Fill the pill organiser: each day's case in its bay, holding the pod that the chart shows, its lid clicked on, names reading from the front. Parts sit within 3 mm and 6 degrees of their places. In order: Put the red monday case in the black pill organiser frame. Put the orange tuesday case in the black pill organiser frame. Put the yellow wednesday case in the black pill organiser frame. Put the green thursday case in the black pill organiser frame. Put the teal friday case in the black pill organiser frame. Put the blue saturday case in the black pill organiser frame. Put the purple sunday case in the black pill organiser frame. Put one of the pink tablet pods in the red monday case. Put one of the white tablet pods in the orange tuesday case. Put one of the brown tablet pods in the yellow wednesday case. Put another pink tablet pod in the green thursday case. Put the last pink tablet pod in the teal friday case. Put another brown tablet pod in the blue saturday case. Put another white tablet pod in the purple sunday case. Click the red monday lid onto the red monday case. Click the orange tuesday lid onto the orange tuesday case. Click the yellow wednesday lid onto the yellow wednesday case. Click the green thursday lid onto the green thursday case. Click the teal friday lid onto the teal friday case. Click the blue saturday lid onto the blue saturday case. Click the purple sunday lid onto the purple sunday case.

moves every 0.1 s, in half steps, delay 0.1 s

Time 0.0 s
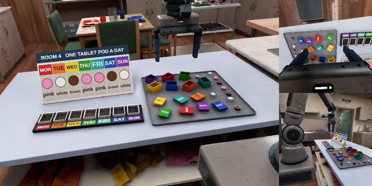C531 R525566407500600500401500487110e581471350

hold
B500500503
B499500510
B498500521
B497500533
B496500543
R498500499 B495500552
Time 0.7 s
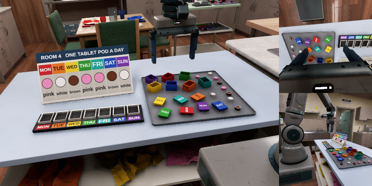C531 R521566403500600500402500483110e580471349

B493500560
R499500497 B493500568
B492500574
B492499580
R500500500 B491499585
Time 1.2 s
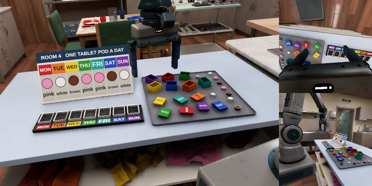C531 R505566383500600500407500462110e575471342

B491499588
B491499589
B491499589
B491499589
B491499586
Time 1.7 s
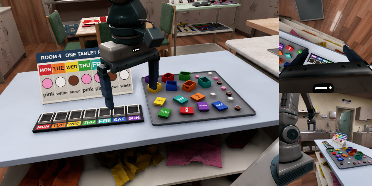C531 R492566353500600500421500439110e569471332

B492499582
B493499576
B493499569
B494499561
B494499553
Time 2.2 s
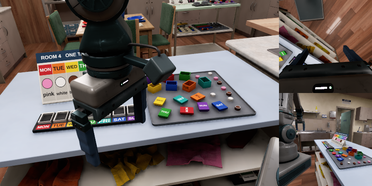C531 R487566317500600500443500418110e567471321

B496499544
R499500502 B496500534
B498500524
B499500513
R501500503 B504500509
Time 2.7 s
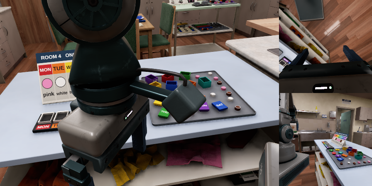C531 R489566299500600500455500411110e568471315

B514500518
R499500502 B530501537
B544502557
B552503568
R498500499 B553503569
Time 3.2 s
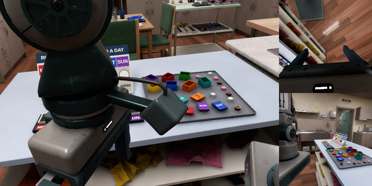C531 R481566294500600500463500407110e558471316

B548503562
B537502548
B522501528
hold
R504498502
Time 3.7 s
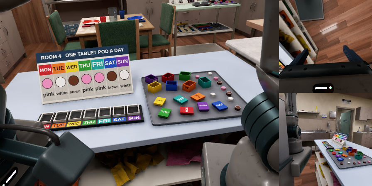C531 R466566279501600500481500402110e538471315

hold
hold
hold
hold
hold
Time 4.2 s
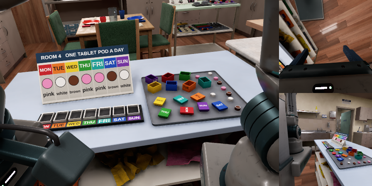C531 R466566279500600500481500402110e538471315

hold
R505500518500502500460
R511500536500504500460
R519500562500506500465
R526500581500506500500
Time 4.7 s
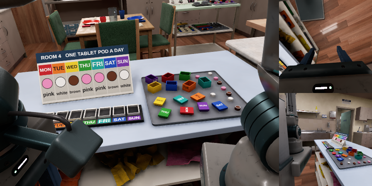C531 R467566284500600500479500402070e540470316

R530500601500508500500
R532498610500508500500
R534500614500510500500
R534500614500508500500
R536500615501508498500
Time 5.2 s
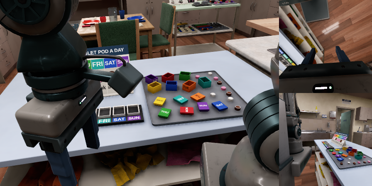C531 R475566309500600499473499404063e553469316

R533500616503508499500
R533500617503508499500
R533500616500508500500
R533500616500508500500
R533500616502510501500
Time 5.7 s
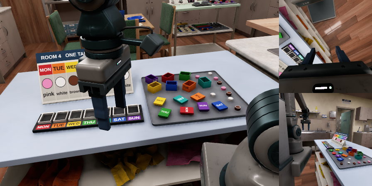C531 R484566338500600499466499406063e560469316

R533500616503510499500
R533500616503508499500
R533500616501508498500
R533500616500508500500
R533500616500508500500
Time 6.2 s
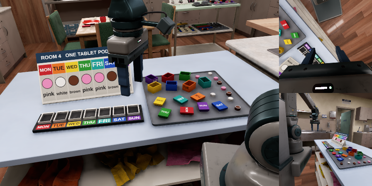C531 R493566367500600499459500409063e558469320

R533500616502508501500
R533500616503510499500
R533502616503510499500
R533506616501508498500
R533510616500508500500
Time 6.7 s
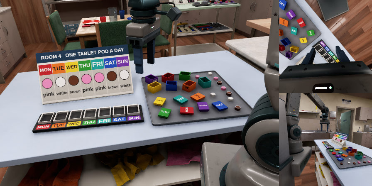C531 R501566392500600500453500412063e548470329

R534512614502508501500
R534514614502508501500
R532518613503508499500
R532524613501508498500
R532528613500508500500
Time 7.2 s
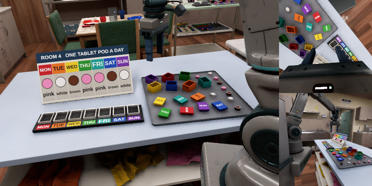C531 R510570424500600500446500416063e537475345

R533532611502510501500
R533536611502510501500
R531540608502508501500
R530546605500508500500
R530554603501508498500
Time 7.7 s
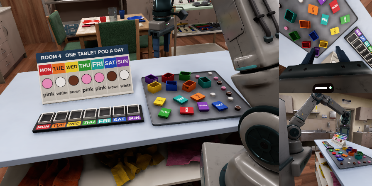C531 R519579451500600499440499420063e530487368

R529562598503508499500
R527568593502508501500
R524578585502508501500
R520586574502508501500
R514588555502508501500
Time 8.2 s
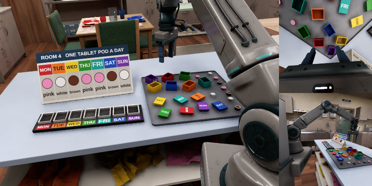C531 R526596474500600499435500424063e530506389

R510578536502508501500
R505558518503508499500
R501540507
R500520500500504500500
hold
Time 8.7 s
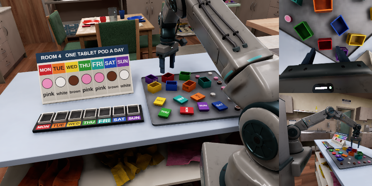C531 R528611481500600500431500428063e530519399

R500500500
hold
hold
R503510499
R504522500500502500500
R504534500
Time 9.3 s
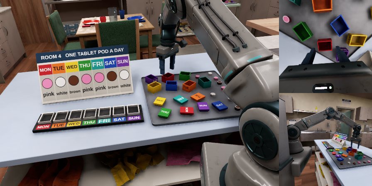C531 R528613481500600500430500429063e530520399

R502538501
R500534500
R498526499
R500512500
hold
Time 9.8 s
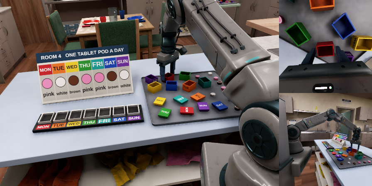C531 R528621481500600500429500429063e530524401

R500500500
R500500500500500500482
hold
hold
hold
R498500499500500500494
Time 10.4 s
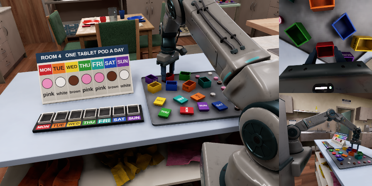C531 R529621481500600500429500429049e530524401

hold
hold
hold
R500488500
R500474500
R500452500
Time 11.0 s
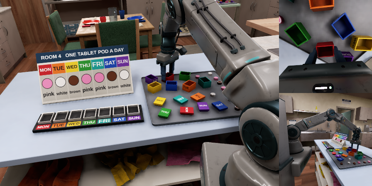C531 R528620481500600500429500429049e530524401

R497438496500502500500
R478434476500510500500
R454440453500520500500
R432458434500534500500
R423476425500544500500
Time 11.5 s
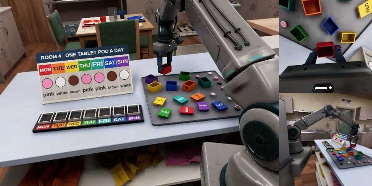C531 R522606475500600500423500436049e528515395

R417492423498548499500
R414496426498550499500
R411498426500550500500
R410500428500550500500
R407500429500550500500
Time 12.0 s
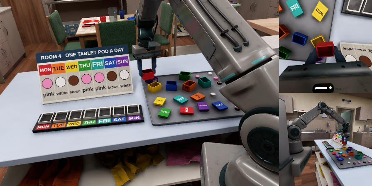C531 R501604457500600500404500473049e515505381

R406500433500550500500
R404500436500552500500
R406500437500552500500
R403500438499550502500
R401500442500550500500
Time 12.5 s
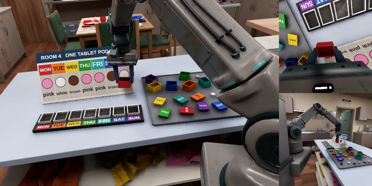C531 R477604441501600500401501517049e502504367

R401500444500550500500
R400500445500550500500
R398498449499550502500
R397500451500550500500
R394500454500552500500
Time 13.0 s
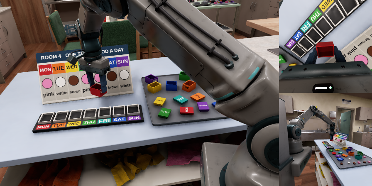C531 R452604427500600499417501556049e490508356

R393500455500552500500
R394500458499550502500
R393502460502550501500
R392504462502550501500
R393506464500550500500
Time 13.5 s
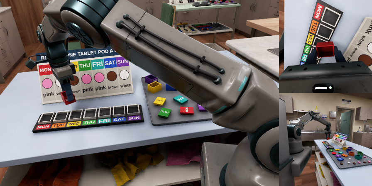C531 R428604418501600499446501584049e479520350

R406514473499550502500
R424520479499550502500
R449522487502542501500
R470522492500530500500
R488514497500516500500
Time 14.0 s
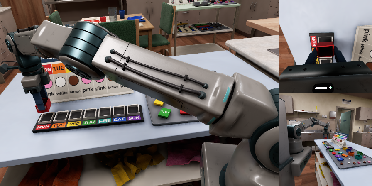C531 R406608411501600500486500599049e472538353

R496506498
hold
hold
hold
hold
hold
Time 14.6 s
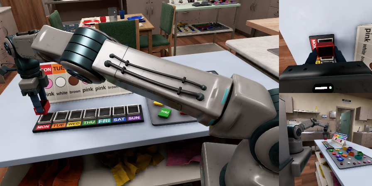C531 R405610411501600500491501600049e472541354

R501498503
hold
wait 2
R503506499
R504514500
R503522499
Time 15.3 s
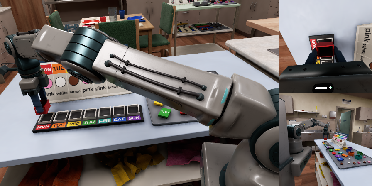C531 R406610411501600500491501600049e472541354

R501526498
R500528500
R500526500
R500520500
R500516500
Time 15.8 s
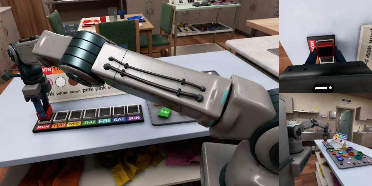C531 R406616411501600500491501600049e471543354

R500512500
R500510500
R500506500
hold
hold
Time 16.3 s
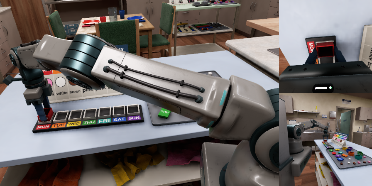C531 R406619411501600500491501600049e471544354

hold
R500500500500502500514
hold
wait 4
R500492500
R500484500
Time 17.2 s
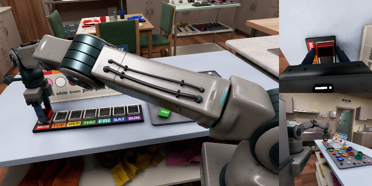C531 R406619411501600499492501600063e471544354

R500470500
R505460503
R529454509500504500500e504458482
R559458520500508500500
R588468529500512500500
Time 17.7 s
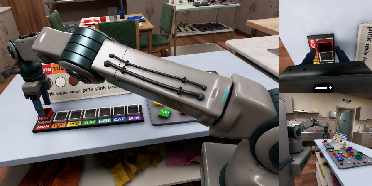C531 R408612412501600500492501600063e471539353

R606480537500516500500
R614492539500520500500
R616496540500520500500
R616500540500520500500
R618500541501520498500
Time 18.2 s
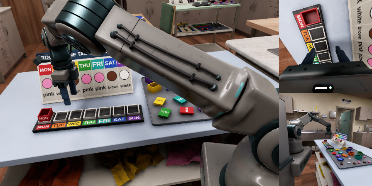C531 R433607420500600499506501600063e477522348

R616500540501520498500
R614500539500518500500
R616500540500518500500
R616500540498520499500e526480524
R616500540499520497500
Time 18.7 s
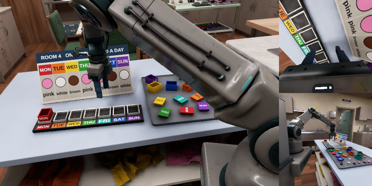C531 R462607430500600500523500597063e485512352

R614500539500520500500
R617500538500520500500
R619498539500520500500
R616500540501518498500
R614500539501518498500
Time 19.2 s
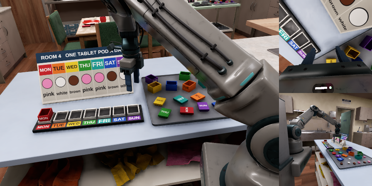C531 R491607439500600499539501592063e492508360

R614500539500520500500
R616500540500520500500
R616500540500520500500
R616500540501520498500
R616502540501520498500
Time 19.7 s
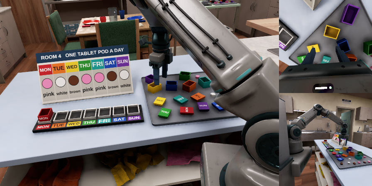C531 R517607447500600499552501585063e502507372

R613506538500518500500e540520555
R599512534500518500500
R580518527500518500500
R554524517500516500500
R532524511500512500500
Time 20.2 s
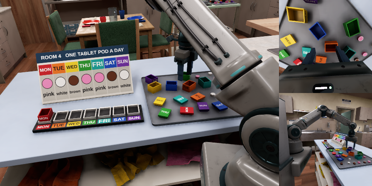C531 R546609457500600499567501574063e512512385

R513516506
R504506502
hold
hold
hold
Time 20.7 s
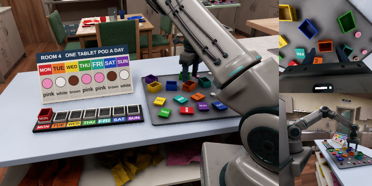C531 R550613458500600499571501571063e514515388

R501508498
R501520498
R501532498
R500534500
R500530500
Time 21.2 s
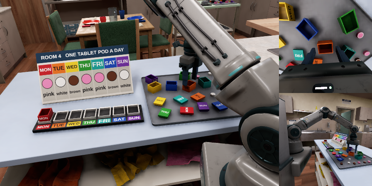C531 R550617458500600499571501571063e514516389

R502524501
R500514500
hold
hold
R500498500500500500482
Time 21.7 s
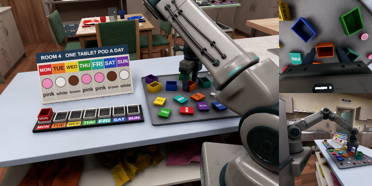C531 R550621458500600499571501571063e514518391

hold
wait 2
R499500497500500500495
hold
R500500500
hold
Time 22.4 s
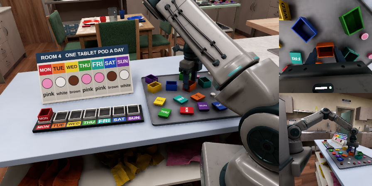C531 R550621458500600499571501571049e514518390

hold
R500488500
R498474499
R498452499
R495440496
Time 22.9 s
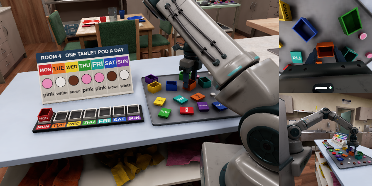C531 R550619458500600499571501571049e514517390

R470434488500496500500
R436440476500490500500
R405456466500486500500
R393476460500482500500
R387492457500480500500
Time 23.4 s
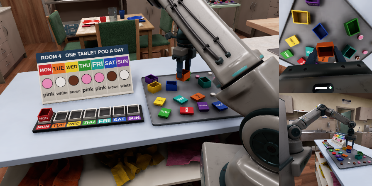C531 R539605454500600500567500574049e510508380

R387498459500478500500
R387500459498478499500e454498447
R387500459497480501500
R387500459499480502500
R387500459501478503500
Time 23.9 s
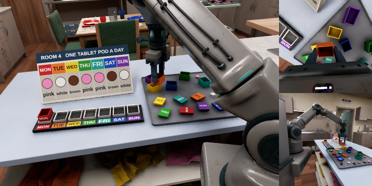C531 R511604444501600499552501585049e498506366

R387500459500478500500
R385500458500480500500
R387500459500480500500
R388498460500480500500
R387500459500478500500
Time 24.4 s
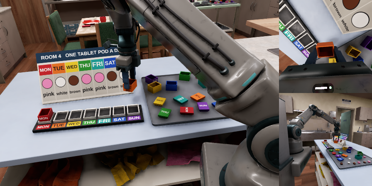C531 R483604434500600499536501593049e490506355

R385502458500478500500
R387500457499480502500
R389498458499480502500
R388500460500480500500
R386500461500478500500
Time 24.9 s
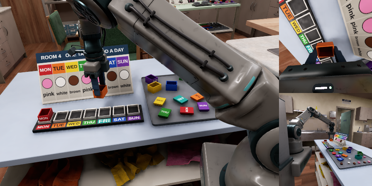C531 R454604424500600499519501598049e483511348

R385504458500478500500e468544484
R390506461501480503500e468548489
R405514463501480503500e471546495
R421518471499480502500
R447522481500482500500
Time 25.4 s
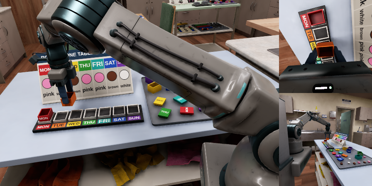C531 R427605415500600500501500600049e476522345

R469524490500488500500
R488516497500494500500
hold
R500500500
hold
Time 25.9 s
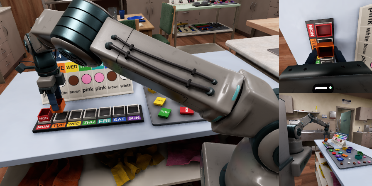C531 R419609412501600499492501600049e473528346

hold
hold
R502504501
R500512500
R500522500
R500528500
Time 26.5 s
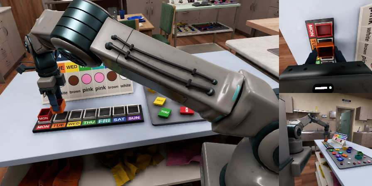C531 R419610412501600499492501600049e473528346

R502528501
R500526500
R500520500
R500516500
R500512500
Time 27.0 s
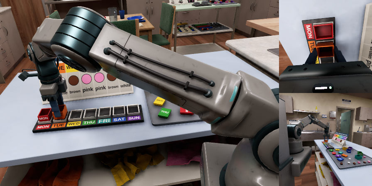C531 R419617412501600499492501600049e472531347

R500510500
hold
hold
R500500500500500500514
hold
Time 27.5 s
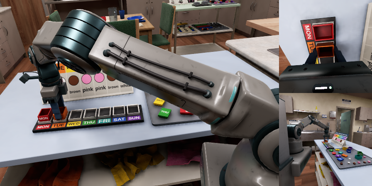C531 R419619412501600499492501600049e472532347

hold
R500500500
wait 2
R500492500
R500482500
R500468500
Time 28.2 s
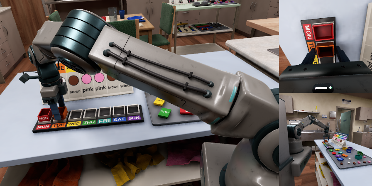C531 R419618412501600499492501600063e472532347

R505462503500496500500
R526456515500486500500
R553458528500472500500
R584468542500456500500
R599482552500442500500
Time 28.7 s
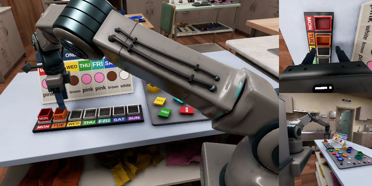C531 R426609416500600499479501598063e475525347

R608492556500434500500
R608498556500430500500
R608500556500430500500
R608500556500430500500
R610500557498430499500
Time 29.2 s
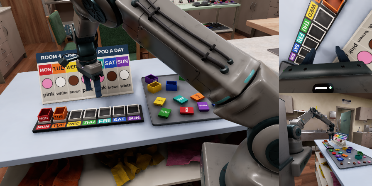C531 R453607429500600500429500571063e486512355

R610498557501430498500
R610498557500430500500e551480546
R608500556500430500500e553484547
R608500556500432500500
R607500558500432500500
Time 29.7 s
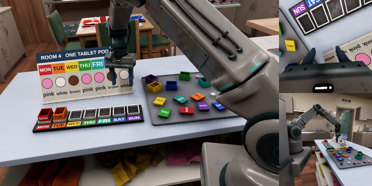C531 R480607443500600499402500518063e500506367

R608502556500432500500
R607508555501430498500
R592514548501430498500
R574518540500432500500
R550524526500444500500
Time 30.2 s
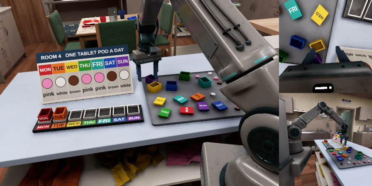C531 R505609456500600499408500460063e515504380

R531524515500460500500
R513516506500478500500
hold
hold
hold
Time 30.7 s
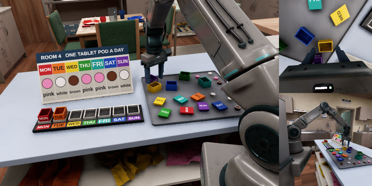C531 R511613459500600499421499439063e521506385

hold
hold
R500508500
R498520499
R498532499
R499536502
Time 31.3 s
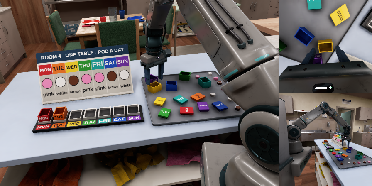C531 R511614459500600499421499439063e521507386

R502532501
R500522500
R500512500
hold
hold
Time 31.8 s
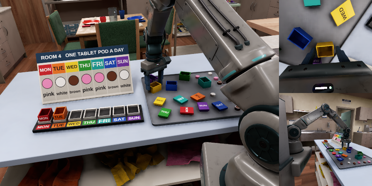C531 R511621459500600499421499439063e520510388

R500500500500500500482
hold
hold
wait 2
R501500498500500500494
hold
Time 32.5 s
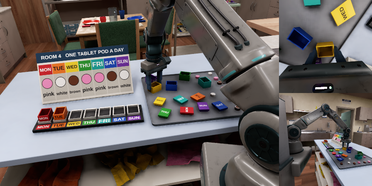C531 R511621459500600499421499439049e520510388

hold
hold
R500488500
R500474500
R500452500
R495440497500502500500
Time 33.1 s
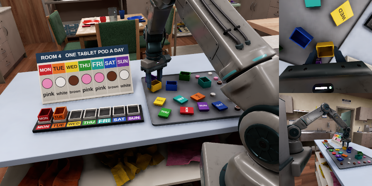C531 R511618459500600499421499439049e520509387

R470434484500514500500
R439440464500530500500
R414458448500552500500
R402476440500568500500
R399492438498576499500
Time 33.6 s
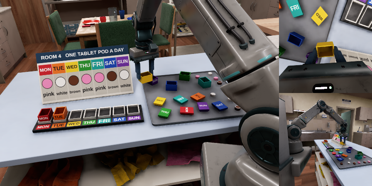C531 R498604452500600499408500461049e516502378

R396496439500576500500
R397500437500576500500
R397500437500578500500
R397500437500578500500
R396500439500578500500
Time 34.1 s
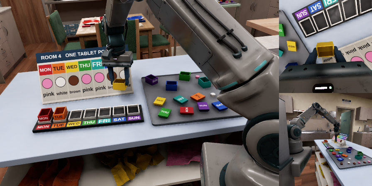C531 R473604436500600499403500526049e501503365

R399500438500578500500
R399502438500578500500
R398502440500578500500
R400506441500578500500e445542447
R412514447500578500500
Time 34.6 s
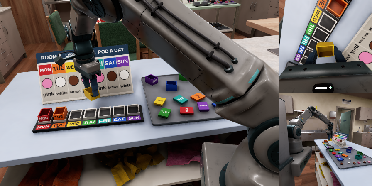C531 R447604422501600499440501580049e487509352

R429520455500576500500
R452522470500564500500
R472522484500546500500
R487514494501526503500
hold
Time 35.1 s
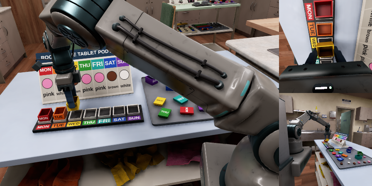C531 R433609413501600499489501599049e477519344

hold
hold
hold
R500506500
R500514500
R500524500
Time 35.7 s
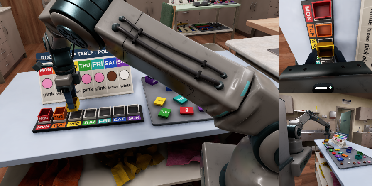C531 R433609413500600500491500600049e477519343

R500528500
R500528500501500498500
R500526500
R500520500
R500516500
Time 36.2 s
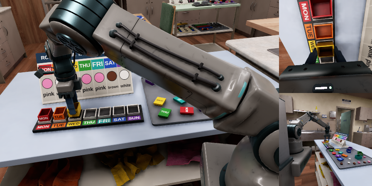C531 R433616413501600500491500600049e475522344

R502512501
R500512500
hold
hold
hold
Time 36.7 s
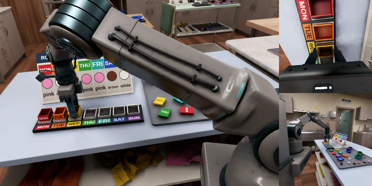C531 R433619413501600500491500600049e475523344

hold
R500502500500500500514
hold
hold
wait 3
R500492500
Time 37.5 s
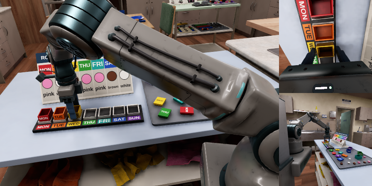C531 R433619413501600500491500600063e475524345

R500482500
R500468500
R505460503
R525456512500494500500
R553458523498488499500
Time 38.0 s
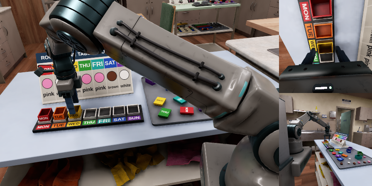C531 R433614414501600500491500600063e476521344

R584468538498482499500
R602480546500478500500
R608492552500474500500
R607498554500472500500
R608500556500472500500
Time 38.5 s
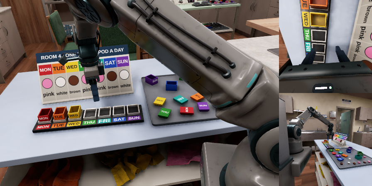C531 R453607422500600500476500597063e484510349

R608500556500474500500e537480542
R607500555500474500500
R606500557500474500500
R605500559500472500500
R606500562500472500500
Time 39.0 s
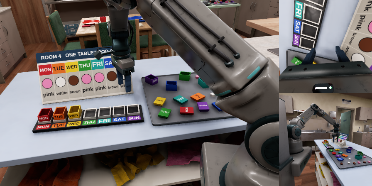C531 R482607437500600500452500588063e495505360

R601500562500472500500
R600500563501474498500
R601498566501474498500
R601500566500474500500
R601500568500474500500
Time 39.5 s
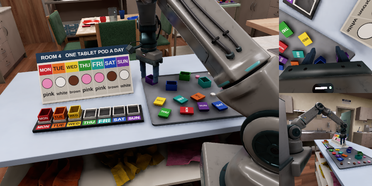C531 R508607453500600500432500574063e507505374

R601500568500474500500
R595500570500472500500
R597500571500472500500
R596504573500474500500
R593506571500474500500
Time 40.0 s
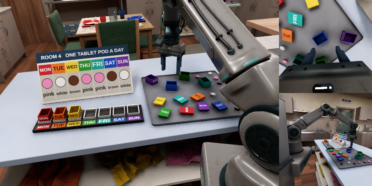C531 R530607468500600499418501558063e521510389

R581514563500474500500
R566520552500474500500
R543524536502478501500
R524524520502484501500
R509514509
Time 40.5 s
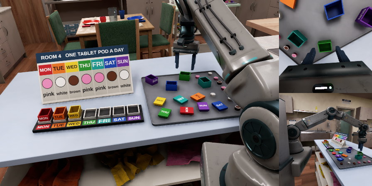C531 R549611483499600499407500537063e535521401

R501506503501496498500
hold
R498500499500500500500
hold
R500504500
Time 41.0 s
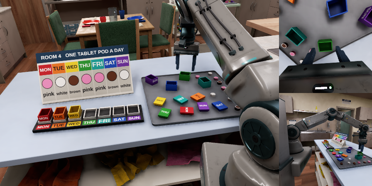C531 R550613484500600499406500535063e536523402

R500514500
R500526500
R501534498
R500534500
R500528500
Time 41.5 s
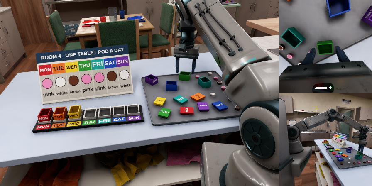C531 R550618483500600499406500535063e536525403

R500518500
hold
hold
hold
R500500500500500500482
hold
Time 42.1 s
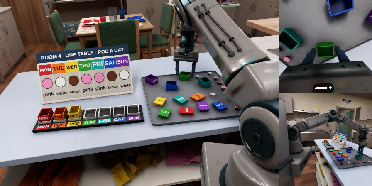C531 R550621484500600499406500535063e536527404

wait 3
R500500500500500500495
R500500500500500500504
hold
hold
R500488500
R501474498
R500452500
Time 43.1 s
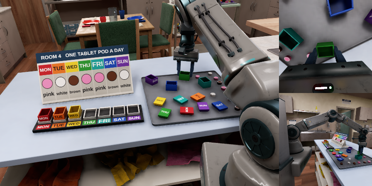C531 R550620484500600499406500535049e536527404

R495438496
R471432482500506500500e476458471
R446438461500512500500e456448457
R418456445500520500500
R409476436500526500500
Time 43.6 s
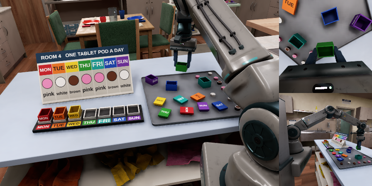C531 R543606479500600500408500540049e532518398

R403492434498528499500
R401498433498530499500
R401500433500530500500
R404500432500530500500
R404500432500528500500
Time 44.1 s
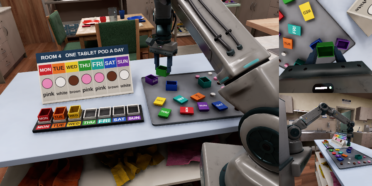C531 R519604463500600500421500562049e516508384

R403498434500528500500
R401500433500528500500
R401498433500530500500
R401500433498530499500
R403500434497530501500
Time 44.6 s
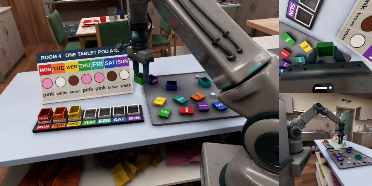C531 R494604446500600500439500579049e504504370

R403500434500530500500
R403500434500528500500
R401500433500528500500
R403502434500530500500
R403502434500530500500
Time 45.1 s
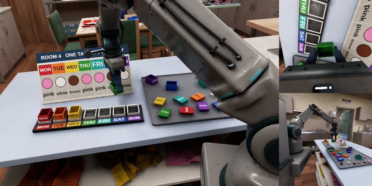C531 R472604432501600499459501591049e493504356

R403506434500528500500
R417514442500528500500e460526454
R431520454500528500500
R455522470499524502500
R473520483501518503500
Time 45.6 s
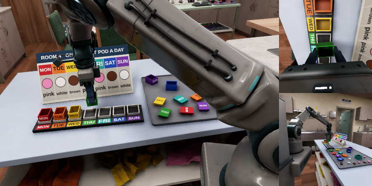C531 R449607416501600499485501599049e483510344

R490514493500510500500
R497506496500504500500
hold
R502500501
hold
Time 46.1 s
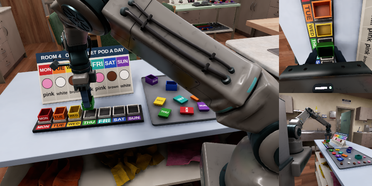C531 R447609415501600499491501600049e481512343

R500504500
R500508500
R502516501
R499526502
R500530500
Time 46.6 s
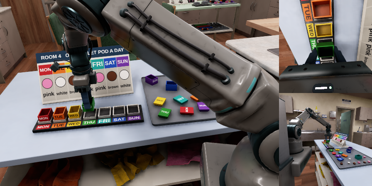C531 R447611415500600499491501600049e481513343

R500528500
R502522501
R500518500
R500514500
R500510500
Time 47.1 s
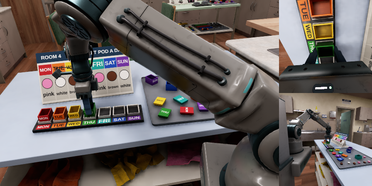C531 R447618415500600499491501600049e479516344

R502508501
R500504500
hold
hold
R500502500500500500514
hold
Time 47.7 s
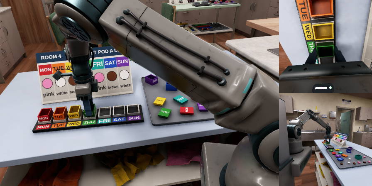C531 R447619415500600500491500600049e479516345

hold
hold
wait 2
R500492500
R500482500
R500468500
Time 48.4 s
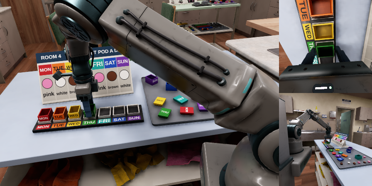C531 R447618415500600499491501600063e479516345

R504460502
R526456510
R551458522500498500500
R583470535
R599482543500496500500
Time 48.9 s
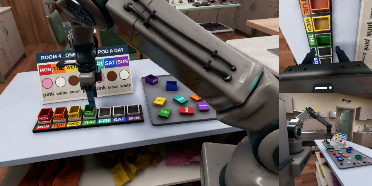C531 R453608417500600500490500600063e483510344

R607492545
R607496545500496500500
R606500546501496498500
R606500546
R606500546498496499500
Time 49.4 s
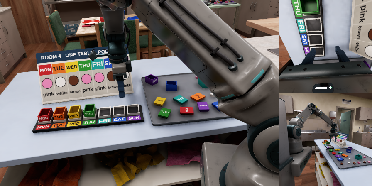C531 R480607428500600500487500599063e492503352

R607500545500496500500e535492543
R607500545500496500500e535496543
R607500545500496500500e536498546
R606500546500496500500
R608500547500496500500
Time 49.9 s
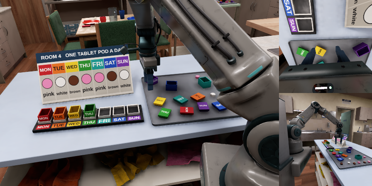C531 R504607438500600499484501599063e501501363

R607500545501496498500
R607500545501496498500
R607500545500496500500
R606500546
R606498546500496500500
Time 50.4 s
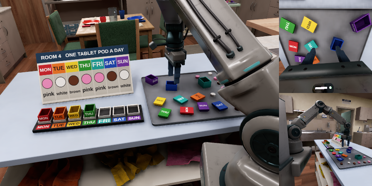C531 R533607450500600499480501598063e512502376

R606500546
R607502545501496498500
R605508544500496500500
R592514539500496500500
R574520531500496500500
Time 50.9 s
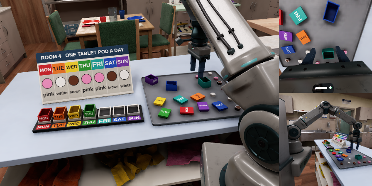C531 R560608461500600499477501597063e526507389

R548524521
R528522511
R511514505
hold
R500500500
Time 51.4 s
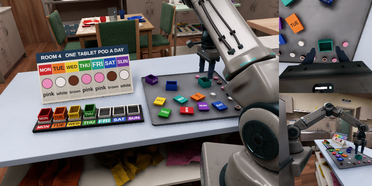C531 R569612465500600499476501597063e534512395

hold
hold
R500510500500498500500
R500520500
R500532500
R500534500
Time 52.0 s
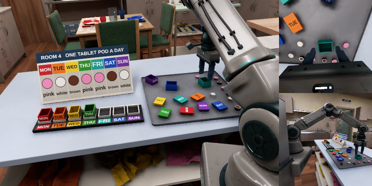C531 R569615465500600499475501597063e534513396

R500532500
R500524500
R501514498
hold
hold
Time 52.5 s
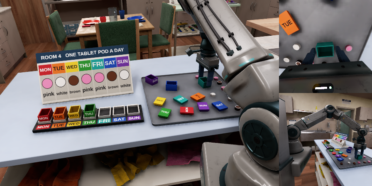C531 R569621465500600499475501597063e534517398

R500498500500500500482
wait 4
R500500500500500500494
hold
hold
R500488500
R500474500
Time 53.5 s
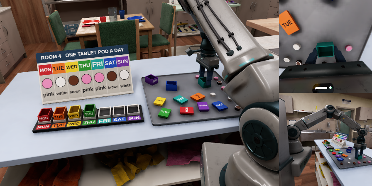C531 R569621465500600499475501597049e534517398

R500452500
R495440497500498500500
R471434486500486500500
R442438472500470500500
R415456459500448500500
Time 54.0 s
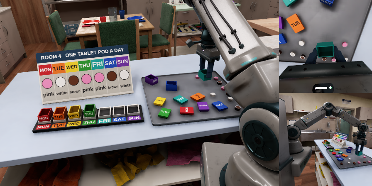C531 R568610464500600499472501596049e533510394

R403474453500432500500
R397492451500424500500e467460449
R396496453500422500500
R394500452498422499500
R397500451498422499500
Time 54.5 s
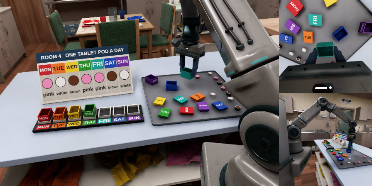C531 R547603455500600500430500572049e525499380

R397500451499422502500
R397500451499422502500
R397500451499422502500
R396500453500422500500
R397500451500422500500
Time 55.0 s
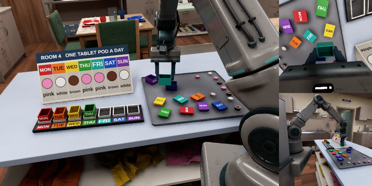C531 R518603442500600500400500504049e521493371

R397500451500422500500
R396500453499422502500
R396500453499422502500
R396498453500422500500
R397500451500422500500
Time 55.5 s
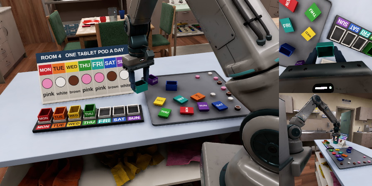C531 R492604430500600499420499441049e517491365

R395504450500422500500
R398508454500422500500
R411514460500422500500
R430518466499426502500
R453522478499438502500
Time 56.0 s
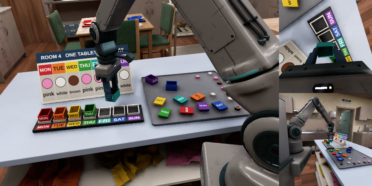C531 R467605419501600499475500403049e510494363

R473522487499456502500
R487514494500476500500
hold
R500500500
hold
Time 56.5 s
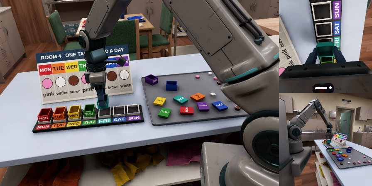C531 R460609416500600499509499400049e508497365

R502500501500500500500
R500502500
R500508500
R500518500
R500526500
R500528500
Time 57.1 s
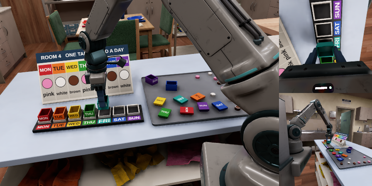C531 R460611416500600499509499400049e507497365

R500528500
R500524500
R500518500
R500514500502500501500
R500512500
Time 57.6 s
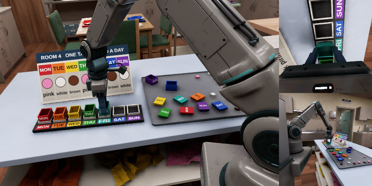C531 R460617416500600499509499400049e505500367

R500508500
hold
hold
R500502500500500500514
hold
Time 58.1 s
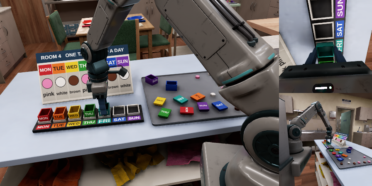C531 R460618416500600500509500400049e505501367

hold
hold
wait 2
R500492500
R500482500
R500468500
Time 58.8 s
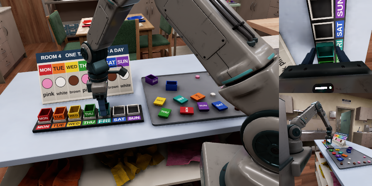C531 R460618416500600500509500400063e505501367

R504460502498502499500
R522456515498512499500
R547458531500526500500
R572470548500544500500
R586480557500558500500
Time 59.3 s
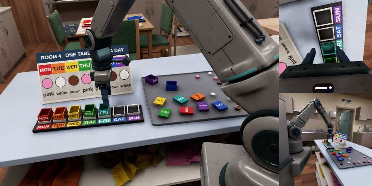C531 R464609418500600499501499400063e509496366

R595492561500566500500
R595496561500566500500
R595500561500566500500
R594502563500566500500
R596500564501566498500
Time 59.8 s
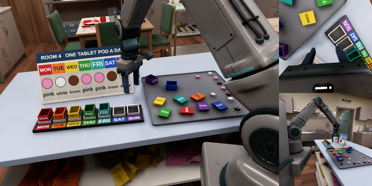C531 R489607434500600499445499417063e517494369

R596500564501566498500
R594500563500566500500
R595502561500566500500
R595502561500566500500e512524535
R591506559500566500500
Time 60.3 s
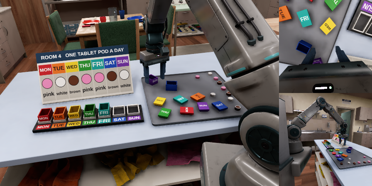C531 R513607450500600499408500460063e522497377

R579514553500564500500
R565522544501562498500
R544524528501552498500
R524524516500538500500
R510514507500520500500
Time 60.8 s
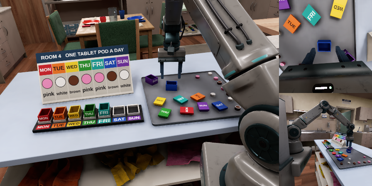C531 R530611460500600499401500511063e524505385

R505506503500508500500
R500500500
hold
hold
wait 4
R498510499
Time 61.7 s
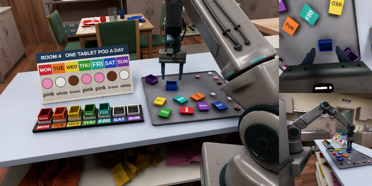C531 R530613461500600499401500517063e524506387

R500520500
R500532500
R500534500
R500530500
R500524500
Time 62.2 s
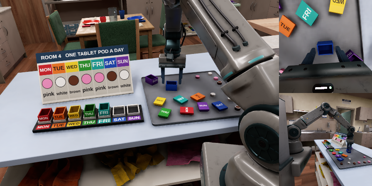C531 R530619461500600499401500517063e523509389

hold
R500504500
hold
R500500500500500500482
hold
hold
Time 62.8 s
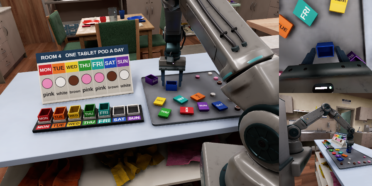C531 R530621461500600499401500517051e523510390

hold
hold
R500500500500500500494
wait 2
R500488500
R500474500
R500452500
R495440496
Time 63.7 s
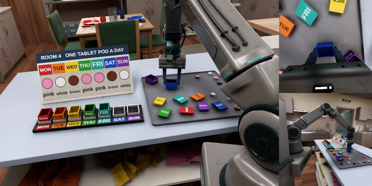C531 R530618461500600499401500517049e523509389

R475434479500510500500
R451440459500522500500
R429458444501536498500
R420476435500546500500
R415490433500554500500
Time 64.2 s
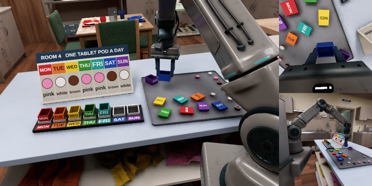C531 R520604453500600500406500534049e519500379

R416496431500556500500
R414500430500554500500
R414502430498554499500
R413500432498554499500
R413500432500554500500
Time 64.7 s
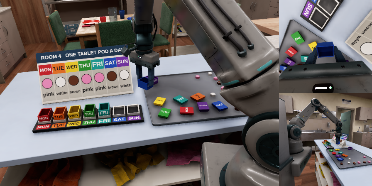C531 R499604436501600500431501573049e507497364

R414504430500554500500
R417508434500554500500
R428514441500554500500
R440520454500552500500
R460522468499544502500
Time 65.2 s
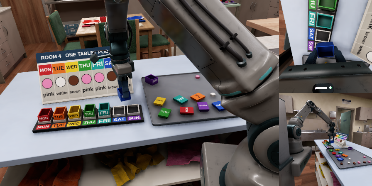C531 R478606420501600500471501596049e496498349

R476522482500532500500
R490514493500518500500
hold
hold
hold
R500506500
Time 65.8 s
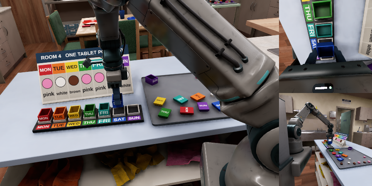C531 R474609417501600499491501600049e491501345

R500512500502500501500
R500522500
R500526500
R502530501
R502526501e488516506
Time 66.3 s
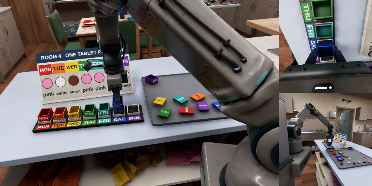C531 R474613417501600500491500600049e490503346

R500522500
R500516500
R500512500
R500510500
hold
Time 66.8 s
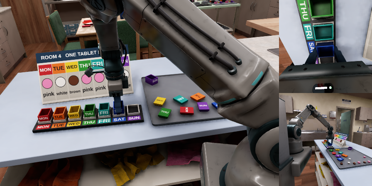C531 R474618417501600500491500600049e488505348

hold
R500502500500500500514
hold
hold
hold
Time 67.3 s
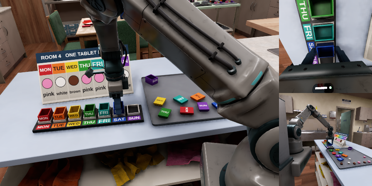C531 R474619417500600500491500600063e488506348

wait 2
R500492500
R500484500
R500470500
R504460502
R524456516500496500500
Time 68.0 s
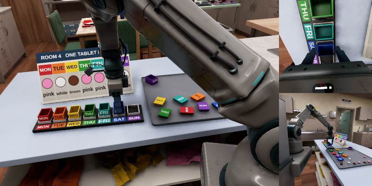C531 R474617417500600500491500600063e488504347

R547458531500490500500
R571470552498484499500
R581480567498480499500
R582492579500478500500
R577496585500476500500
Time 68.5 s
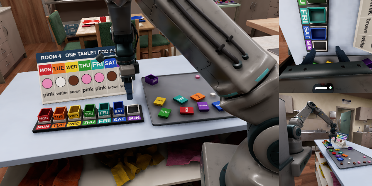C531 R486607426501600499481501598063e496500353

R570500591500476500500
R562500598500476500500
R550500604500476500500
R541500608500476500500
R532504610502476501500
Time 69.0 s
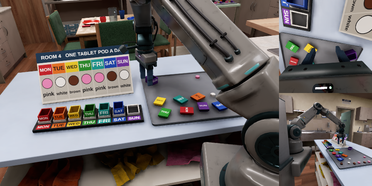C531 R503607449500600499461501592063e504505371

R523508609502476501500
R513514597502476501500
R506520580500478500500
R501524554500482500500
R499524530502486501500
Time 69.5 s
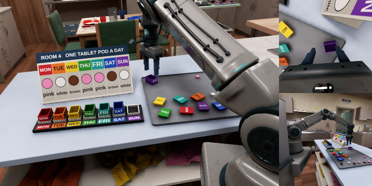C531 R509609474500600499443501582063e511521391

R498516513502492501500
hold
hold
hold
R501508498
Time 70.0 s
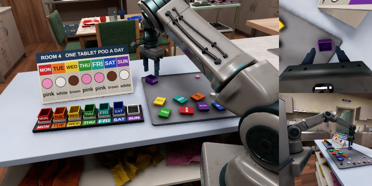C531 R509613478500600499438501579063e513526394

R501520498
R501532498
R500536500
R500530500
R500522500
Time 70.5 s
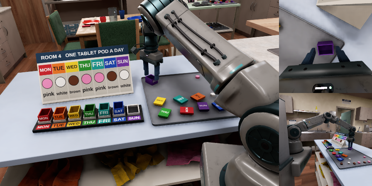C531 R509619478500600499438501579063e512528395

R500512500
hold
hold
R501500498500500500482
hold
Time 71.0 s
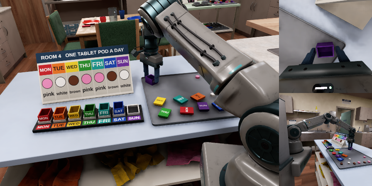C531 R509621478500600499438500579058e512530396

R500500500
hold
R500500500500500500494
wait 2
R500488500
R500474500
R500452500
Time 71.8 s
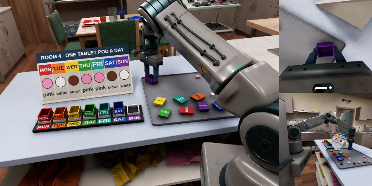C531 R509620478500600499438500579049e512530396

R501438494e497470483
R506432465500506500500
R511438430500512500500
R510454401500518500500
R505474387500524500500
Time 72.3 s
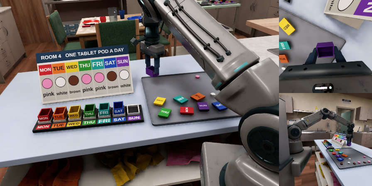C531 R510605469500600500442500582049e511518388

R491492380498528499500
R480498380498528499500
R466500382498528499500
R454500387498528499500
R440502394498528499500
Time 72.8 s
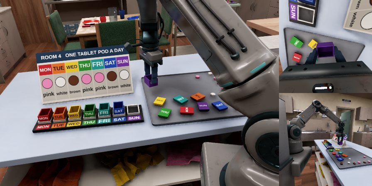C531 R505603440500600500463500593049e506499367

R431506403500528500500
R432514419500528500500
R441520438500526500500
R458524462498522499500
R475524479500516500500
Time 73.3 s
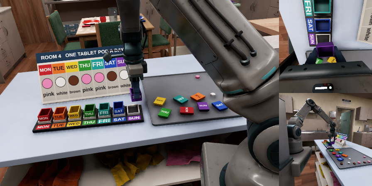C531 R490606420500600500485500599049e499495349

R489514490500510500500
R495506496
hold
hold
hold
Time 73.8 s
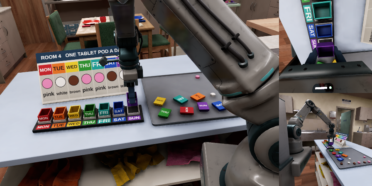C531 R487609418500600500491500600049e496497348

R502506501
R502512501
R502522501
R500528500
R500530500
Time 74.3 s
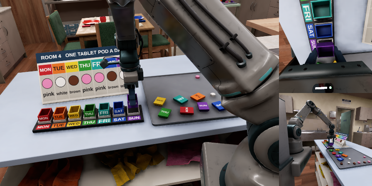C531 R488612418500600500491500600049e495498349

R500526500
R500520500
R500516500
R500512500
R500510500
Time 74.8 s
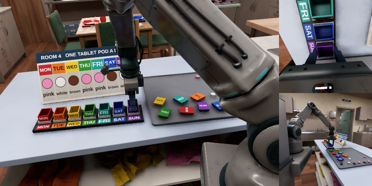C531 R488618418500600500491500600049e494501351

hold
hold
R500502500500500500514
Re493506497
hold
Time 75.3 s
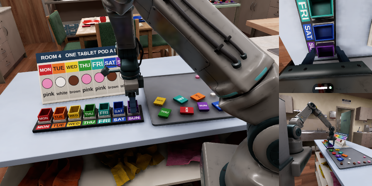C531 R488619418500600500491500600063e493501352

hold
hold
hold
R500492500
R500482500
R500470500
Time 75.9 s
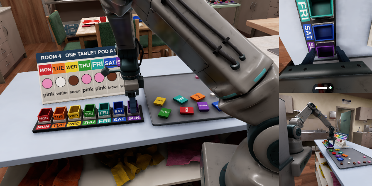C531 R488618418500600500491500600063e493502351

R503460504
R520456518
R541458535500500500471
R565470555
R579482567
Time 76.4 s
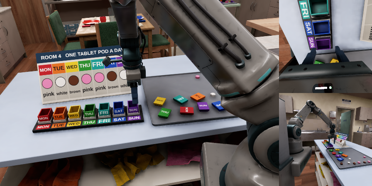C531 R491609421500600500491500600045e496498350

R585492574
R586498574
R586500574
R586500574
R585498574
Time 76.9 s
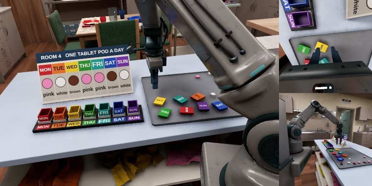C531 R510607437500600500491500600034e504500365

R585500572
R585500572
R585500574
R585500574
R585500574
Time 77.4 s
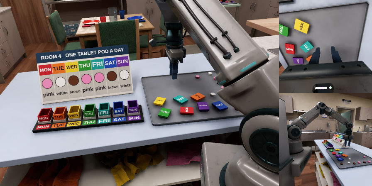C531 R533607457500600499491501600034e514506381

R586500574
R585504574
R584514571
R578524568
R567534559
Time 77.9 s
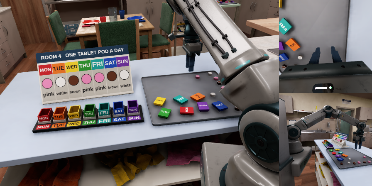C531 R552607473500600499491501600034e528517397

R552540545
R530540525
R515532514
R505518504
hold
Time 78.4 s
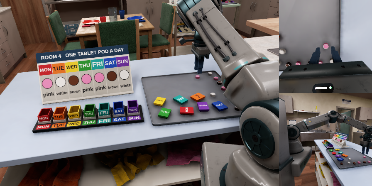C531 R566616484500600499492501600034e538529406

hold
hold
hold
R500508500
R500516500
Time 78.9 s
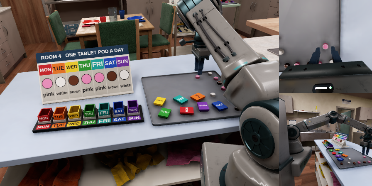C531 R566618484500600500492500600034e538530406

R500526500
R500530500
R499528497
R498520499
R498510499
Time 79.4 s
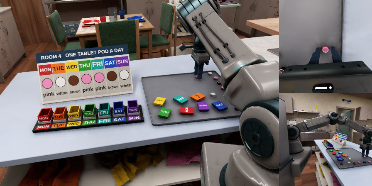C531 R566624484500600500492500600034e538533407

hold
hold
R500498500500500500482
hold
hold
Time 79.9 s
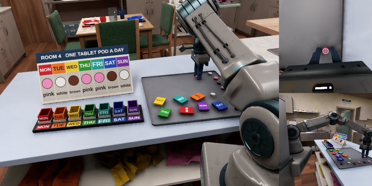C531 R566625484500600500492500600020e538533407

hold
hold
R500500500500500500495
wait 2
R500494500
R500486500
R500474500
R496464498
R486448491e483472485
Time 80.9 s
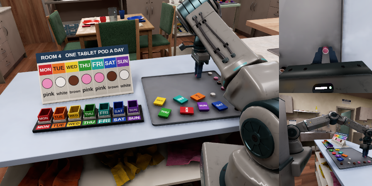C531 R566622484500600500492500600020e538532407

R471438482
R446436465
R423446452
R407460444
R401472442
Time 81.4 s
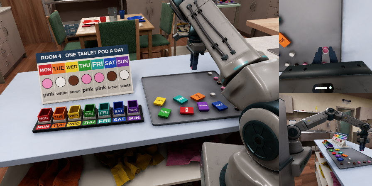C531 R556609479500600500491500600020e529521399

R400486441
R397494442
R397498442
R396500444
R396500444
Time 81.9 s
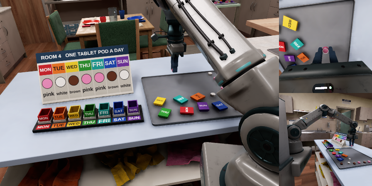C531 R531605464500600500491500600020e514510385

R395500446
R395498446
R395500446
R394500447
R394500449
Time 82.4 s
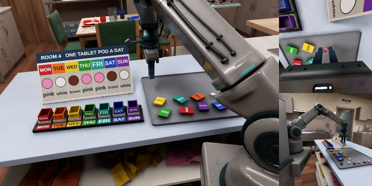C531 R505605451500600500491500600020e502507372

R394500449e456506452
R394500449e456510452
R391500450
R392500453
R392500453
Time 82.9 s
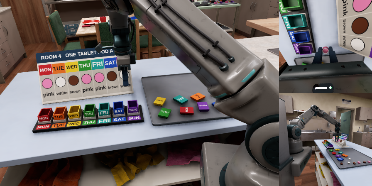C531 R478605439501600500491500600020e492508360

R392500453
R392500453
R391500455
R391500455
R390500456
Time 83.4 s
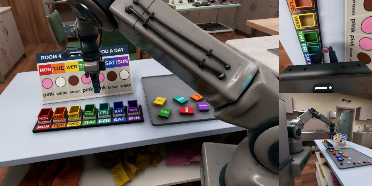C531 R451605427501600500492500600020e483514352

R389500458
R389500458
R389504458
R391508459
R405514466
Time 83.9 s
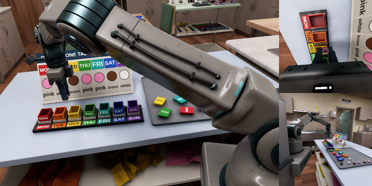C531 R423605417501600500492500600020e476525349

R422518474
R449522482
R469522490
R487516496
hold
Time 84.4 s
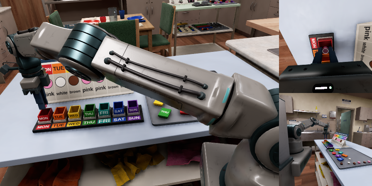C531 R406610411501600500492500600020e472540353

hold
hold
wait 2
R502504501
R502510501
R500518500
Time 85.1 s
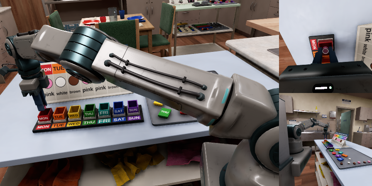C531 R405610411500600500492500600020e472541354

R500522500
R500526500
R500530500
R500532500
R500530500
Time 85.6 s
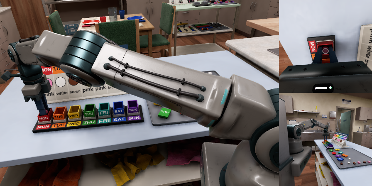C531 R406616411500600500492500600020e471543354

R500522500
R500514500
R500508500
hold
hold
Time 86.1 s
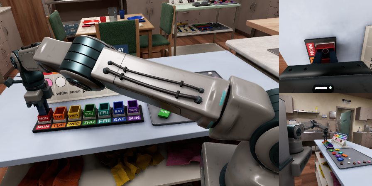C531 R406621411500600500492500600020e470545354

R500500500500498500490
hold
R500500500500500500510
R500500500500500500503
hold
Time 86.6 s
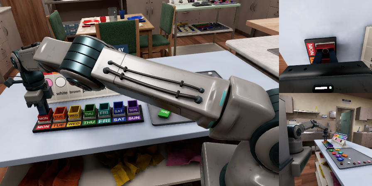C531 R406621411500600500491500600025e470545354

hold
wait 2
R500492500
R500482500
R500470500
R500462500
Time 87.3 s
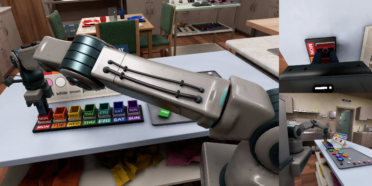C531 R406621411500600500491500600022e471545354

R500454500
R506450501
R532450507e506450478
R565454513500502500512
R593466518
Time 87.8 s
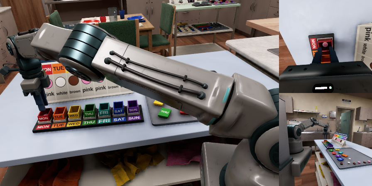C531 R407609412500600500491500600022e472538352

R610480521500500500500
R618492523
R618498523
R618500523
R619500524
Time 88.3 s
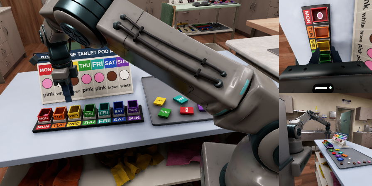C531 R434604416500600500491500600034e479517345

R619500524
R618500523e532460507
R618500523
R618500523
R618500523
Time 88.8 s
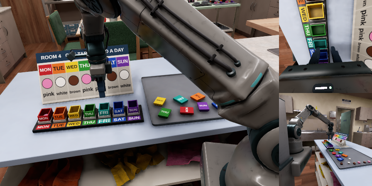C531 R460604421500600500491500600034e487505346

R618500523
R616500522
R618500523
R618500523
R618500523
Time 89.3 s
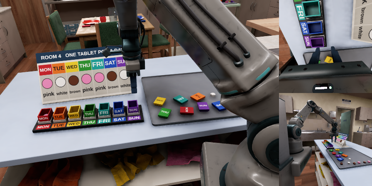C531 R492604427500600500491500600034e498497353

R616500522
R616500522
R618500523
R618500523
R618500523
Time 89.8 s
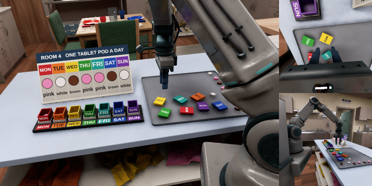C531 R521604432500600500491500600034e509493362

R616500522
R617502525
R615506524
R613516523
R610528519
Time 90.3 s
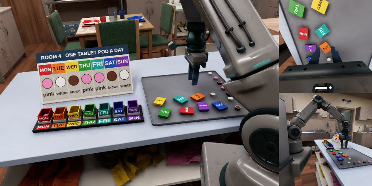C531 R551605438500600500491500600034e522494373

R593540518
R569546513e528534549
R539544507
R520534505
R508520502
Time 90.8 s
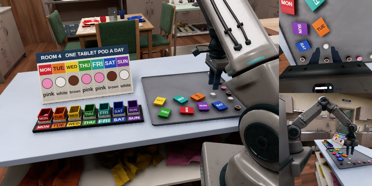C531 R571614441500600499491501600034e531500385

hold
R498500499
hold
hold
hold
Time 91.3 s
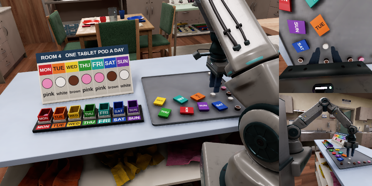C531 R572617441500600500491500600034e531502386

R500508500
R500518500
R500528500
R502532501
R500528500
R500522500
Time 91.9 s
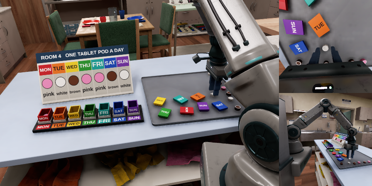C531 R572622441500600500491500600034e532504389

hold
hold
R500500500
R500500500500500500482
hold
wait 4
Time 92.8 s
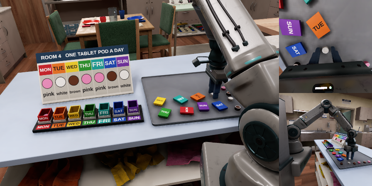C531 R572624441500600500491500600034e532506390

hold
hold
R500500500500500500495
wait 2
R500492500
R498484499
R498472499
R496462498
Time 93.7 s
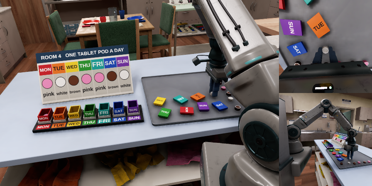C531 R572623441500600500491500600020e532505389

R484446497
R464438492
R434438486
R408448480
R391464477
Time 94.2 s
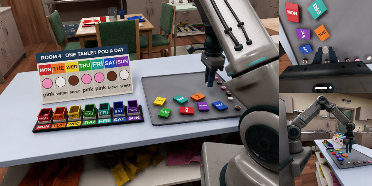C531 R563609440500600500491500600020e528497381

R387476477
R385488476
R383496475
R382500477
R382500477
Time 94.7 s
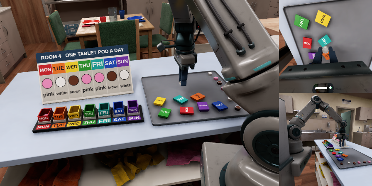C531 R534605434500600500491500600020e515493367

R382500477
R383500475
R383500475
R382500477
R382500477
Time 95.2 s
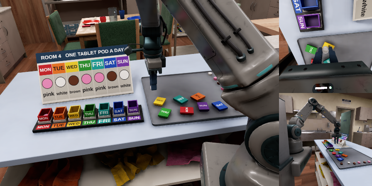C531 R505605429500600500491500600020e504495357

R383500475
R385500476
R383500475e455530470
R384500478
R382500477
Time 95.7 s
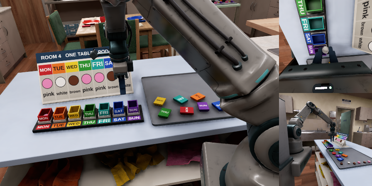C531 R476605423500600500491500600020e493500349

R383500475
R383500475
R383500475
R384500478
R384502478
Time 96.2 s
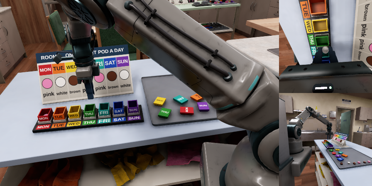C531 R450605418501600500491500600020e483510344

R387506477
R399514479
R417520483
R445524489
R469522494
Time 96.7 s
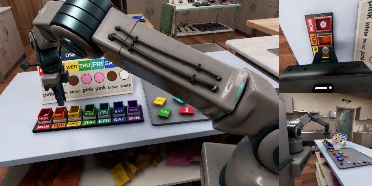C531 R422608413501600500491500600020e475523345

R487514498
hold
hold
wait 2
R500504500
R500510500
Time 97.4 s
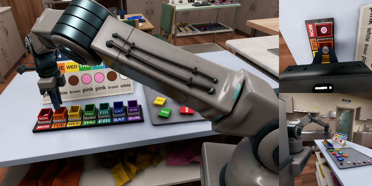C531 R419610412500600500491500600020e474527347

R500518500
R502522501
R502528501
R500530500
R500532500
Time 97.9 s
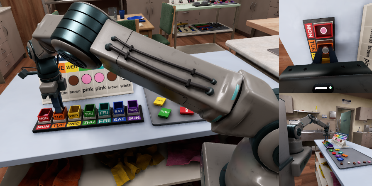C531 R420615412500600500491500600020e473529347

R500528500
R500522500
R500516500
R500508500
hold
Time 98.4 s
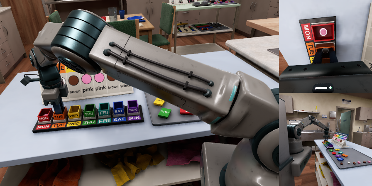C531 R420621412500600500491500600020e472532348

hold
R500502500500500500490
hold
R500500500500500500510
R500500500500500500503
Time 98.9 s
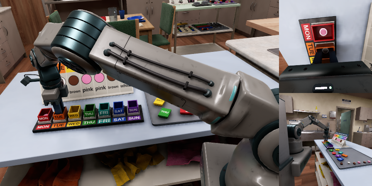C531 R420621412500600500491500600019e472532348

hold
hold
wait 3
R500492500
R500484500
R500472500
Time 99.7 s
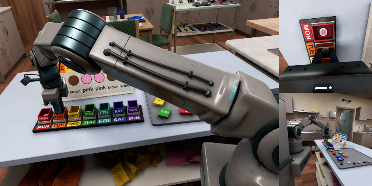C531 R419620412500600500491500600022e472532348

R501464498
R501454498
R506448501e507478490
R532448502
R564454502500500500512
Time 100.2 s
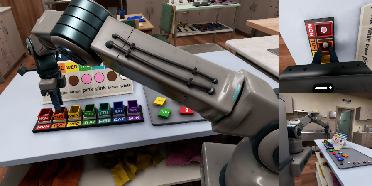C531 R420610412500600500491500600022e473528346

R594466503
R611482504
R619494506
R620498504
R621498502
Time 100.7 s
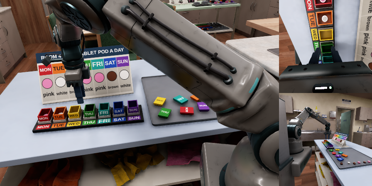C531 R445604413500600500491500600034e481511341

R618500503
R617500505
R619500506
R620500504
R620500504e540466510
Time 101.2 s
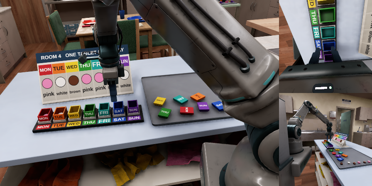C531 R475604413500600500491500600034e493498341

R618500503
R618500503
R618500503
R620500504
R617500505
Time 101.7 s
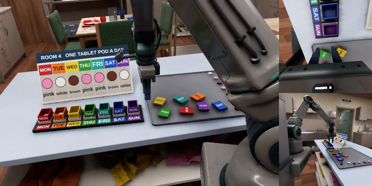C531 R501604414500600500491500600034e504490345

R618500503
R618500503
R618500503
R619500506
R620500504
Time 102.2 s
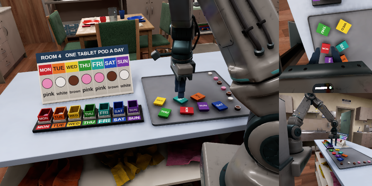C531 R534604414500600500491500600034e516484352

R618500503
R618500503
R617502505
R617506505
R615518504
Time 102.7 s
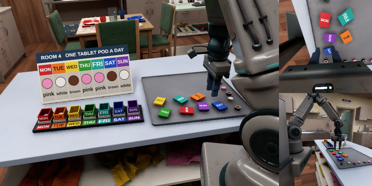C531 R563605415499600500491500600034e529483361

R611530504
R594540503
R570544502
R541542502
R520534501
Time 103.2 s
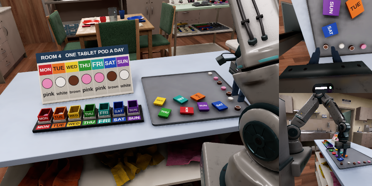C531 R586613415499600500491500600034e541488374

R506520501
hold
R500500500
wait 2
R500508500
R500518500
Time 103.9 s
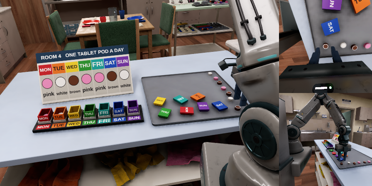C531 R588617416500600500491500600034e543491378

R500528500
R500532500
R500528500
R500522500
hold
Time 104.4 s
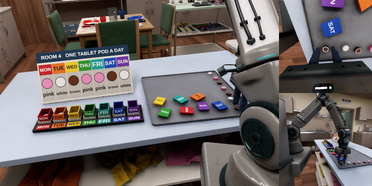C531 R588623416500600500491500600034e545494382

hold
hold
R500500500500500500482
hold
hold
hold
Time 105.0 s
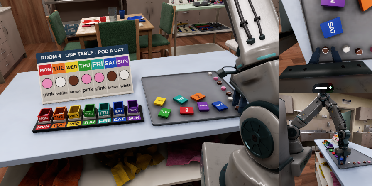C531 R588624416500600500491500600033e545495383

hold
hold
R500500500500500500495
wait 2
R500492500
R500484500
R501472498
R496462498
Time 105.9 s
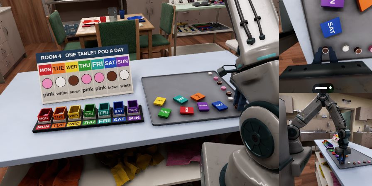C531 R588622416500600500491500600020e545494382

R481448498
R463438498
R432438499
R408448498
R388464498
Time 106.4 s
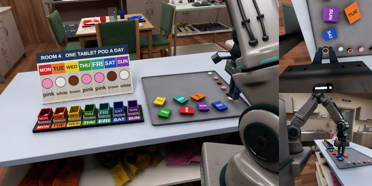C531 R578609415500600500491500600020e539487372

R385478496
R382488497
R382496497
R379500498
R382500497
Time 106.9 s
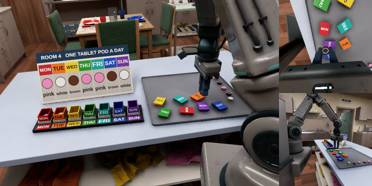C531 R550605415500600500491500600020e526483358

R381500499e443512466
R382500497e444516469
R380500496
R382500497500500500500
R382500497
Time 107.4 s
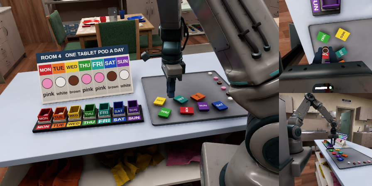C531 R520605415500600500491500600020e512486350

R382500497
R382500497
R381498499
R381500499
R382500497
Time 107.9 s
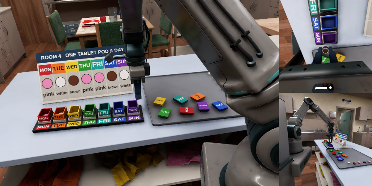C531 R493605414501600500491500600020e500492344

R382500497
R382498497
R382500497
R382500497
R382504497
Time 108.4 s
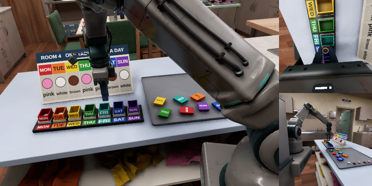C531 R461605414501600500491501600020e488502341

R384506498
R397514497
R417518498
R445522498
R469522501
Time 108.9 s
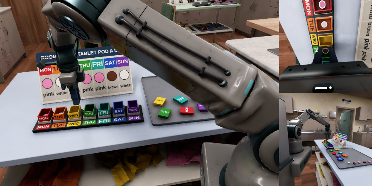C531 R436608413501600500491500600020e479515343

R487516500
R496506500
hold
hold
hold
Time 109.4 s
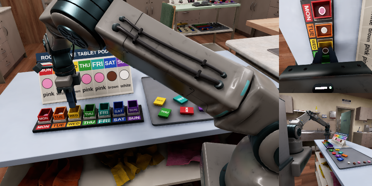C531 R433610413500600500491500600020e477519344

R500506500
R502510501
R502518501
R500522500
R500526500
R500530500
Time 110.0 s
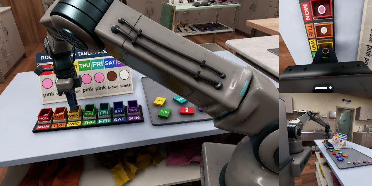C531 R433613413500600500491500600020e476520344

R500530500
R500528500
R500522500
R500518500
hold
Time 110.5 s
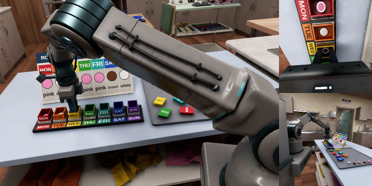C531 R433620413500600500491500600020e475524345

hold
hold
R500500500500500500490
hold
R500500500500500500510
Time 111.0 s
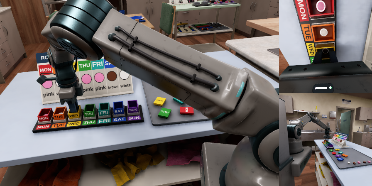C531 R433621413500600500491500600019e475524345

R500500500500500500503
hold
hold
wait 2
R502492501
R502482501
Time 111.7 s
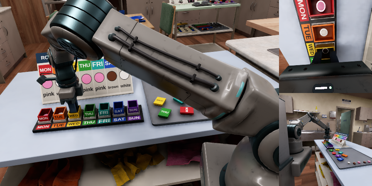C531 R433621413500600500491500600022e475524345

R500470500
R500464500
R500454500
R506448501e508478488
R531448508
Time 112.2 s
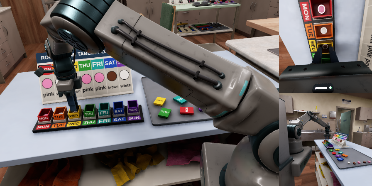C531 R433614414500600500491500600022e476520345

R563456517500500500512
R594468527
R610482530
R616494531
R618498532
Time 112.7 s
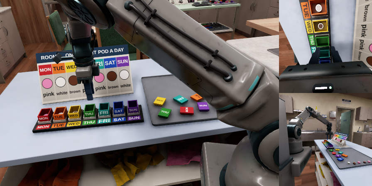C531 R452604418500600500491500600034e483510344

R618500532
R618500532
R618500532
R617500534
R617500534
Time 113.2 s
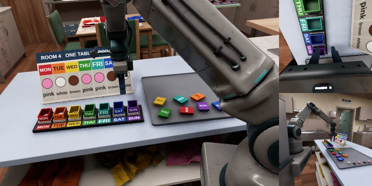C531 R482604426500600500491500600034e493501350

R618500532
R618498532
R618500532
R616500531
R616500531
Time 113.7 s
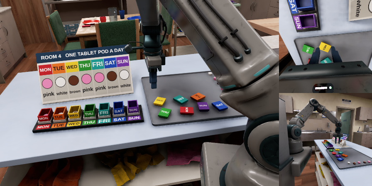C531 R508604433500600500491500600034e504496359

R618500532
R618500532e540504546
R617500534
R615500533
R618500532
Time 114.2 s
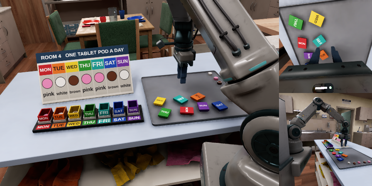C531 R540604441500600500491500600034e515496371

R618500532
R616502531
R615508533
R614520530
R608532529
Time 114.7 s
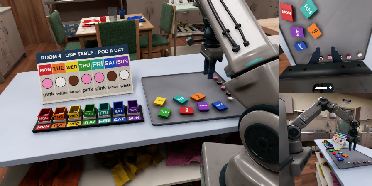C531 R569605449500600499491501600034e529500383

R590542525
R568548519
R541544511
R520534505
R504518502
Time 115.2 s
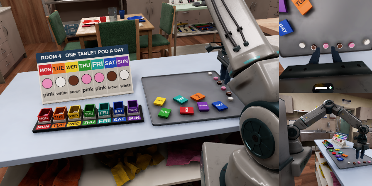C531 R587616454500600499491501600034e541509395

R500508500
hold
hold
hold
R500506500
R500516500
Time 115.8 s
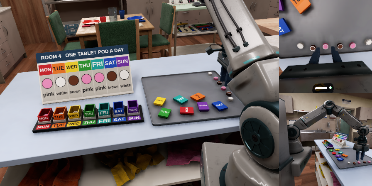C531 R588618454500600500491500600034e541510396

R500526500
R500530500
R500526500
R500520500
hold
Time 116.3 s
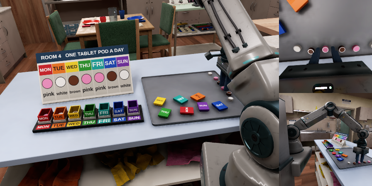C531 R588624454500600500491500600034e542513398

hold
hold
R500500500500500500482
hold
hold
R500500500500500500495
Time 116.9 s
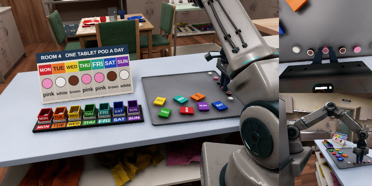C531 R587625454500600500491500600020e542514398

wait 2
R500494500
R500486500
R500474500
R496464498
R485448495
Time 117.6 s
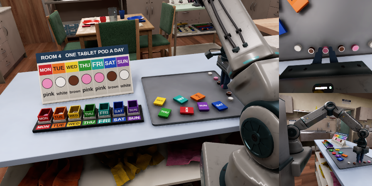C531 R587621454500600500491500600020e542512398

R468436489
R436436481
R408446474
R391462468e433464441
R386474465
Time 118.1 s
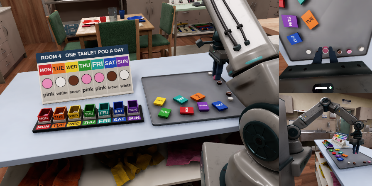C531 R573607450500600500491500600020e534503388

R384486465
R383494466
R383500466
R383500466
R383500466
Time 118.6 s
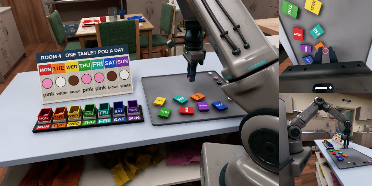C531 R544605442500600500491500600020e519497374

R383500466
R383500466
R383500466
R383500466
R381500465
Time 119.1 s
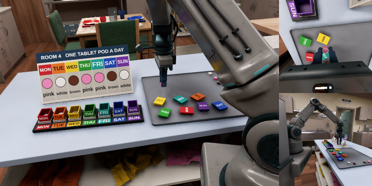C531 R515605434500600500491500600020e507496362

R381500465
R384500465
R384500465
R383500466
R383500466
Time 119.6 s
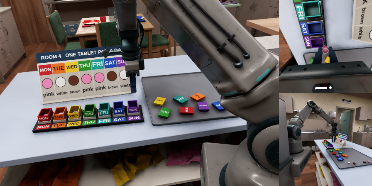C531 R486605425501600500491500600020e497498352

R383500466e455530465
R383502466
R386506465
R399514470
R418520476
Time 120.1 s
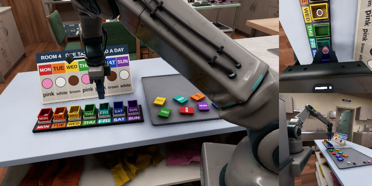C531 R457605417501600500491500600020e486506344

R445522485
R467522491
R487514496
hold
hold
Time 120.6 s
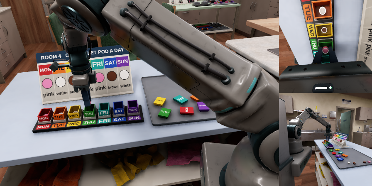C531 R446610414500600500491500600020e481512343

R502500501
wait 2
R500506500
R502512501
R502518501
R500520500
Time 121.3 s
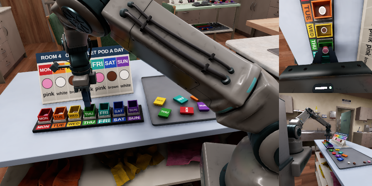C531 R447611415500600500491500600020e481513343

R500526500
R500530500
R500532500
R500528500
R499522502
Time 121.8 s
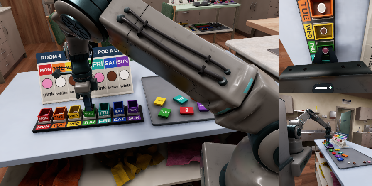C531 R447618415500600499491501600020e479516344

R499516502
R500508500
hold
hold
R500502500500500500490
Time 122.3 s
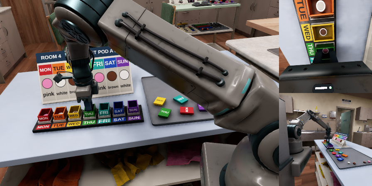C531 R447621415500600500491500600020e478518345

R500500500
R500500500500500500510
R500500500500500500503
hold
hold
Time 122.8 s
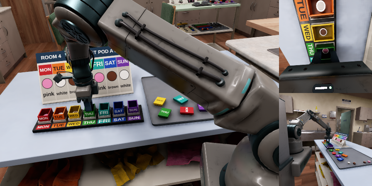C531 R447621415500600500491500600022e478518345

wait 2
R500492500
R500484500
R500470500
R500462500
R500452500
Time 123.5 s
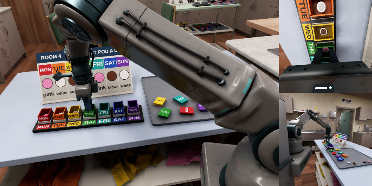C531 R447618415500600500491500600022e479516344

R505450503
R529450514
R559456526500500500512
R586468539
R600482546
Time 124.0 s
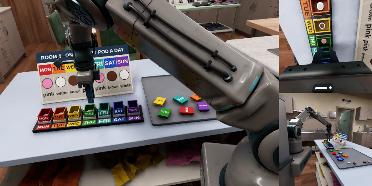C531 R452607417500600500491500600028e484509344

R605494550
R606498551
R607500549
R607500549
R606500551e528494542
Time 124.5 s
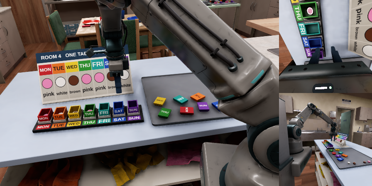C531 R475604427500600500491500600034e493503352

R606500551
R606500548
R606500548
R606498548
R605498550
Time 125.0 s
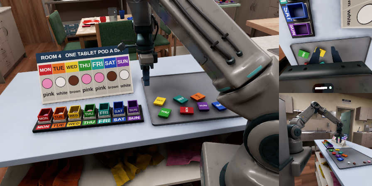C531 R504604441500600500491500600034e501501364

R606500551
R606500551
R606500551
R606500548
R606500548
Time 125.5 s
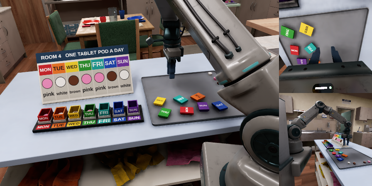C531 R531604453500600499491500600034e512503377

R606500548
R607500549
R607500549
R605504550
R605510550
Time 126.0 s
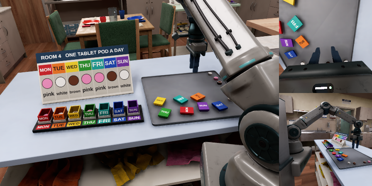C531 R557604465500600499491501600034e527509390

R603522549
R598532545
R579542538
R560548528
R534544516
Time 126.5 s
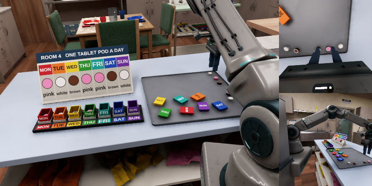C531 R582610476500600499491501600034e543521403

R518534509
R505518503
hold
hold
hold
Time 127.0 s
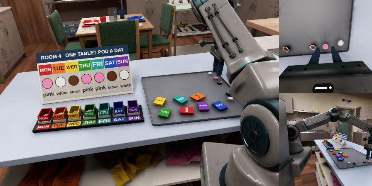C531 R587618478500600500491500600034e547526406

hold
R500508500
R500516500
R500526500e493518505
R500528500
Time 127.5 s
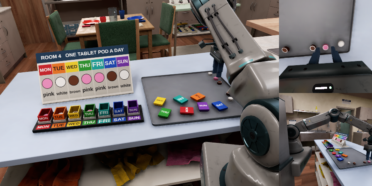C531 R587620478500600500491500600034e547527406

R500526500
R500520500
R500510500
hold
hold
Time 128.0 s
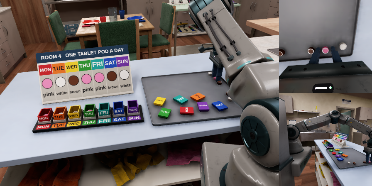C531 R587625478500600500491500600034e546531408

R500500500500500500482
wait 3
R500500500500500500494
hold
hold
R501494498
R501486498
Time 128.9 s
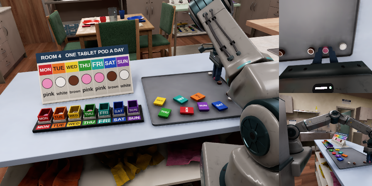C531 R587625478500600500491500600020e546531408

R500474500
R496464498
R486448493
R470438484
R443436471
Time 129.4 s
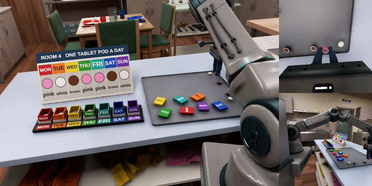C531 R586618478500600500491500600020e546526406

R420446459
R403460452
R399472447
R397484446
R397492446
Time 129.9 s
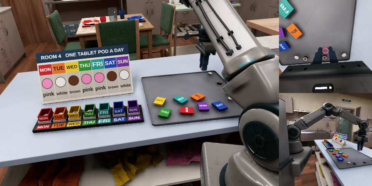C531 R564605467500600500491500600020e532512394

R394498447
R394500447
R394500447
R395500446
R395500446e445486443
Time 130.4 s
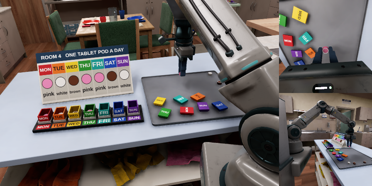C531 R538605454500600500491500600020e517504381

R395500446
R394500447
R394500447
R394500447
R394500447
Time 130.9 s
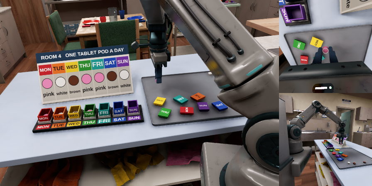C531 R511605441500600500491500600020e505500366

R394500447
R395500446
R395500446
R394500447
R396504448
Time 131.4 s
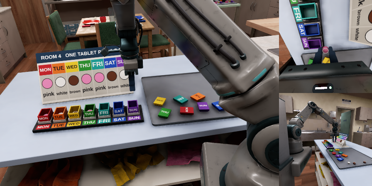C531 R485605428500600500491500600020e496500353

R398508449
R409514454
R427518463
R452522475
R471522486
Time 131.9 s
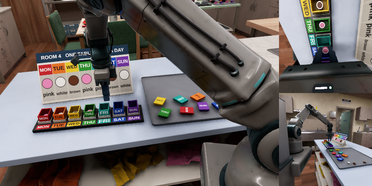C531 R464607418501600500491500600020e488504344

R487514494
R496506498
hold
hold
hold
hold
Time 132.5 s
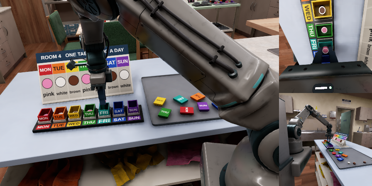C531 R460610416500600500491500600020e486506344

R500504500
R500510500
R500518500
R500522500
R500528500
R500530500
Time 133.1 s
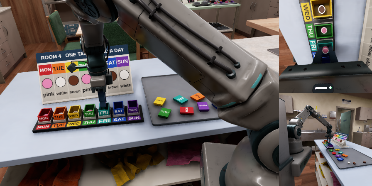C531 R460613416500600500491500600020e485508344

R500532500
R500528500
R502522501
R500516500
R500508500
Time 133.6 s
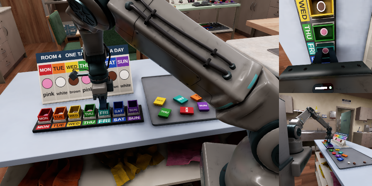C531 R460620416500600500491500600020e483511346

hold
hold
R500500500501500498490
hold
R500500500500500500510
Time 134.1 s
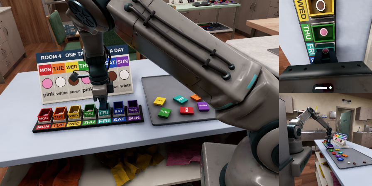C531 R460621416501600500491500600019e483512346

R500500500500500500503
hold
hold
hold
hold
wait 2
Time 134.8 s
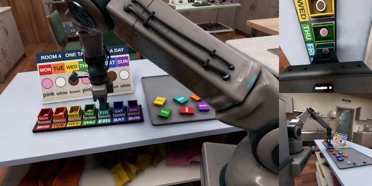C531 R460621416501600500491500600022e482512346

R500492500
R500484500
R500472500
R500464500
R500454500
R506448501
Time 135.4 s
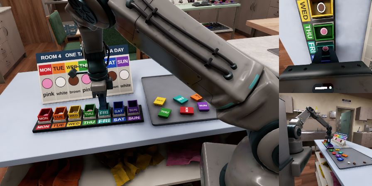C531 R460616416501600500491500600022e484509345

R531448506
R565454513500500500512
R593468522e538462509
R608482525e538468518
R614494526e539472525
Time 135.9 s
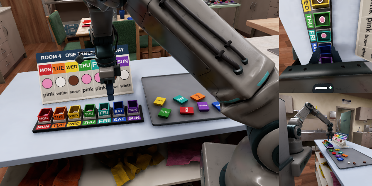C531 R471605418501600500491500600034e491501344

R615498524e541474531
R617500525e540478532
R617500525e539482534
R617500525
R617500525
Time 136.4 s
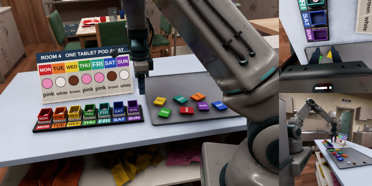C531 R500604424501600500491500600034e501494351

R614500526
R614500526
R614500526
R615500524
R615500524
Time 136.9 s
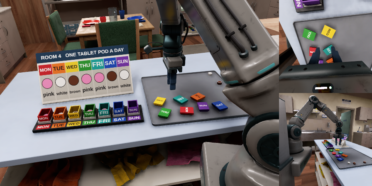C531 R528604430500600500491500600034e512492361

R615500524
R616500527
R616500527
R616504527
R615510524
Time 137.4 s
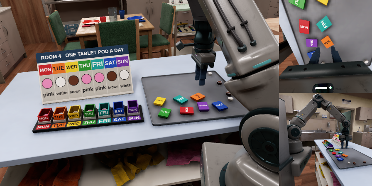C531 R557604436500600500491500600034e524492372

R612520525
R606532524
R588542520
R566546514500500500500
R539542507
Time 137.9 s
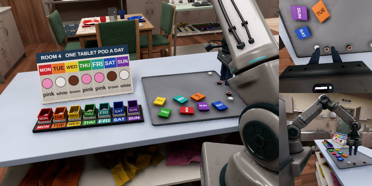C531 R584610441500600500491500600034e538499386

R519534502
R504520502
hold
hold
hold
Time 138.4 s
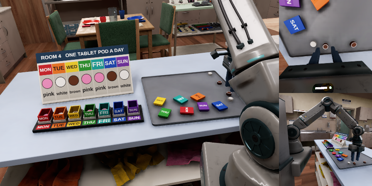C531 R589617442500600500491500600034e542504391

R500508500
R500516500
R500526500
R500528500
R500526500
R500520500
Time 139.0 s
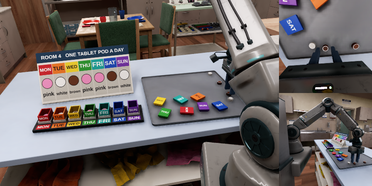C531 R589622442500600500491500600034e542506393

R500510500
R500504500
hold
R500500500500500500482
hold
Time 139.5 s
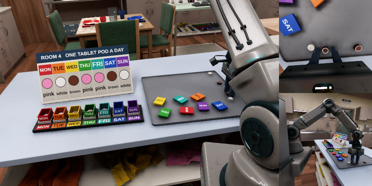C531 R589625442500600500491500600034e543507394

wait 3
R500500500500500500495
hold
hold
R500494500
R500486500
R500474500
R496464498
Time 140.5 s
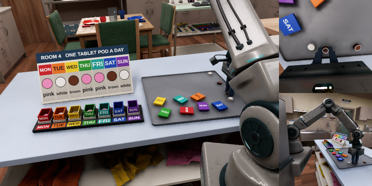C531 R589623442500600500491500600020e543507394

R485448495
R467438491
R438438486e453462451
R413446478
R394460476
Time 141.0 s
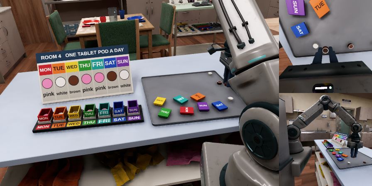C531 R583611441500600500491500600020e537499386

R389472473
R387486473
R384494473
R384498473
R384500473
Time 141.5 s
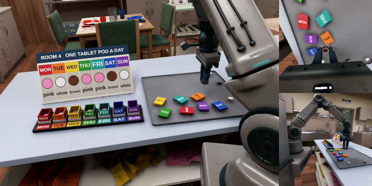C531 R556604435501600500491500600020e523492372

R384500473
R384500473
R385500472
R386500474
R384500473
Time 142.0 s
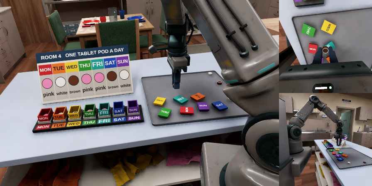C531 R527604429501600500491500600020e511491360

R384500473
R384500473
R387500473
R386504474
R389508473
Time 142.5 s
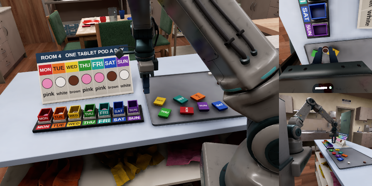C531 R498604422501600500491500600020e501494350

R400514477
R418518481
R446522488
R469522494
R487514498
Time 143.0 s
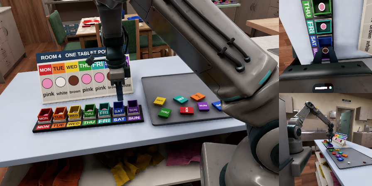C531 R476608417501600500491500600020e492500345

R496506500
hold
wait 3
R500504500
R500510500
R500518500
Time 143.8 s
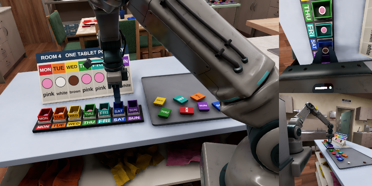C531 R474610417501600500491500600020e491501346

R502522501
R502526501
R500530500
R500532500e486520507
R501530498
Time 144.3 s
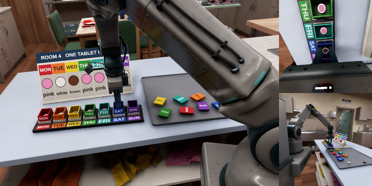C531 R474616417501600500491500600020e489504348

R501522498
R500516500
hold
hold
hold
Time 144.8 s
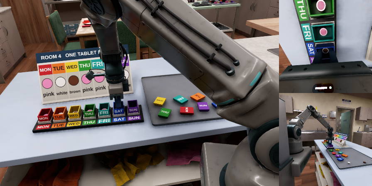C531 R474621417501600500491500600020e487507349

R500500500500500500490
hold
R500500500500500500510
R500500500500500500503
hold
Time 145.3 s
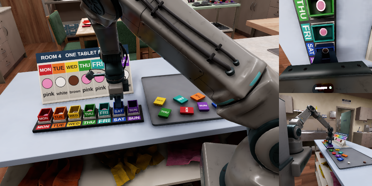C531 R474621417501600500491500600021e487507349

hold
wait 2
R500492500
R500482500
R500470500
R501462498
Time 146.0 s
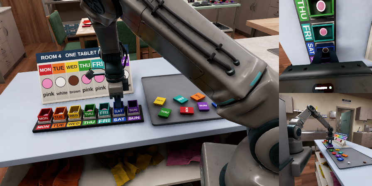C531 R474620417501600500491500600022e487506348

R501456498
R504450500
R529450505
R558456508500500500512
R590468512
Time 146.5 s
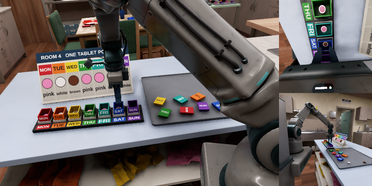C531 R476609417500600500491500600022e491501345

R603480516
R611492518
R612498516
R610500515
R610500515
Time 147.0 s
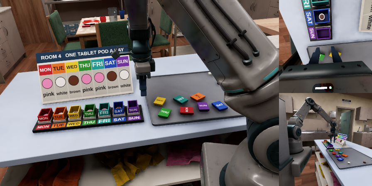C531 R501604421500600500491500600034e502492349

R610500515
R612500516
R612500516
R612500516
R610500515
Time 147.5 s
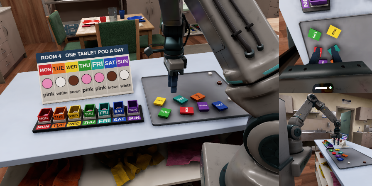C531 R528604424500600500491500600034e513489357

R610500515
R609500517
R612500516
R610504515
R610510515
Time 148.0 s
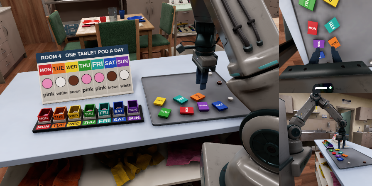C531 R556604428500600500491500600034e525489367

R608520516
R603530516
R585540512
R562546510
R535542506
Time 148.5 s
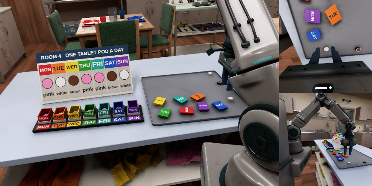C531 R582610431500600500491500600034e537494380

R519532502
R506518501
hold
hold
hold
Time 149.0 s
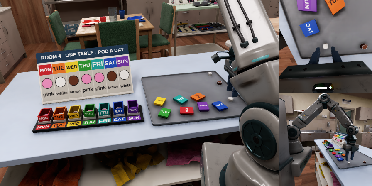C531 R587617432500600500491500600034e541498385

R500508500e494508508
R500518500
R500528500
R500532500
R500528500
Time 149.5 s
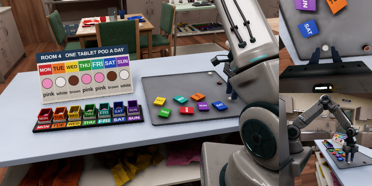C531 R587621432500600500491500600034e540500387

R498522499
hold
hold
hold
R500500500500500500482
hold
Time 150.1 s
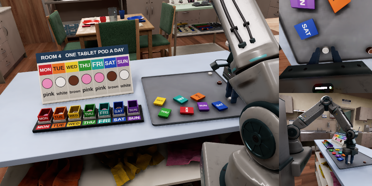C531 R587624431500600500491500600034e541502390

hold
R500500500500500500495
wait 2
R500492500
R500484500
R500472500
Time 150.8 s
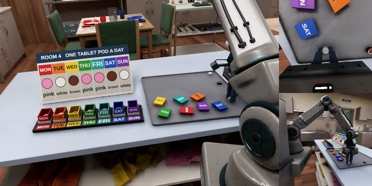C531 R587624432500600500491500600020e541502389

R498462499
R486448498
R467440495
R438440490
R416448486
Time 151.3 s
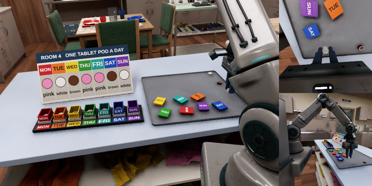C531 R584613431500600500491500600020e538496383

R399462485
R392474484
R391486483
R391494483
R391500483
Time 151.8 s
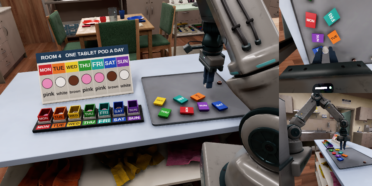C531 R557604427501600500491500600020e526489369

R390500485
R391500483
R391500483
R391500483
R390500485
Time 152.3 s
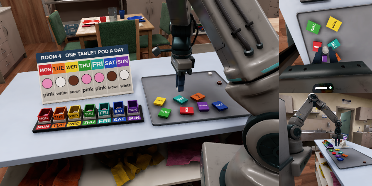C531 R533604424501600500491500600020e514489359

R390500485
R391500483
R391504483
R392508484
R404514487
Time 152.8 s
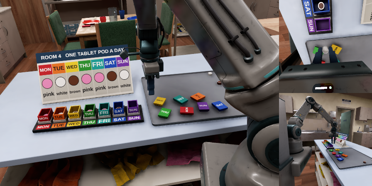C531 R503605420501600500491500600020e504492350

R423518490
R451522492
R471522495
R487514498
hold
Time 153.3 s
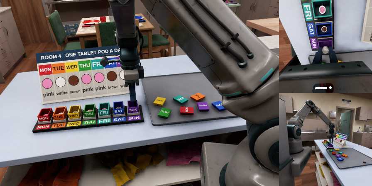C531 R488610418501600500491500600020e496497348

hold
hold
hold
R500506500
R500512500
R500518500
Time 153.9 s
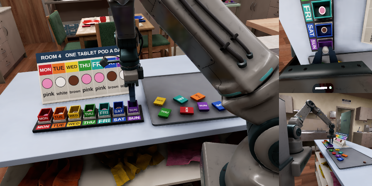C531 R488610418501600500491500600020e496497348

R500522500
R500526500
R500530500
R502530501
R502528501
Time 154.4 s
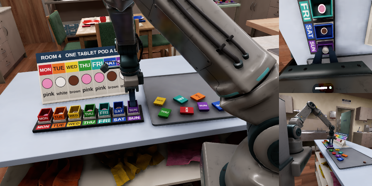C531 R488616418501600500491500600020e494500350

R500522500
R498516499
R500508500
hold
hold
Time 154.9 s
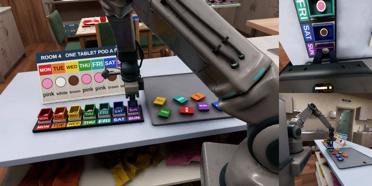C531 R488621418501600500491500600020e492503352

hold
R500500500500500500490
hold
R500500500500500500510
R500500500500500500503
hold
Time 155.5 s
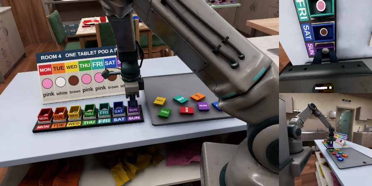C531 R488621418501600500491500600026e493503353

hold
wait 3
R500492500
R500482500
R500472500e503490484
R500464500
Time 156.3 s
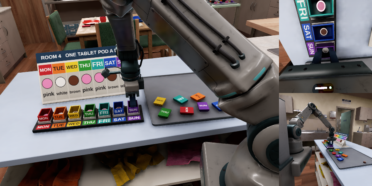C531 R488620418501600500491500600022e493502352

R498454499
R504448500500498500500
R532448498500486500500
R564452495500470500540
R598466494500450500500
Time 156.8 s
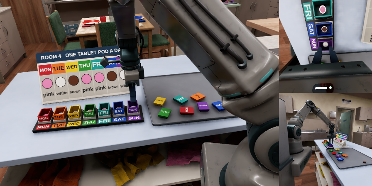C531 R490609418501600500488500599022e497496347

R614484493498434499500
R622500492498426499500
R621506493500424500500
R619518492500424500500
R614530493500424500500
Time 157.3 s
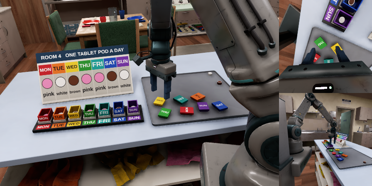C531 R517605416500600500438500579062e516485352

R596542495498424499500
R573546495500426500500
R542542496501438498500
R521534497501454498500
R506520501500474500500
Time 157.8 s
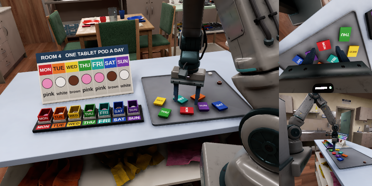C531 R538614414500600500404500528062e529484362

hold
R500500500500500500500
hold
hold
R499508502
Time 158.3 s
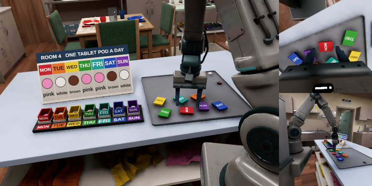C531 R539616414500600500402500517062e530485365

R499516502
R497524501
R500526500
R501524498
R500518500
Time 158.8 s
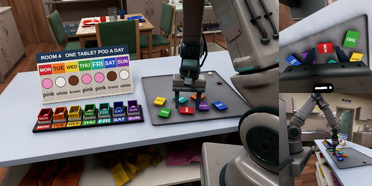C531 R539621414500600500402500518062e529487368

hold
hold
hold
R500500500500500500460
R500500500500500500460
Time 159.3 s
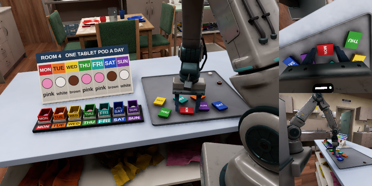C531 R539623414500600500402500518062e529488370

R500500500500500500460
R500500500500500500490
R500500500500500500490
R500500500500500500490
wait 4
R500494500
R500486500
R500474500
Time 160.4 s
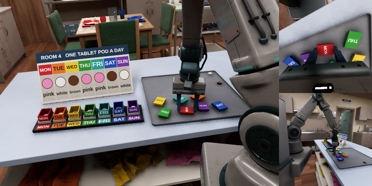C531 R539622414500600500402500518049e529488369

R498464499
R485448499500506500500
R466438497500514500500
R433436497500522500500
R407444495500526500500
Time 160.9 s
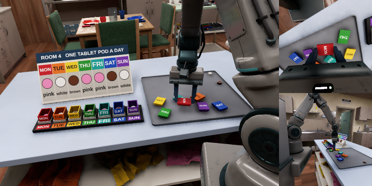C531 R534611414500600500403500524049e529483361

R389458496500530500500
R384472498500532500500
R380484496500532500500
R378494495500532500500
R378498495500532500500
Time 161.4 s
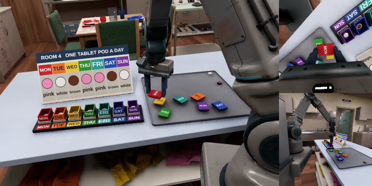C531 R510603414500600500411500546049e518483350

R380500496499532502500
R380500496499530502500
R380500496500530500500
R377500497500532500500
R377500497500532500500
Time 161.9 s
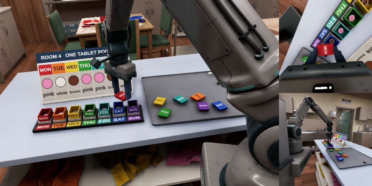C531 R476602413501600499428501570049e502491346

R378500495501532503500e436550485
R378500495501530503500
R378500495502530501500
R380500496500530500500
R380500496500532500500
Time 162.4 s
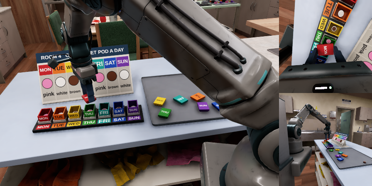C531 R449602412501600500447501585049e487504343

R380500496499532502500
R379502498501532503500
R382506497501532503500
R395512497502532501500
R415518497500530500500
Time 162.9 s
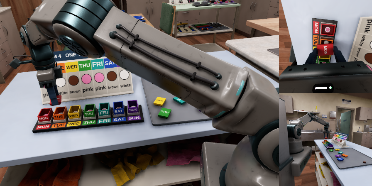C531 R416603411501600500475501597049e475524347

R443522499499524502500
R467522500499518502500
R487514500
R496506500
hold
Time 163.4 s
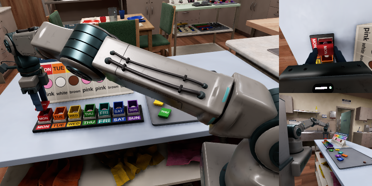C531 R406608411501600499491501600049e472539354

hold
hold
R500504500
R500510500
R500518500
R500520500
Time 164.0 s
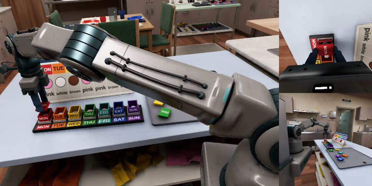C531 R406609411500600499491501600049e472540354

R500518500
R500514500
R500510500
R500508500
R500508500
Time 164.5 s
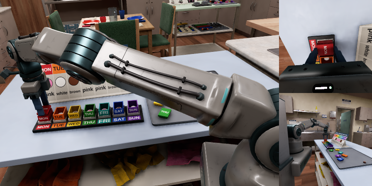C531 R406613411500600499491501600049e471541354

R500508500
R500512500
R500518500
R500526500
R500534500
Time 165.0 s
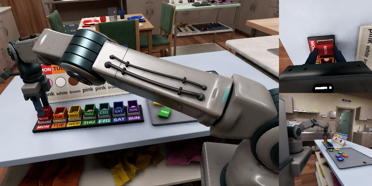C531 R406614411500600500491500600049e471542354

R500534500
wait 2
R500516500
R500504500
R500496500
R500494500
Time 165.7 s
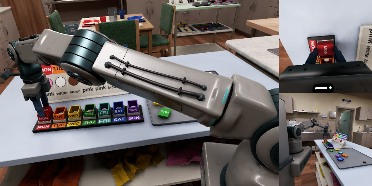C531 R406614411500600500491500600049e471542354

hold
hold
R500502500
R500506500
hold
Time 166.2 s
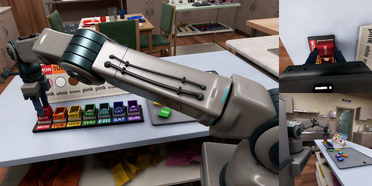C531 R405614411500600499491501600049e471542354

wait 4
R502502501
hold
hold
hold
R500502500500502500514
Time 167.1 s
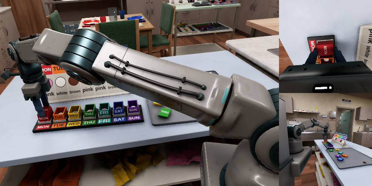C531 R406614411500600499491501600049e471542354

hold
R500502500
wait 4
R500488500
R504474500500496500500
R522462504500484500500
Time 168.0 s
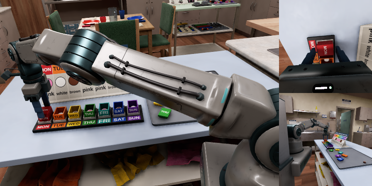C531 R406614411500600499492501600063e471542354

R549462508500470500500
R579470516500462500500e518418467
R601478520500460500500
R614490521501460498500
R616496522501460498500
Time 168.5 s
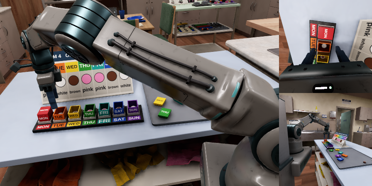C531 R419607414500600500468500595063e475526348

R616500522500460500500
R616500522500460500500
R614500521500460500500
R614500521499460497500
R614500521499460497500
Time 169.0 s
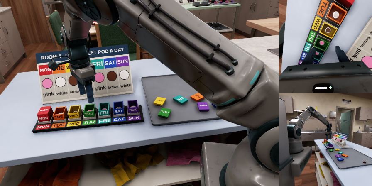C531 R448606419499600500438500578063e486508348

R616500522501460498500
R614500521500460500500
R614500521500460500500
R615500524500460500500
R616498522500460500500
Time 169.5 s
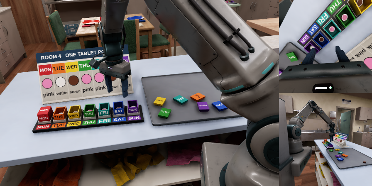C531 R476606424500600500415500552063e500497354

R614498521500460500500
R614500521501460498500
R614500521499462497500
R614500521499460497500
R614500521500460500500
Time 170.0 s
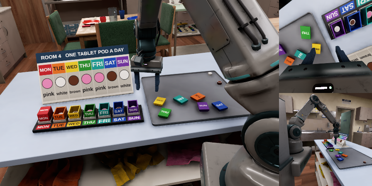C531 R505606429500600500402500521063e515490361

R614500521500460500500
R614500521500460500500
R614504521500460500500
R614514521500460500500
R608524520500460500500
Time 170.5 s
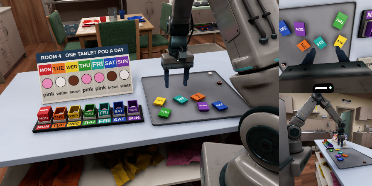C531 R533606434499600500401499486063e530487369

R592534517501460498500
R569540513501460498500
R540540508500460500500
R520534505500464500500
R506520501500476500500
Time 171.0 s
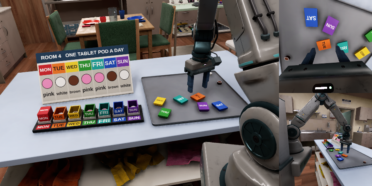C531 R554614437499600500412499453063e542491378

hold
R500500500
hold
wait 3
R500498500
hold
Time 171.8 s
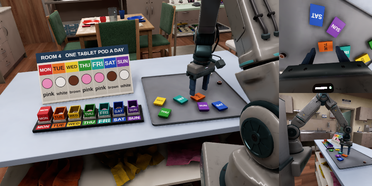C531 R555617437499600499417499444063e543492380

hold
hold
R498506499
R498514499
R498524499
R500526500
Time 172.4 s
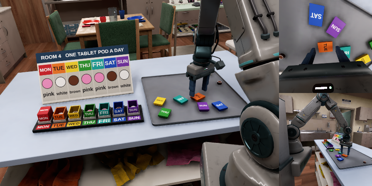C531 R555618437499600499417499444063e543493380

R500524500
R500518500
R500510500
hold
hold
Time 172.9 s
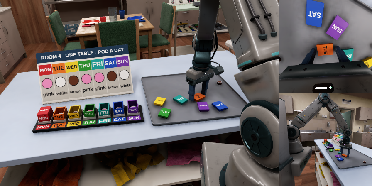C531 R555623437499600499417499444063e543495383

R500500500501500498460
R500500500501500498460
R500500500500500500460
hold
hold
hold
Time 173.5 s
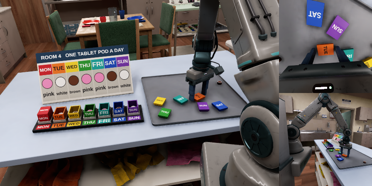C531 R555623437500600500417499444050e543495383

R500500500500500500490
R500500500500500500490
R500500500500500500490
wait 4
R500492500
R500486500
R500474500
R498464499
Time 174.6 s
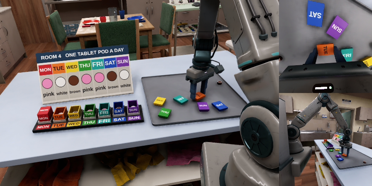C531 R555621437500600500417500444049e543495383

R487448496500508500500
R469440492500518500500
R440438487500532500500e455472450
R415444484500540500500
R396458481500544500500
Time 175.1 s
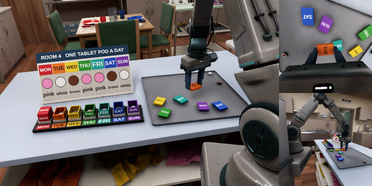C531 R547608436500600500409500458049e539488374

R390470479498546499500
R389482478500546500500
R387490477500546500500
R387498477500546500500
R387500477499548502500
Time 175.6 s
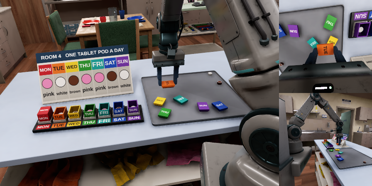C531 R519602431501600500400501495049e524487364

R387502477499546502500
R386500479500546500500
R386500479500546500500
R387500477500546500500
R389500478500546500500
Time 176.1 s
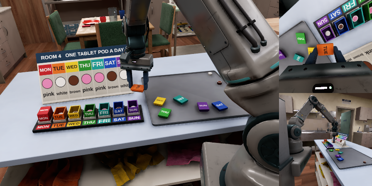C531 R491602426501600499406501535049e509491357

R389500478502546501500
R387500477502546501500
R387500477499546502500
R386498479499548502500
R388500480500548500500
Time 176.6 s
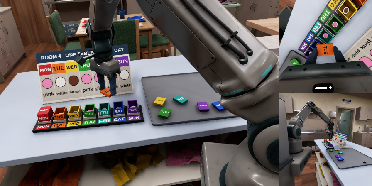C531 R463602420500600499427501569049e495499350

R387500477500546500500
R387500477500546500500
R387504477502546501500
R390508479502546501500
R403514480499546502500
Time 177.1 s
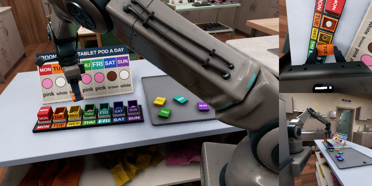C531 R435603415501600500460501592049e482512346

R423518485499544502500
R449522491500538500500
R468522493502528501500
R486514498
hold
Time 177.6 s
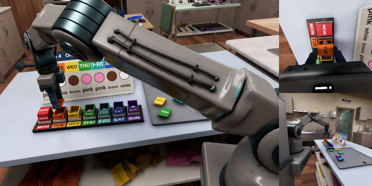C531 R419608412501600500491500600049e474526347

hold
hold
hold
R500506500
R500512500500502500500
R500518500
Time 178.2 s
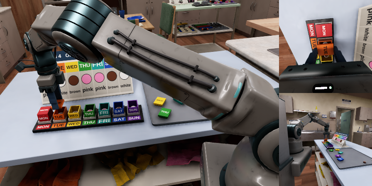C531 R419609412500600500491500600049e474526347

R500520500
R500518500
R500514500
R500510500
R500508500
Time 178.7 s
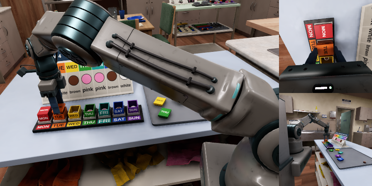C531 R419613412500600500492500600049e473528347

R500508500
R500508500
R502512501
R502518501
R502524501
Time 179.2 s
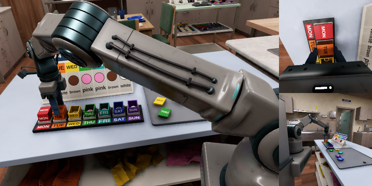C531 R419614412500600500492500600049e473529347

R500530500
R500530500
hold
hold
R500516500
R500502500
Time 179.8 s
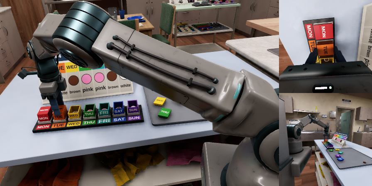C531 R419615412500600500491500600049e473529348

R500496500
R500494500
hold
R500498500
R500502500
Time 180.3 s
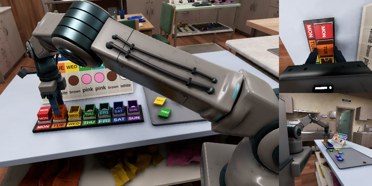C531 R419614412500600500492500600049e473529347

R500506500
hold
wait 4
R502502501
hold
hold
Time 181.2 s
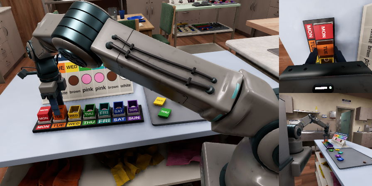C531 R419614412500600500492500600049e473529347

R500502500498500499514
hold
hold
hold
hold
hold
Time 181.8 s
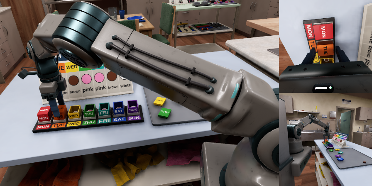C531 R419615412500600499492501600063e473529348

R500488500
R504474502
R524462505500502500500e509472486
R550462511500506500500
R582470519500512500500
R603480525500514500500
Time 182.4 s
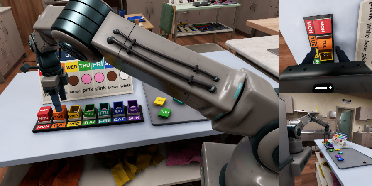C531 R424609413500600499493501600063e475524346

R618490527500516500500
R619496526500516500500
R619500526501516498500
R619500526501516498500
R619500526501518498500
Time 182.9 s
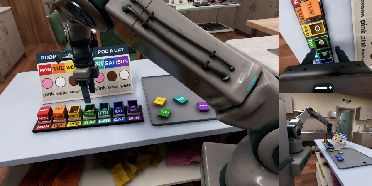C531 R448606419500600499505501600063e483510345

R619500526500518500500
R618500527498516499500
R619500526498516499500
R619500526500516500500
R619504526501516498500e529486527
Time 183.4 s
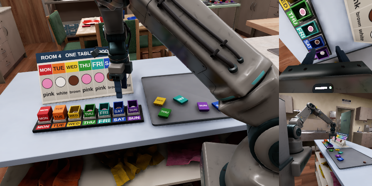C531 R481606425500600499521501598063e492502350

R616512527501516498500e526494534
R610524526500516500500e522502542
R594534521500516500500e520508545
R575542516500516500500
R542540509501514498500
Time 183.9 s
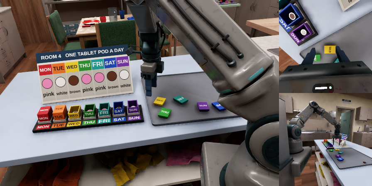C531 R509610431500600499534501594063e499500359

R522534506501510498500
R506520501
R503508499500502500500
hold
hold
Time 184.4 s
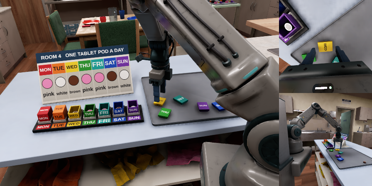C531 R515617432500600500541500591063e499503364

hold
hold
hold
R499498502
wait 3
R501508498
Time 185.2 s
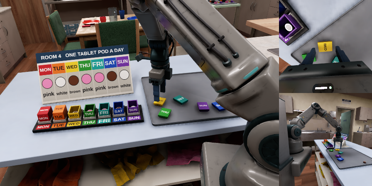C531 R515617432500600500541500591063e499503364

R501516498
R501524498
R500524500
R500522500
R500518500
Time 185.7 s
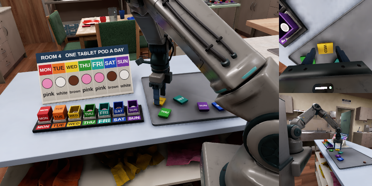C531 R515621432500600500541500591063e499505366

hold
hold
R500500500
R500500500500500500460
R500500500500500500460
R500500500500500500460
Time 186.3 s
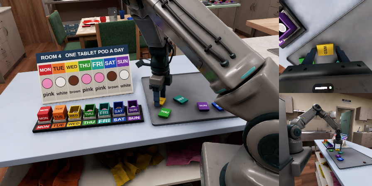C531 R515623432500600500541500591057e498506367

R500500500500500500490
R500500500500500500490
R500500500500500500490
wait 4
R500494500
R500486500
R500474500
R498464499
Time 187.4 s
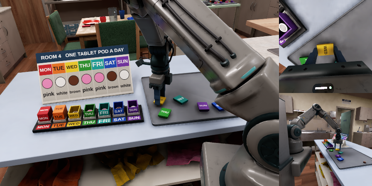C531 R515621432500600500541500591049e499506366

R487448496500496500500
R467438491500492500500
R436436485500486500500
R411444477498484499500
R393458473498482499500
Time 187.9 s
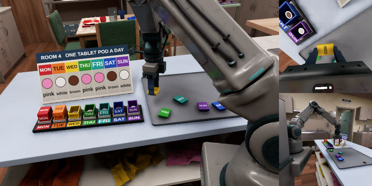C531 R506608430500600500535500594049e499500359

R387470473500482500500
R385484472500482500500
R382492473499482502500
R382498473499482502500
R384500473500482500500
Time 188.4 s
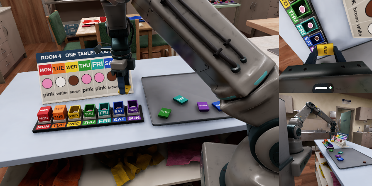C531 R478602424501600499520501598049e493500348

R383500471500480500500
R383500471500480500500
R382502473499482502500
R387506473499482502500
R400514477502482501500
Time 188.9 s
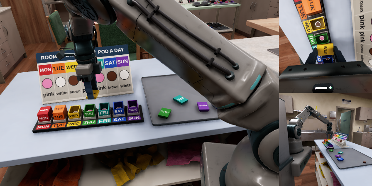C531 R449603417501600499504501600049e484508344

R419520479502482501500
R444522487500486500500
R468522493499490502500
R487516498499494502500
hold
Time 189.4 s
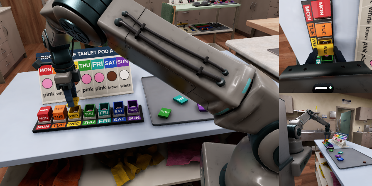C531 R433608414501600499492501600049e478517344

hold
hold
R500504500
R500510500e494510495
R500518500
R498520499
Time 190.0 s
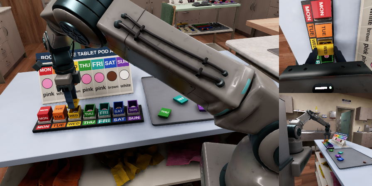C531 R433609414500600499491501600049e478518345

R500518500
R500514500
R500512500
R500508500
R500508500
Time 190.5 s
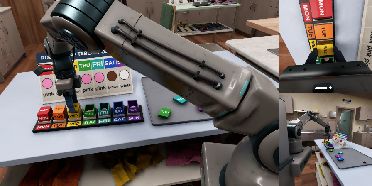C531 R433613413500600499491501600049e476520345

R500508500
R500512500
R500516500
R500524500
R500528500
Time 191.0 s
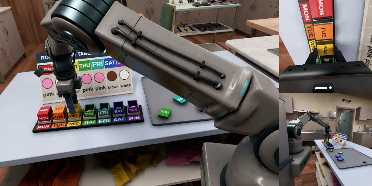C531 R433614413500600500491500600049e476521345

R500528500
hold
hold
R500516500
R500504500
R500498500
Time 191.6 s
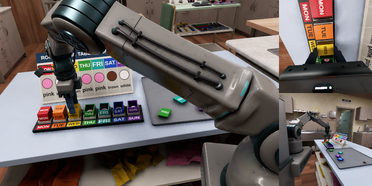C531 R433614413500600500491500600049e476521345

R500494500
hold
R500498500
R500504500
R500506500
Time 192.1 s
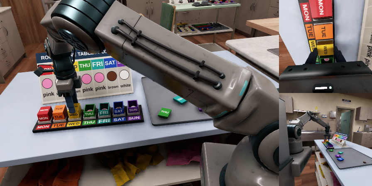C531 R433614414500600499491501600049e476521345

hold
hold
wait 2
R501502498500500500514
hold
hold
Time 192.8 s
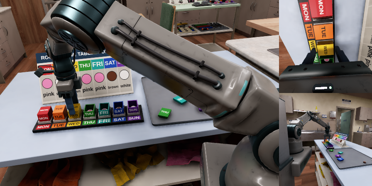C531 R433615413500600499491501600063e476521345

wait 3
R500488500
R504474502
R524462500500504500500
R551462500500508500500
R584468500500512500500
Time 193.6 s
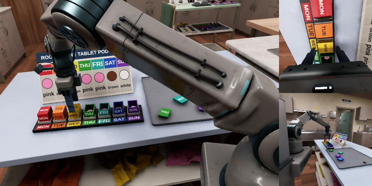C531 R433611413500600499491501600063e478518344

R606480500500516500500
R618490499501518498500
R620496500501518498500
R620500500500518500500
R621502502500518500500
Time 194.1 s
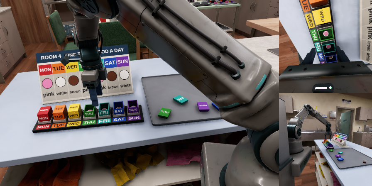C531 R459606413500600500505500600063e487504340

R622500500498518499500
R620500500499518497500
R620500500501518498500
R620504500500518500500e534474512
R618512499500518500500
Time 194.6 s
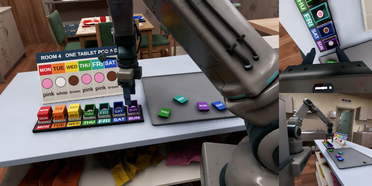C531 R489606413500600500521500598063e497494342

R613524501498518499500
R596536499499518497500
R573542500501516498500
R545540499501514498500
R522532500500510500500
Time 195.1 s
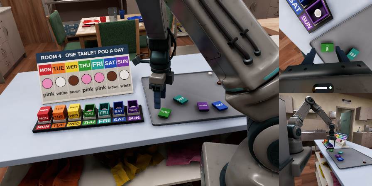C531 R515612412500600500535500594063e503492349

R506520501500506500500
hold
hold
hold
R500506500
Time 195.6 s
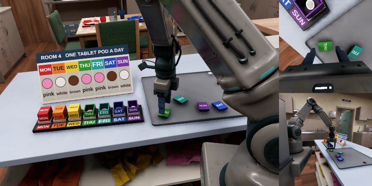C531 R518617412500600500540500592063e502494353

R500514500500498500500
R502524501
R502526501
R502524501
R498518499
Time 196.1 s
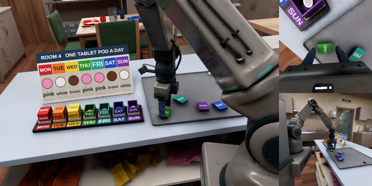C531 R518621412500600500539500592063e502496355

R500510500
hold
hold
R500500500500500500460
R500500500500500500460
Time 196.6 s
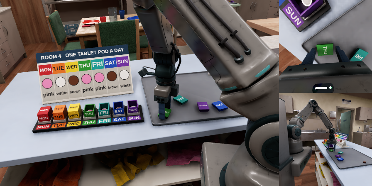C531 R518623412500600500539500592063e501497357

R500500500500500500460
R500500500500500500490
R500500500500500500490
R500500500500500500490
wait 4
R500492500
R500486500
R498474499
R498464499
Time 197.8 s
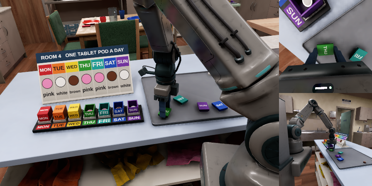C531 R518622412500600500539500592049e502496356

R485448499500496500500
R467438500500492500500
R436438500500486500500
R411444502500482500500
R393458502498480499500
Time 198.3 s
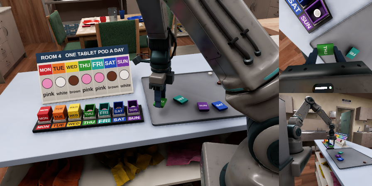C531 R511609412500600500535500594049e503491347

R386470503498480499500
R381484503500480500500
R381492503501480503500
R381498503499480502500
R381500503499480502500
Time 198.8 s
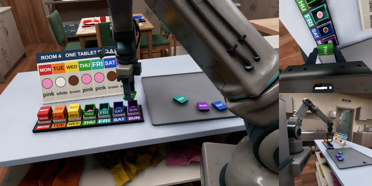C531 R483602413501600500518500598049e495495340

R379504502500480500500
R384506502502480501500
R399512503502478501500
R417520502499480502500
R445524503499484502500
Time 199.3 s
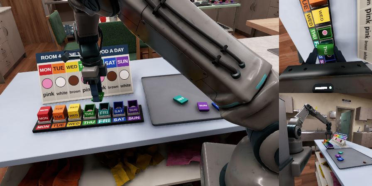C531 R455604414501600500500500600049e486505341

R468522502500488500500
R486514502
hold
hold
hold
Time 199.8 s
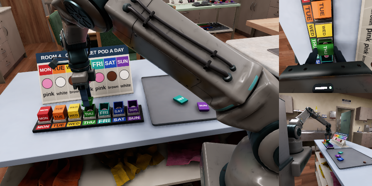C531 R446608415501600499491501600049e482511344

hold
hold
R503504499
R503510499
R500518500
R500520500
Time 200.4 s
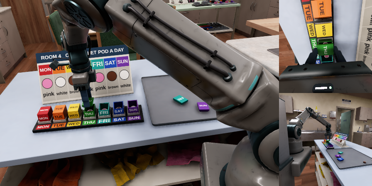C531 R447609415501600500491501600049e482511344

R500518500
R502514501501500503500
R500512500
R500510500
R500508500
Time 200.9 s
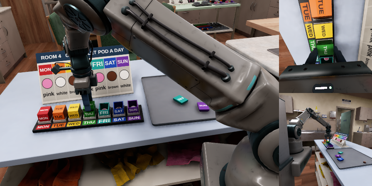C531 R447613415500600500491500600049e481512344

R500508500
R500510500
R500516500
R500522500
R500528500
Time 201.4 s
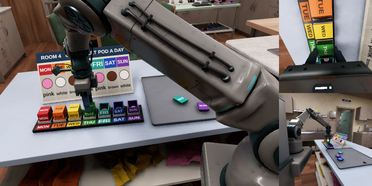C531 R447614415500600500491500600049e481513345

hold
hold
R500514500
R500502500
R500496500
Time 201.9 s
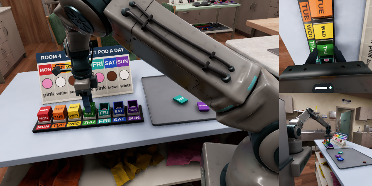C531 R447614415500600500491500600049e481513345

R500494500
hold
R500498500
R500504500
R500506500
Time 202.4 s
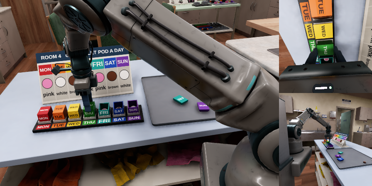C531 R447614415500600500491500600049e481513345

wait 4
R500502500
hold
hold
R500504500500500500514
hold
R500502500
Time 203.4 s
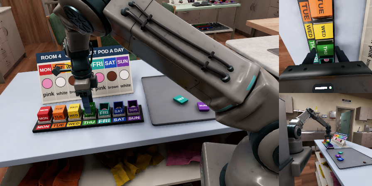C531 R447615415500600500491500600063e481513345

hold
hold
hold
R500488500
R504474500
R522464504500496500500
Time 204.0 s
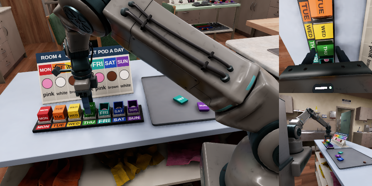C531 R447614415500600500491500600063e481513345

R547464509498492499500e520470496
R575470518498488499500e530462503
R598478522500486500500
R610490526500484500500
R614496526500482500500
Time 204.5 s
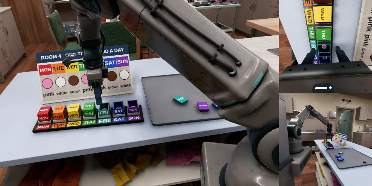C531 R460607417500600500484500599063e487505345

R610500524501482498500
R610500524501482498500
R610500524500484500500
R611500527500484500500
R611500527500484500500
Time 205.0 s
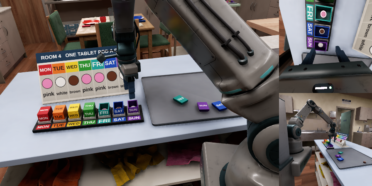C531 R488606423500600500469500595063e499496352

R612500525501482498500
R612502525499482497500
R610504524498482499500
R608514525500484500500
R604524523500484500500
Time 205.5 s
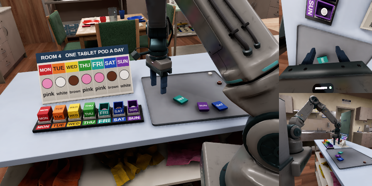C531 R516606429500600499455501589063e511492361

R588534520500484500500
R568540515500482500500
R541540511501486498500
R520532505501490498500
R504518502
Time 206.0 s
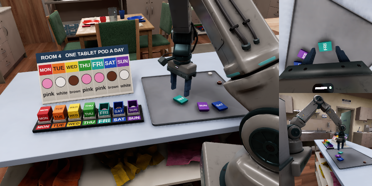C531 R536615434500600499443500582063e520494372

R500506500500498500500
R500500500
hold
hold
R500506500
R500514500
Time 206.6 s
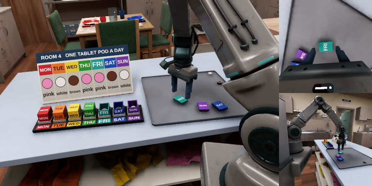C531 R536617434500600499441501581063e520495374

R502524501
R500526500
R500524500
R500518500
hold
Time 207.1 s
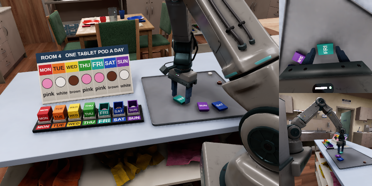C531 R536622434500600499441501581063e519498376

hold
hold
R500500500500500500460
R500500500500500500460
R500500500500500500460
R500500500500500500490
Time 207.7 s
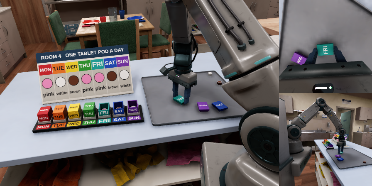C531 R536623434500600499441501581049e519499377

R500500500500500500490
R500500500500500500490
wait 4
R500494500
R500486500
R498474499
R498464499500496500500
R490452497500484500500
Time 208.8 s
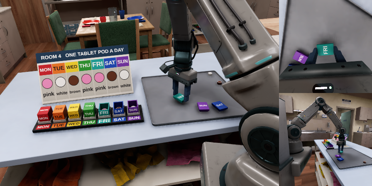C531 R536620434500600499441500581049e520497376

R477444493500466500500
R451442486500444500500
R429446482500428500500
R415458479500420500500
R410468479500416500500
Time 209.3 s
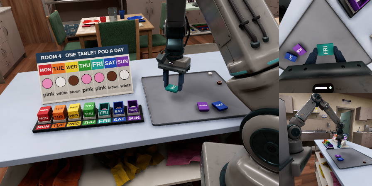C531 R525607431500600500413500550049e521490366

R407480476500416500500
R405484477499416502500
R401492475499418502500
R403496476500418500500
R403500476500416500500
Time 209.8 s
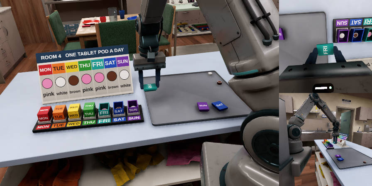C531 R502602426500600500402500480049e520487360

R403500476500416500500
R403500476500418500500
R403502476500418500500
R403506476500416500500
R407510478499416502500
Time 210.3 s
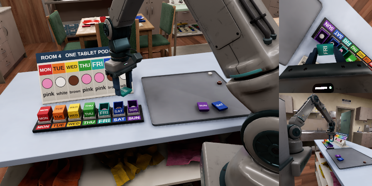C531 R478602420500600499440500420049e515489360

R417514478499418502500
R433518483500422500500
R457522488500434500500
R476522495500450500500
R492512498499472502500
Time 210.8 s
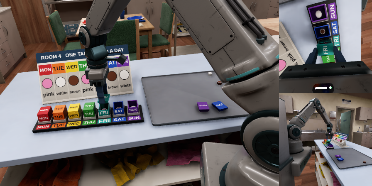C531 R461606416501600499497499400049e509495364

R496504498
hold
hold
hold
R501506498
R501512498
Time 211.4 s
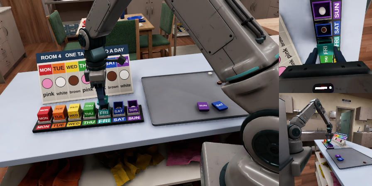C531 R460608416500600499509499400049e509496365

R501518498
R500518500
R500518500502500501500
R500514500
R500512500
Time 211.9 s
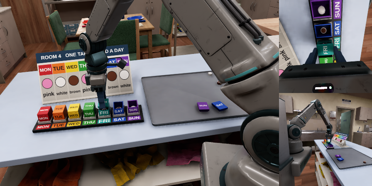C531 R460612415500600499509499400049e508498366

R500508500
R500508500
R500508500
R500510500
R500516500
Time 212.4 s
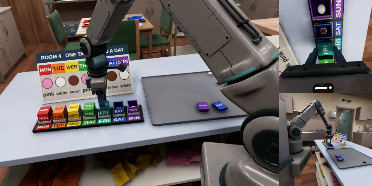C531 R460614416500600500509500400049e507498367

R500522500
R500526500
R501526498
hold
hold
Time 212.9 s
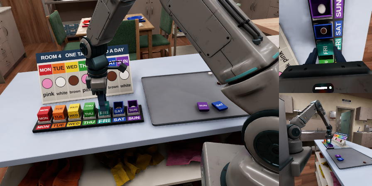C531 R460614416499600500509500400049e507499367

R501514498
R501504498
R501498498
R501494498
hold
R501498498
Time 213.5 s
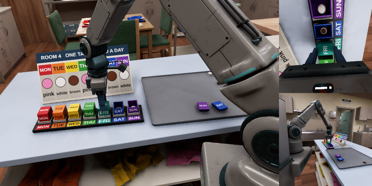C531 R460614416500600500509500400049e507498367

R501504498
R501506498
R501506498
hold
hold
R500500500500500500500
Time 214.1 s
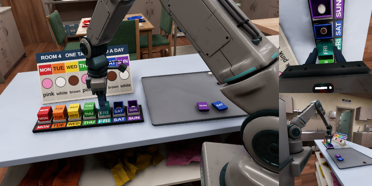C531 R460614416499600500509500400049e507498367

hold
hold
hold
R500500500500500500514
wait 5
R500488500498500499500
R505476498
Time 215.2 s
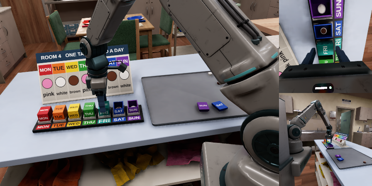C531 R460614416499600500509500400063e507498367

R526466501
R553464501501498498500
R586470506501496498500
R608480505500494500500
R623490508500494500500
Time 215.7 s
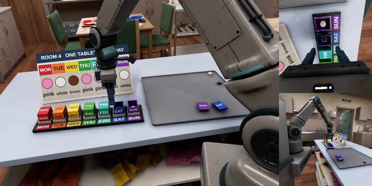C531 R472607416500600500511500401063e514492364

R624496506500492500500
R622500505500492500500
R622500505500492500500
R624500506500494500500
R624500506498494499500
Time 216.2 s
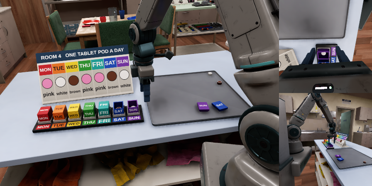C531 R503606417499600500517500402063e530484363

R624500506498494499500
R623500508501494498500
R624500506501492498500
R622500505500492500500
R622500505500494500500
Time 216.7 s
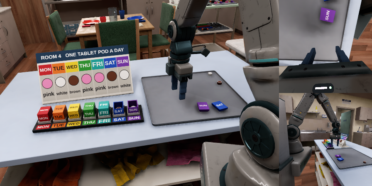C531 R533606418500600500523500403063e544480362

R623504508500494500500
R621512507501494498500
R617522505501492498500
R598534505498492499500
R576542503498494499500
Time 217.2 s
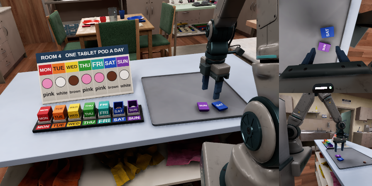C531 R563609419500600500529500404063e557480364

R545542504500496500500
R523534502501496498500
R507518499
hold
R500500500
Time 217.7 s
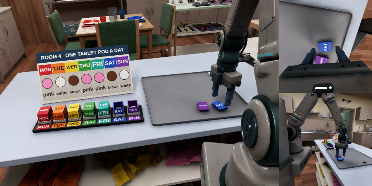C531 R572617420500600499532499405063e563485371

R500500500
hold
R498504499
R498512499
R498520499
R500526500
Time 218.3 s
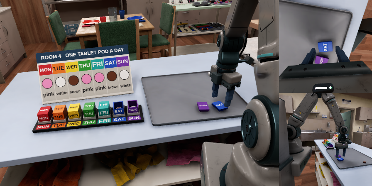C531 R571618419500600499532499405063e563485372

R500524500
R500522500
R500514500
R500506500
hold
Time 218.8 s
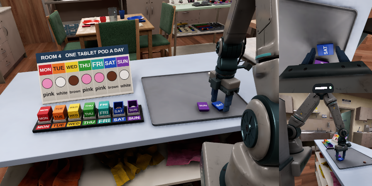C531 R571623420500600499532499405063e564488376

R500500500502500501460
R500500500500500500460
R500500500500500500460
hold
R500500500500500500460
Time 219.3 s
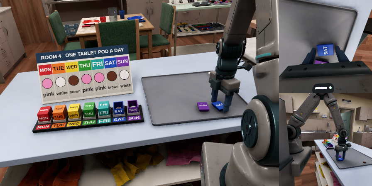C531 R571623420500600500532500405049e564488376

R501500498500500500490
R500500500500500500490
R500500500500500500490
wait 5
R500492500
R500486500
R500474500
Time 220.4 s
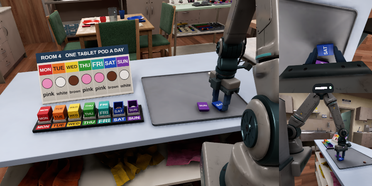C531 R571623420500600500532500405049e564488376

R496464498
R485448499
R466438497500502500500
R435436498500506500500
R406442497500508500500
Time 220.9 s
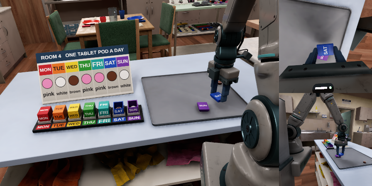C531 R567611419500600500531500405049e562482368

R386458497499508502500
R380472496499508502500
R381484494499508502500
R378492495500506500500
R378498495500506500500
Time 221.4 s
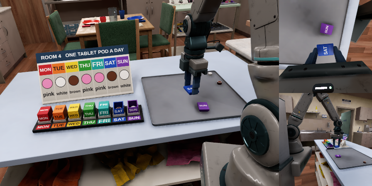C531 R539602419500600500525500403049e550478360

R377500497500508500500
R377500497500508500500
R378500495500508500500
R378500495499508502500
R378500495499508502500
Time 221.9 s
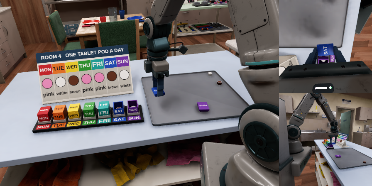C531 R509602418501600500518499402049e537481362

R378502495500508500500
R381508494502508501500
R395514497502508501500
R415518497500506500500
R443522499500506500500
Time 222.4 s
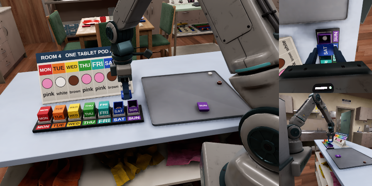C531 R480604417501600500511500401049e522487364

R467522500
R487516498
hold
hold
hold
hold
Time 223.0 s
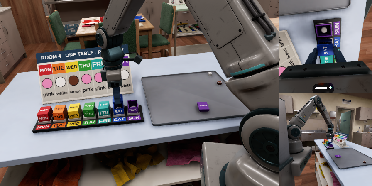C531 R474608417500600500509500400049e517492366

hold
R502498501
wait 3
R498506499
R498512499
R500518500
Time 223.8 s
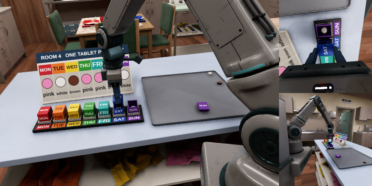C531 R474608417500600500509500400049e517492366

R500518500
R500518500
R500514500
R500512500
R500508500
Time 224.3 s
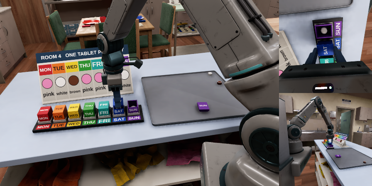C531 R474612417500600500509500400049e515493367

R500508500
R500508500
R500510500
R500514500
R500520500
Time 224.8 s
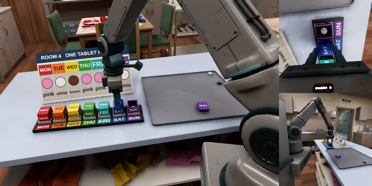C531 R474614417500600500509500400049e515494368

R500524500
R500526500
hold
hold
R502512501
R502502501
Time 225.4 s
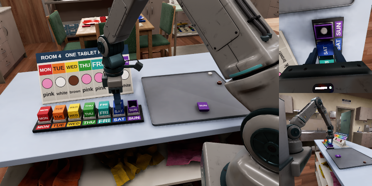C531 R474614417500600500509500400049e514495369

R502496501500502500500
R500494500
R500494500
R500498500
R500504500
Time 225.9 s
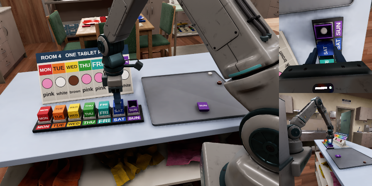C531 R474614417500600500509500400049e515494368

R500506500
hold
hold
R500502500500500500514
hold
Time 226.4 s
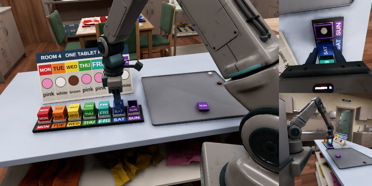C531 R474614417500600500508500400049e515494368

hold
hold
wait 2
R500486500
R504474500
R524464500
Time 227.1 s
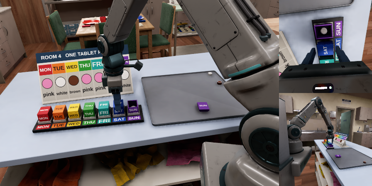C531 R474614417500600500509500400063e515494368

R550464502500502500500
R580470505500504500500
R602478504500504500500
R615490506498506499500
R617496505500506500500
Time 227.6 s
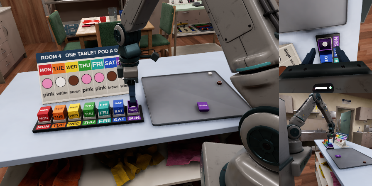C531 R491606418500600500506500400063e524487364

R615500504500506500500
R615500504500504500500
R615500506498506499500
R616502507
R615502504500506500500
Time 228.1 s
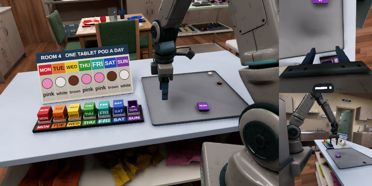C531 R520606419500600499501499400063e538482363

R615504504500506500500
R615512506501506498500
R610522506501506498500
R591534504
R570540502500506500500
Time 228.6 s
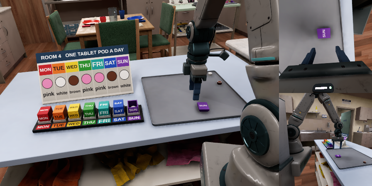C531 R548609420500600500496500400063e550481364

R541540502
R521534501
R506520501500502500500
hold
hold
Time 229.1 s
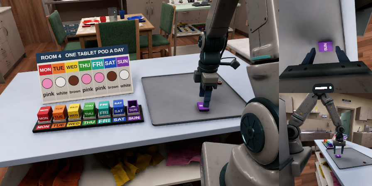C531 R556617420499600499494499400063e554484371

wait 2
R500506500
R500516500
R500524500
R500526500
R500522500
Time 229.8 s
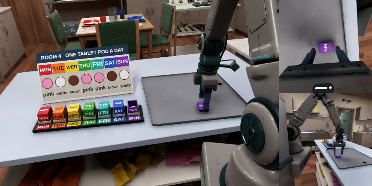C531 R555619420499600499493499400063e554486373

R500518500
R500510500
hold
hold
R498500499501498498460
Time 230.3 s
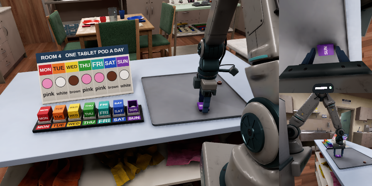C531 R556623420499600500493499400063e554488376

R500500500501498498460
R500500500500500500460
R500500500500502500490
R500500500500500500490
R500500500500500500490
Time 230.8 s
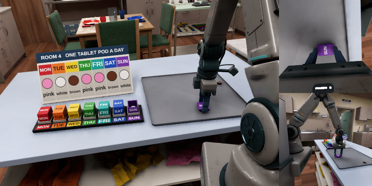C531 R556623420500600500494500400049e554488376

hold
hold
hold
hold
hold
R500494500
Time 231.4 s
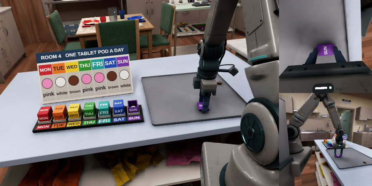C531 R556623420500600500494500400049e554488376

R500486500
R500474500
R496464498
R486450498500498500500
R470440499
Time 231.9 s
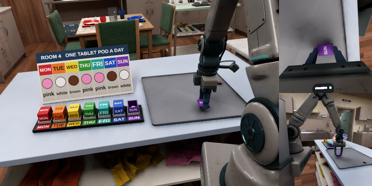C531 R555619420500600500494500400049e554485372

R441436498500496500500
R415444497500494500500
R395456497498492499500
R391470497500494500500
R388482498500494500500
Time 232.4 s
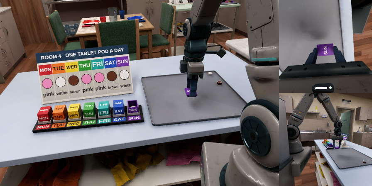C531 R540605419500600500498500400049e547479362

R387490495499494502500
R385496496499494502500
R385500496500494500500
R386502497500494500500
R389506496500494500500
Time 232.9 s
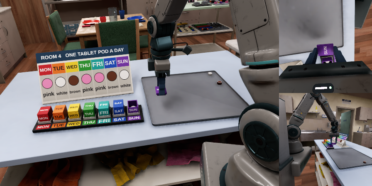C531 R512602419500600500503500400049e537481362

R402512497500494500500
R419520497500494500500
R448524497501494503500
R471524500501496503500
R489514499
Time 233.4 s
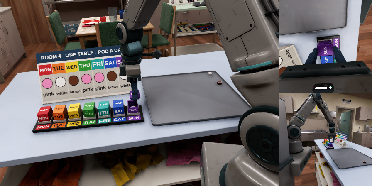C531 R489606418501600499508499400049e525487365

hold
hold
hold
hold
R500506500
R500512500
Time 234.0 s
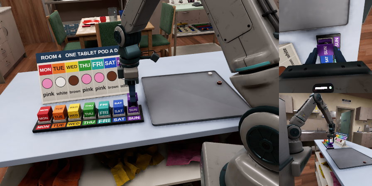C531 R488607418500600500509500400049e524488366

R500518500
R500520500
R500518500
R500514500
R500510500
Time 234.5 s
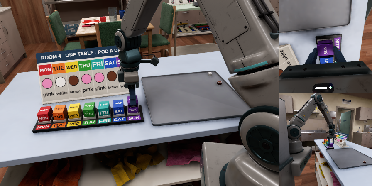C531 R488611418500600500509500400049e523490368

R500508500
R500508500
R500508500
R500512500
R500518500
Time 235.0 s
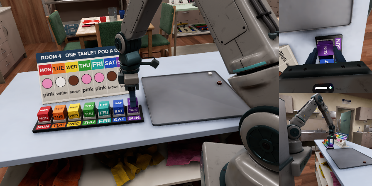C531 R488613418500600500509500400049e522490369

R500524500
R500526500
R500522500
hold
hold
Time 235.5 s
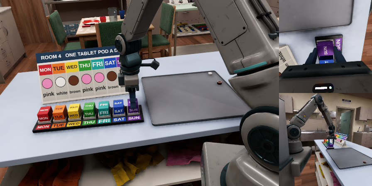C531 R488614418500600500509500400049e522491369

R500512500
R500502500
R500496500
R500494500
hold
R500498500
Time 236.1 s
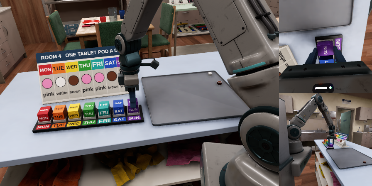C531 R488614418500600500509500400049e522491369

R500502500
R500506500
hold
hold
hold
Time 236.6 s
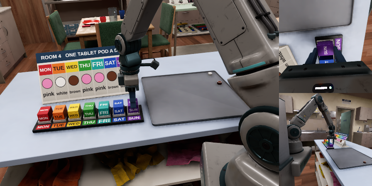C531 R488614418500600500509500400049e522491369

hold
R500502500500500500514
hold
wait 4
R500486500
R500470500
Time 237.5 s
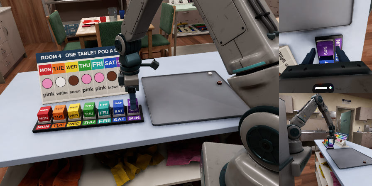C531 R488614418500600500509500400063e522491369

R500450500
R501440498
R500426500
R501418498
R500422500
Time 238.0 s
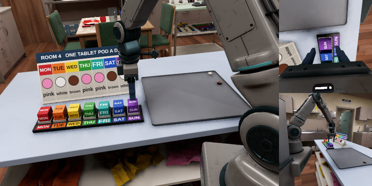C531 R488602418500600500509500400063e526486363

R500436500
R500456500
R500468500
hold
R500494500
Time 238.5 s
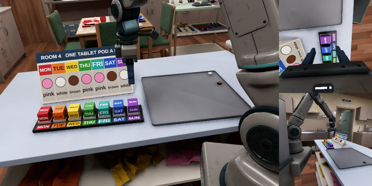C531 R488587418500600500509500400063e530481357

hold
hold
hold
hold
hold
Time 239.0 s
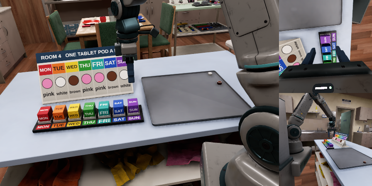C531 R488587418500600500509500400063e531481357

hold
hold
hold
hold
hold
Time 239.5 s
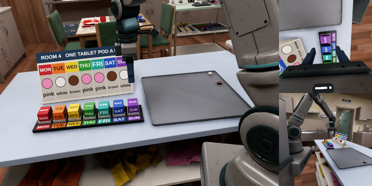C531 R488587418500600500509500400063e531481357

done
